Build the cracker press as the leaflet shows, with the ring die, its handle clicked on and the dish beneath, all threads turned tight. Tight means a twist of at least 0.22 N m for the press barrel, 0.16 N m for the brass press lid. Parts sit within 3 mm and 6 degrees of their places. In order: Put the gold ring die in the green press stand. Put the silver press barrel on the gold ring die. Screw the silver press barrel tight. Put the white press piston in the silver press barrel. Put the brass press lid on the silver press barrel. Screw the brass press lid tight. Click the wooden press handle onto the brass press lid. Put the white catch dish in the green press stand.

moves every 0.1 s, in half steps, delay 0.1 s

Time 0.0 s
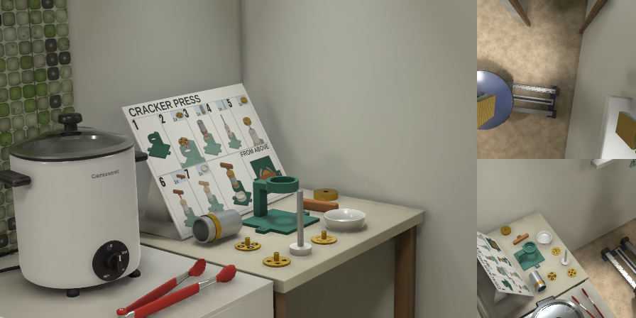C512 R644532582500600500564500577176e620373493

hold
R480504506
R448512516
R413522525
R391528533500498500500
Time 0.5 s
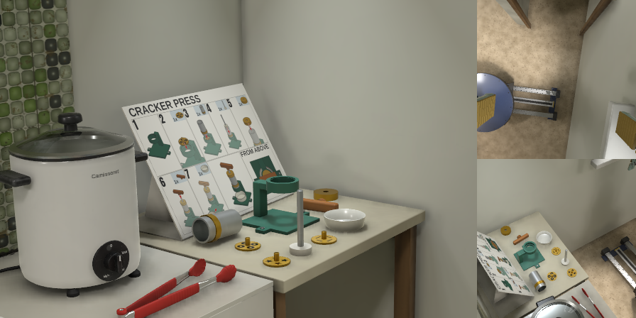C512 R637533584500600500564500577176e618373494

R379530535
R372530538
R374530538502498502500
R374530538
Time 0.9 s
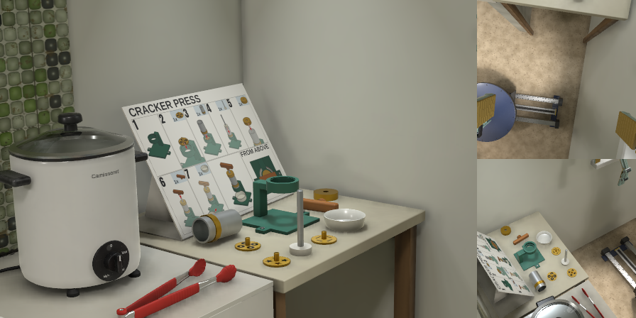C512 R613539591502600499564499577176e608376502

R372532538501498504500
R374530536
R374530536
R374532538503496507500
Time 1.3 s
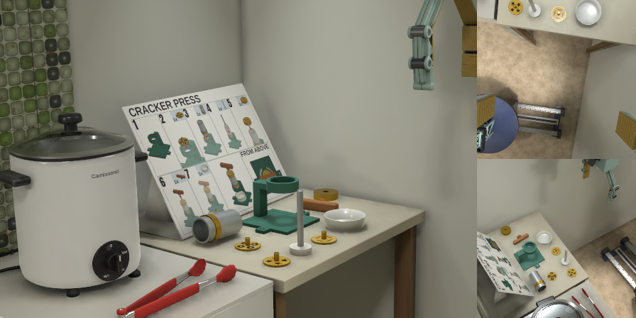C512 R587545598503600499563499578176e596381511

R372532538
R374532538
R374530538501498504500
R374532538
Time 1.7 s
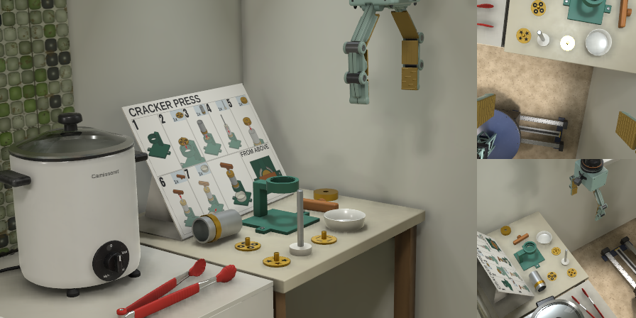C512 R561552606502600499562500579176e582388519

R374532538503498505500
R374530538503498505500
R374530538
R376532538503498505500
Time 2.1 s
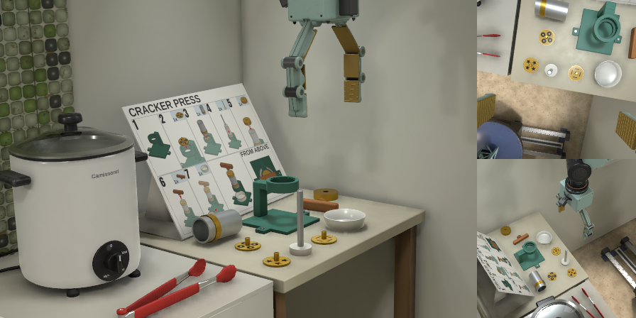C512 R535558613502600499561500580176e568397528

R391528533
R411522527
R445512518
R476506509
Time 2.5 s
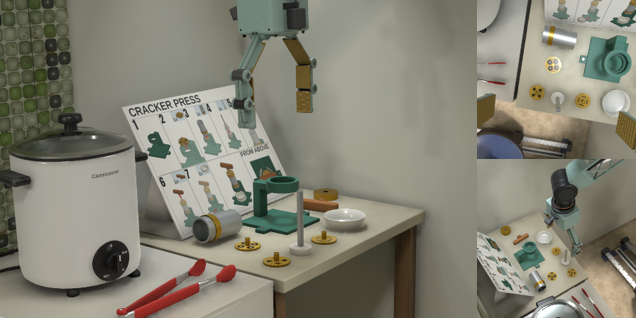C512 R515563619502600499560499580176e554407534

hold
hold
hold
hold
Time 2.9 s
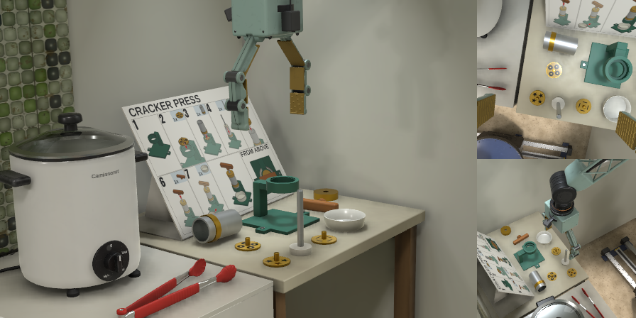C512 R513563620501600500560500580176e553408535

B500499500
B500491500
B500477500
B500462500
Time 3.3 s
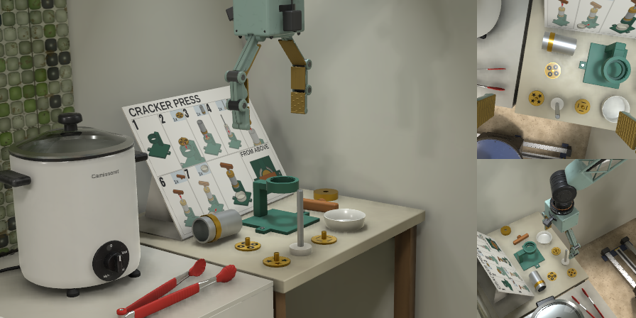C512 R514563621500600501560499580176e554407535

B500450500
B500445500
B501444500
B501450500
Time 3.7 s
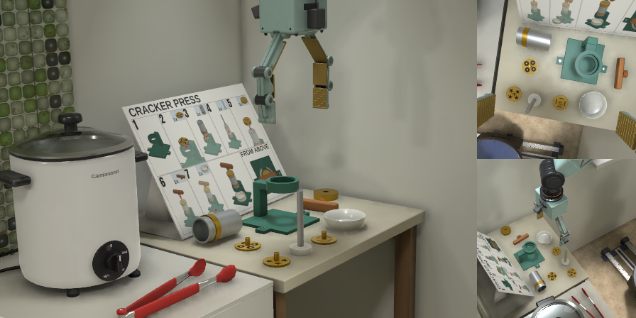C512 R528563637500600501560499580176e566407549

B500460500
B500474500
hold
hold
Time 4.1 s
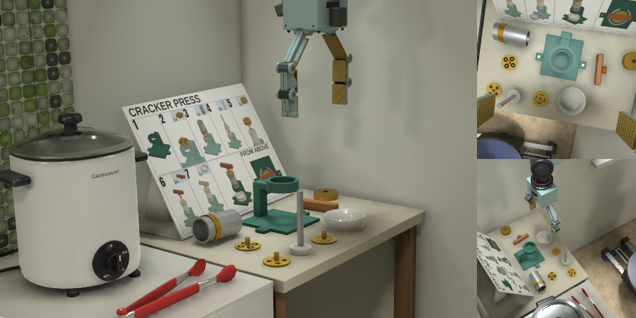C512 R537563648500600500560500580176e577407563

hold
hold
hold
hold
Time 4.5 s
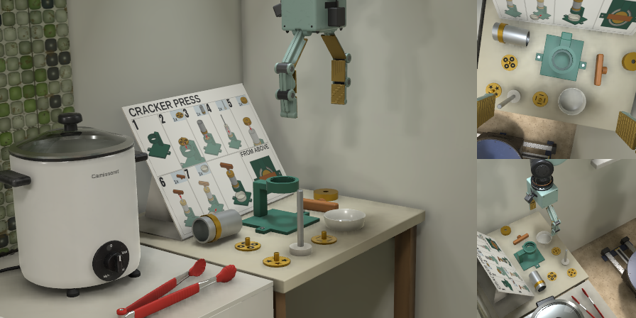C512 R536563648500600500560500580176e577407562

hold
R493516484500500500460
R484534468500500500460
R473554454500500500460
R463564450500502500460
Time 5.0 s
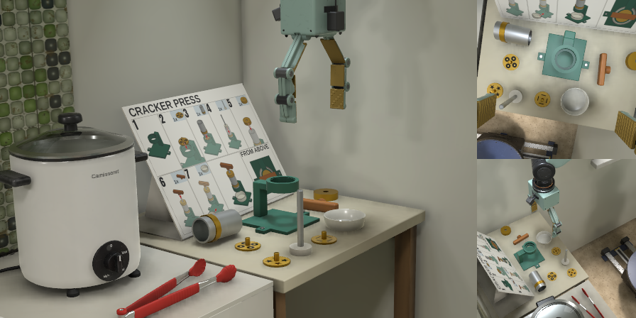C512 R535566645500600500560500580169e575408562

R458572447500510500460
R455574450500520500460
R454572456500536500460
R452568464500550502460
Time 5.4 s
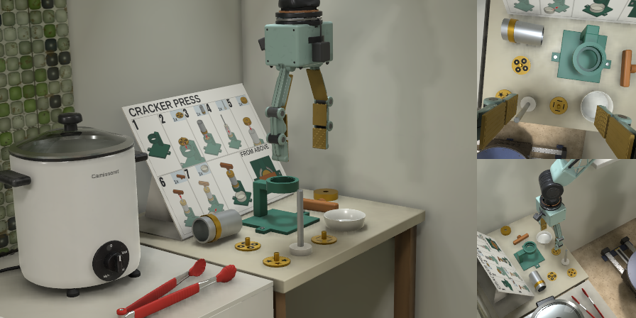C512 R527581635501600500566499575115e567412562

R449568469500556502460
R446568473500556502460
R444568476500556502460
R445566481502554502472
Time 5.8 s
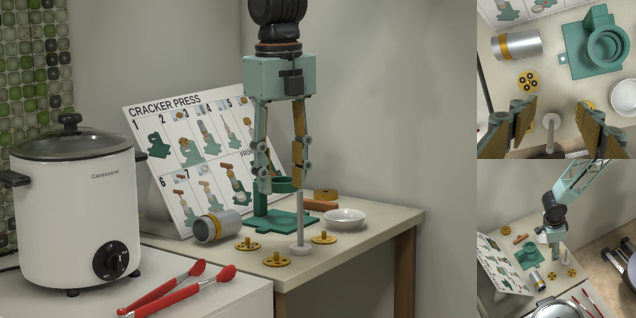C512 R517595628501600500589499546058e557420564

R446562485502552502500
R447556491502548502500
R456544495500534502500
R467534500500520502500
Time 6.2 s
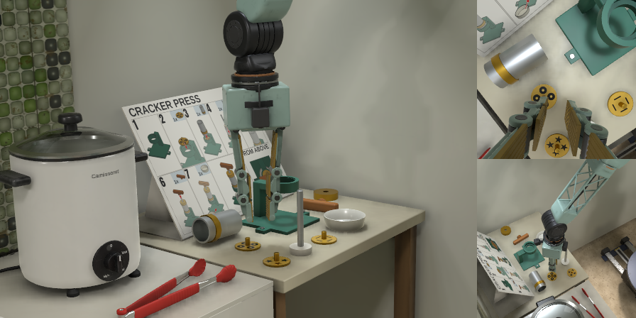C512 R506608624501600500600499509030e547430566

R482518500
R492506500502502502500
hold
hold
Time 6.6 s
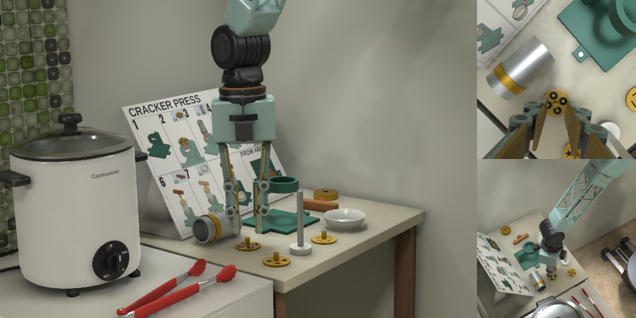C512 R501612624501600500600499500030e543434567

R500514500500500502500
R500528500
R498532500
R498524500
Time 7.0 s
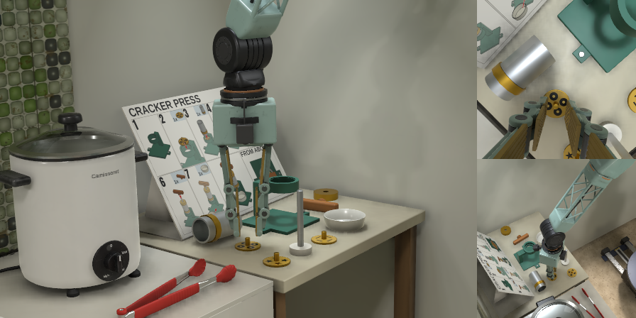C512 R501615624500600500600500500030e543436568

R500510500502500502500
hold
hold
hold
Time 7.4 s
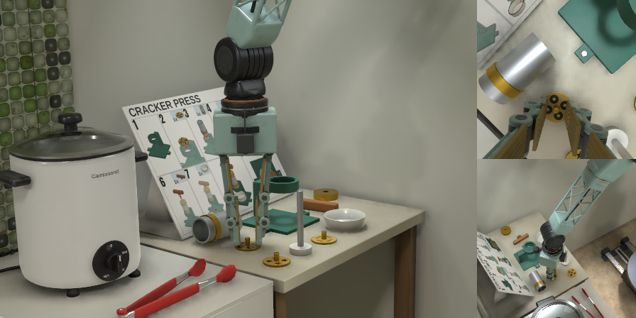C512 R501618624499600500600501500030e542438570

hold
hold
R498500500500500500470
hold
R500500500
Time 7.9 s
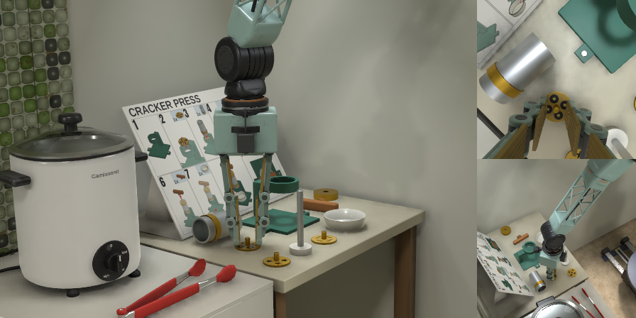C512 R501618624499600500600501500030e543437570

hold
hold
hold
R500494500
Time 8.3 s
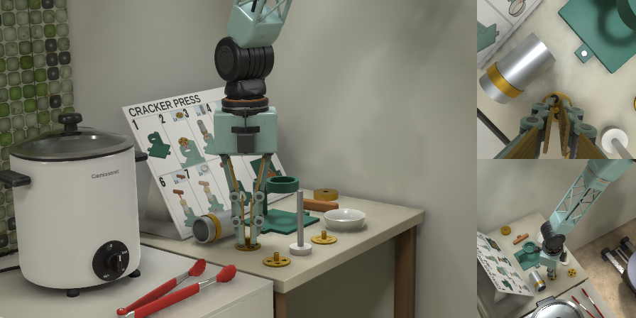C512 R501618624499600500600501500009e543437570

R500484500
R503462505500502500500
R507436516500506500500
R518412534500512500500
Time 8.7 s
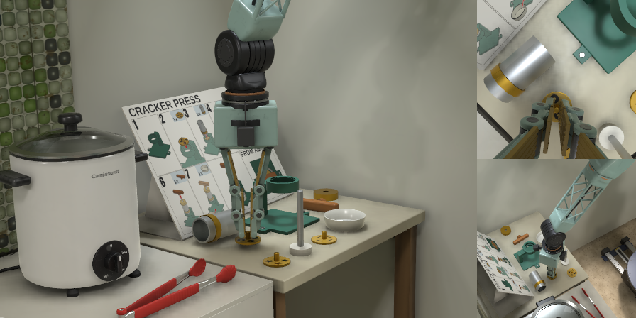C512 R501613625499600501600501499009e544435568

R531400557498518498500
R544404578498522498500
R551414594498524500500
R555440605500522500500
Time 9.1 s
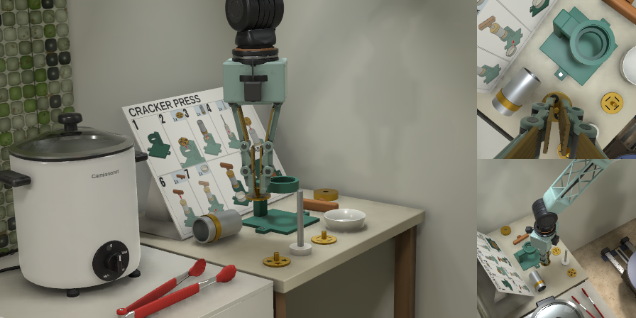C512 R508593637499600500599501486009e553426567

R558468609500522498500
R552502598500518498500
R538528573502514498500
R524532544
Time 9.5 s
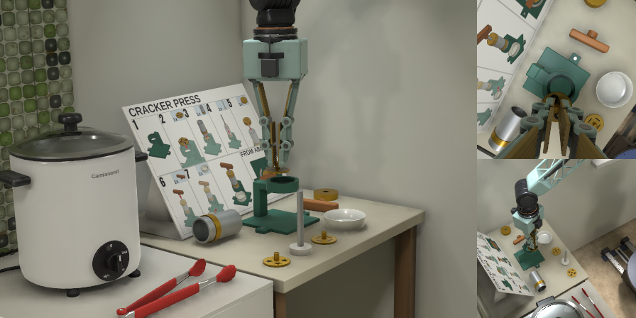C512 R518588658500600498596500472009e562430576

R509520518
hold
hold
R500502500
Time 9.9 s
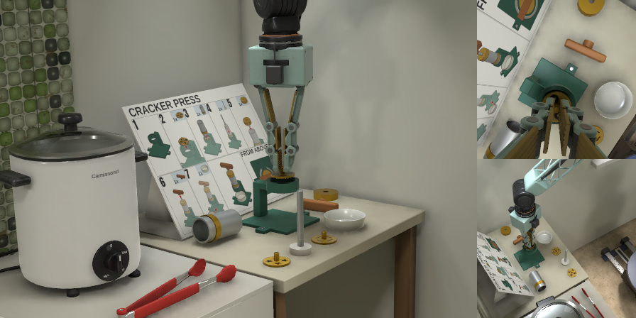C512 R520591661500600500596500471009e563433579

hold
hold
R500506500
R500510500
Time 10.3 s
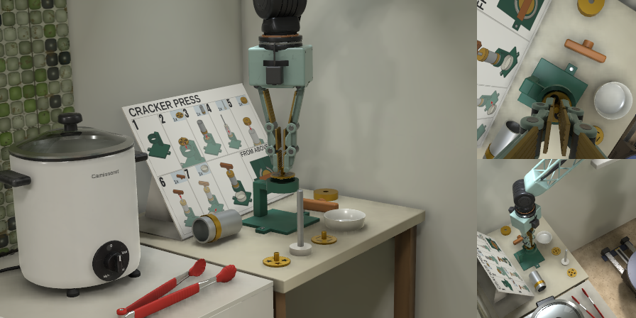C512 R520592661500600500596500471009e563433579

R500516500
R500516500
R500516500
R500516500
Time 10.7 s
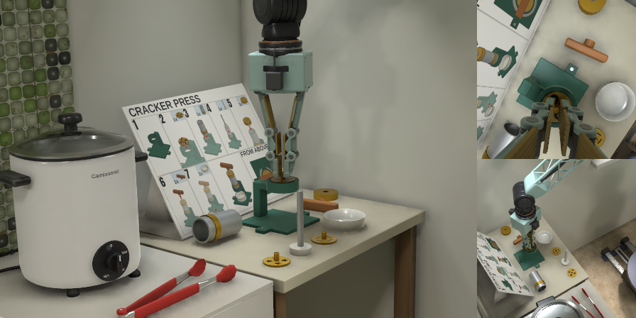C512 R520595661500600500596500471009e562435580

R500516500
R500512500
hold
hold
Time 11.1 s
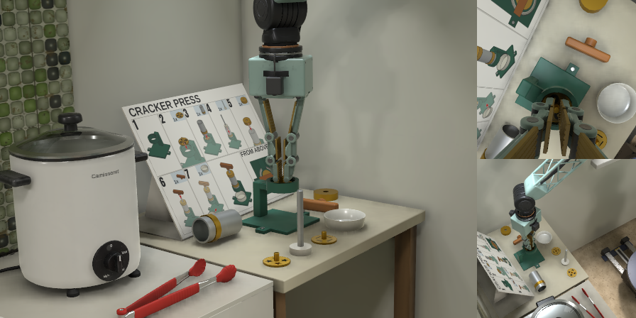C512 R520597661500600500596500471009e562437581

R500506500500502500510
R500506500500502500507
R500506500500500500500
hold
hold
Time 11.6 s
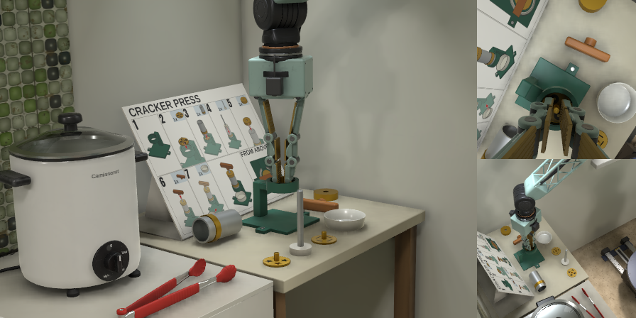C512 R520598661500600500595500470016e562437581

hold
R500492500
R500478500
R493464495498502502540
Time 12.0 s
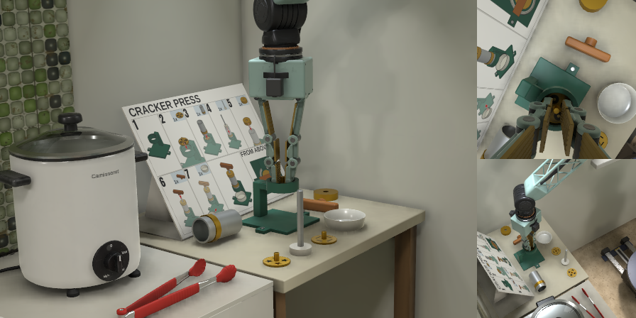C512 R520597661500600500595500470016e562437581

R480460488489506504540
R458468473478514508540
R435478460465524513540
R416496449455530520500
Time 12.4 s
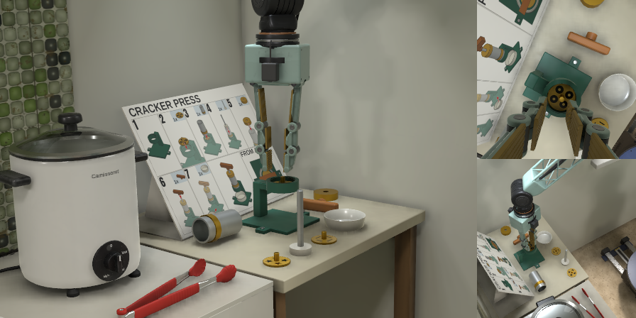C512 R516590659497600494594501466040e562435580

R407518443450534527500
R409540443449534531500
R418552451452532535500
R436552463461528533500
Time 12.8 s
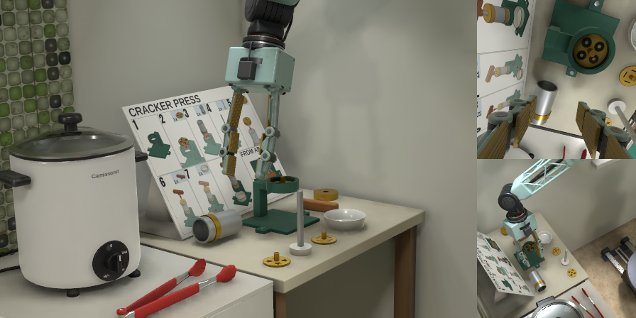C512 R499592647480592467584499445066e560448588

R455548473473520525500
R471532482484512517500
R487516491
hold
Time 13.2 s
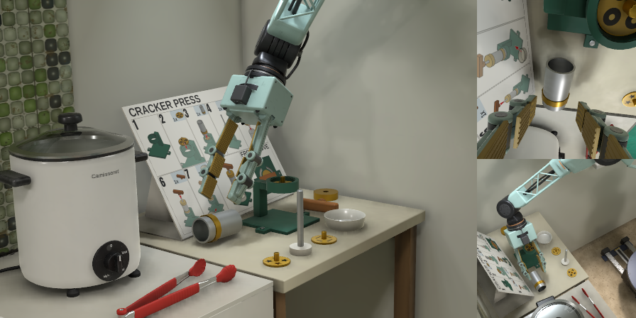C512 R488601641462580454576499435066e561462595

R502500500499502504500
hold
hold
R498522500
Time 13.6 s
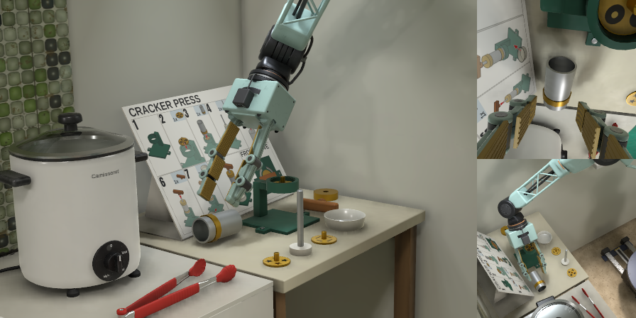C512 R488602641459579454575500434066e562462596

R498544500
R498556500500502500500
R500550500
R500544502
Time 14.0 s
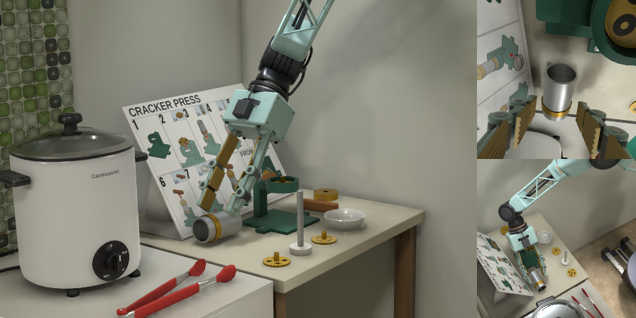C512 R488609641459579454575500434066e561467597

R500540502
R500532500
R500524500
R500514500
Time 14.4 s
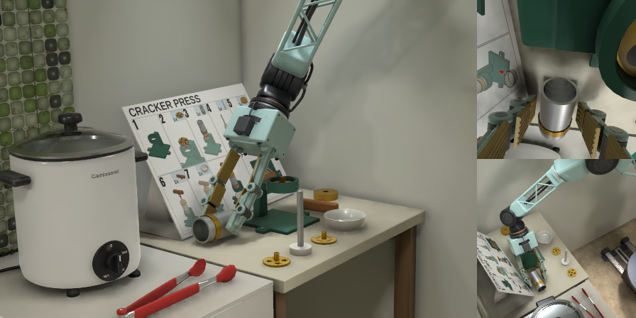C512 R488617641459578454574500433066e560473599

hold
hold
hold
R500500500500500500460
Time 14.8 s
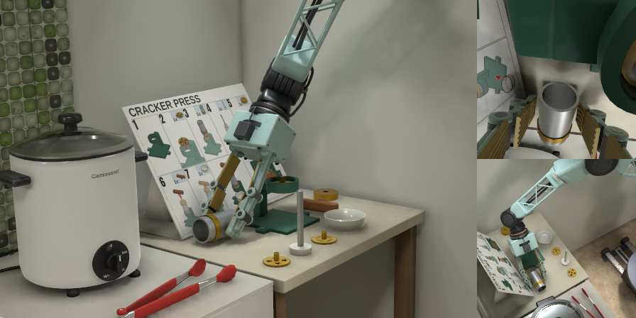C512 R488619641459579454574500433066e560474599

R500500500500500500460
R500500500500500500460
R500500500500500500460
R500500500500500500460
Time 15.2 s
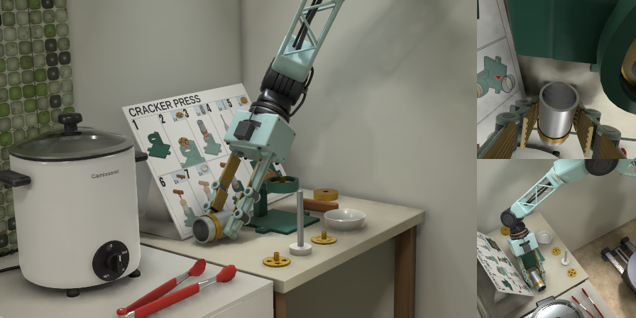C512 R488618641459579454574500433051e560474599

R500500500500500500490
R500494500500500500490
R500484500500500500490
R502466502505494507500
R504450503511484516500
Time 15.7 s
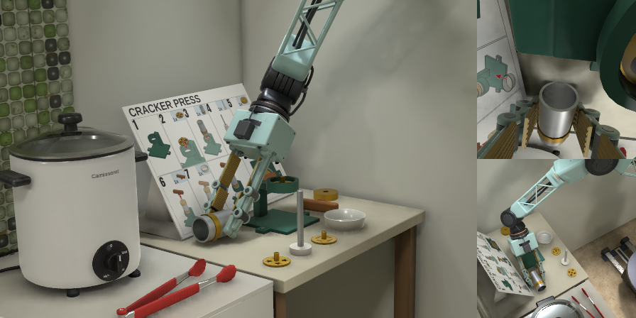C512 R488618641459579454574500433051e560473599

R507442505519474526500
R511446506527466536500
R515450507533460541500
R518454510534460544500
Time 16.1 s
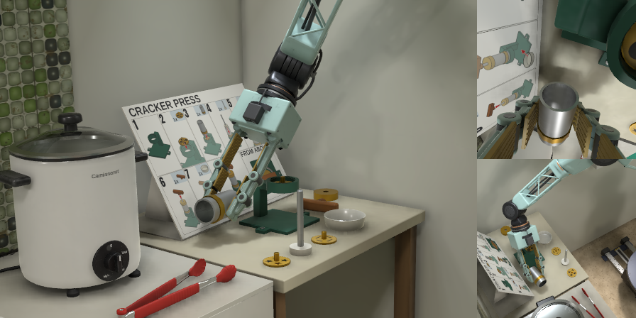C512 R489607642453577458582522448051e565463597

R522456513537460540500
R524458515539462538500
R525458515542464537500
R529462518544464535500
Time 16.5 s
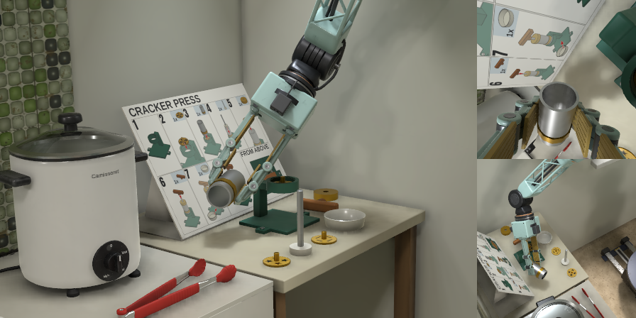C512 R493598644442572463581556483051e573455597

R531462516544464533500
R531466516547466532500
R531466518549468530500
R535468519551468529500
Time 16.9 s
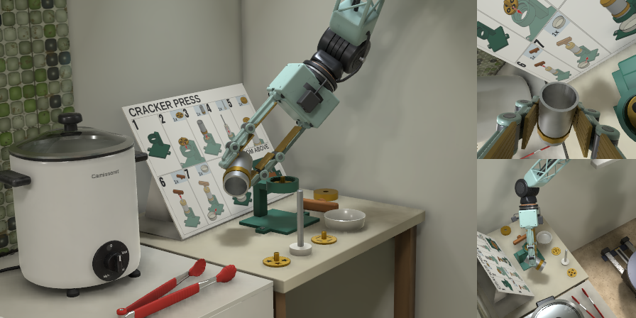C512 R499591648433568471564574523051e581448596

R536470522552468525500
R535472521553470523500
R536474522553470521500
R539476520555472519500
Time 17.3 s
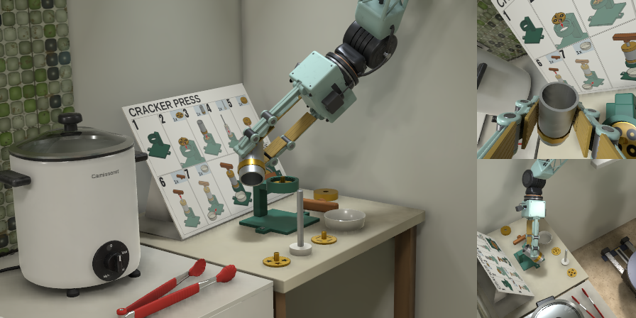C512 R506585652426564480541567562051e589442595

R538478522556474515500
R538482522558474514500
R538488522557474509500
R542496525558474507500
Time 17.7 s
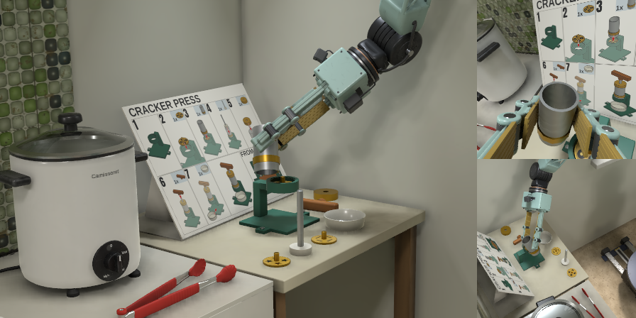C512 R513581656421560490519539590051e596437594

R537508520552478504500
R527526516538482504500
R517530507522490500500
R507518505510496500500
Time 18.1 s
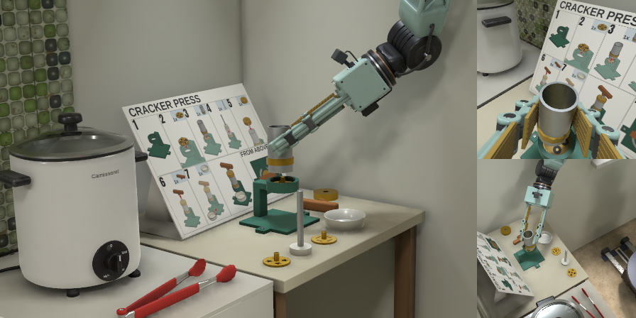C512 R521582661419558499502505600051e601437595

hold
hold
hold
hold
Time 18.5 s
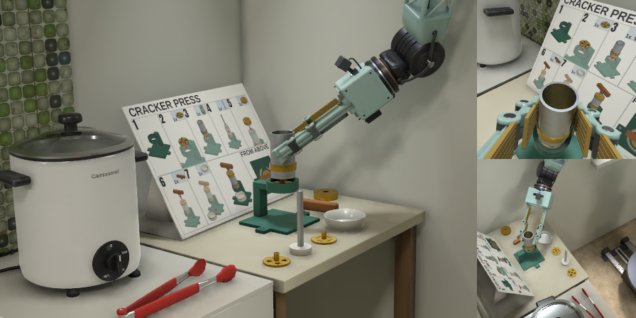C512 R521585661419558500501501600051e602438596

R498502500
R498506500
R498510500502500500500
R500510498
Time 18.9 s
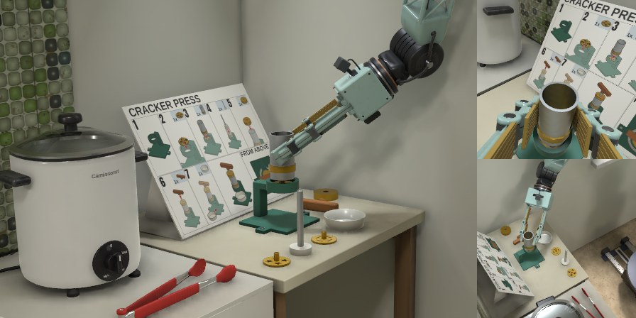C512 R521586661419558500500501600051e601439596

R500508498
R502506500
R502504500
hold
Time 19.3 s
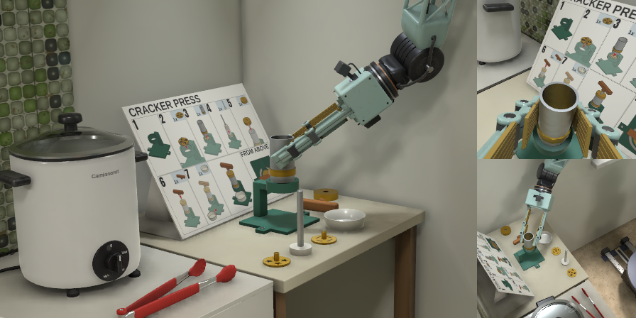C512 R521587661419558500500500600051e601440597

hold
R500502500500500500537
hold
hold
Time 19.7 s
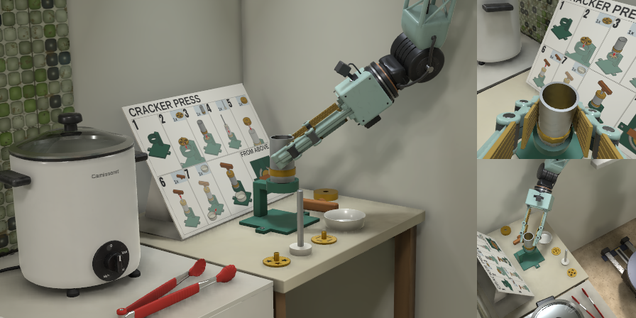C512 R521588661419558501501500600057e601440597

hold
hold
hold
R500498500507488495500
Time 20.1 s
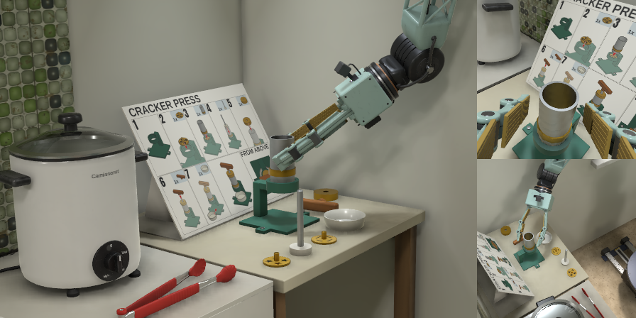C512 R521588661419558501501500600088e601440597

R498494500521468486500
R496490499535450478500
R496488499542438472500
R498488500545432470500
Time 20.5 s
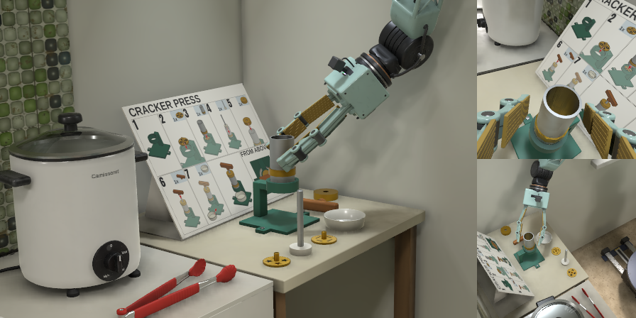C512 R521586661426566492475484596088e599439596

R498488500545430468500
R498488500544430466500
R498488500542430464500
R498488502540430463500
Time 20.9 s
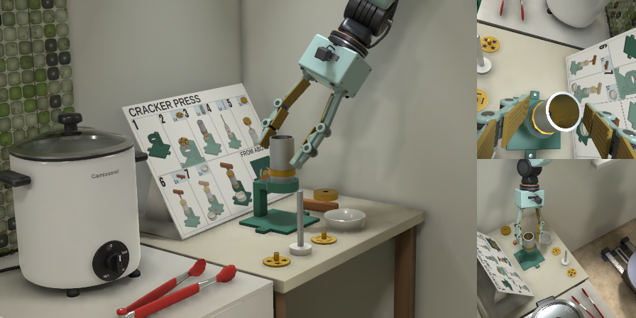C512 R521584661447584484430468563088e590435591

R498488500538428461500
R498488500536428460500
R496486499535428460500
R498488500530432461500
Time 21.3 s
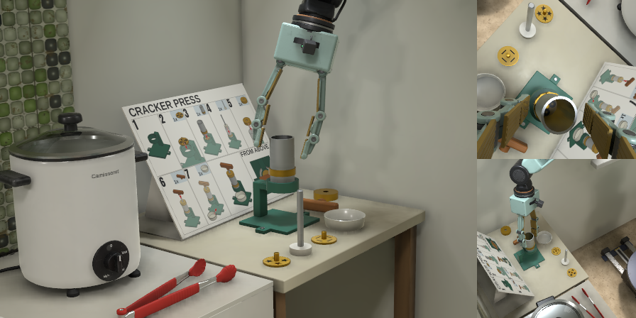C512 R520581661477597489403478512088e578430584

R498488500526440464500
R498492502518458473500
R498496502509480484500
R500500500
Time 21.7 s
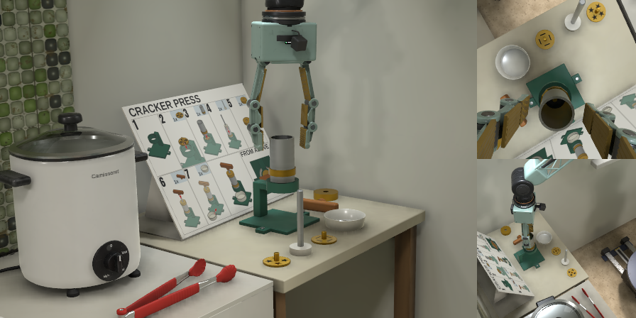C512 R520579661498600499404498473088e566427576

hold
hold
hold
hold
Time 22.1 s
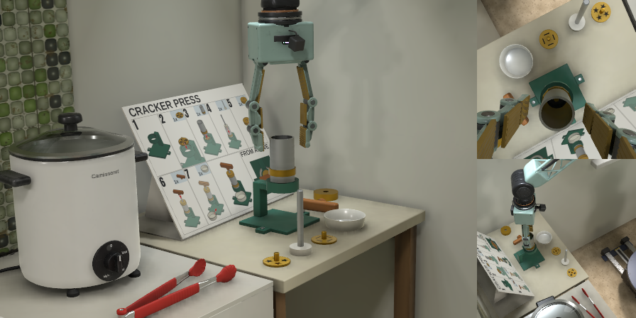C512 R520579661500600500404500473088e565427575

hold
R498500498
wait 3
R500500500500500500460
R500500500500500500460
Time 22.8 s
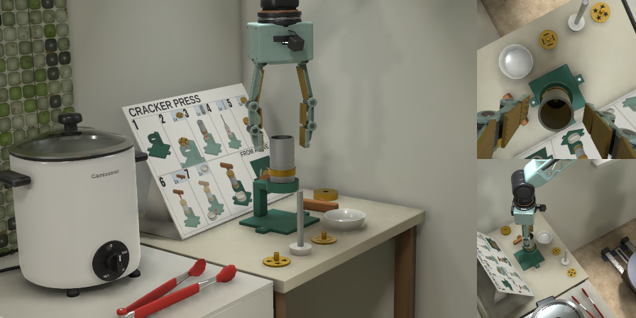C512 R520579661500600500404500473088e565427575

R500500500500500500460
R500500500500500500465
hold
hold
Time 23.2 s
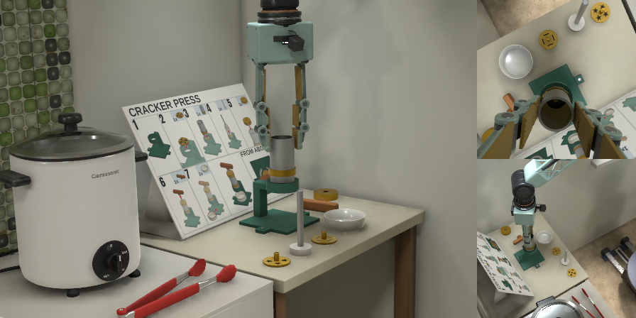C512 R520579661500600500404500473051e565427575

R500500500500506502500
R500502500500534502500
R498502500500564500500
R498502502500580500500
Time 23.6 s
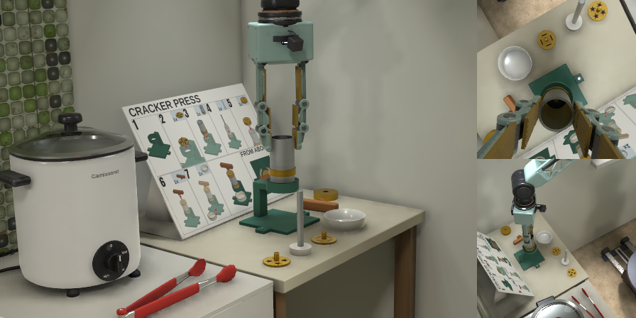C512 R520579661500600500402500482051e565427575

R498502502500584500500
R500502502500586500500
R500502502500586500500
R500502502500584500500
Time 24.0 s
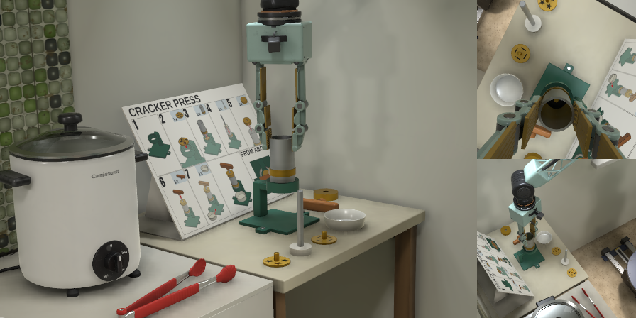C512 R520579661500600500408500540051e565427575

R500502500500584500500
R500502500500584500500
R500502500500584500500
R500502500500584500500
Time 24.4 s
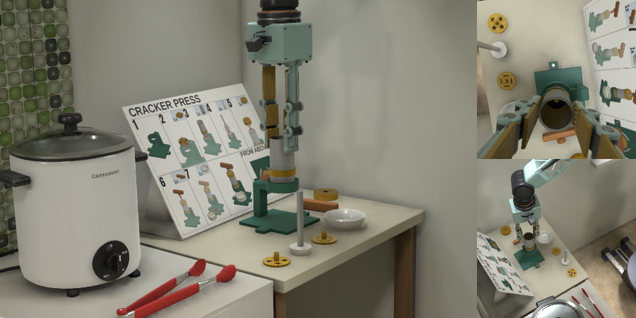C512 R520579661500600500448500585051e565427575

R500502500500584500500
R500502500500584500500
R500502500500584500500
R502502500500584500500
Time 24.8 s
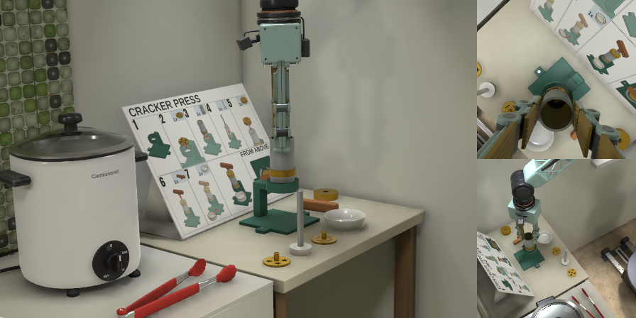C512 R520579661500600500506500600051e565427576

R502502500500584500500
R500502500500584500500
R500502498500584500500
R500502498500584500500
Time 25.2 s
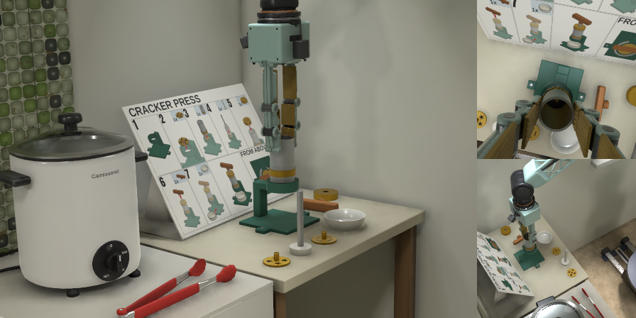C512 R520580661500600500562500579051e565428576

R500502498500584500500
R500502498500584500500
R500502498500584500500
R500502498500584500500
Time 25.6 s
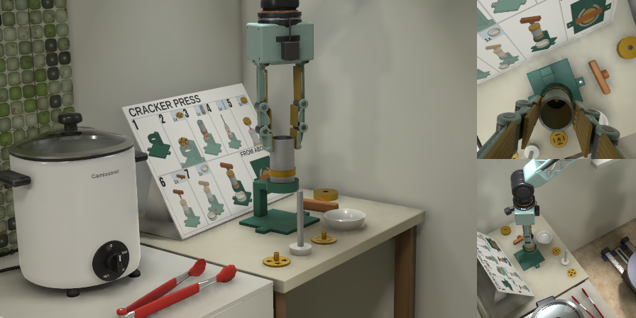C512 R520580662500600500596500529051e565427576

R500502498500584500500
R500502498500584502500
R500502498500584502500
R500502498498584502500
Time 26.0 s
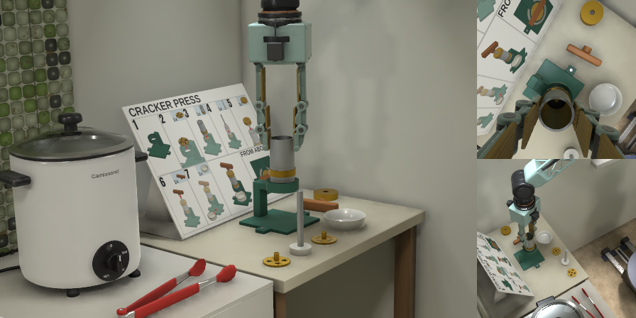C512 R520580661500600501595500470051e565427575

R498502498498584502500
R498502498500584502500
R498502498500584500500
R498502498500584500500
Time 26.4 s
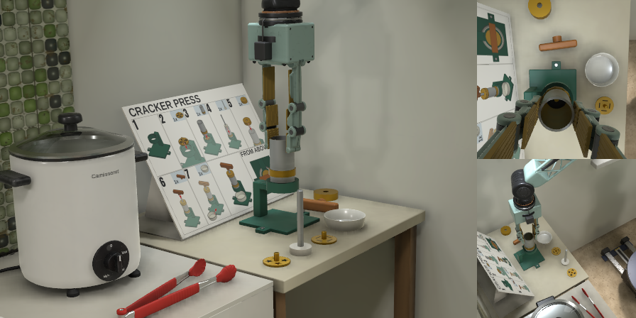C512 R520580661500600500561500420051e565427576

R498500498500584502500
R498502498500584502500
R498502500500584502500
R498502500500584500500
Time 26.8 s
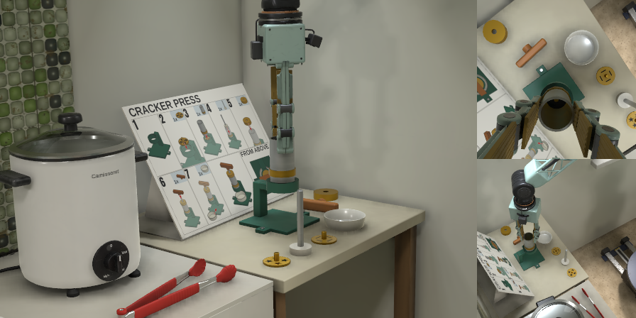C512 R520580661500600500505500400051e565427575

R498502500500584500500
R498502500500584502500
R498500500500570502500
R498500500500540502500
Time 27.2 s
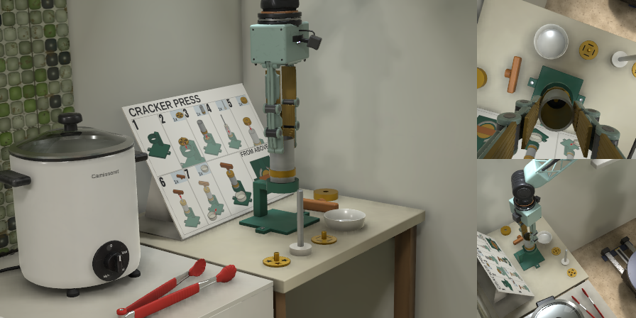C512 R520580661500600500447500415051e565427575

hold
hold
R498500500500500500510
R498500500500500500509
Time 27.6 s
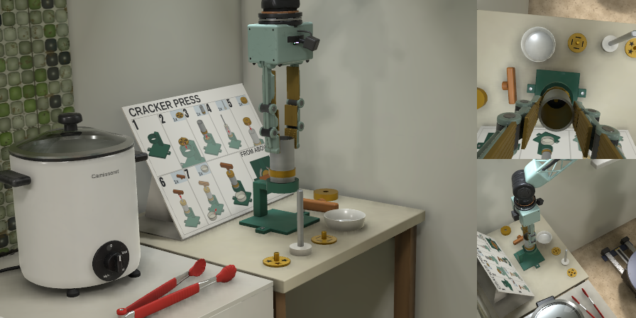C512 R520580661500600501432500426051e565427575

hold
hold
R500500500500496500500
R500500500500472500500
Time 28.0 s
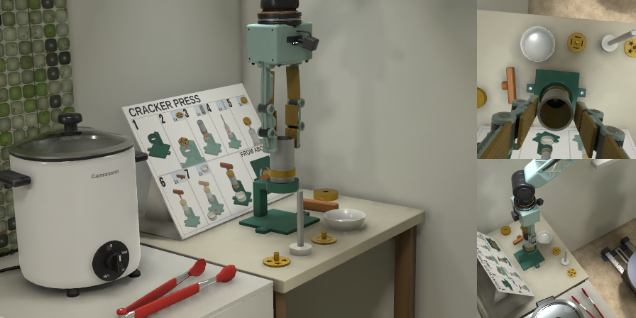C512 R520580661500600500432500426060e565427575

R500500500500440500500
R500500500500418500500
R500500500500414500500
R500500502500416500500
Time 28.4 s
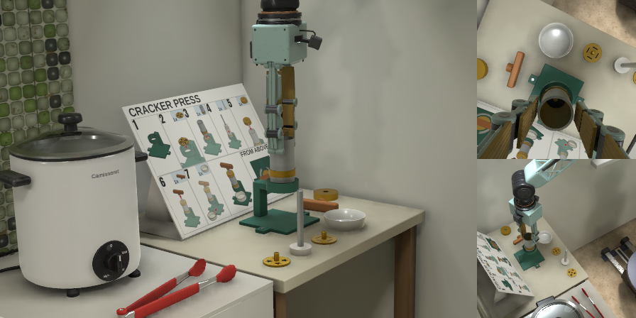C512 R520580661500600501470500405060e565427575

R500500502500416500500
R500500500500416500500
R500500500500414500500
R500500500500416500500
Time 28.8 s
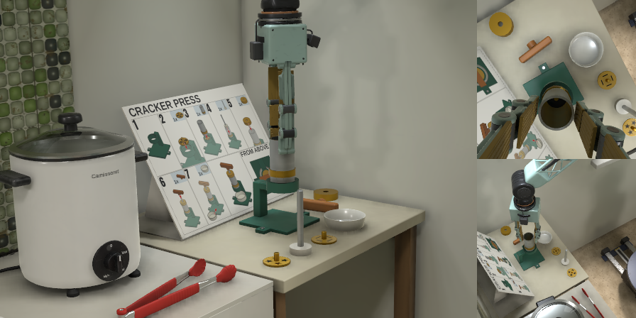C512 R520580661500600500530500405060e565427575

R500500500500416500500
R500500500500416500500
R500500500500416500500
R500500500500414500500
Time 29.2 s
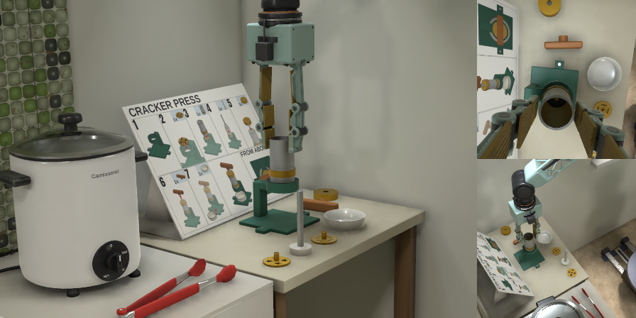C512 R520580661499600500579501439060e565427575

R500500500500414500500
R500500500500416500500
R500500502500416500500
R500500502500416500500
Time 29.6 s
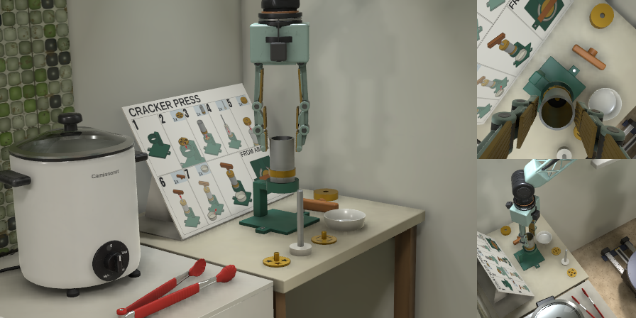C512 R520580661499600500600501496060e565427576

R500500500502416500500
R500500500502416500500
R500500500500416500500
R500500500500414498500
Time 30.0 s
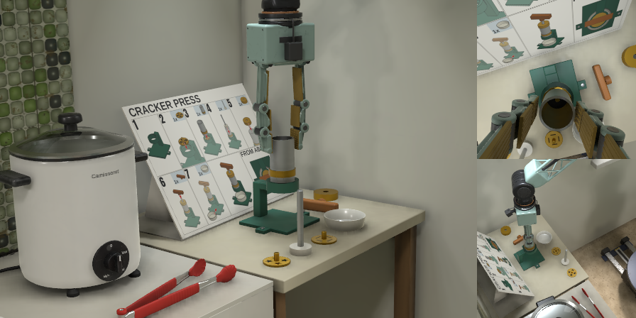C512 R520580661499600500584500554060e565427576

R500502500500416498500
R500498500500416500500
R500500500500416500500
R500500500500416500500
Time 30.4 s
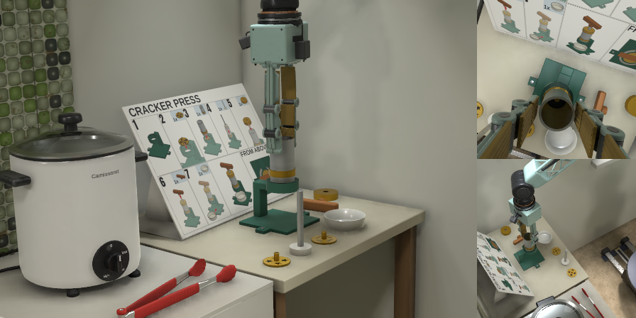C512 R520580661500600500538500593060e565427576

R500500500500416500500
R500500500500416500500
R500500500500416500500
R500500500500414500500
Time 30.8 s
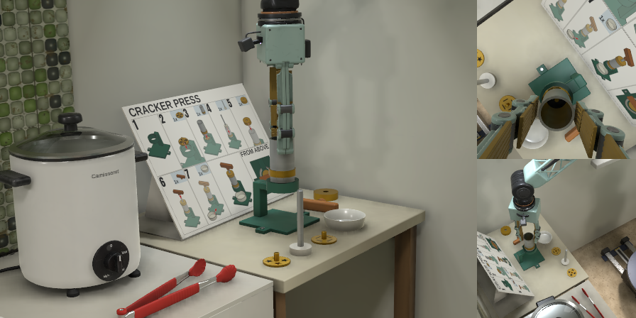C512 R520580661500600500478500598060e565428576

R500500500500416500500
R500500500500422500481
R500500500502450500500
R500500500500480500500
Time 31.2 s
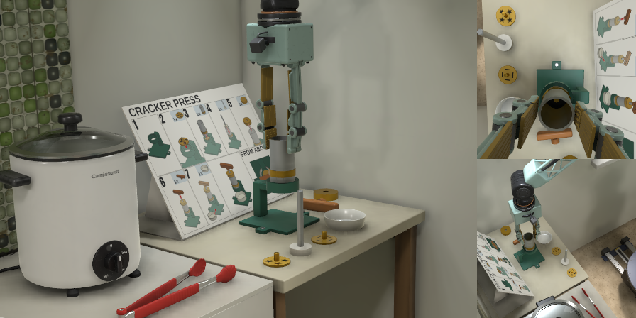C512 R520580661500600500428500570052e565428576

hold
R500500500500506500500
R500500500500536500500
R500500500500566500500
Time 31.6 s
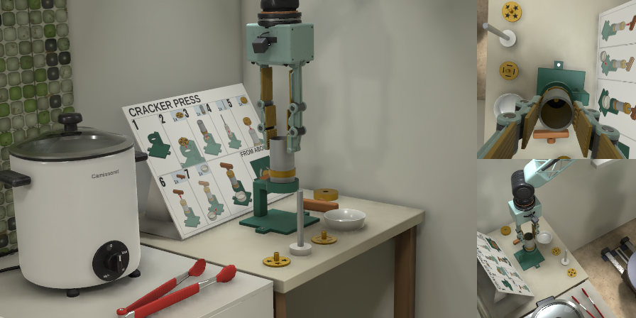C512 R520580661500600500428500570051e565427576

R500500500500582502500
R500500500500584502500
R500500500500586500500
R500500500500586500500
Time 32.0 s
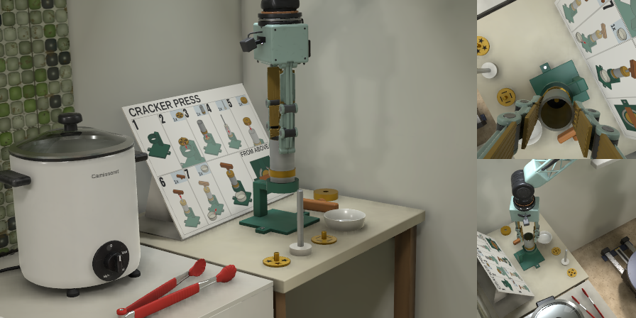C512 R520580661500600500478500598051e565427576

R500500500500584500500
R500500500500584500500
R500500500500584500500
R500500500500586500500
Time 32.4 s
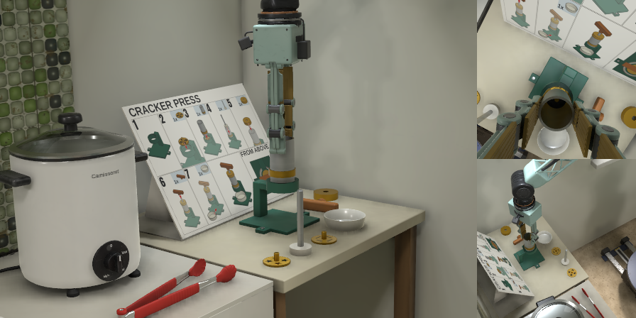C512 R520580661500600500538500592051e565427576

R500500498500586500500
R500500498500584500500
R500500498500584500500
R500500498500584500500
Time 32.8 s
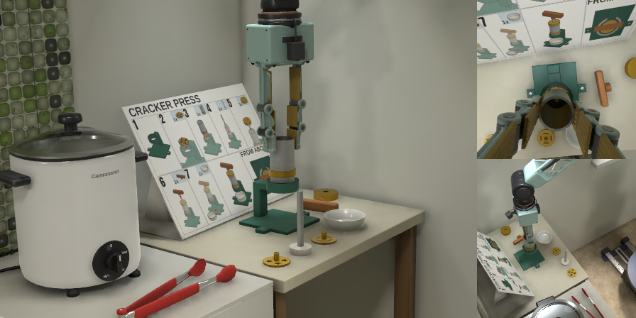C512 R520580661500600500584500554051e565427576

R500500498500586500500
R500500498500584500500
R500500498500584500500
R500500498500584502500
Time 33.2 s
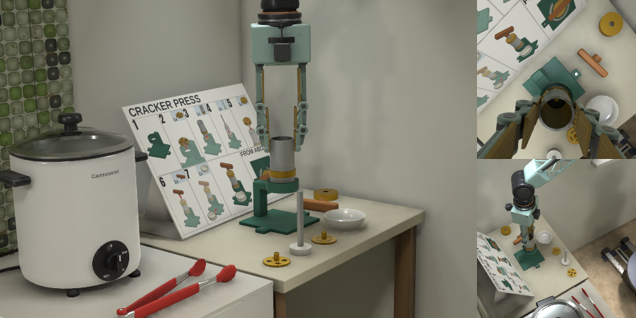C512 R520580661500600500600500495051e565427576

R500500498500584502500
R498500500500584502500
R498500500500584502500
R498500500500584502500
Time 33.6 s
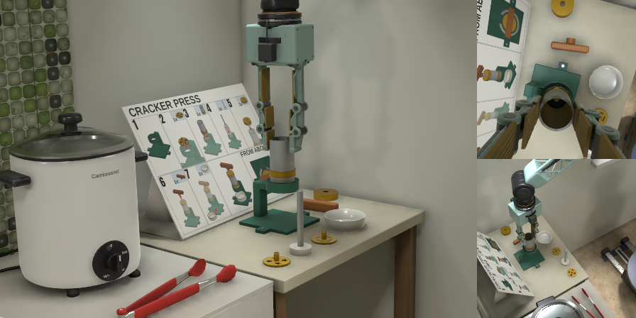C512 R520580661500600501579500439051e565427576

R500500500500586502500
R500500500500586502500
R498500500500584502500
R498500500500584500500
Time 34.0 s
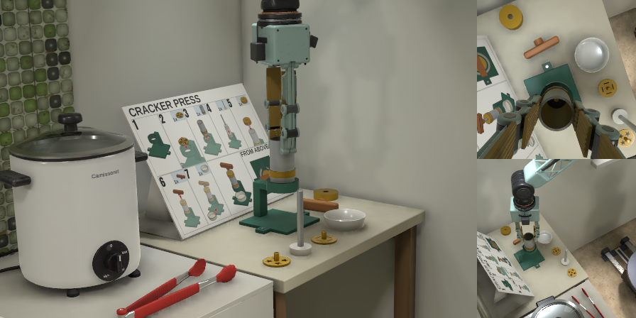C512 R520580661500600500529500404051e565427576

R498500500500584500500
R498500500500586502500
R498500500500586502500
R498500500500584502500
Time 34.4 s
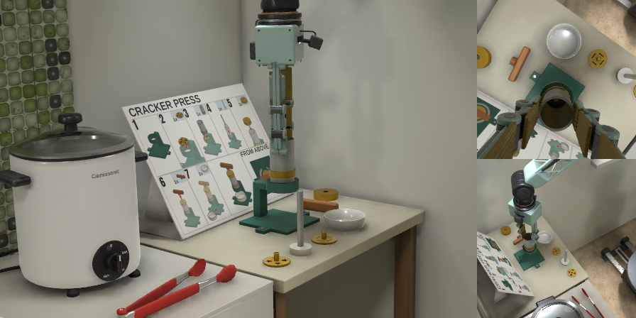C512 R520580661500600500469500405051e565428576

R498500500500574500500
R498500500500544500500
hold
hold
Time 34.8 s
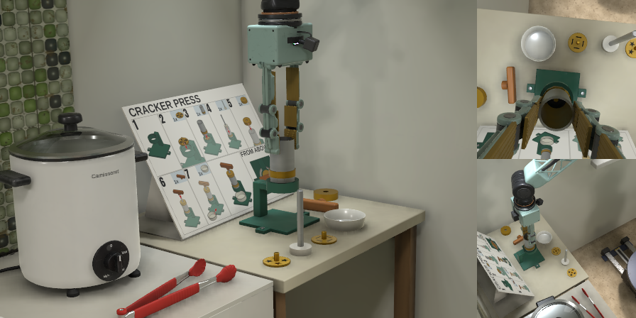C512 R520580661500600500433500426051e565427576

R498500500500500500510
R500500500500500500509
hold
hold
R500500500500498500500
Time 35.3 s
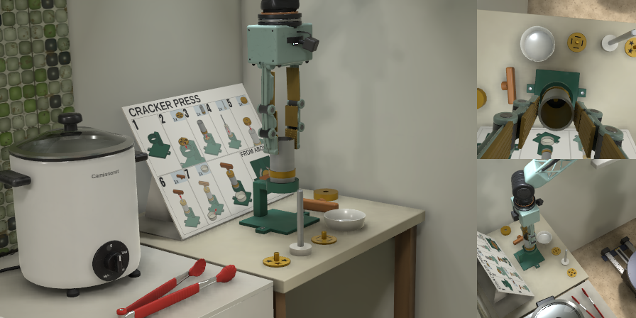C512 R520580661500600500432500427060e565427576

R500500500500474500500
R500500500500442500500
R500500500500420500500
R500500500500416500500
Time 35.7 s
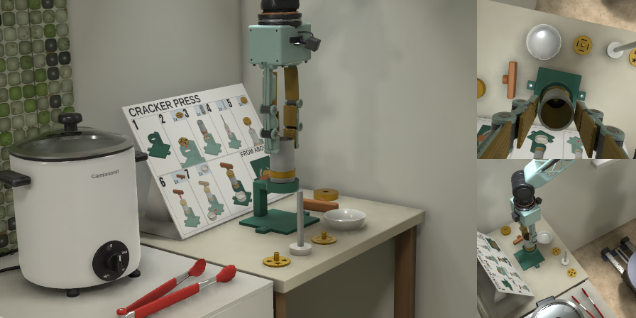C512 R520580661500600500447500415060e565427576

R500500500500416500500
R500500500500416500500
R500500500500414500500
R500500500500416500500
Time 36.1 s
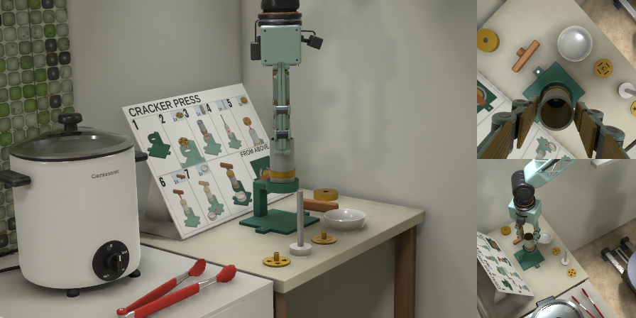C512 R520580661500600500506500400060e565427576

R500500500500416500500
R500500500500416500500
R500500500500416500500
R500500500500416500500
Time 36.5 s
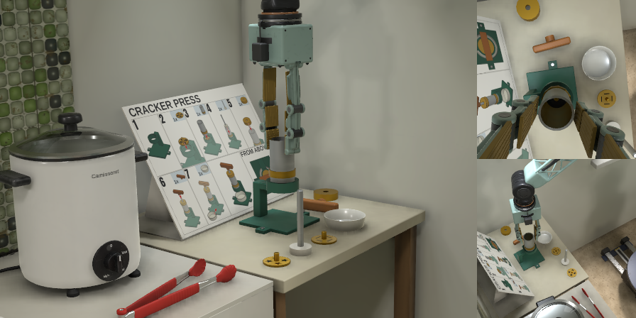C512 R520580661500600500562500422060e565427576

R500500500500414500500
R500500500500414500500
R500500500500416500500
R500500500500416500500
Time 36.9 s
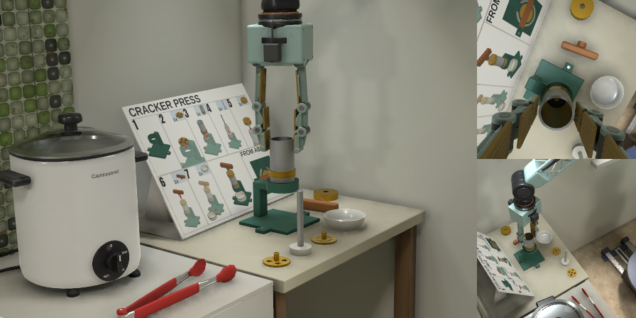C512 R520580661500600500596500472060e565427576

R500500500500416500500
R500500500500416500500
R500500500500416500500
R500500500500414500500
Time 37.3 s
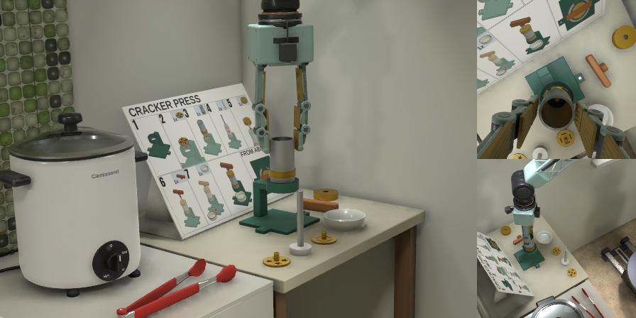C512 R520580661500600500595500532060e565428576

R500500500502414500500
R500500500502416500500
R500500500500416500500
R500500500500416500500
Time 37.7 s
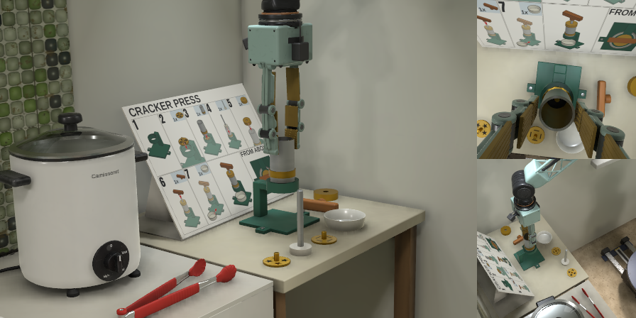C512 R520580661499600500559500581060e565427576

R500500500500416500500
R500498500500416500500
R500500502500416500500
R500502500500416500500
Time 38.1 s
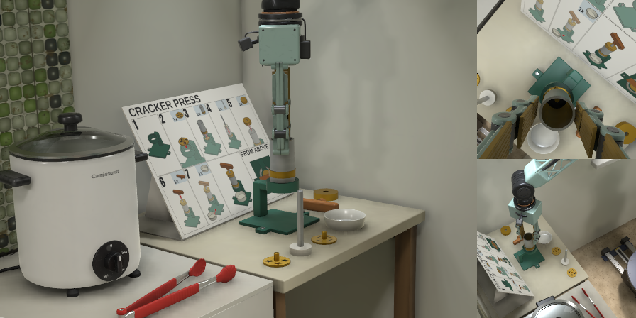C512 R520580661499600500502500600060e565427576

R500500500502414500500
R500500500502416500500
R500498500500420500481
R500500500500446500500
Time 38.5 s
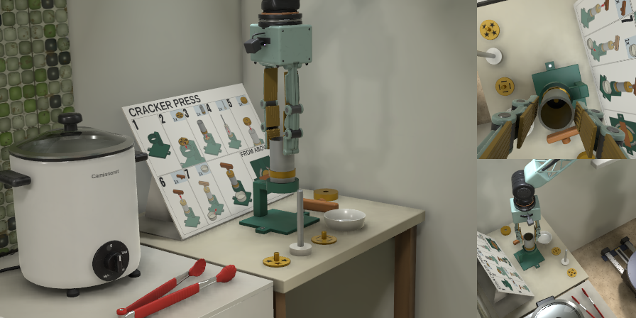C512 R520580661499600500444499583060e565427576

R500500500500478500500
hold
hold
hold
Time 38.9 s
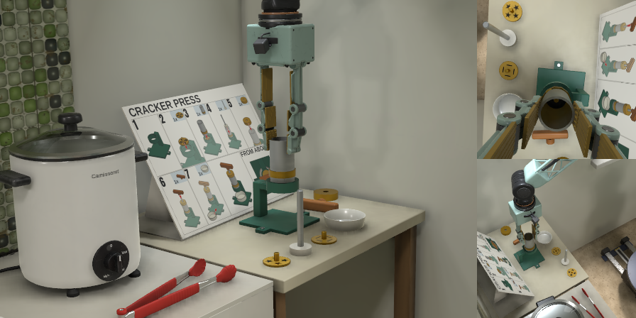C512 R520580661499600500426500567051e565427576

R500500500500504500500
R500500500500530500500
R500500500500562500500
R500500500500582500500
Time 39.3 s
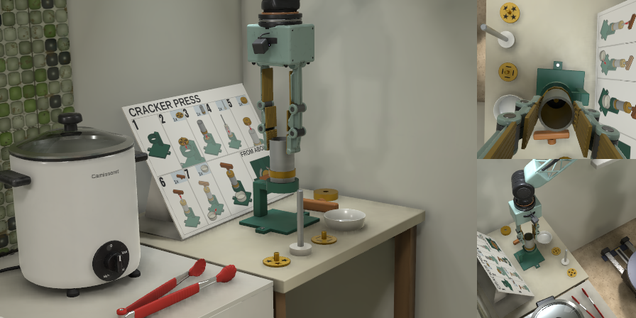C512 R520580661499600500431500573051e565427576

R500500500500586500500
R500500500500584500500
R500500500500584500500
R500500500500586500500
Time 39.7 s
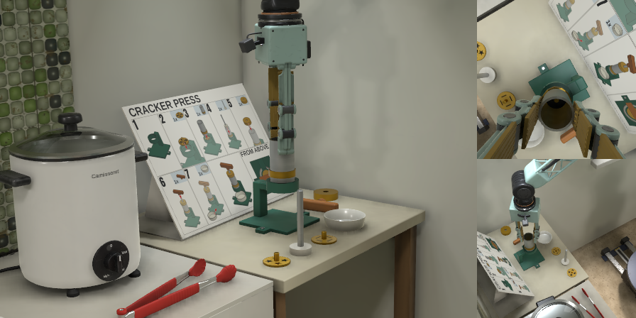C512 R520580661500600500484499599051e565427576

R500500500500586500500
R500500500500584500500
R500500500500584502500
R500500498500584502500
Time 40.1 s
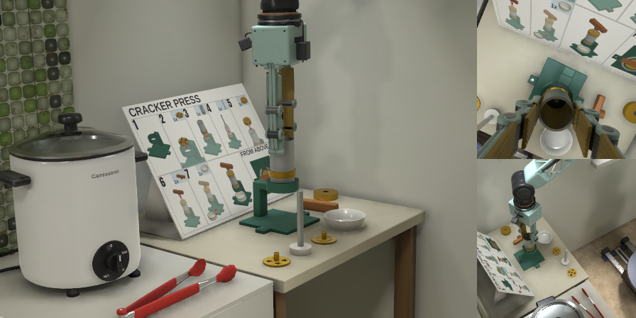C512 R520580661500600501544499590051e565427576

R500500498498584500500
R500500498498584500500
R500500498498586500500
R500500498500586502500
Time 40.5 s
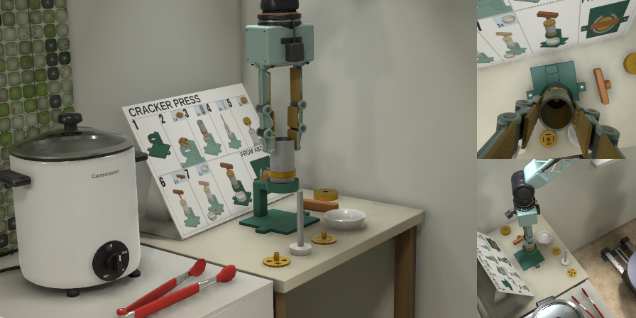C512 R520580661500600500587499548051e564428576

R500500498498584502500
R500500498498584502500
R500500498500584502500
R500500500500584502500
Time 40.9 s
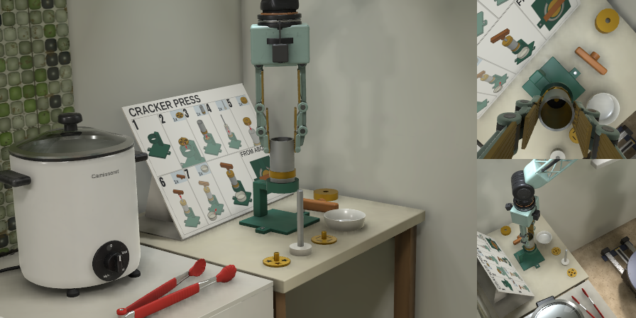C512 R520581661500600500599500489050e565428576

R500500500500584502500
R498500500500584502500
R498500500500586502500
R498500500500586502500
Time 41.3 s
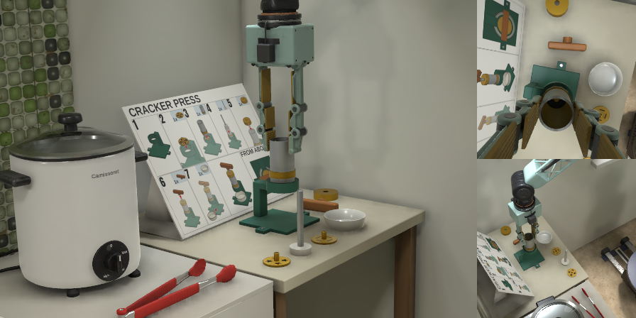C512 R520581661500600500575500434050e565428576

R500500500500584502500
R500500500500584502500
R498500500500586502500
R498500500500586500500
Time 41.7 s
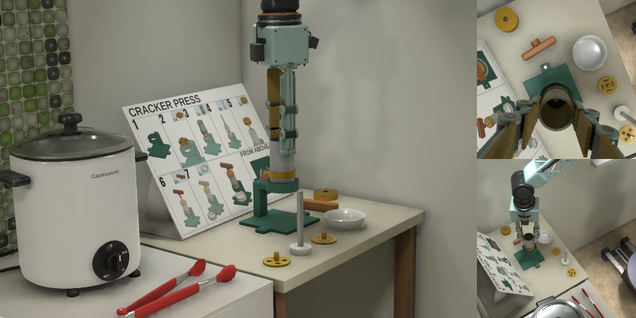C512 R520581661500600500524500403050e565428576

R498500500500584500500
R498500500500584500500
R498500500500584502500
R498500500500578502500
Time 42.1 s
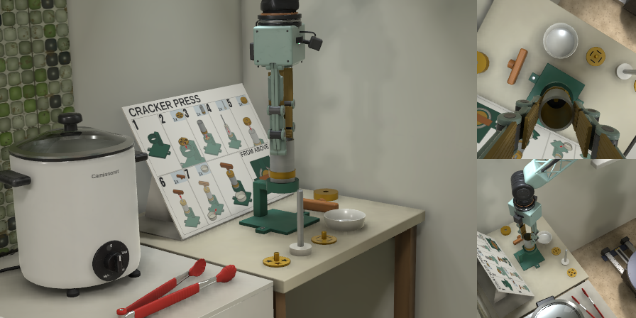C512 R520581661500600500463500407050e565428576

R500500500500548500500
hold
hold
R498500500500500500510
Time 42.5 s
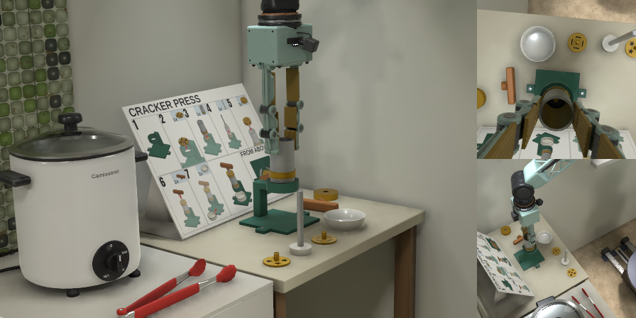C512 R520581661500600500432500426050e565428576

hold
hold
hold
hold
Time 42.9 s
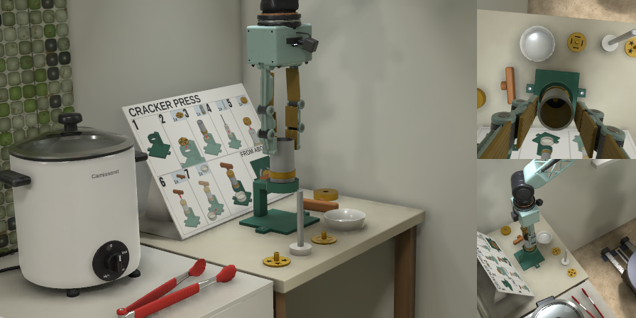C512 R520581661500600500432500426061e564428576

R500500500500478500500
R500500500500444500500
R500500500500422500500
R500500500500416500500
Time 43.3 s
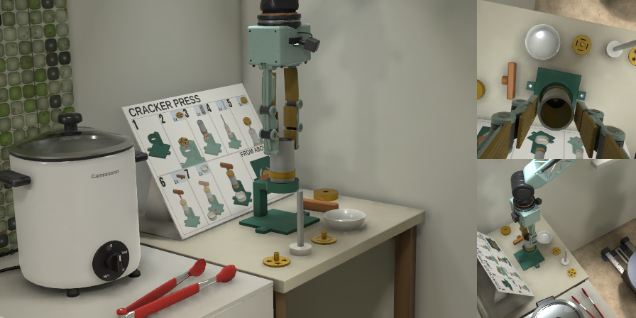C512 R520581661500600500446500416061e564428576

R500500500500416502500
R500500500500414502500
R502500500500414500500
R500500500502414500500
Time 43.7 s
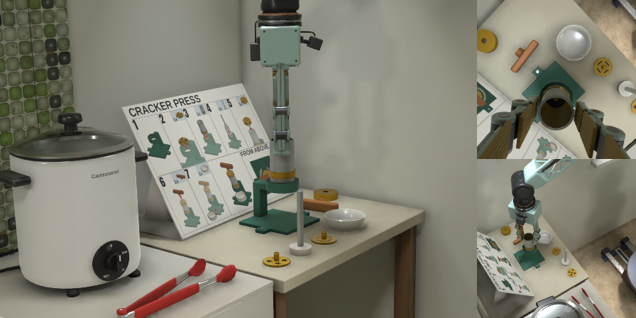C512 R520581661500600500504500400061e565428576

R500500500500416500500
R500498500500416500500
R500500500500416500500
R500500500500416500500
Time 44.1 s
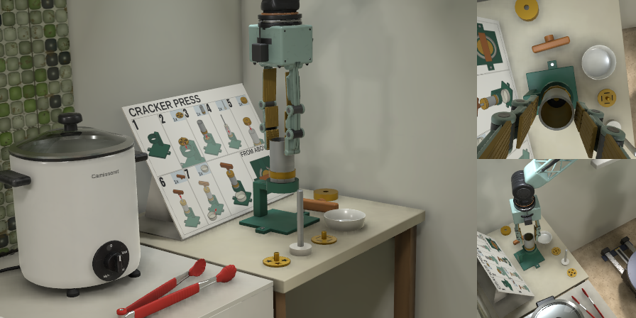C512 R520581661500600500561500421061e565428576

R500500500500416500500
R500500500500416500500
R500500500500416500500
R500500500500416500500
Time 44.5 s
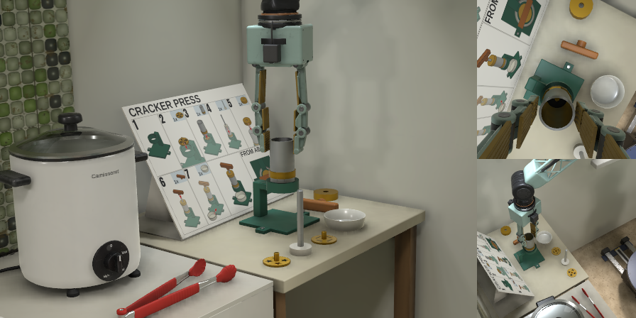C512 R520581661500600500596500470061e565428576

R500500500500416500500
R500498500502416500500
R500500500502416500500
R500502500500414500500
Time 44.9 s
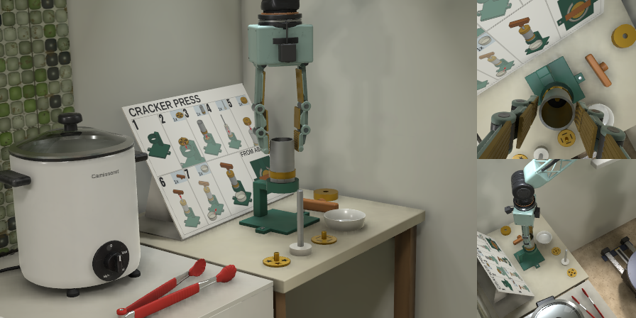C512 R520581661500600500595500530061e565428576

R500500500500416500500
R500500500500416500500
R500498500500416500500
R500500500500414500500
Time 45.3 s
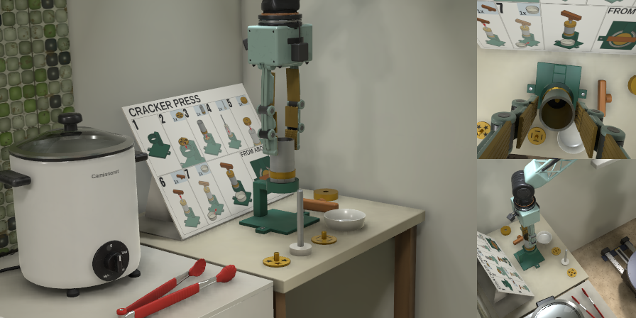C512 R520581661499600500561500580061e565428576

R500500500500416500500
R502500500502416500500
R500500500502416500500
R500500500500416500500
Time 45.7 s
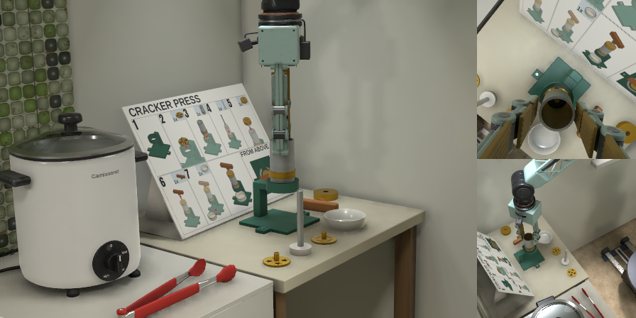C512 R520581661499600500504500600061e565428576

R500500500500416498500
R500502500500416498500
R500500500500418500480
R500500500500442500500
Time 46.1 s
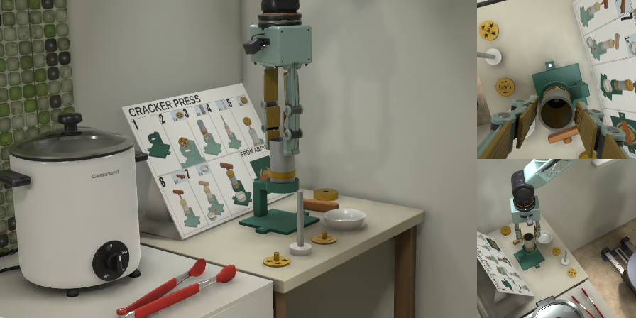C512 R520581661500600500446500584061e565428576

hold
R500500500500496500500
R500500500
R500500500
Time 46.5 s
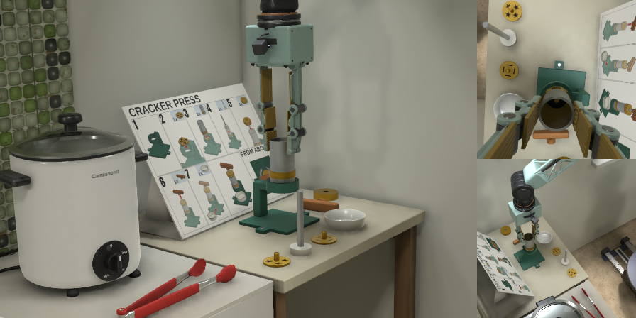C512 R520581661501600500426501567051e564428576

R500500500502502502500
R500500500502528502500
R500500500502560502500
R500500500500582500500
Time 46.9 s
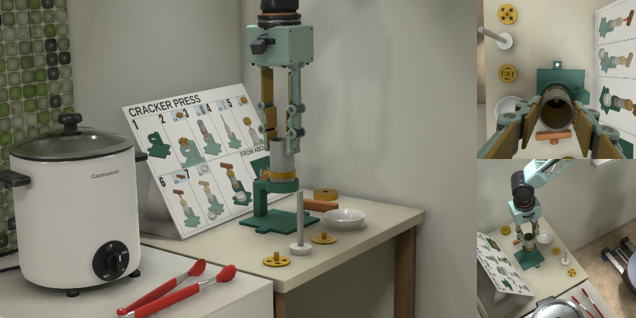C512 R520581661500600500435500576050e564428576

R500500500500586500500
R500500500500584500500
R500500500500584500500
R500500500500584500500
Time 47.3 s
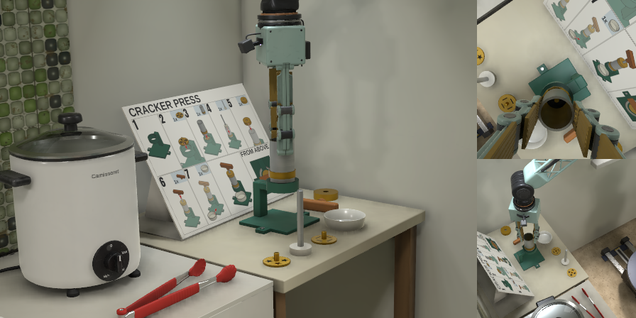C512 R520581661500600500490500600050e565428576

R500500500500584500500
R500500500500586500500
R500500500500586500500
R500500498500584500500
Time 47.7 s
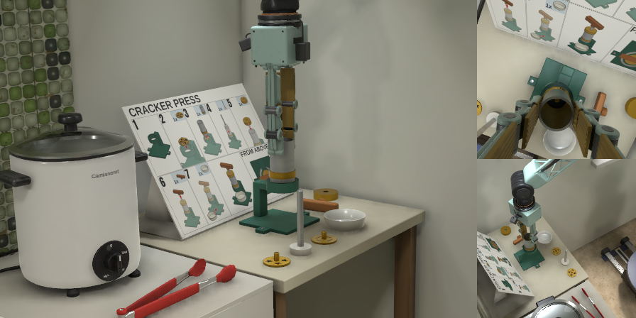C512 R520581661500600500550500587050e565428576

R500500498500584500500
R500500498500586500500
R500500498500584500500
R500500498500584500500
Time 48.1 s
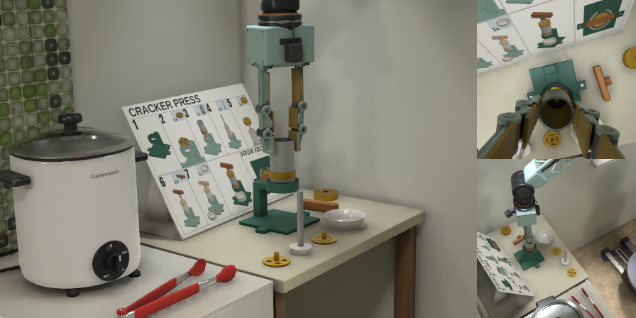C512 R520581661500600500591500542050e565428576

R500500498500584500500
R500500498500584500500
R500500498500584500500
R498500498500584500500
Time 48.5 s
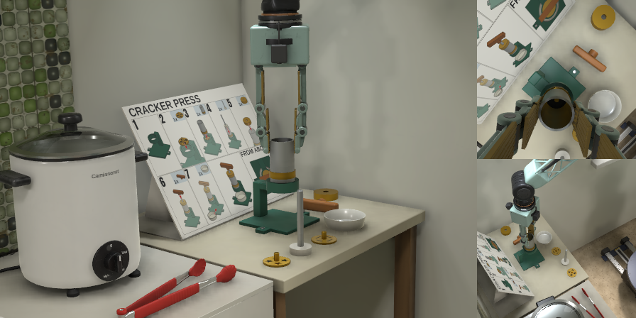C512 R520581661500600500599500483050e565428576

R498500498500586500500
R498500500500586500500
R500500500500584502500
R498500500500584502500
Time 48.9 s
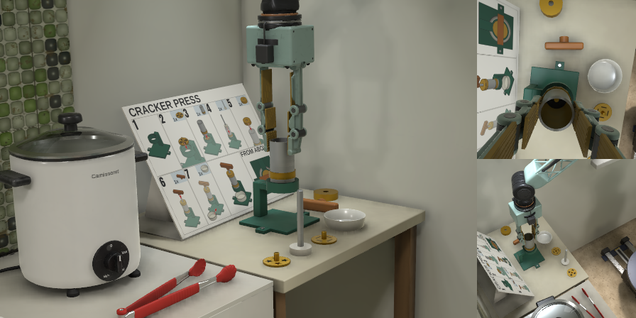C512 R520581661500600501571500429050e564428576

R498500500500584502500
R498500500500584502500
R498500500500584502500
R498500500500586502500
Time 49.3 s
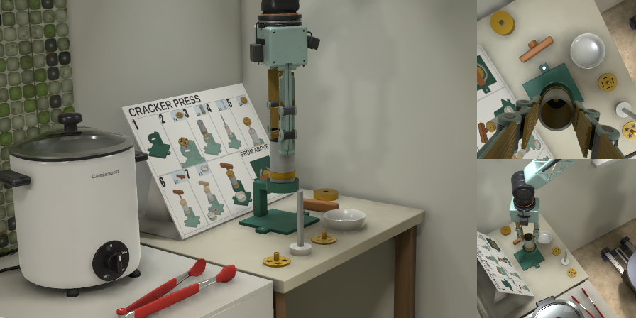C512 R520581661500600500518500402050e565428576

R498500500500586502500
R498500500500586502500
R500500498500588500500
R502500498500584500500
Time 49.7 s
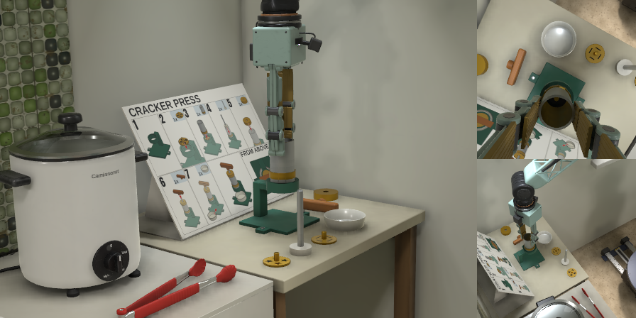C512 R520581661499600501459501409051e565428576

R500500498498554500500
R500500498498524500500
hold
hold
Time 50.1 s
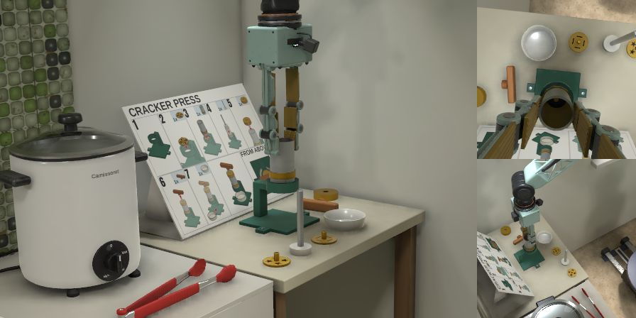C512 R520581661500600500433500425051e565428576

R500500500500502502510
hold
hold
hold
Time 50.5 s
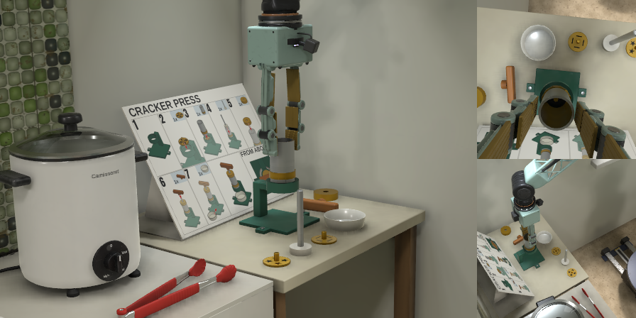C512 R520581661499600500433500426061e565428576

R500498500
R500484500
R500468500
R500454500
R501452496500500500477
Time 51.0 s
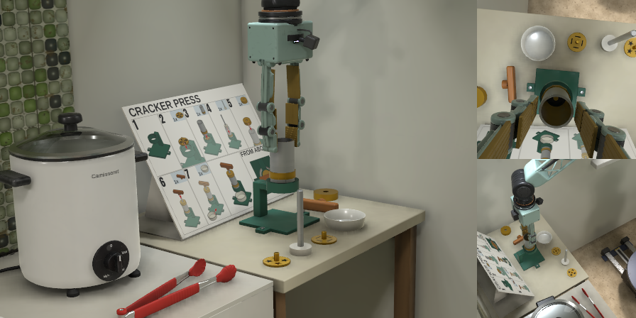C512 R520578661499600500433500426062e565426575

R503458476498496498500
R506464448498490498500
R509482414500482500500
R514498389500476500500
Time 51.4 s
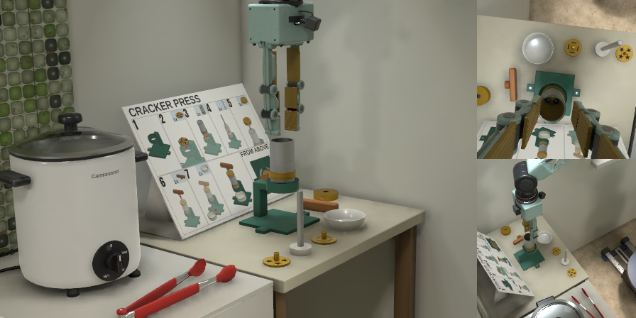C512 R521569656500600500435500424044e567419570

R517520377498472500500
R514540378496470497500
R513560386496470497500
R511568396496472499500
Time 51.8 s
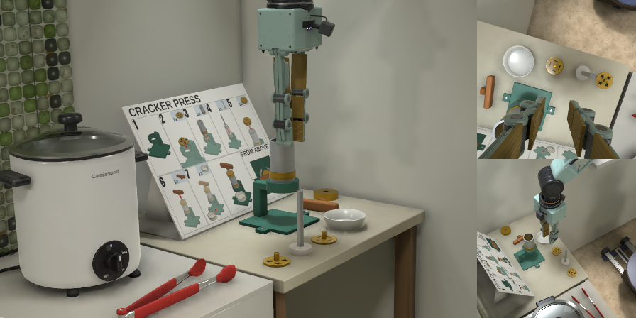C512 R524573633499600502451501413038e568407558

R513564417496478499500
R507550442496486499500
R504528470
R502510490
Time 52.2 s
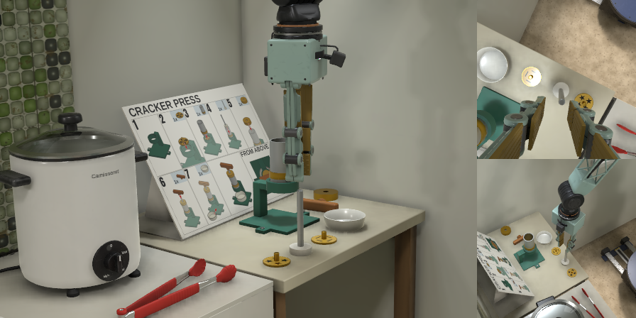C512 R526585615499600502465502406038e565406554

hold
R500500500
R500504500
R500518500
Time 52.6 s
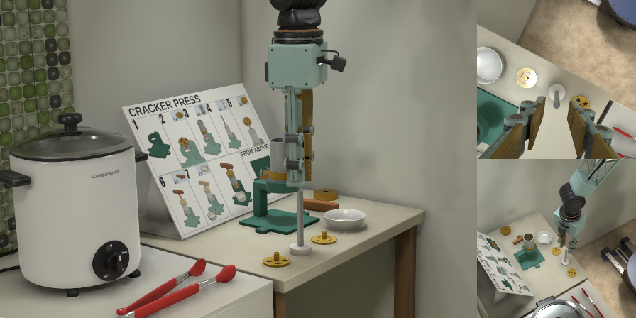C512 R526586614500600501466500406038e564407555

R500534500
R500544500498500500500
R500540500
R500532500
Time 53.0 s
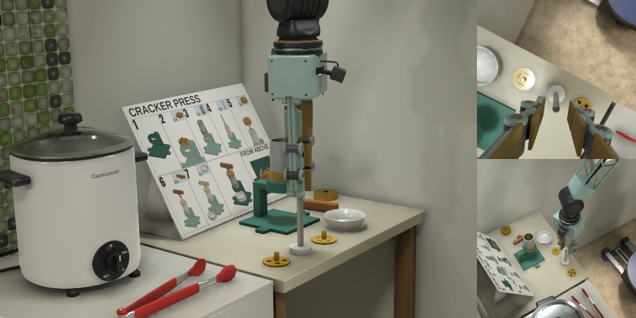C512 R526592614500600499465500406038e562410558

R500524500
hold
hold
R500500500
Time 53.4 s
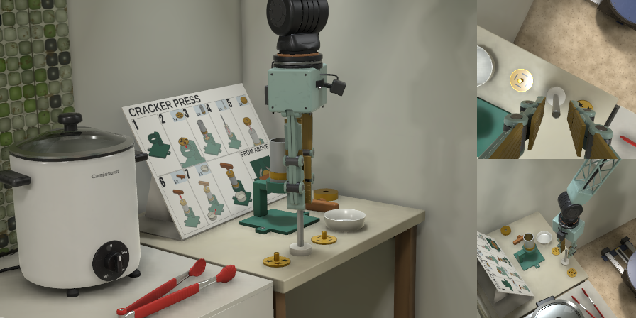C512 R526597614500600499465499406038e561414561

hold
R500502500500500500462
hold
hold
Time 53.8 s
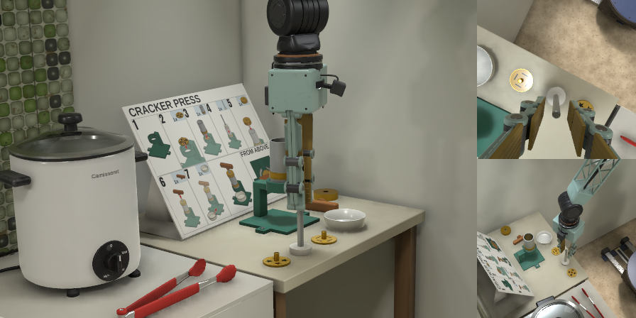C512 R526597614500600499465499406038e561414561

hold
hold
hold
R500498500
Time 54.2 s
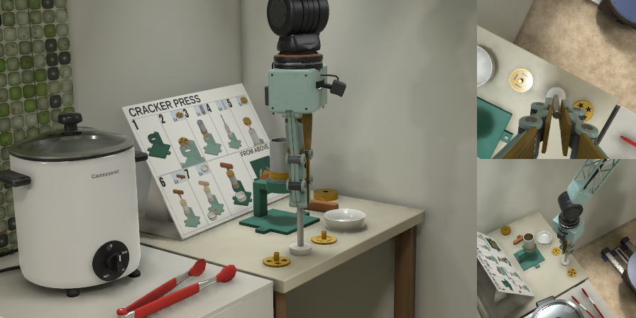C512 R526597614500600499465499406011e561414561

R500488500
R500474500
R501450504500498500500
R500430510500494500500
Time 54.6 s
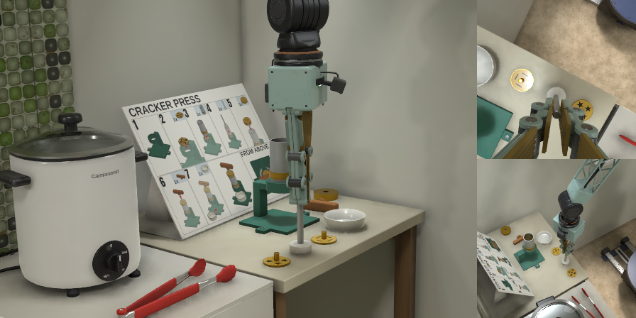C512 R526595614500600500465499406011e561412559

R497406524500488500500
R494396538500484500500
R493390554498482500500
R491396565498484500500
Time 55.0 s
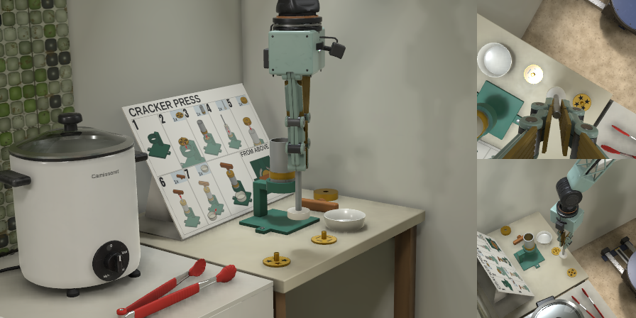C512 R526577618500600500473500404011e567404553

R491402578500482500500
R489410586502482498500
R489420596502482500500
R485434603502482500500
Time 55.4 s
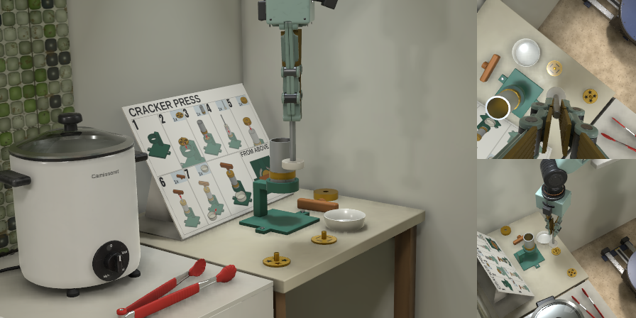C512 R524557633500600499485499401011e571401553

R487456607502482500500
R487478604504484501500
R489504584504490501500
R493518556
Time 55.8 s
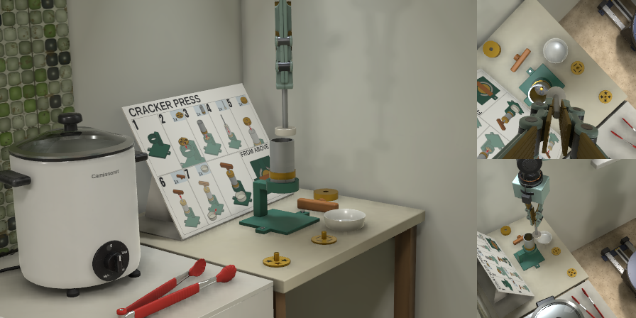C512 R521546654501600498498498400011e571410562

R495518527506498501500
hold
hold
hold
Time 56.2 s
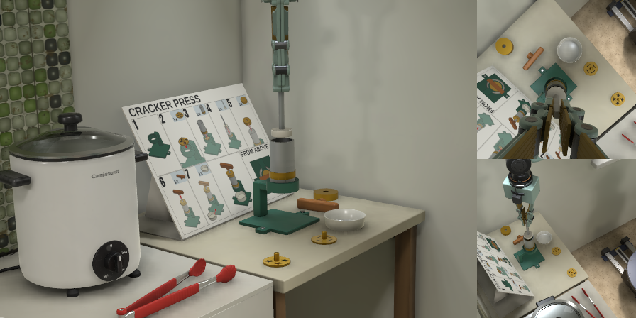C512 R520549661500600499500499400011e570415567

R500506500498500500500
R500510502
R500514502
R500514500
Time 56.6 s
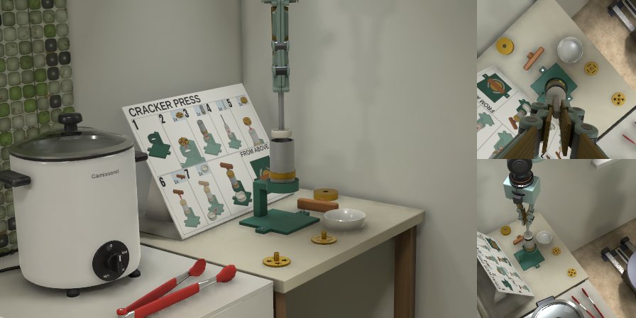C512 R520550661500600499500499400011e569415567

R500514500
R500514500
R500510500
hold
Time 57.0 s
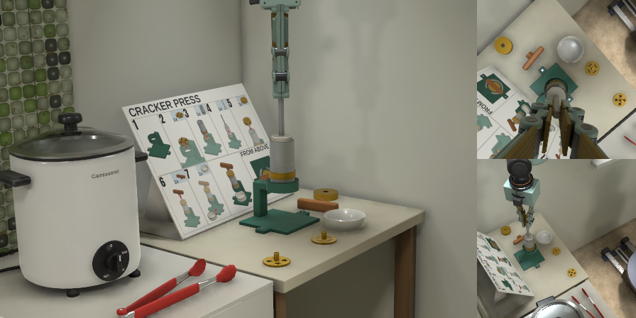C512 R520553661500600499500499400011e569416568

hold
hold
hold
R500512500
R500528500
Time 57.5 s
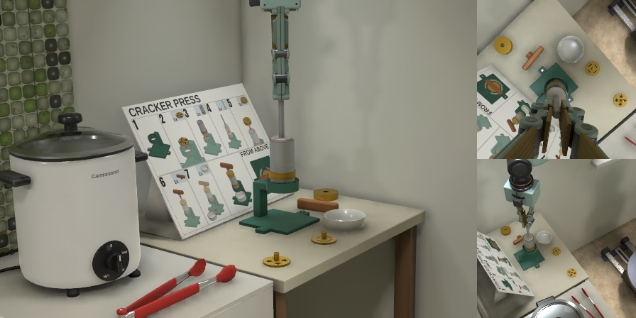C512 R520553661500600499500499400011e569416568

R500548500
R500556500
R500558500
R500550500
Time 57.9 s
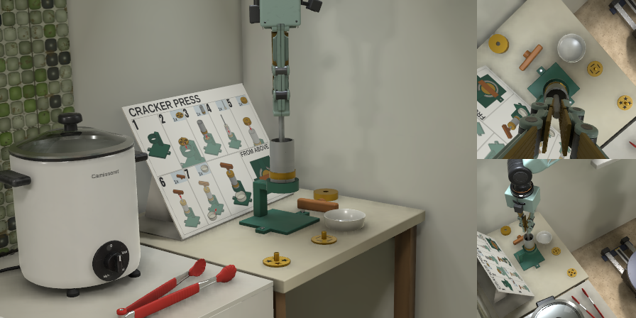C512 R520563661500600499500499400011e568420571

R500538500
R500526500
R500512500
R500506500500500500519
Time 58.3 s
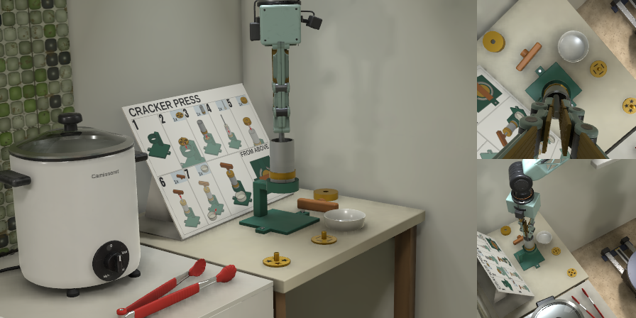C512 R520571661500600499500499400011e566424573

hold
hold
hold
hold
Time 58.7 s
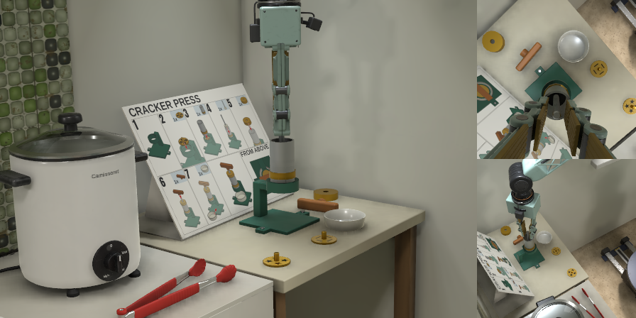C512 R520571661500600499500499400030e566424574

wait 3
R500486500
R500472500
R500458500
R502456500500500500540
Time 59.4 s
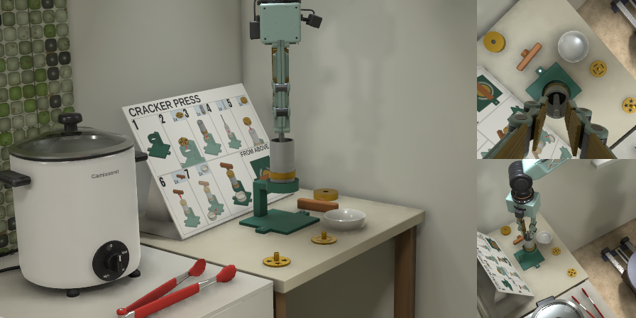C512 R520569661500600499500499400030e567423573

R505454503500498500540
R513456507500494498540
R525476517499486496538
R535506527499478496500
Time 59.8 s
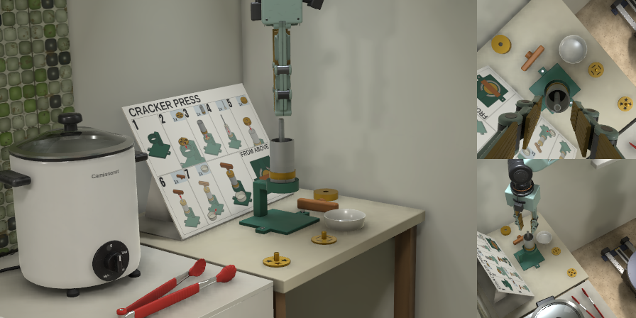C512 R521559662500600500502500400056e569418570

R548546546499468494500
R556572558502460492500
R554590568504452491500
R552598576506450489500
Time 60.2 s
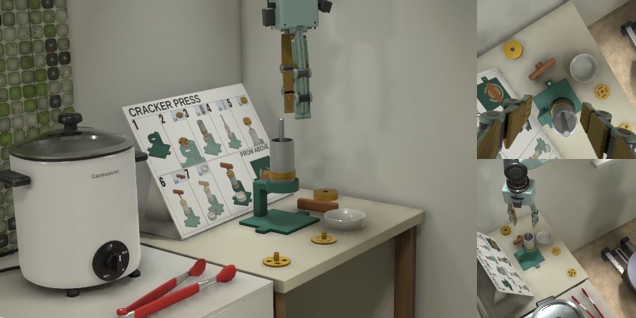C512 R530565670504600500523499403080e571425577

R547600579508448489500
R543602582510448490500
R538600583512448492500
R534600586512448492500
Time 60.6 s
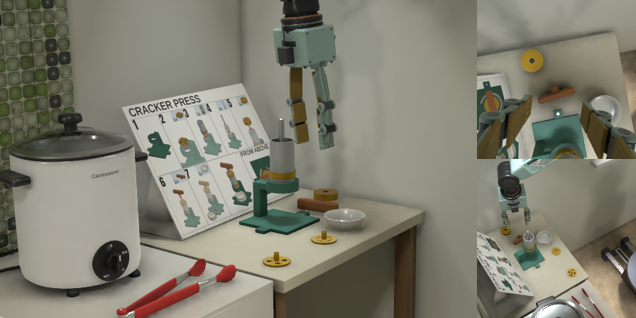C512 R540585686510599504556498417080e571441589

R530598586514450493500
R524594582513452495500
R517578567513466496500
R513562549511480498500
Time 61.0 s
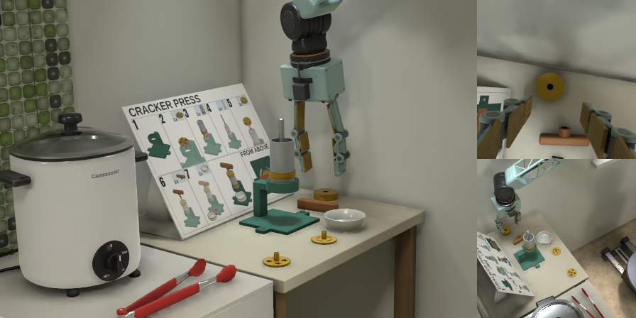C512 R546605703511599512581498442080e572459599

R505536525508490500500
hold
hold
hold
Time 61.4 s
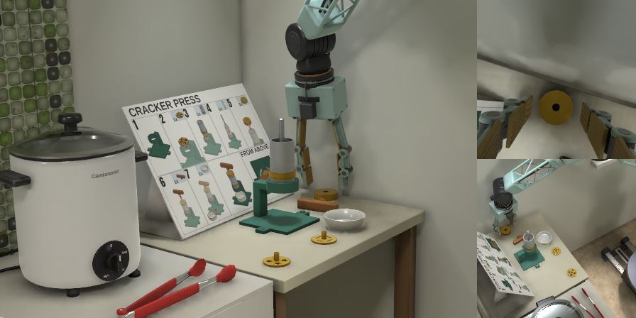C512 R547613710511598517587499450080e573467602

hold
hold
R500514502
R500528502
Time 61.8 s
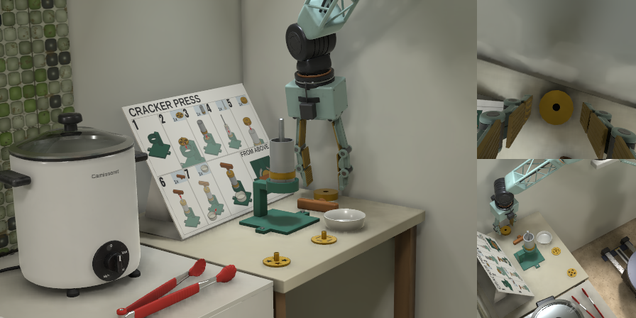C512 R547613710510598518587500450080e573466602

R500534500
R500522500
R500510500
hold
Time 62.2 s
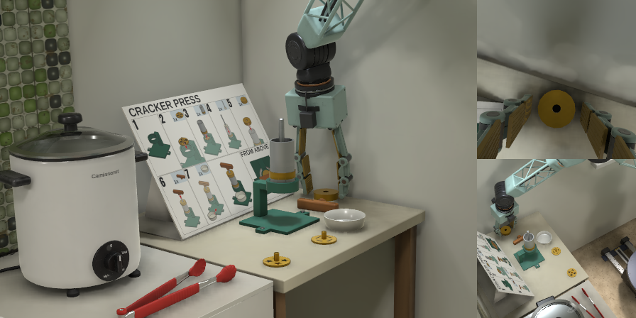C512 R547618710511598518587500450080e572470603

hold
hold
hold
R500500500502500500460
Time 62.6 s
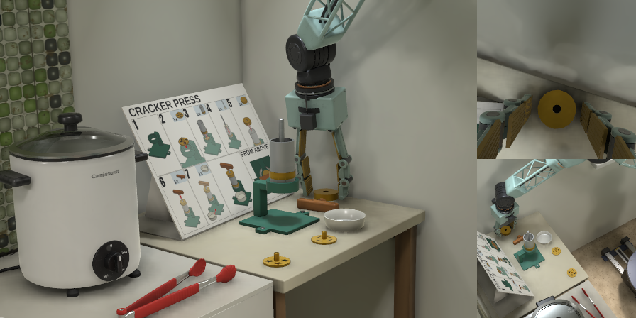C512 R547619710511598518587500450080e572470603

R500500500502500500460
R500500500500500500460
R500500500498500500460
R500500500500500500490
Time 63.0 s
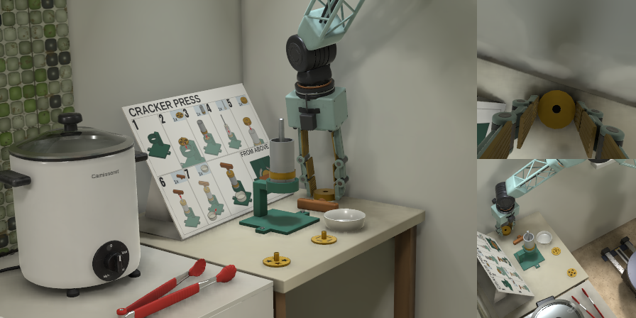C512 R547619710510598518587500450059e572469603

R500500500500500500490
R500498500500500500490
R500488500
R500474500
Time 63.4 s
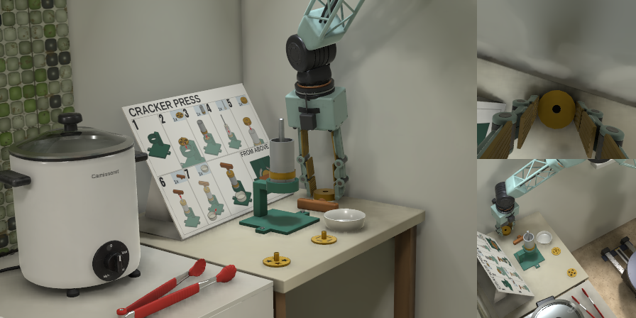C512 R547619710510598518587500450059e572470603

R495450493500494500500
R491428482500486500500
R482404466498468500500
R475392454498454500500
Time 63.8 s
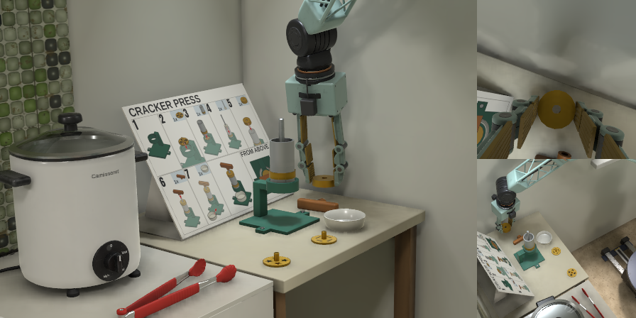C512 R546608707509598520590501456059e573462600

R469388443496446499500
R464386436496444499500
R463390431494444499500
R461394429494444501500
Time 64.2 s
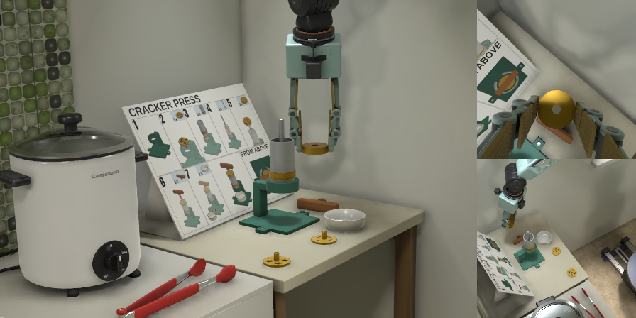C512 R540585695501597523600500494059e574438588

R458400422494442501500
R453406417496442501500
R451414411496442499500
R449426410494444499500
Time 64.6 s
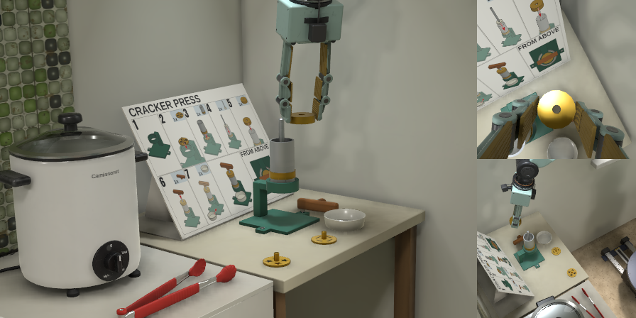C512 R531565679493597522594499534059e576418574

R454450415494452499500
R457478428494462501500
R471510449496476501500
R482526470496488501500
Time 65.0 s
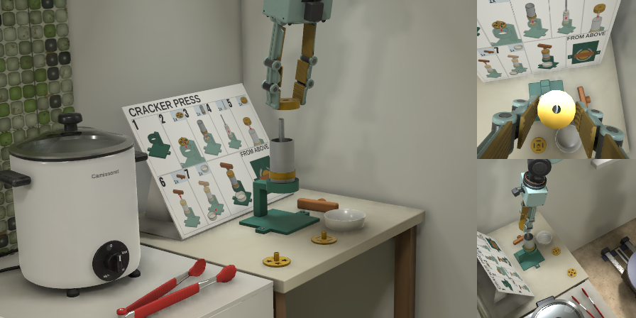C512 R522557663488598518579499561059e576407562

R491526486496494501500
hold
hold
hold
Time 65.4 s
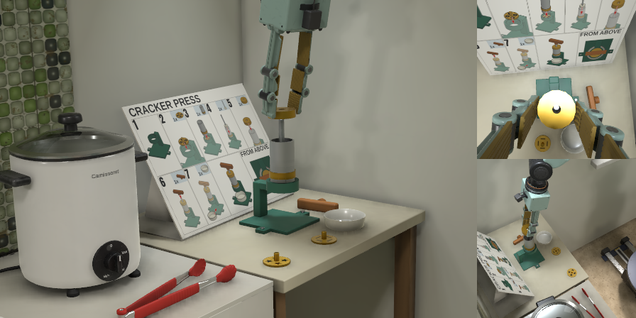C512 R521561660487598516577500564059e574408562

R500508500
R500514500
R500520502
R500518502
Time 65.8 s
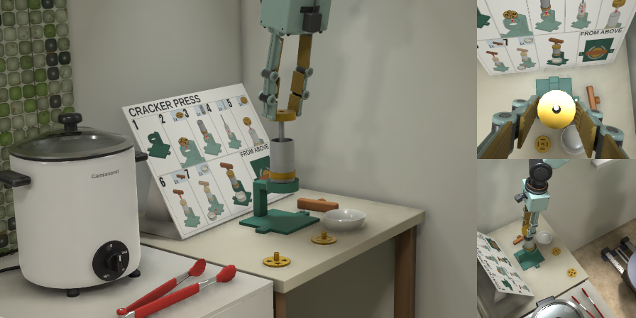C512 R521563660487598516577500564059e574408563

R500518500
R500522498
R498528500
R498532500
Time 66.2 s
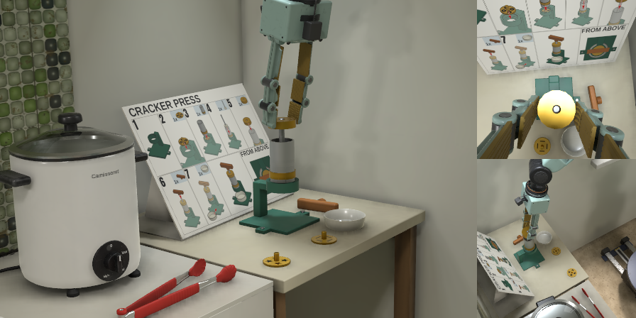C512 R521567660487598516577500564059e573410564

R500530500
R500522500
R500516500
R500512500
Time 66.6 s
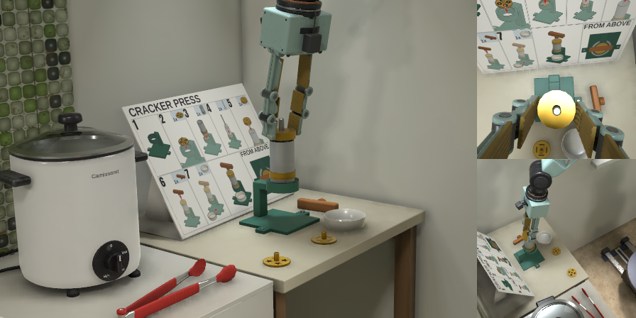C512 R521572661487598516577500564059e572413567

R500508498
R500506500
hold
R500502500
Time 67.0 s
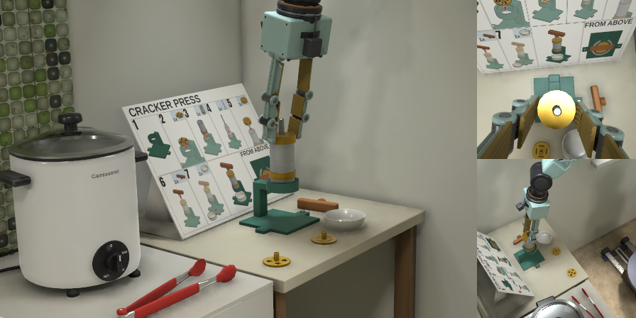C512 R521574660486598516577500564059e572414567

hold
hold
R500502500500500500537
hold
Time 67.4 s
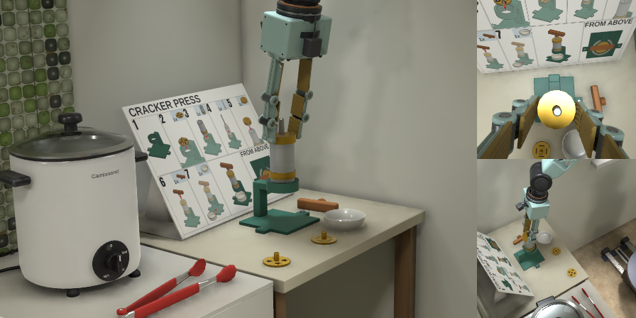C512 R521574660486598516577500564059e572414567

hold
hold
R500500500
hold
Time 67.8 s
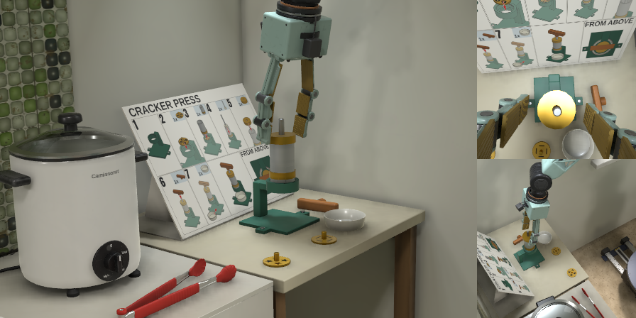C512 R521574660486598516577500564096e572414567

hold
hold
R500500500500488500500
R500500500498466498500
R500500500496446497500
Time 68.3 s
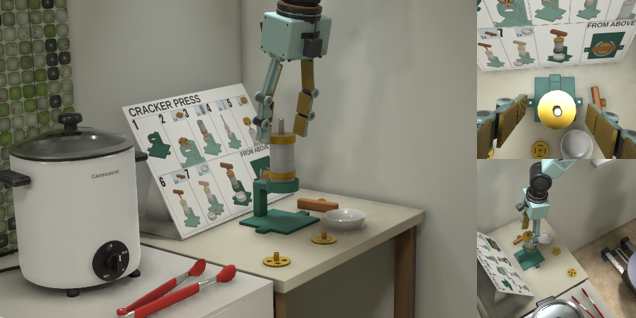C512 R521574660486598515573500569096e572414568

R498500502496434497500
R500500502497428495500
R500500500497422495500
R500502502497420493500
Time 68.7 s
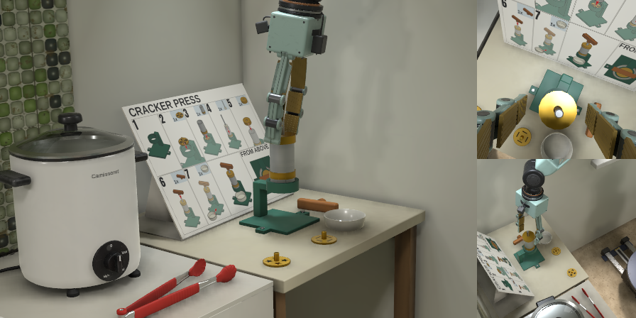C512 R520574660485599506533499594096e573417571

R500502502499420494500
R498502502501420494500
R500502500501418494500
R500502500501418494500
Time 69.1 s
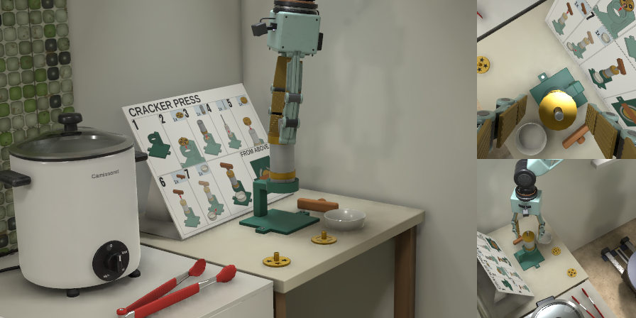C512 R520574661488599498475499597096e572422575

R500500502503420495500
R500500502505420495500
R498502500505420495500
R498502500505418495500
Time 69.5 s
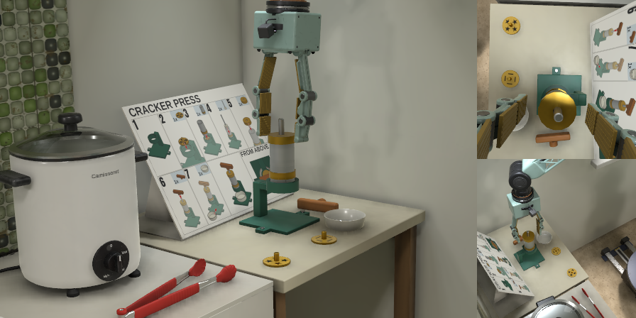C512 R520574661494600495425499567096e569426576

R498500502507418497500
R500498502507418497500
R502500500507420497500
R500500502506426499500
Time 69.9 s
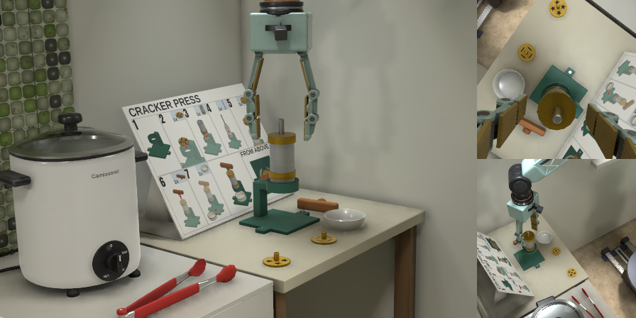C512 R520574661499600497401499514096e566426576

R500500502506436499500
R500500500504456501500
R500500498502480500500
R500500500
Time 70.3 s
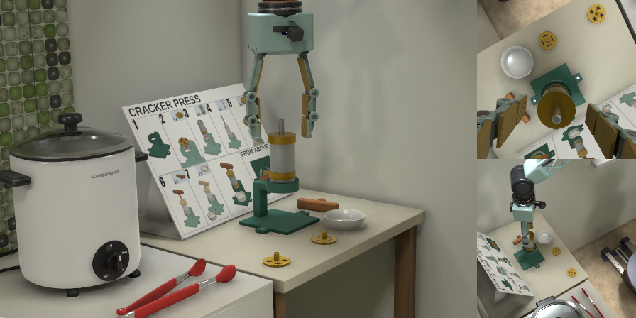C512 R520575661500600500404500474096e566425574

hold
hold
R500500500500500500460
R500500500500500500460
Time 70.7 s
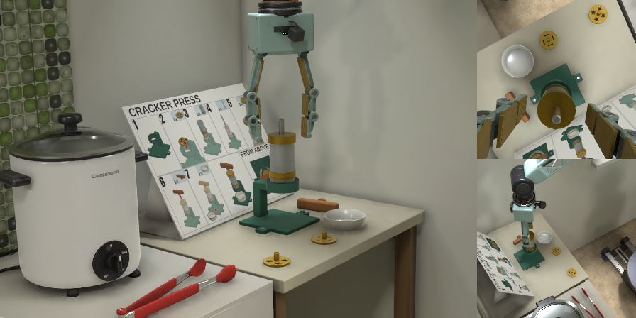C512 R520575661500600500404500473096e566425574

R500500500500500500460
R500500500500500500460
R500500500500500500466
hold
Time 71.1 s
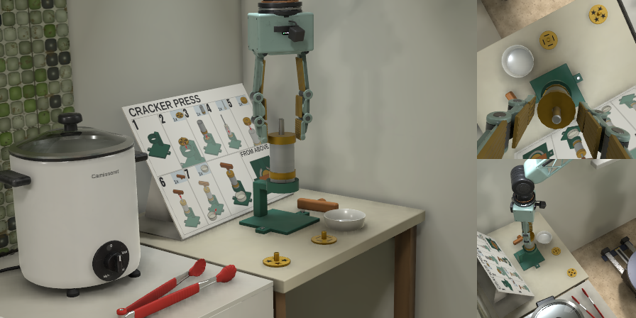C512 R520575661500600500404500473061e566425574

hold
hold
R500500500500518500500
R500500500500550500500
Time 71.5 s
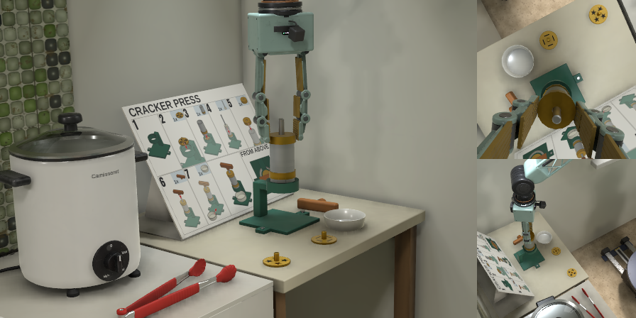C512 R520575661500600500403500474059e566425574

R500500500500576500500
R500500500500584500500
R500500500500584500500
R500500500500584500500
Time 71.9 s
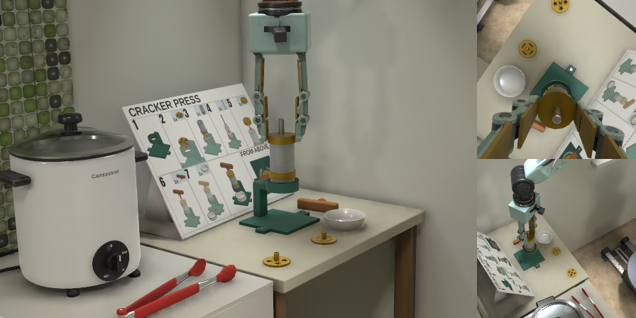C512 R520575661500600500403500526059e566425574

R500500500500584500500
R500500500500584500500
R500500500500584500500
R500500500500584500500
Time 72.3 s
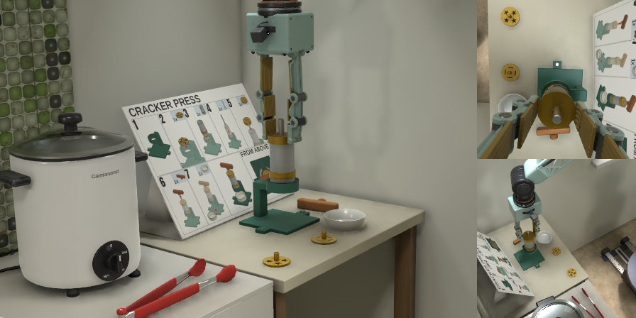C512 R520575661500600501436500577059e566425574

R500500500500584500500
R500500500500584500500
R500500500500584502500
R500500500500584502500
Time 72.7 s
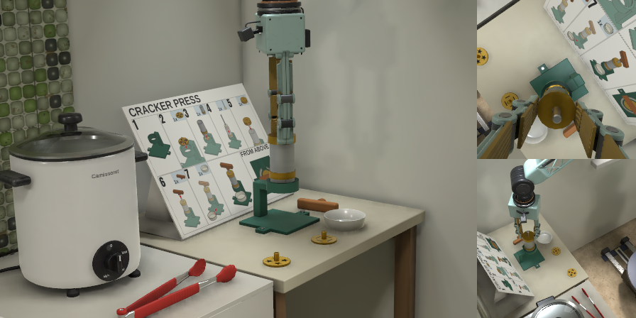C512 R520575661500600500491500600059e565425574

R500500500500584500500
R500500500500584500500
R500500500500584500500
R500500500500584500500
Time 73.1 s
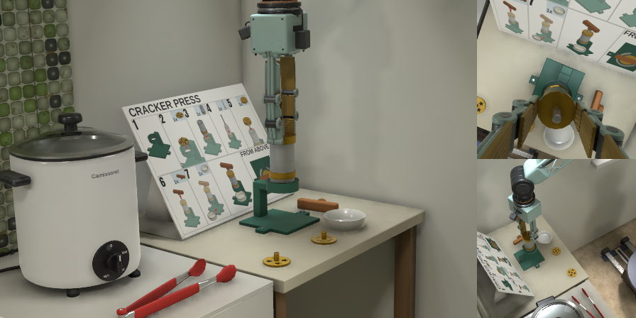C512 R520575661500600500549500587059e566425574

R500500500500584500500
R500500500500584500500
R500500500500584502500
R500500500500584500500
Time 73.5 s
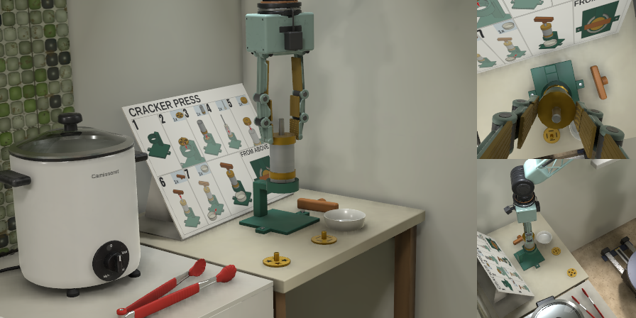C512 R520575661500600500590500543059e565425574

R500500500500584500500
R500500500500584502500
R500500500500584502500
R500500500500584502500
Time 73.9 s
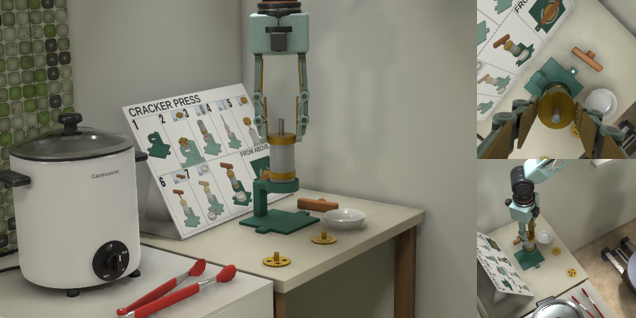C512 R520575661500600500599500484059e565425574

R500500500500584502500
R500500500500584502500
R500500500500584502500
R500500500500584500500
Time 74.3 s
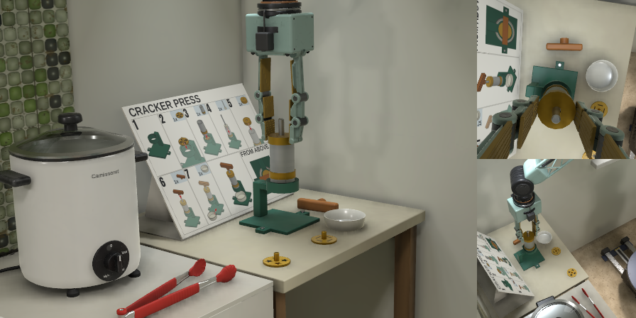C512 R520575661500600500572500431059e565425574

R500500500500584500500
R500500500500584500500
R500500500500584500500
R500500500500584500500
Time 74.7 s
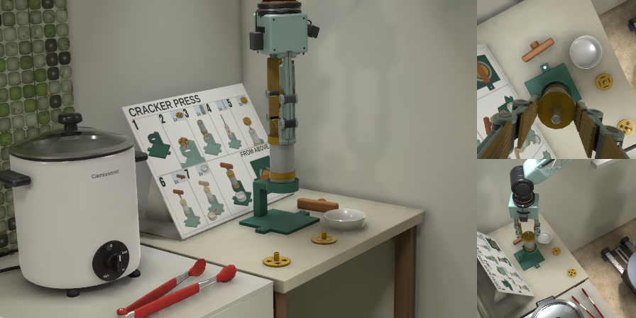C512 R520575661500600500520500402059e566425574

R500500500500584500500
R500500500500584500500
R500500500500584500500
R500500500500582500500
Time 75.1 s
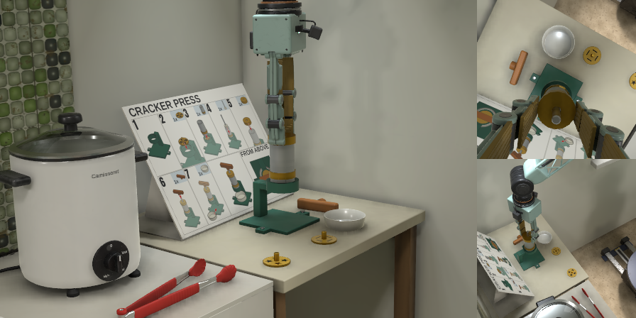C512 R520575661500600500460500408059e566425574

R500500500500556500500
R500500500500524500500
hold
hold
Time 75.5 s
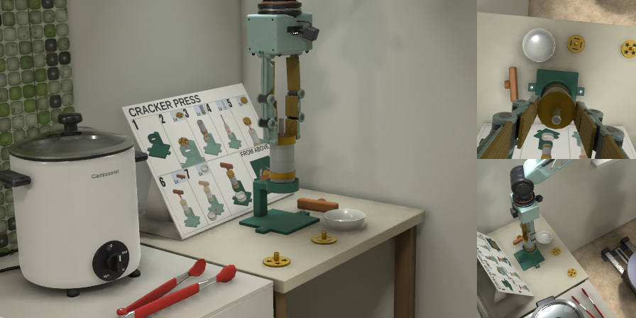C512 R520575661500600500432500426059e566425574

R500500500500500500510
R500500500500500500509
hold
hold
R500500500500498500500
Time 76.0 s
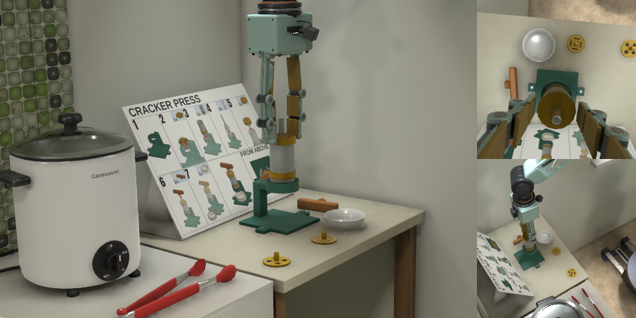C512 R520575661500600500432500426068e566425574

R500500500500472500500
R500500500500440500500
R500500500500420500500
R500500500500416500500
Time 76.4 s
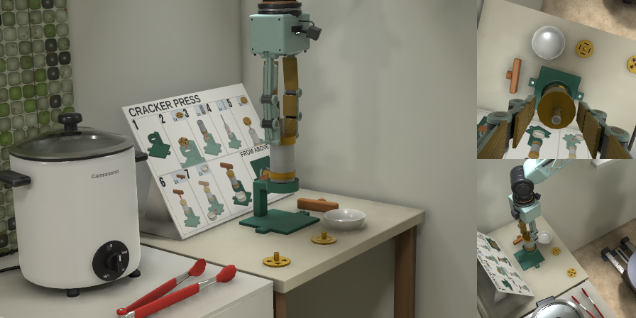C512 R520575661500600500455500411068e566425574

R500500500500414500500
R500500500500414500500
R500500500500416500500
R500500500500416500500
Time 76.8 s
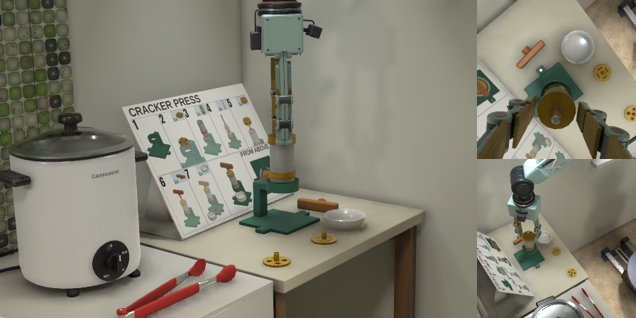C512 R520575661500600500515500401068e566425574

R500500500500416500500
R500500500500416500500
R500500500500416500500
R500500500500414500500
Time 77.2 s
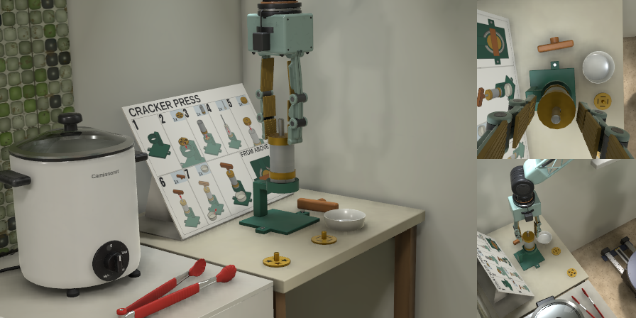C512 R520575661500600500569500427068e566425574

R500500500500414500500
R500500500500416500500
R500500500500416500500
R500500500500416500500
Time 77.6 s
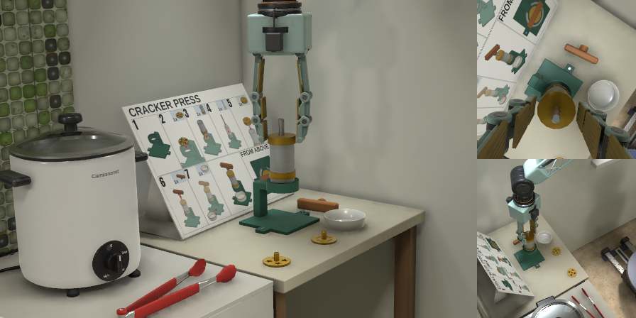C512 R520575661500600500598500480068e566425574

R500500500500416500500
R500500500500416500500
R500500500500416500500
R500500500500414500500
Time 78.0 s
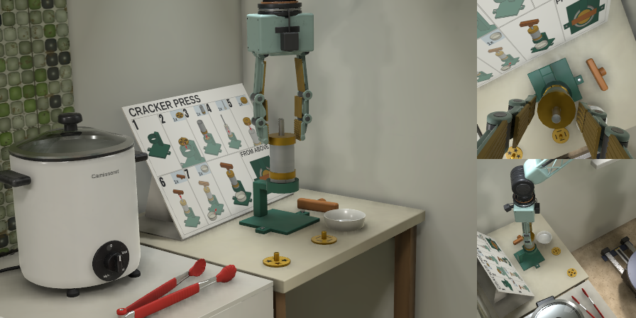C512 R520575661500600500592500540068e566425574

R500500500500416500500
R500500500500416500500
R500500500500416500500
R500500500500414500500
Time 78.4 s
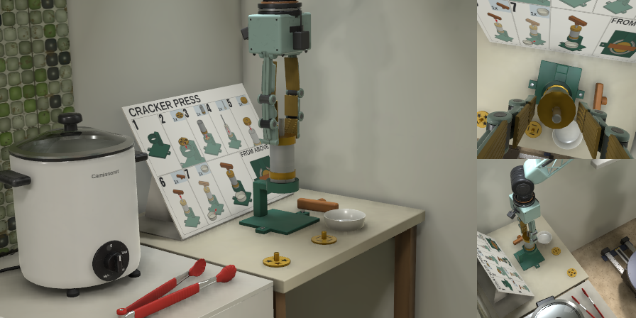C512 R520575661500600500552500586068e566425574

R500500500500416500500
R500500500500416500500
R500500500500416500500
R500500500500416500500
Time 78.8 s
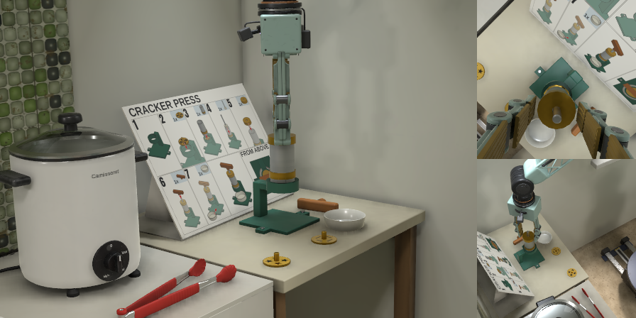C512 R520575661500600500493500600068e566425574

R500500500500416500500
R500500500500416500500
R500500500502420500481
R500500500502450500500
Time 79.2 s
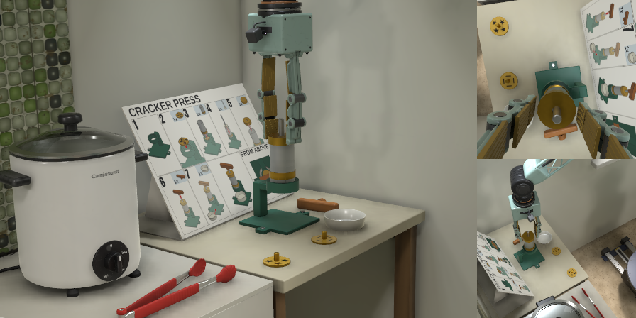C512 R520575661500600500437500578068e566425574

R500500500500480500500
hold
hold
hold
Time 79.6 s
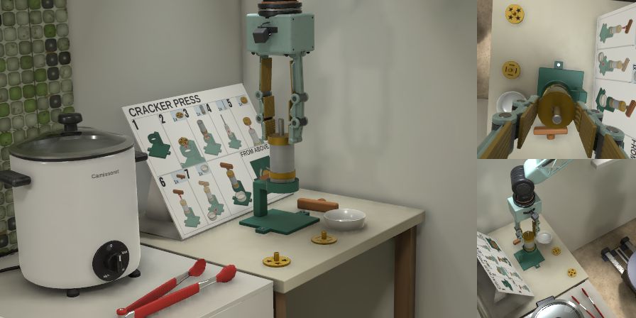C512 R520575661500600500426500567059e566425574

R500500500500506500500
R500500500500536500500
R500500500500566500500
R500500500500582500500
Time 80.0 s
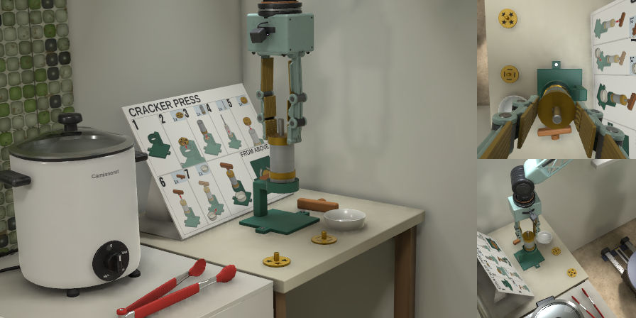C512 R520575661500600500438500578059e566425574

R500502500500584500500
R500502500500586500500
R500502500500586500500
R500502500500584500500
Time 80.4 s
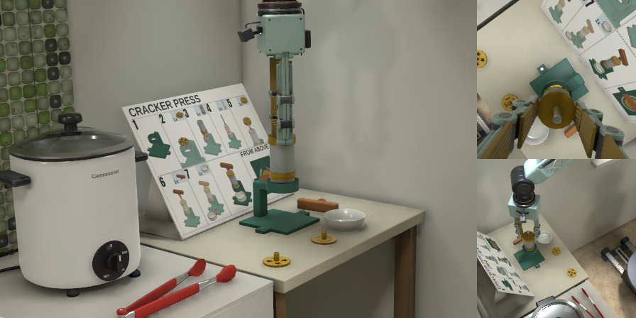C512 R520575661500600500494500600059e566425574

R500502500500584500500
R500500500500584500500
R500500500500584502500
R500500500500586502500
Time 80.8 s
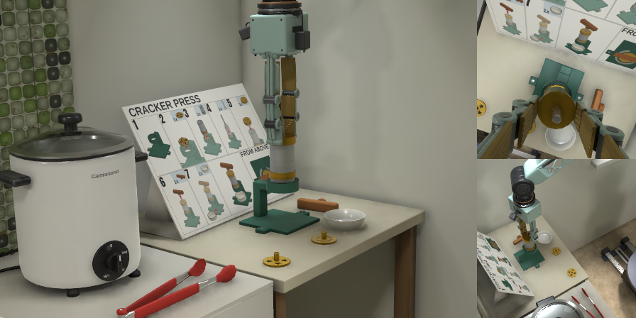C512 R520575661500600500552500585059e565425574

R500500500500586500500
R500502500498584500500
R500502500498584500500
R500502500500584502500
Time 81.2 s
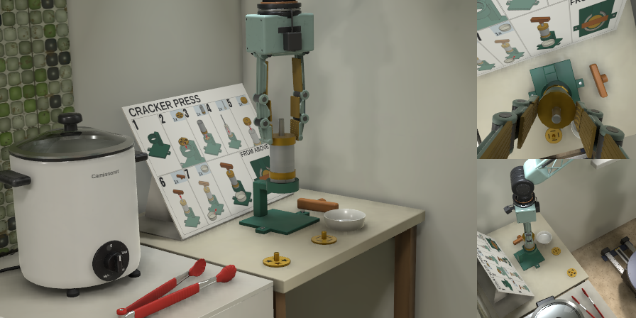C512 R520575661500600500592500540059e565425574

R500502500500584502500
R500500500500584500500
R500502500500584502500
R500502500500586502500
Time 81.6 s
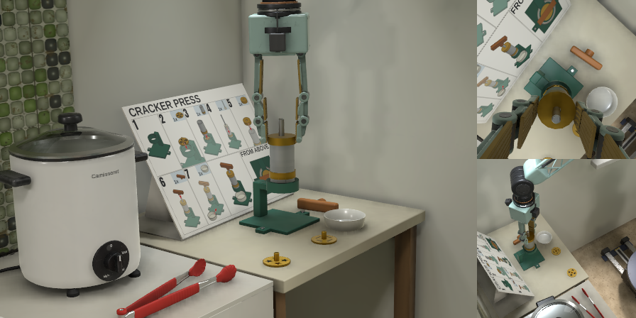C512 R520575661500600500598500480059e565425574

R500502500500584500500
R500502500500586500500
R500500500500584500500
R500500500500584500500
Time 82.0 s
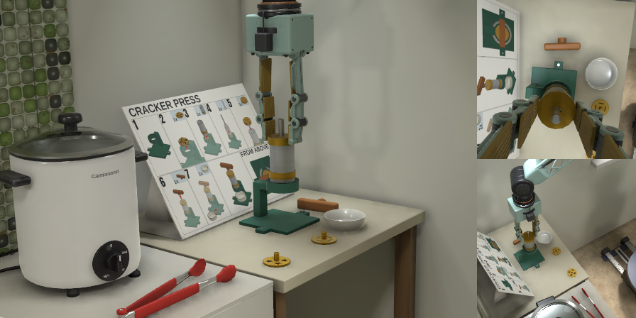C512 R520575661500600500568500427059e565425574

R500500500500584500500
R500500500500586500500
R500500500500586500500
R500500500500584500500
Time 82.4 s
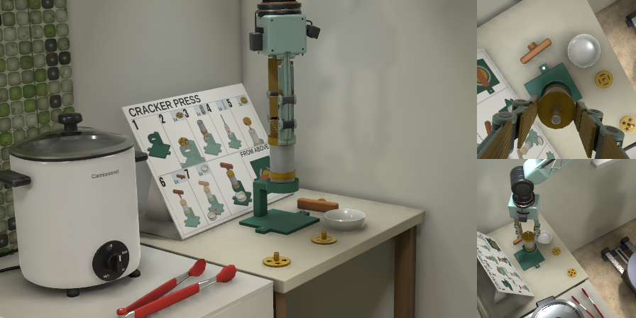C512 R520575661500600500514500401059e565425574

R500502500500584500500
R500502500500584500500
R500500500500584500500
R500500500500576500500
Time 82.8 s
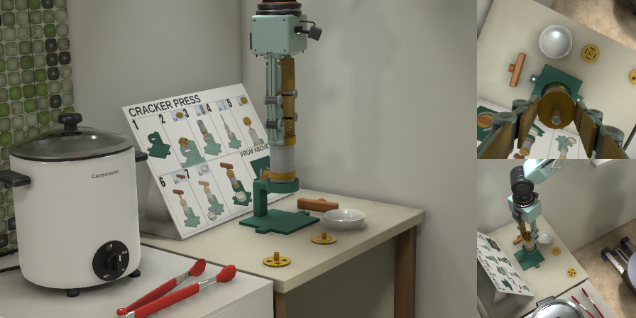C512 R520575661500600500455500411059e565425574

R500500500500544500500
hold
hold
R500500500500500500510
R500500500500500500509
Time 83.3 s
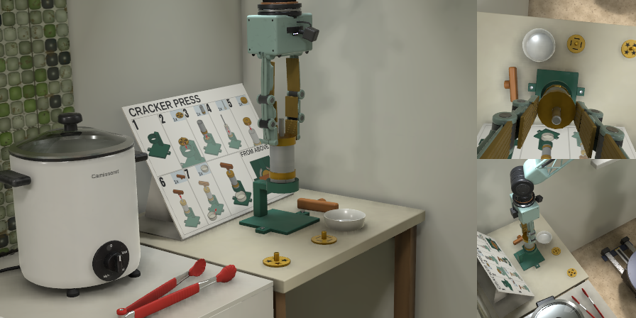C512 R520575661500600500433500426059e566425574

hold
hold
hold
R500500500500476500500
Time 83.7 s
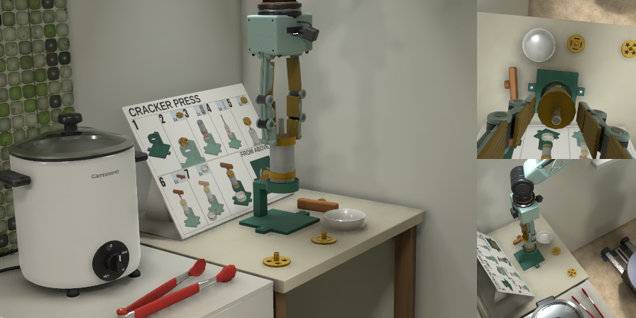C512 R520575661500600500432500426068e566425574

R500500500502442500500
R500500500502420500500
R500500500500416500500
R500500500500416500500
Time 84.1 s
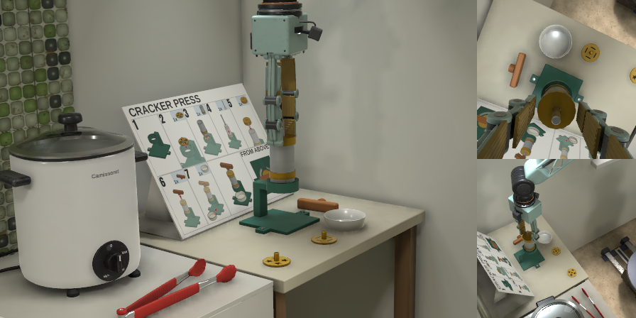C512 R520575661500600501468501405068e566425574

R500500500500414500500
R500500500500414500500
R500500502500416500500
R500502500500416500500
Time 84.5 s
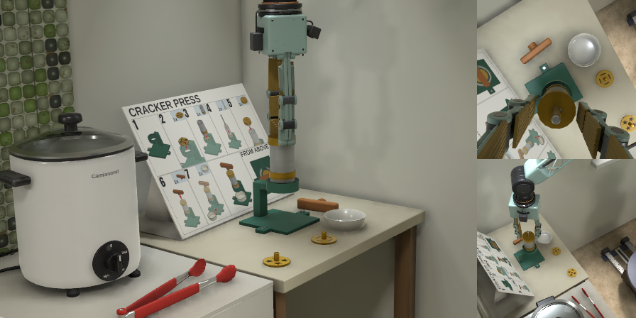C512 R520575661500600500529500404068e566425574

R500500500500416500500
R500500500500416500500
R500500500500416498500
R500500500500416500500
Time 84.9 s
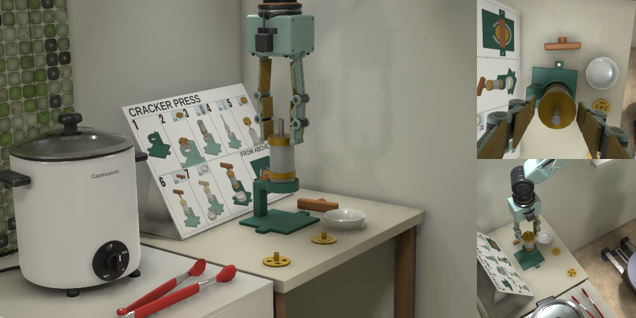C512 R520576661500600500578500438068e566425574

R498500500500414500500
R502500500500416500500
R500500500500416500500
R500500500500416500500
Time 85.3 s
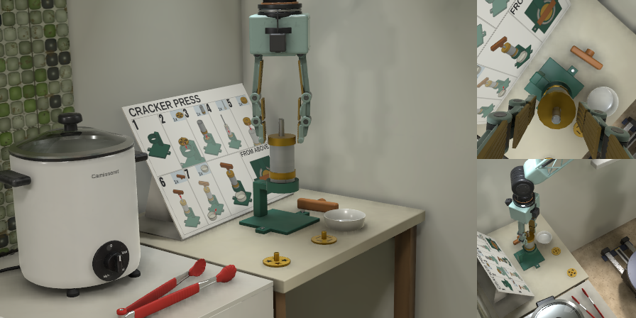C512 R520575661500600500600500494068e566425574

R500500500500416500500
R500500500500416500500
R500500500500416500500
R500500500500416500500
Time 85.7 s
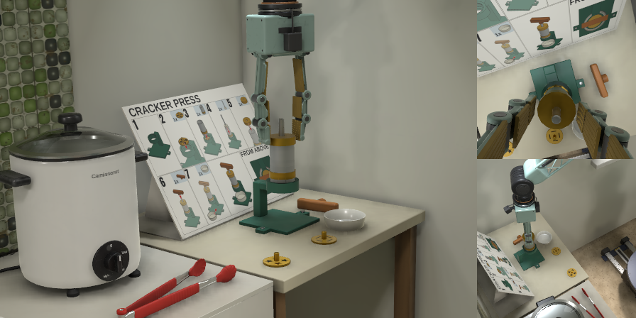C512 R520575661500600500585500552068e566425574

R500500500502416500500
R500500500502416500500
R500500500500416500500
R500500500500414500500
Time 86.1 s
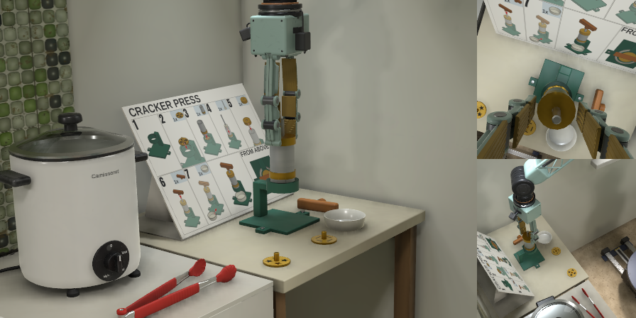C512 R520576661500600500540500592068e566425574

R500500500500414500500
R500500500500416500500
R500500500500416500500
R500500500500416500500
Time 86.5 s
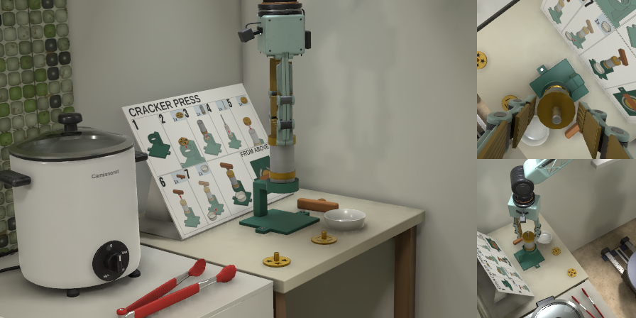C512 R520575661500600500480500598068e566425574

R500500500502416500500
R500500500502420500481
R500500500500446500500
R500500500500478500500
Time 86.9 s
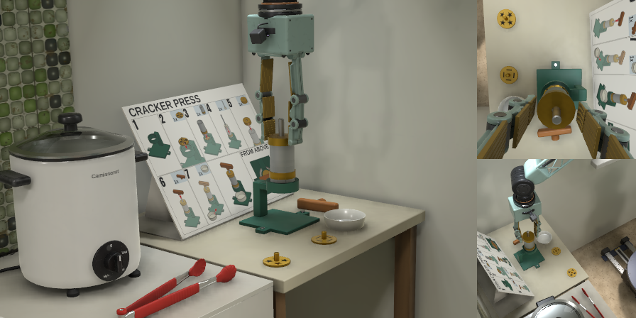C512 R520576661499600500429499570068e566425574

hold
hold
hold
R500500500500504500500
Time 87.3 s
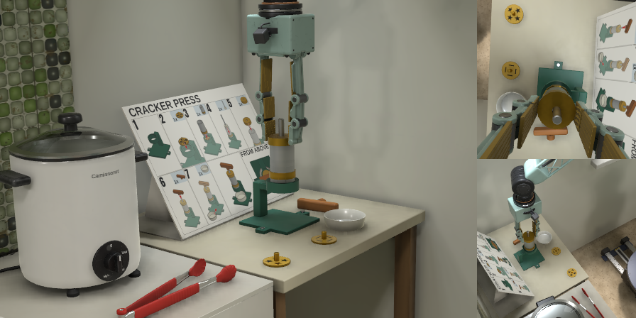C512 R520575661499600500426499567059e566425574

R500500500500530500500
R500500500500562500500
R500500500500582500500
R500500500500586500500
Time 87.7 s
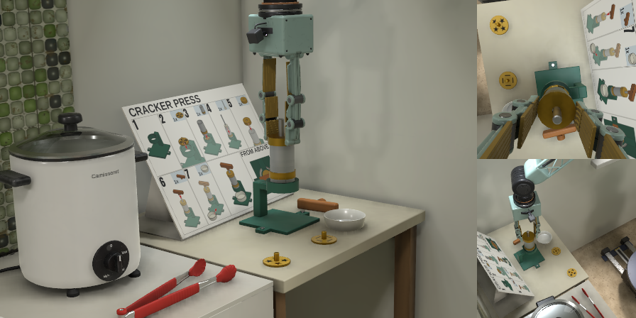C512 R520575661499600500449499586059e566425574

R500500500498586500500
R500500500498584500500
R500500500500584500500
R500500500498584500500
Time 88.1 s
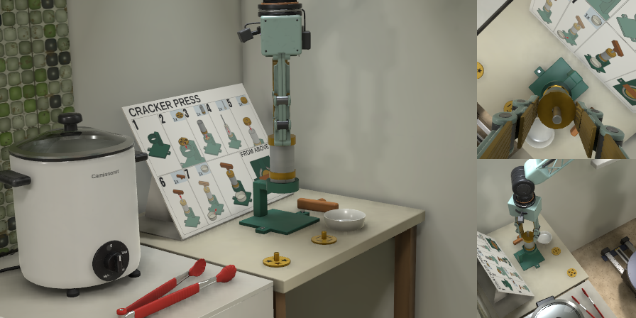C512 R520575661500600501507499600059e566425574

R500500500498586500500
R500500500500586500500
R500500500500584502500
R500500500500584502500
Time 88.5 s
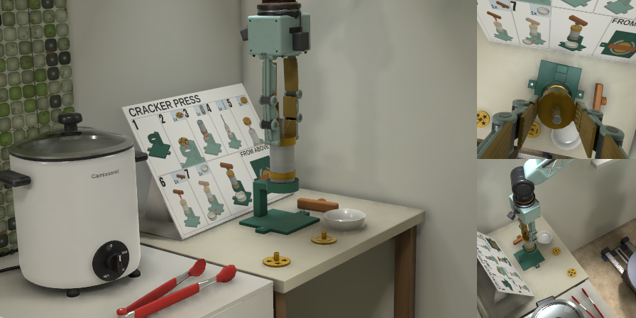C512 R520576661500600501564499577059e565425574

R500500500500584502500
R500500500498584502500
R500500500498584502500
R500500500500584502500
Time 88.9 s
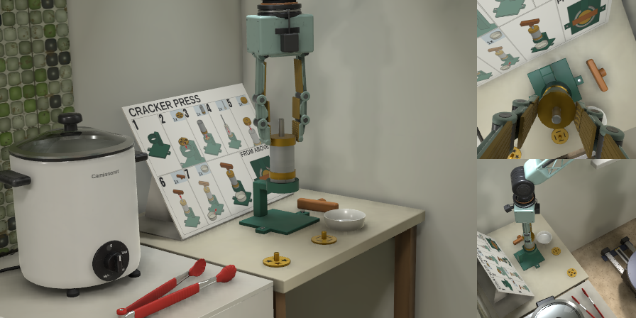C512 R520576661500600500596500527059e565425574

R500500500500584502500
R500500500500586502500
R500500500500586502500
R500500500500586500500
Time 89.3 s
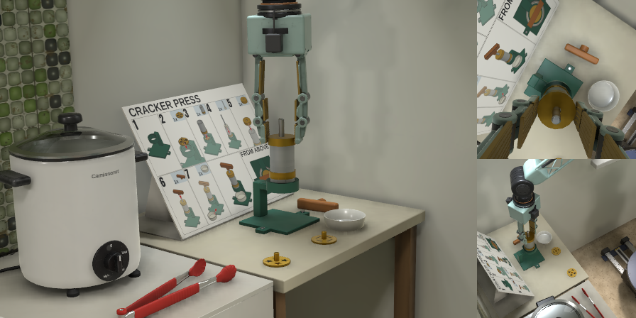C512 R520576661500600500594500466059e565425574

R500500500502584500500
R500500500500584502500
R500500500500584502500
R500500500500586502500
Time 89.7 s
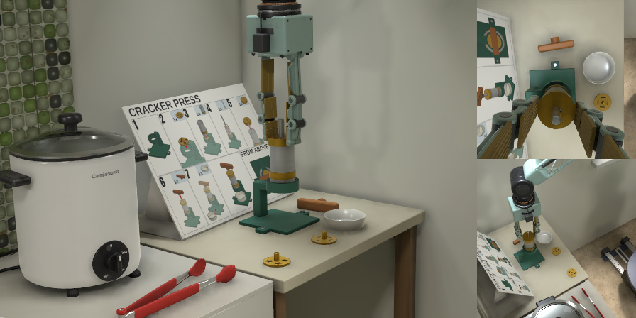C512 R520576661500600500558500418059e565426574

R500500500502584500500
R500500500500584500500
R500500500500584500500
R500500500500584500500
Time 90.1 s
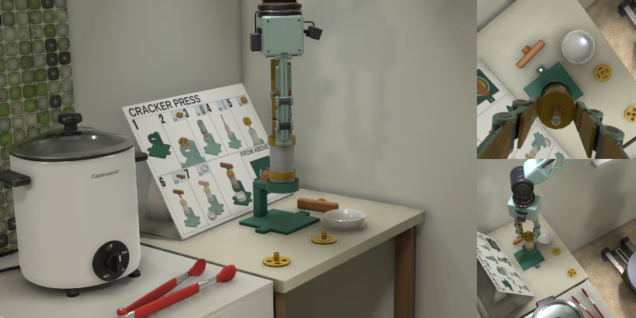C512 R520576661500600500500500400059e566426575

R500500500500584500500
R500500500500586500500
R500500500500578500500
R500500500500548500500
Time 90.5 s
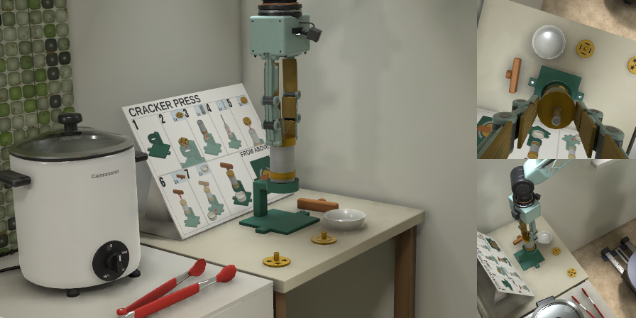C512 R520576661500600500443500418059e566425574

hold
hold
R500500500500500500510
R500500500500500500509
hold
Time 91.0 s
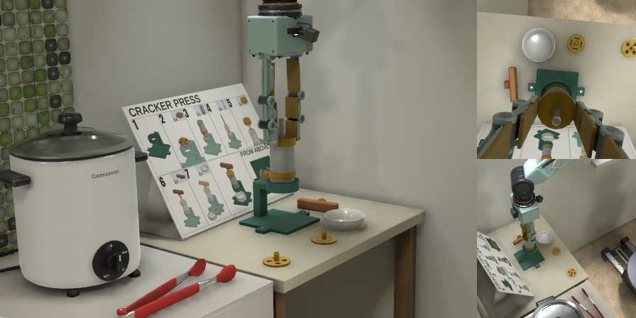C512 R520576661500600500432500427059e566425574

hold
hold
R500500500500478500500
R500500500500446500500
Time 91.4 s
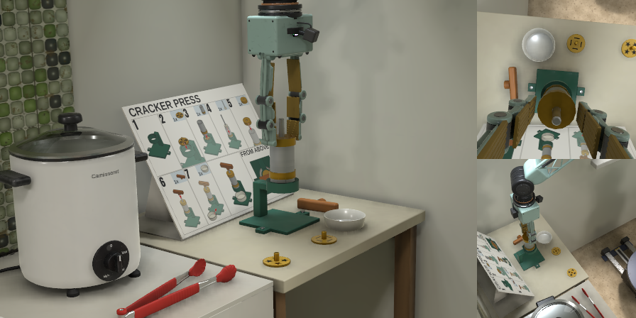C512 R520576661500600500432500426068e566425574

R500500500500422500500
R500500500500416500500
R500500500500414500500
R500500500500416500500
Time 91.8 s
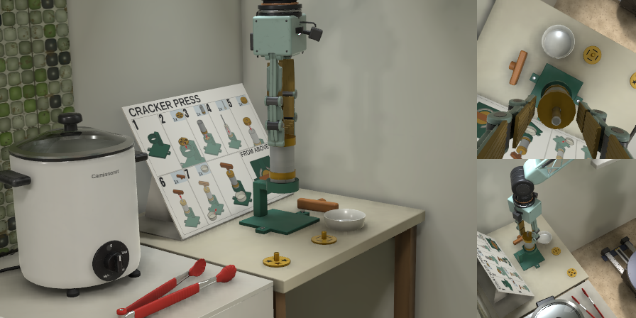C512 R520576661500600500474500404068e566425574

R500500500500416500500
R500500500500416500500
R500500500500416500500
R500500500500414500500
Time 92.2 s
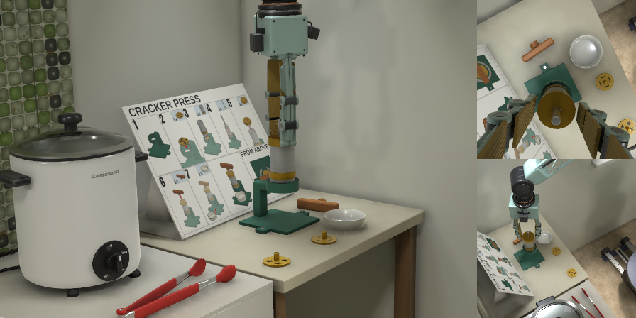C512 R520576661500600500534500406068e566425574

R500500500500416500500
R500500500500416500500
R500500500500416500500
R500500500500416500500
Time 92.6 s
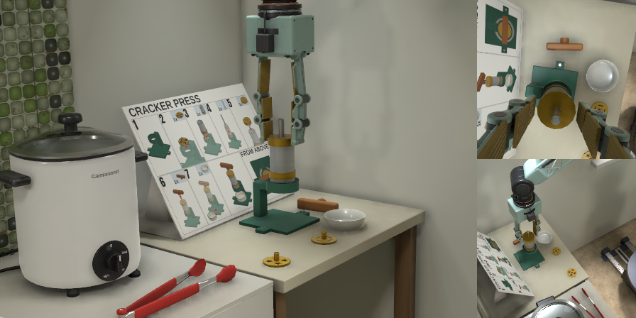C512 R520576661500600500582500443068e565425574

R500500500500416500500
R500500500500414500500
R500500500500416500500
R500500500500416500500
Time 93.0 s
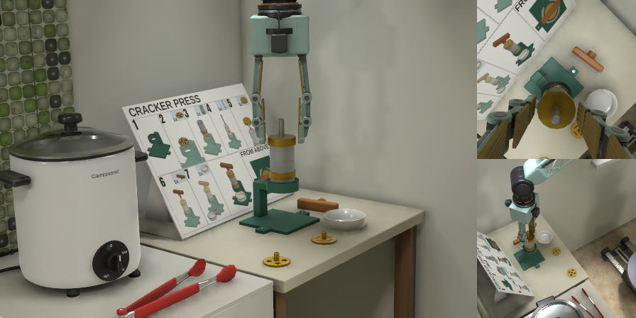C512 R520576661500600500600500500068e565425574

R500500500500416500500
R500500500500416500500
R500500500500416500500
R500500500500414500500
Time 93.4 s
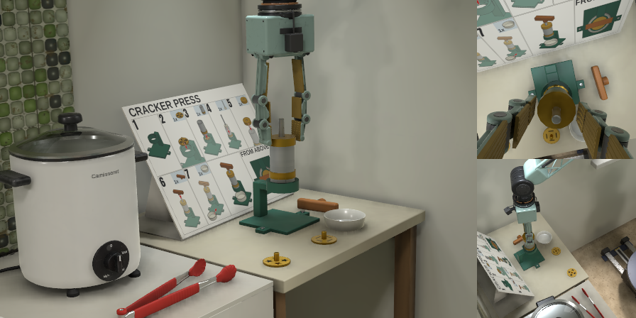C512 R520576661500600500582500557068e565425574

R500500500500414500500
R500500500500416500500
R500500500500416500500
R500500500500416500500
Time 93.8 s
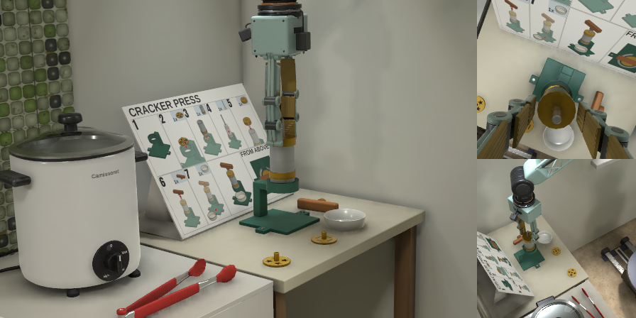C512 R520576661500600500534500594068e565425574

R500500500500416500500
R500502500500416500500
R500502500500414500500
R500500500500416500500
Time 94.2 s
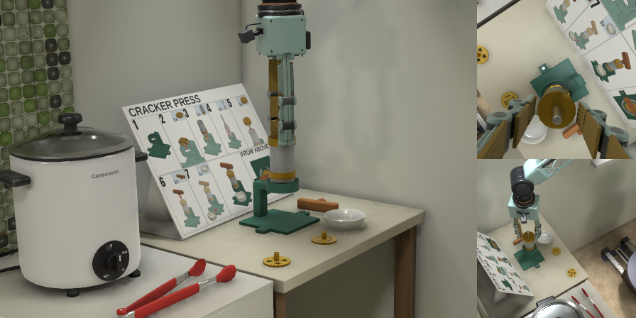C512 R520576661500600500474500597068e565426574

R500498500500418500481
R500500500500444500500
R500500500500476500500
hold
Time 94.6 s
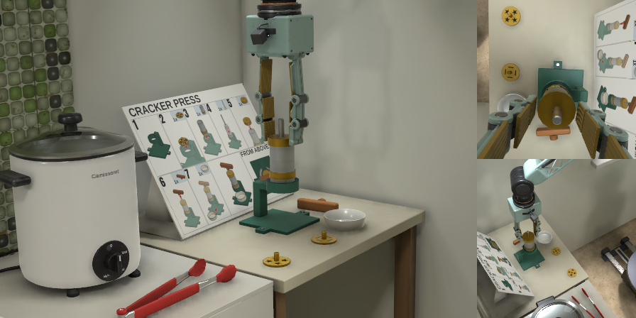C512 R520576661500600500428500569060e565426574

R500500500
R500500500500528500500
R500500500500560500500
R500500500500582500500
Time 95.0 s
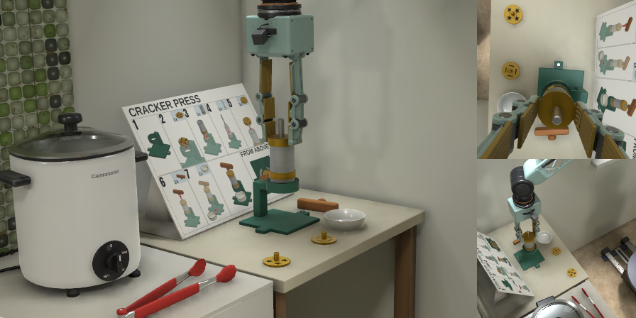C512 R520576661500600500431500572058e565426574

R500500500500586500500
R500500500500584500500
R500500500500584500500
R500500500500584500500
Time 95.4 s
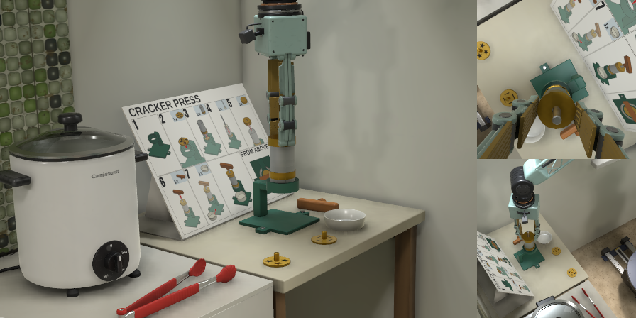C512 R520576661500600500483500599058e565426574

R500500500500586500500
R500500500500586500500
R500500500500584500500
R500500500500584500500
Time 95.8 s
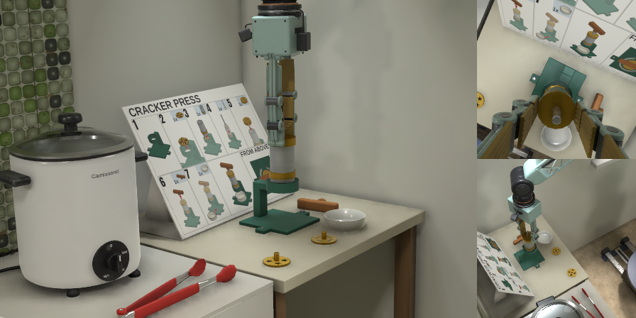C512 R520576661500600500543500590058e565426575

R500500500500584500500
R500500500500586500500
R500500500500584500500
R500500500500584500500
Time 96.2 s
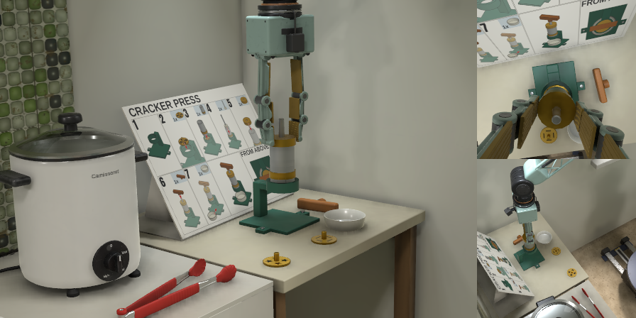C512 R520576661500600500587500549058e566426575

R500500500500584500500
R500500500500586500500
R500500500500586500500
R500500500500584500500
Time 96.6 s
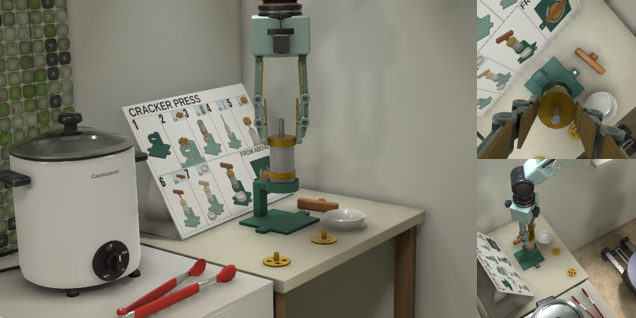C512 R520576661500600500600500490058e566425574

R500500500500584500500
R500500500500584500500
R500500500500584500500
R500500500500584500500
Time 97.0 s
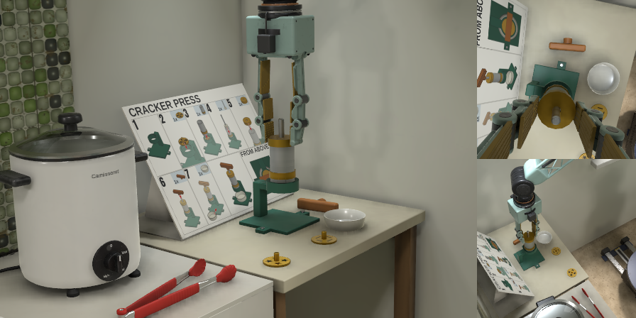C512 R520576661500600500576500435058e566425574

R500500500500586500500
R500500500500586500500
R500500500500586500500
R500500500500586500500
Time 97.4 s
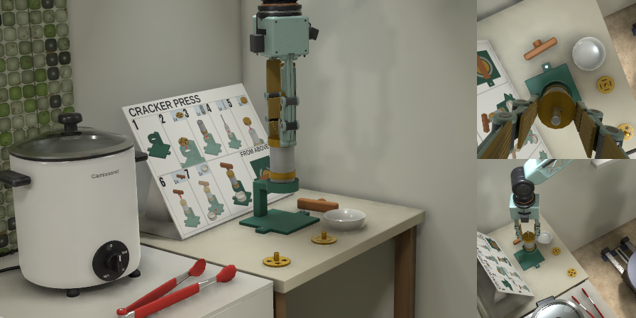C512 R520576661500600500525500403058e565425574

R500498502492586498500
R500502502502502500500
R500502500
hold
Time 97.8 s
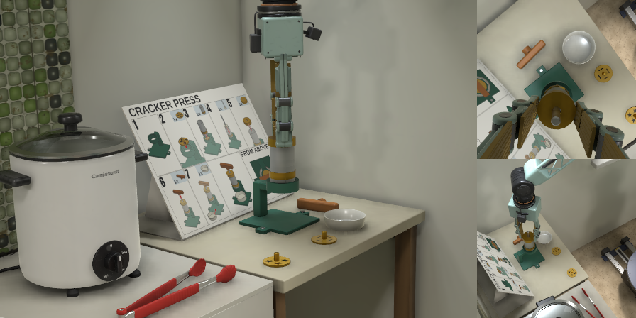C512 R520576661500600501508501400058e565425574

hold
hold
R500500502500514498500
R498500502498526498500
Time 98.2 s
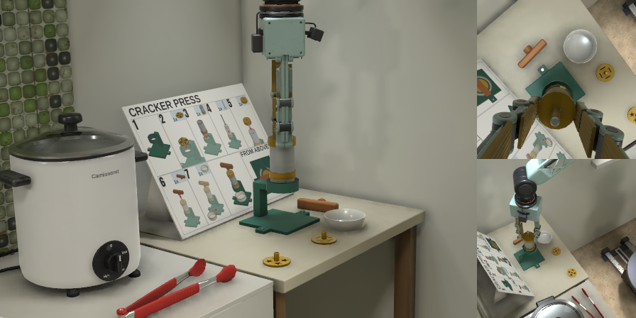C512 R520576661499600502508503400058e566424573

R498500502498534498500
R498500502498532498500
R500500500500522500500
hold
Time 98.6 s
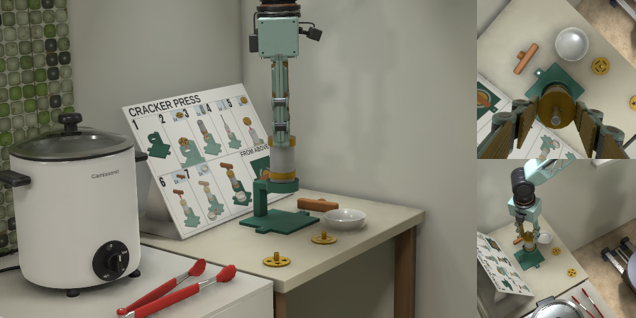C512 R520576661501600501491501400059e565425574

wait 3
R502500502
hold
hold
R502500502500524500500
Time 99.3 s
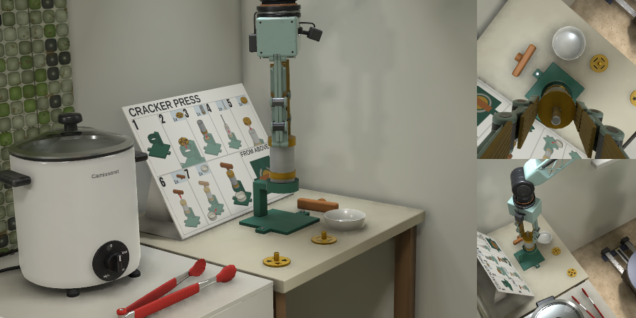C512 R520576661501600501487501401059e565426574

R502500502500546500500
R500500502500558500500
R500502502502560500500
R500502502504564501500
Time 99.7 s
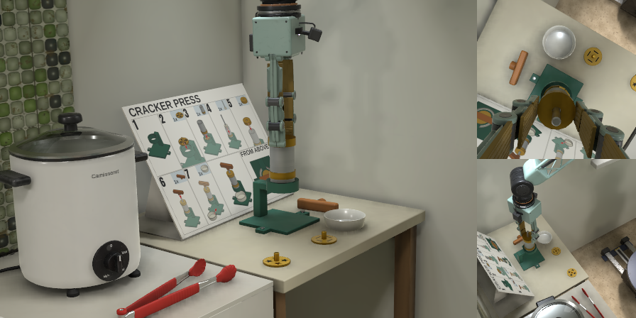C512 R520576661501600500464500407059e565426575

R500500502500558500500
R500500502496536499500
R502500502498516500500
hold
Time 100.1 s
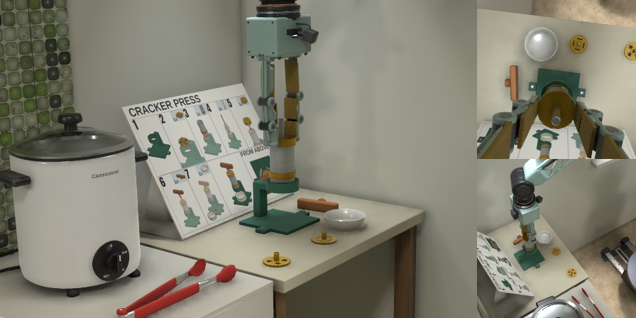C512 R520576661501600500434501425058e565426574

hold
R502500502500506500510
hold
hold
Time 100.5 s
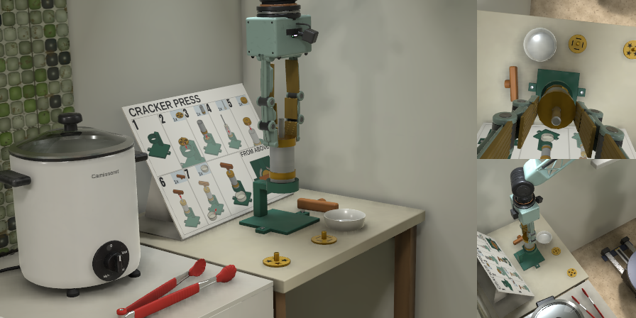C512 R520576661501600500434501425058e565426574

hold
R500498500
R500484498
R502466498502498500500
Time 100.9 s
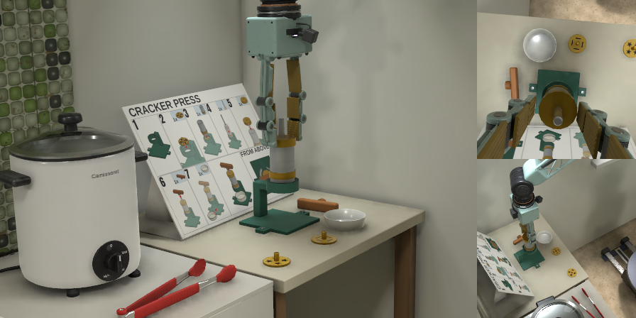C512 R520576662501600500432501427069e565426575

R513456498500480500500
R524458501500460500500
R532466504498440500500
R533472507498426500500
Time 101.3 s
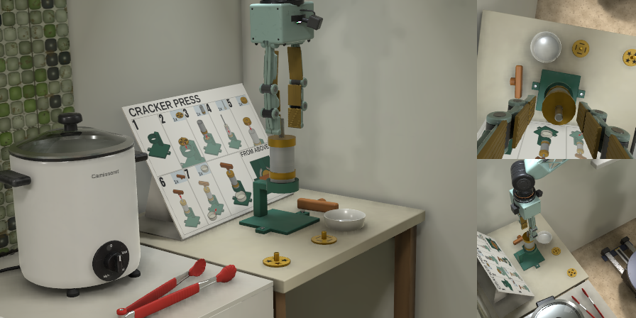C512 R522569661501600501443501418069e568421572

R532478513498418498500
R530482514498418498500
R529484518498418498500
R530490524498418500500
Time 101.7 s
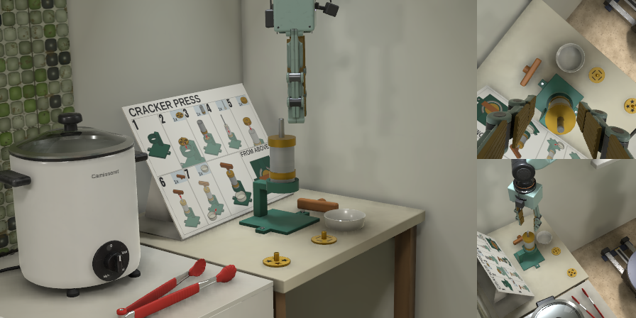C512 R529564663501600501495501400069e572418572

R527498528500418500500
R525506529500418500500
R521512529500418498500
R518516530500418498500
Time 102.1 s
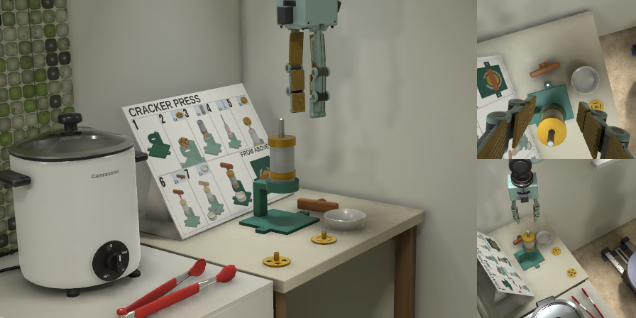C512 R535563669500600500552500414069e575420574

R515524527500418498500
R513530525500418500500
R512532523500418500500
R510534520500416500500
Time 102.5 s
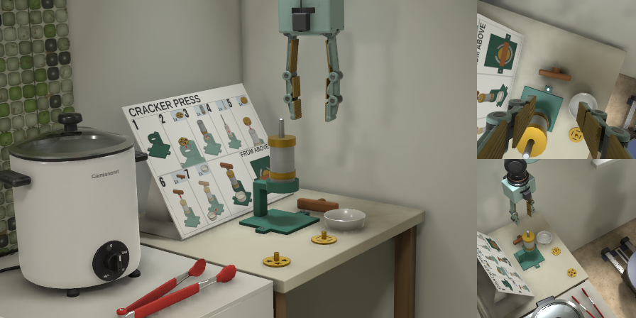C512 R538567675501600500591499458069e576425579

R506538520502416500500
R507538518502414500500
R507538516502416500500
R505540515502416498500
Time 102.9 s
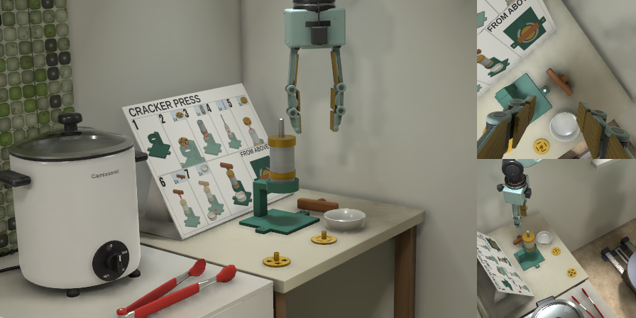C512 R540575679501600500598499518069e577431584

R504542513500416498500
R502542511500414500500
R502542509500414500500
R503540507502414500540
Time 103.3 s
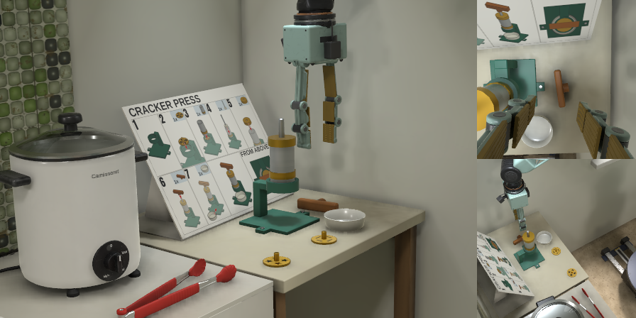C512 R540583681501600500570499571069e576437588

R501542506502414500540
R503544507500416500540
R503542507500416500540
R501544506500414500531
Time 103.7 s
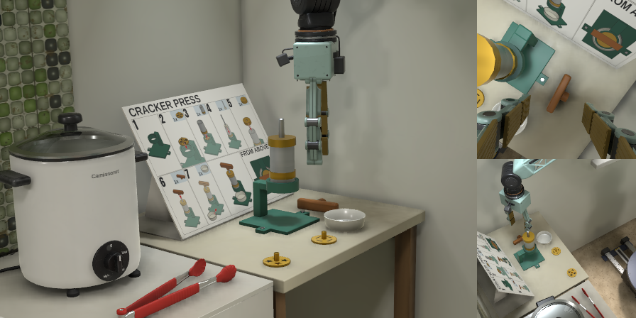C512 R541592683501600500516500599093e575442591

R501544504502414500500
R501542504502416500500
R502544502500416500500
R500548502500418500500
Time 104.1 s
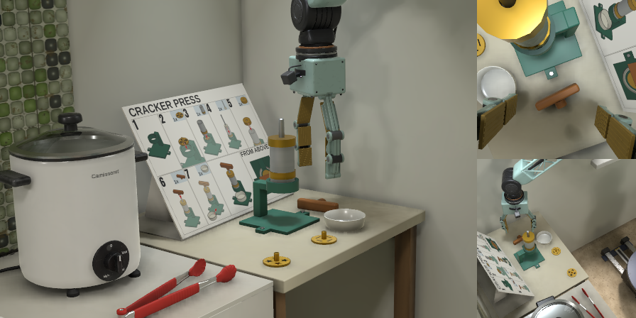C512 R541600684501600500455500590124e575448594

R500550502500434500500
R502546500502454500500
R500534500502476500500
R500512500
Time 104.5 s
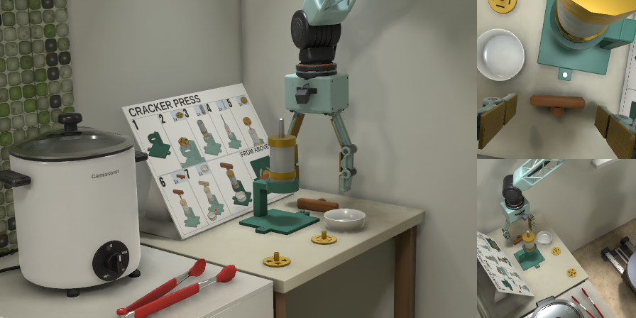C512 R541611684501600500419501559124e574454597

hold
hold
R498520500
R498536500500500502500
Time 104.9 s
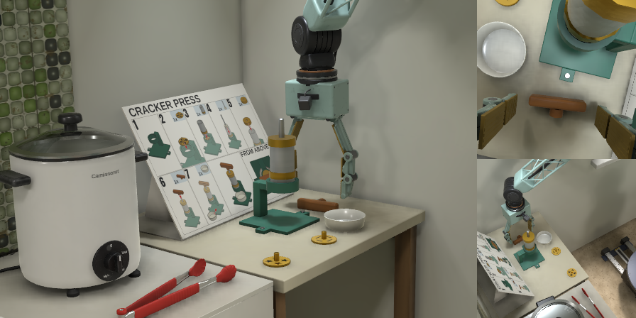C512 R541612684501600501417500556124e573455597

R498546500
R500534500
R498516500
R500506500500500500500
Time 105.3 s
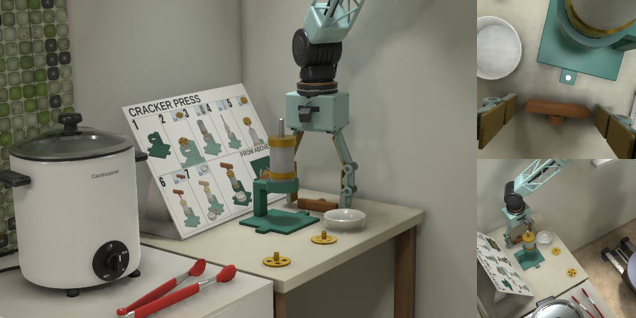C512 R541620684500600500417500556124e573460599

hold
R500500500
R500500500500500500460
R500498500500500500460
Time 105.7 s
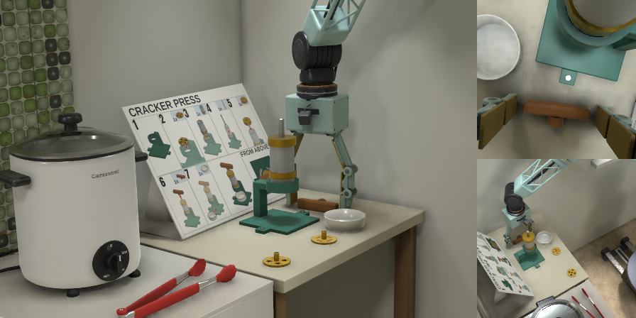C512 R541620684500600500417500555124e573460599

R500500500500500500460
hold
R500500500500500500460
R500500500500500500460
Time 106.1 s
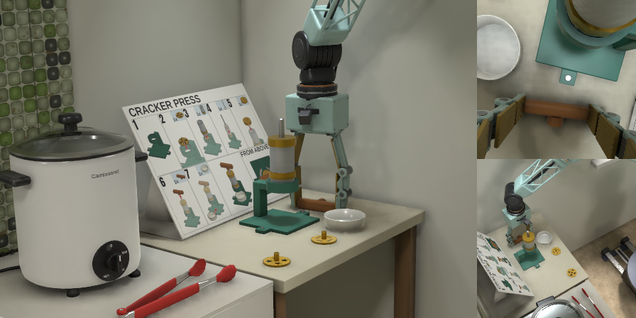C512 R541620684500600500417500555099e573460599

R500498500500500500490
R500490500500500500490
R500474500502502500490
R500452498510510500500
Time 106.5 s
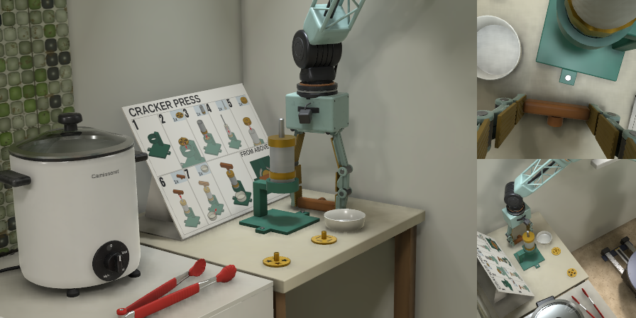C512 R541619684500600500417500556099e573460599

R501432496520520502500
R500426492531530506500
R500430490535538511500
R501440486531540516500
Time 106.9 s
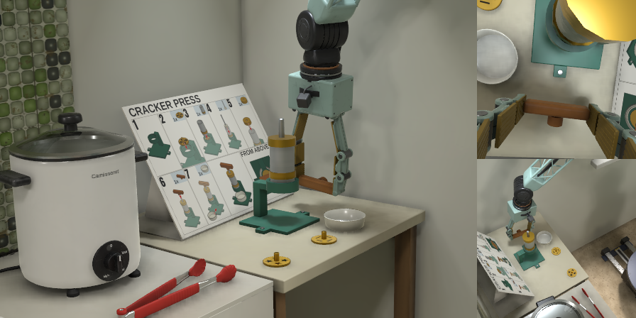C512 R541606683498599517427486567099e574444591

R501448486524536521500
R501454484520534524500
R503460486516528522500
R504470491513514515500
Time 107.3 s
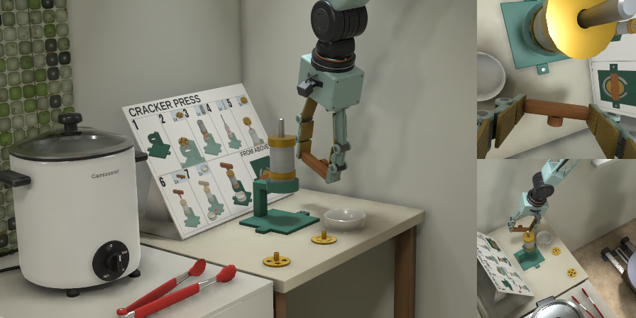C512 R541596680490593536451463579099e577427581

R502480492508504510500
R496484489507500507500
R493482486507498507500
R496484487509498508500
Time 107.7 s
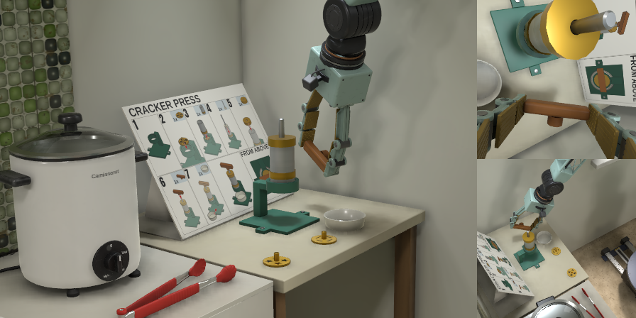C512 R541591678484589543457454578099e580421577

R505484493511500506500
R504484491511500506500
R500484490511500504500
R499478485510506512500
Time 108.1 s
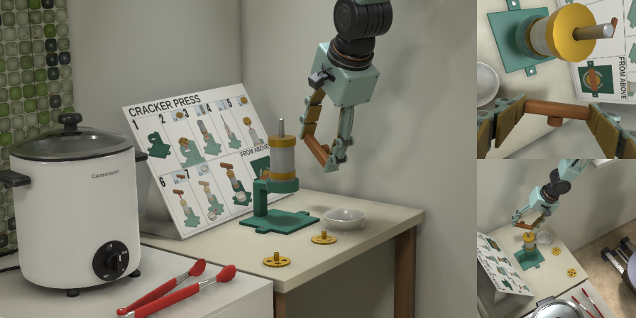C512 R542588676480584550459447574099e581417575

R498466477511518529500
R498456469512528543500
R496454460512530553500
R494454458511528559500
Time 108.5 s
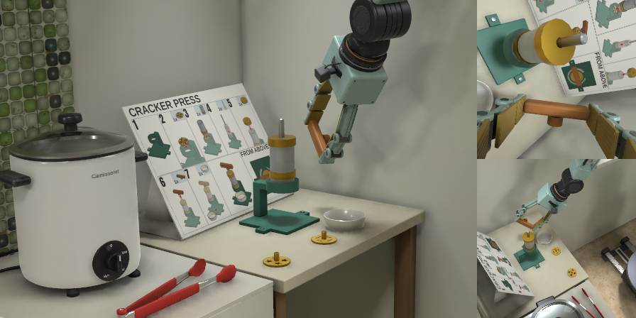C512 R542580672471575560483434573099e584413571

R491452453507524567500
R487452451502522574500
R481456451496516579500
R476460454492512580500
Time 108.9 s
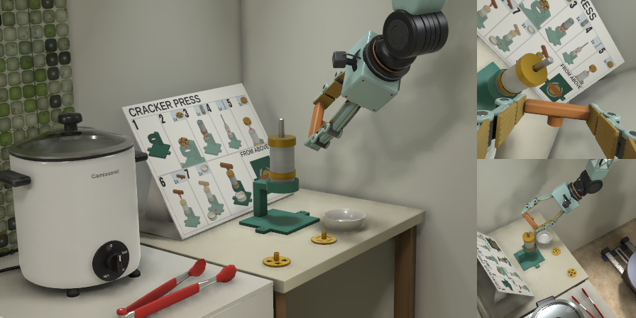C512 R540570662454555570529435570099e588410570

R469462463492506582500
R458466473489500584500
R451474490489496584500
R448480506491492584500
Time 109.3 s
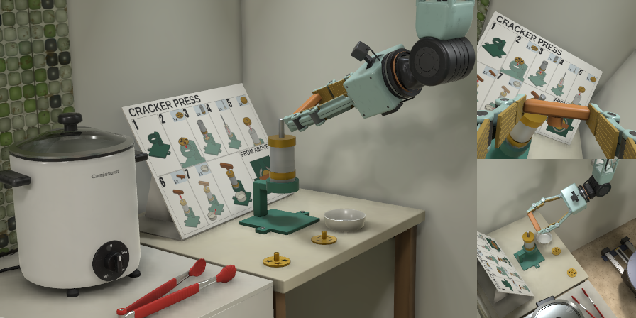C512 R533562655436531570562467571099e592417578

R449486518496488571500
R456494526502488553500
R469496520504490531500
hold
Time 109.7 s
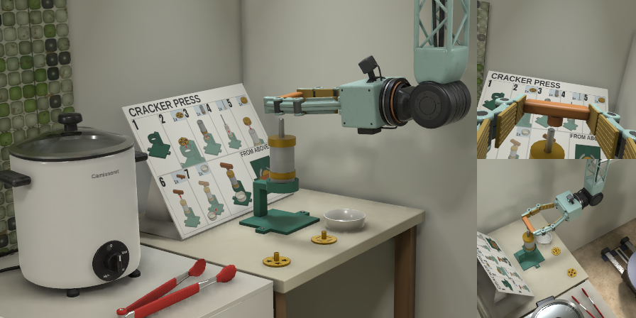C512 R524559658424504565565498576099e590436592

R498502502501498504500
hold
R498502500
R498506500500500502500
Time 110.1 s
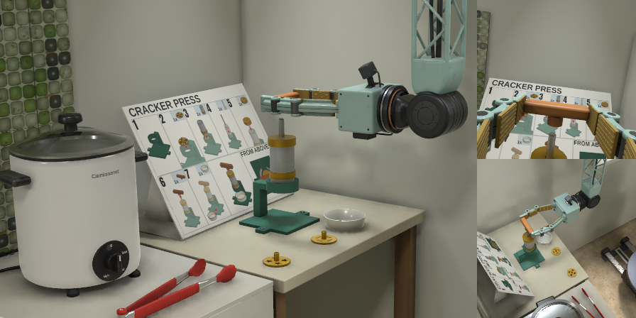C512 R523559659423501564564499577099e590441595

R500518500
R500524500
R500522500
R500518500500500502500
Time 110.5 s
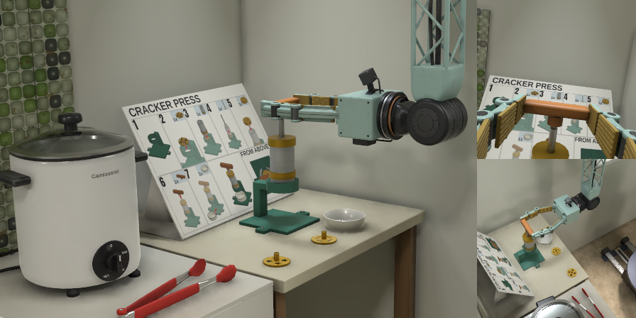C512 R523563659423500564564500577099e589444596

R500518500
R500520500500500500500
R498520502
R500518502
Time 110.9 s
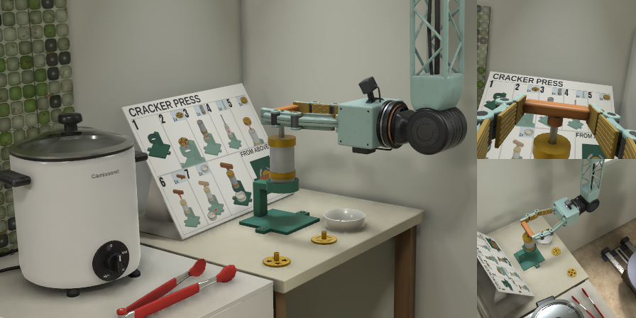C512 R523567659423500564564501577099e589448599

R500516500
R500520500
R500524500
R500524500
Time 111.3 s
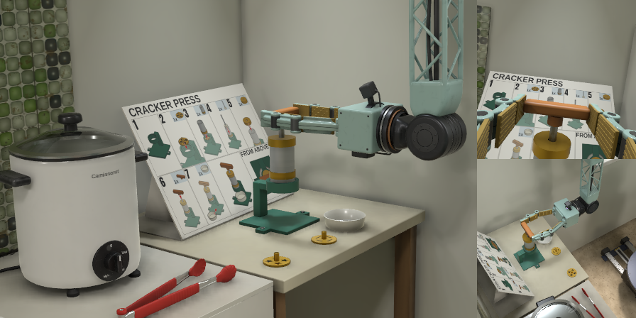C512 R522567659423498564564500577099e588451600

R500526500
R500526500
hold
hold
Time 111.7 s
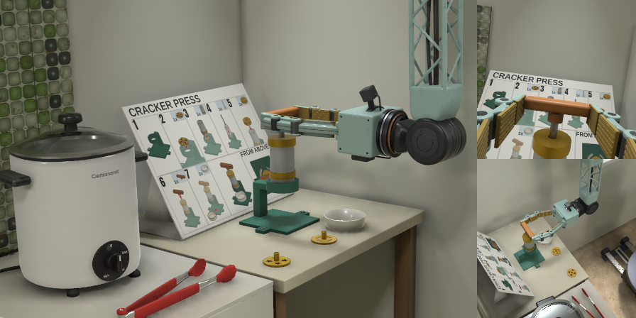C512 R522569659423497564564500577099e588453601

hold
R500504500
R500490500
R500476498
R500464498
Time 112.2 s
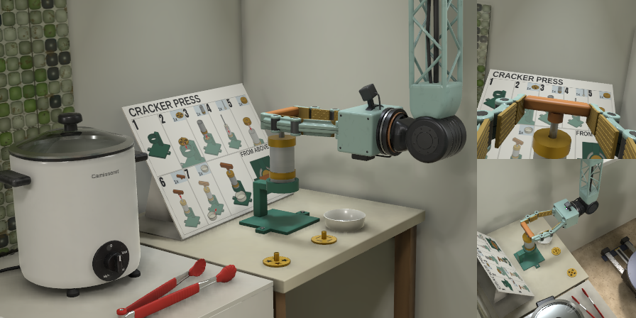C512 R522568659423499564564501577099e589451600

R500466500
R500472500
R500484500
R500492498
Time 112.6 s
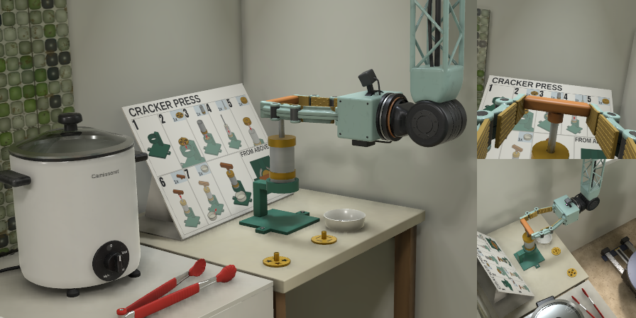C512 R522562659423500564564500577098e589444597

hold
hold
R500514500
R500526500
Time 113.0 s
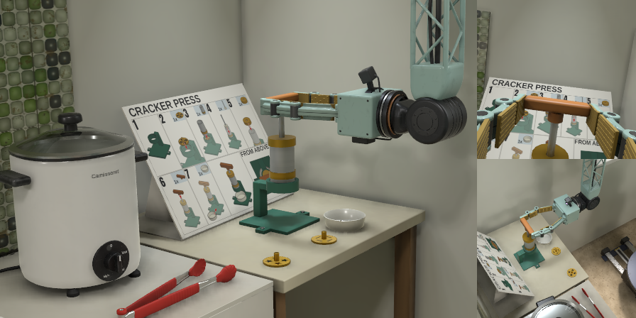C512 R522561659423500564564500577098e589444596

R500534500
R500528498
R500522500
R500516500
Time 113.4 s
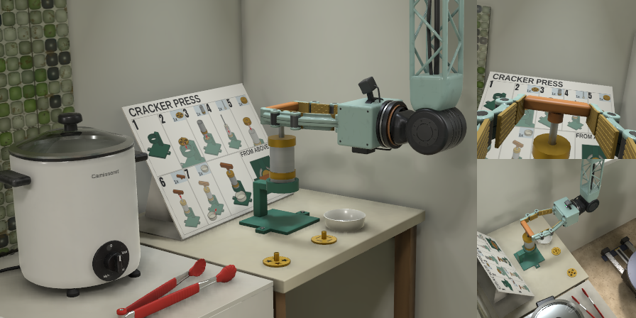C512 R522567659423500564564500577098e589449599

hold
hold
hold
R500502500500500500523
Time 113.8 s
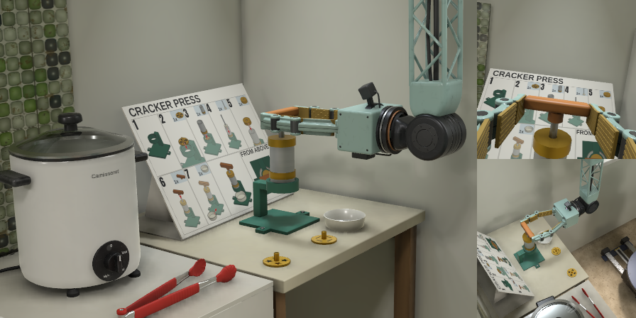C512 R522569659423500564564500577098e588451600

hold
hold
hold
hold
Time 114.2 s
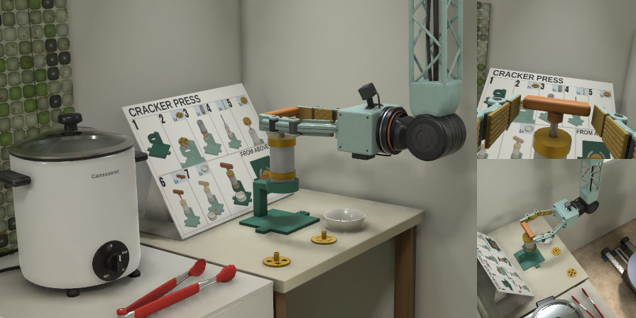C512 R522569659423500564564500577121e588451600

hold
R505500495
R513500488
R522498482
R527498479
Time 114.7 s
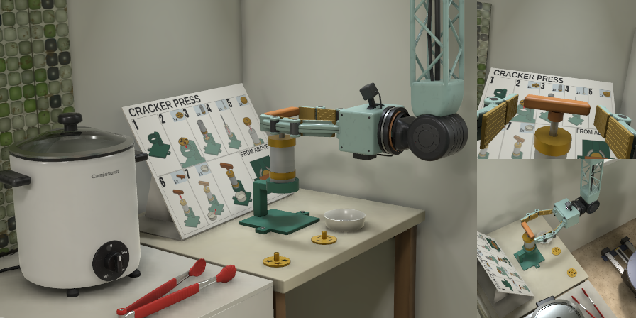C512 R523569658423500564564500577122e589451600

R531510480496504497488
R534530484490512490500
R539556487480524480500
R549580491467540469500
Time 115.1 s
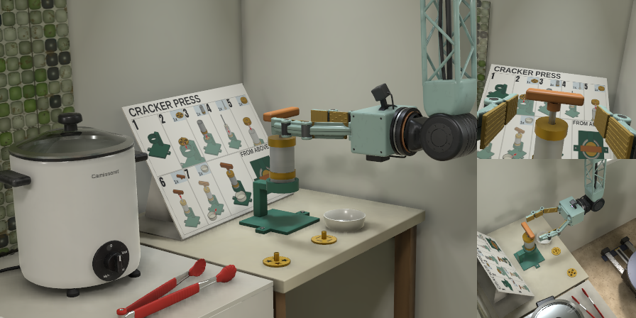C512 R530571654426504567567501574121e592450600

R556596493456550465500
R558600493450556464500
R558598493445556467500
R553594492445556471500
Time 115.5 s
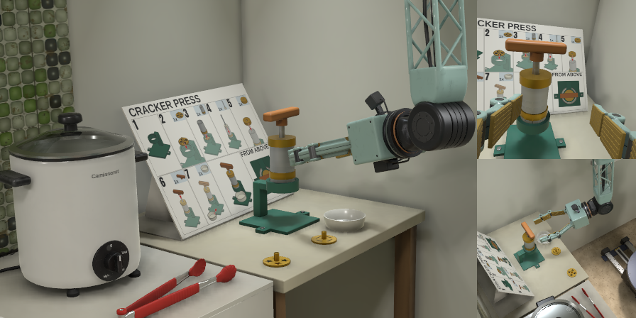C512 R541589653450535579585502553110e580442593

R551584492445552477500
R538572491455542483500
R528550493468530487500
R515528497
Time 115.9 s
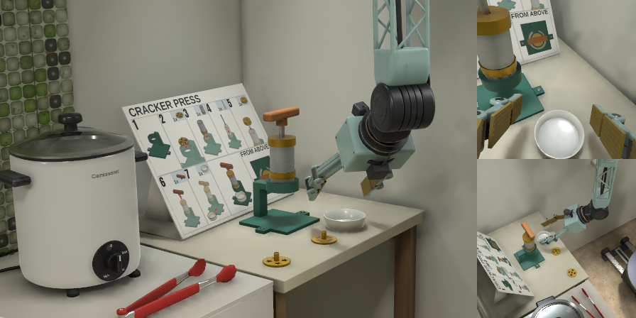C512 R551607652480564574597502524110e570434583

R504510499
hold
hold
R500522500498502498500
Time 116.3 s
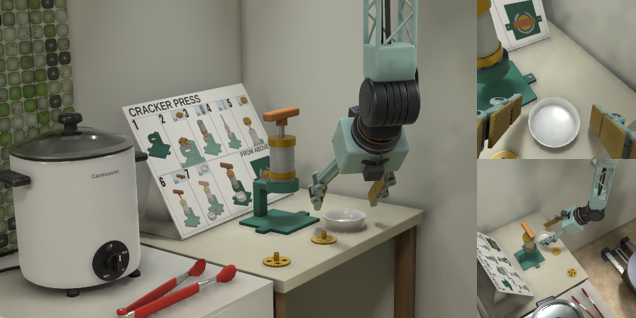C512 R552610651487570570598501517110e568433582

R500540500496502497500
R500548502
R502534500
R500518498
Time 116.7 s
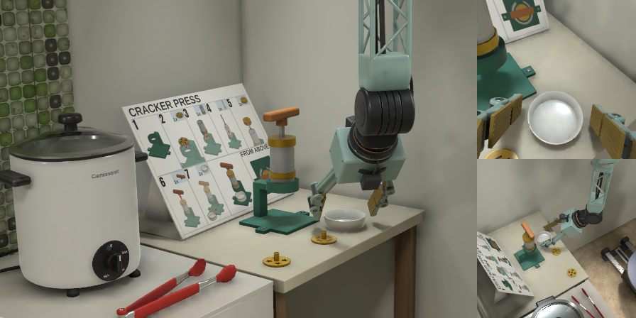C512 R552616652489571569599500516110e566438584

R500508500
hold
hold
R500500500500500500460
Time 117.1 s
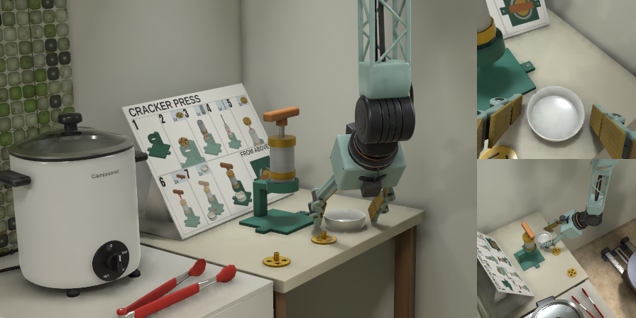C512 R552619651489571569599500516110e565441586

R500498500500500500460
R500500500500500500460
R500500500500500500460
R500500500500500500460
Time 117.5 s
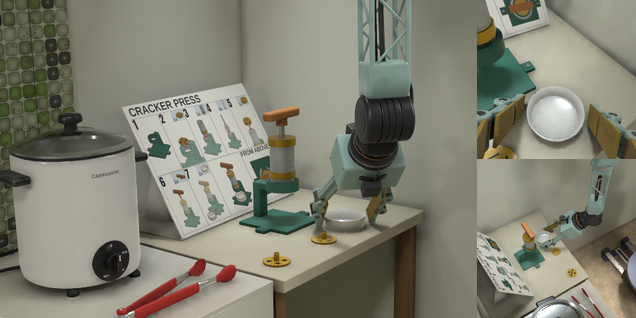C512 R552619651489571569599499516095e565441586

R500500500500500500490
R500498500500500500490
R500488500500500500490
R498476500
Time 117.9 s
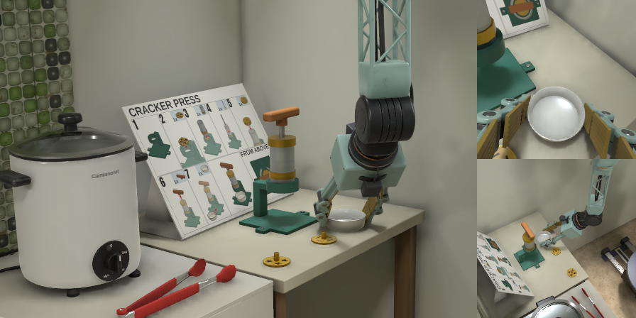C512 R552619651489571569599499516085e565441585

R489466492
R477464483
R451470472
R425480469
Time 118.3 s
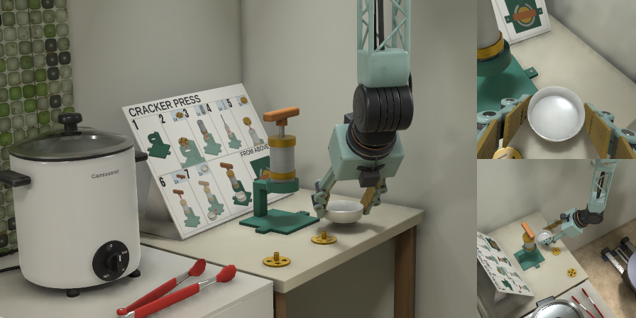C512 R550613650489571569599500516085e565435581

R408498482500500498500
R405510505
R411518535
R423520558500498502500
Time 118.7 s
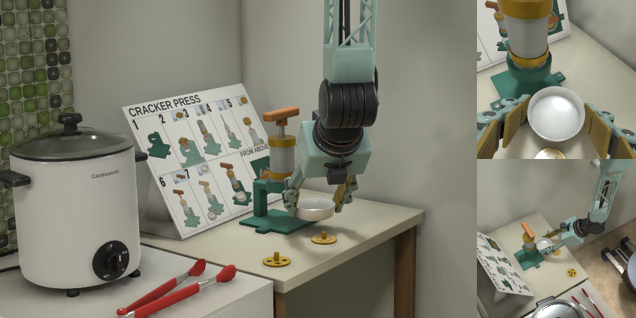C512 R533611646489571569599499516085e552434573

R442516564
R466510556
R485504532
R497500514
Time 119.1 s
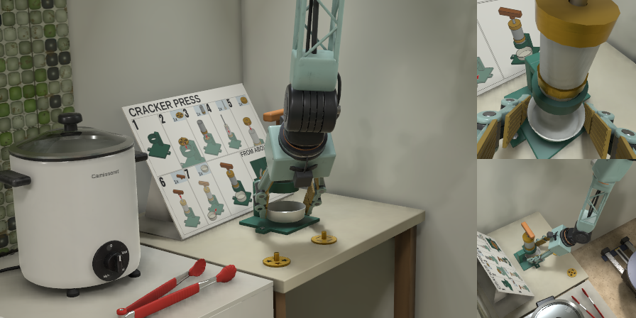C512 R521615658490572569599499516085e547440574

hold
hold
hold
hold
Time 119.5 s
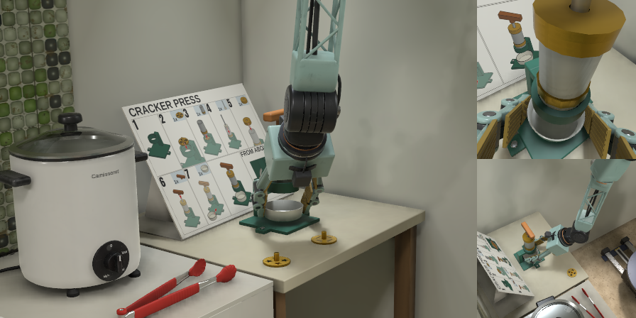C512 R520615660488571569599500517085e547441575

R500504500
R502508498
R502512498
R500510500
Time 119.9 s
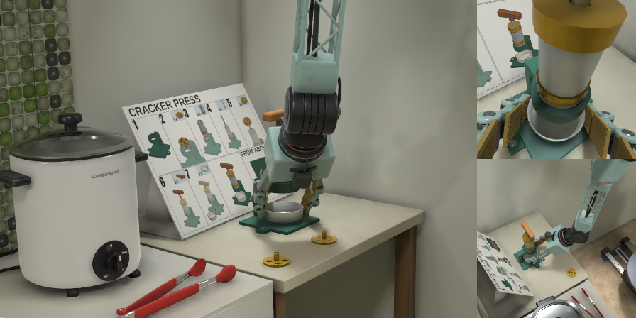C512 R520616659488571569599500517085e547441576

hold
R500504500
hold
hold
R500504500500500500518
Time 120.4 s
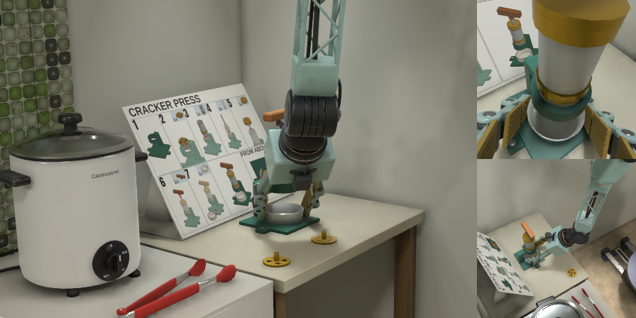C512 R520617659488571569599500517085e547442576

hold
hold
hold
hold
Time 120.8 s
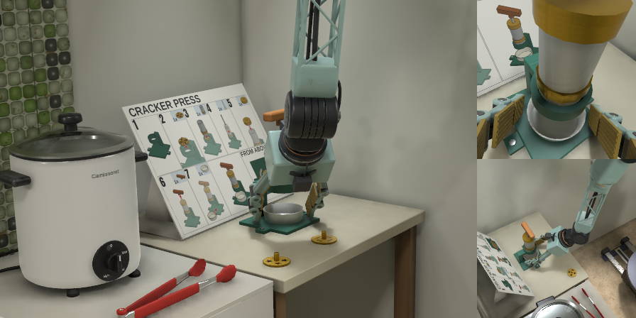C512 R520617659488571569599500517104e547443576

hold
R502492492
R504480478
R505462464500500500516
R507452453
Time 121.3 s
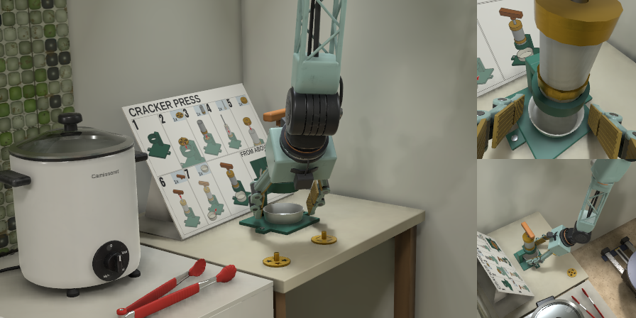C512 R521615657488571569599500517104e547441575

R510436441498498500500
R513422425496494499500
R513412415496494497500
R514410411496494497500
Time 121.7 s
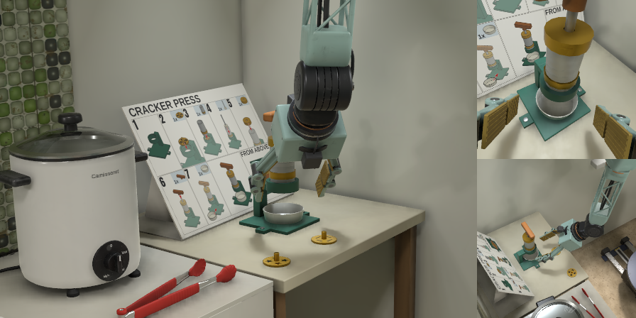C512 R523601643486571569598500520120e549428566

R512422421496494497500
R511436437
R504460460
R502482482498500498500
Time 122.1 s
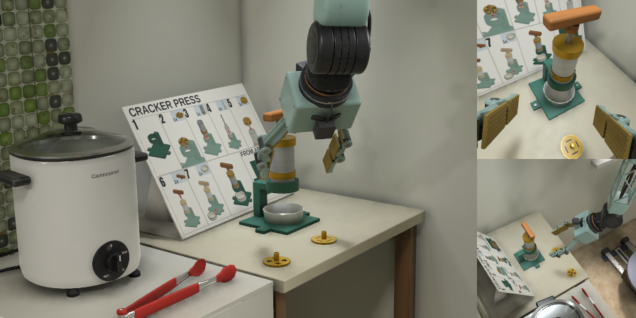C512 R526586628484572567597499523120e554410552

hold
hold
hold
hold
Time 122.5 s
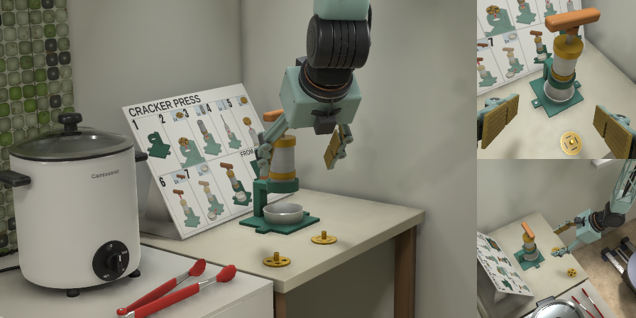C512 R526584627485573567597499523120e555408550

hold
hold
hold
hold
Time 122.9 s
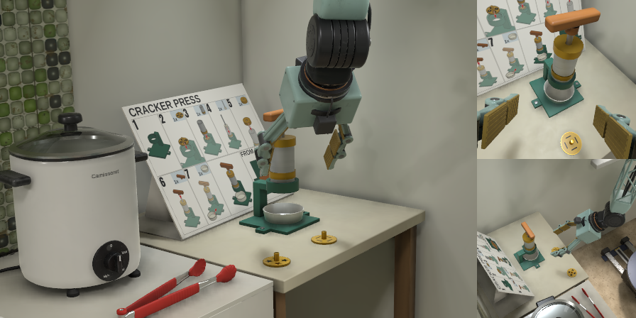C512 R526584627485573567597499523120e555408550

hold
hold
hold
hold
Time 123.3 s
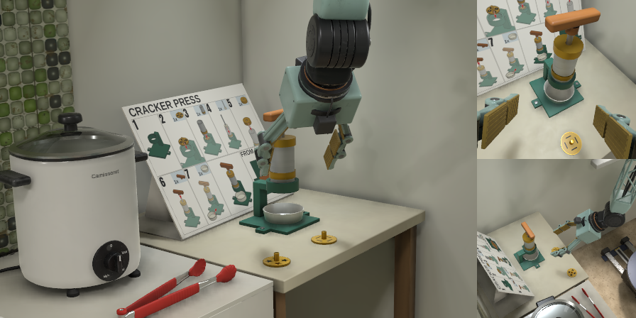C512 R526584627485573567597499523120e555408550

done
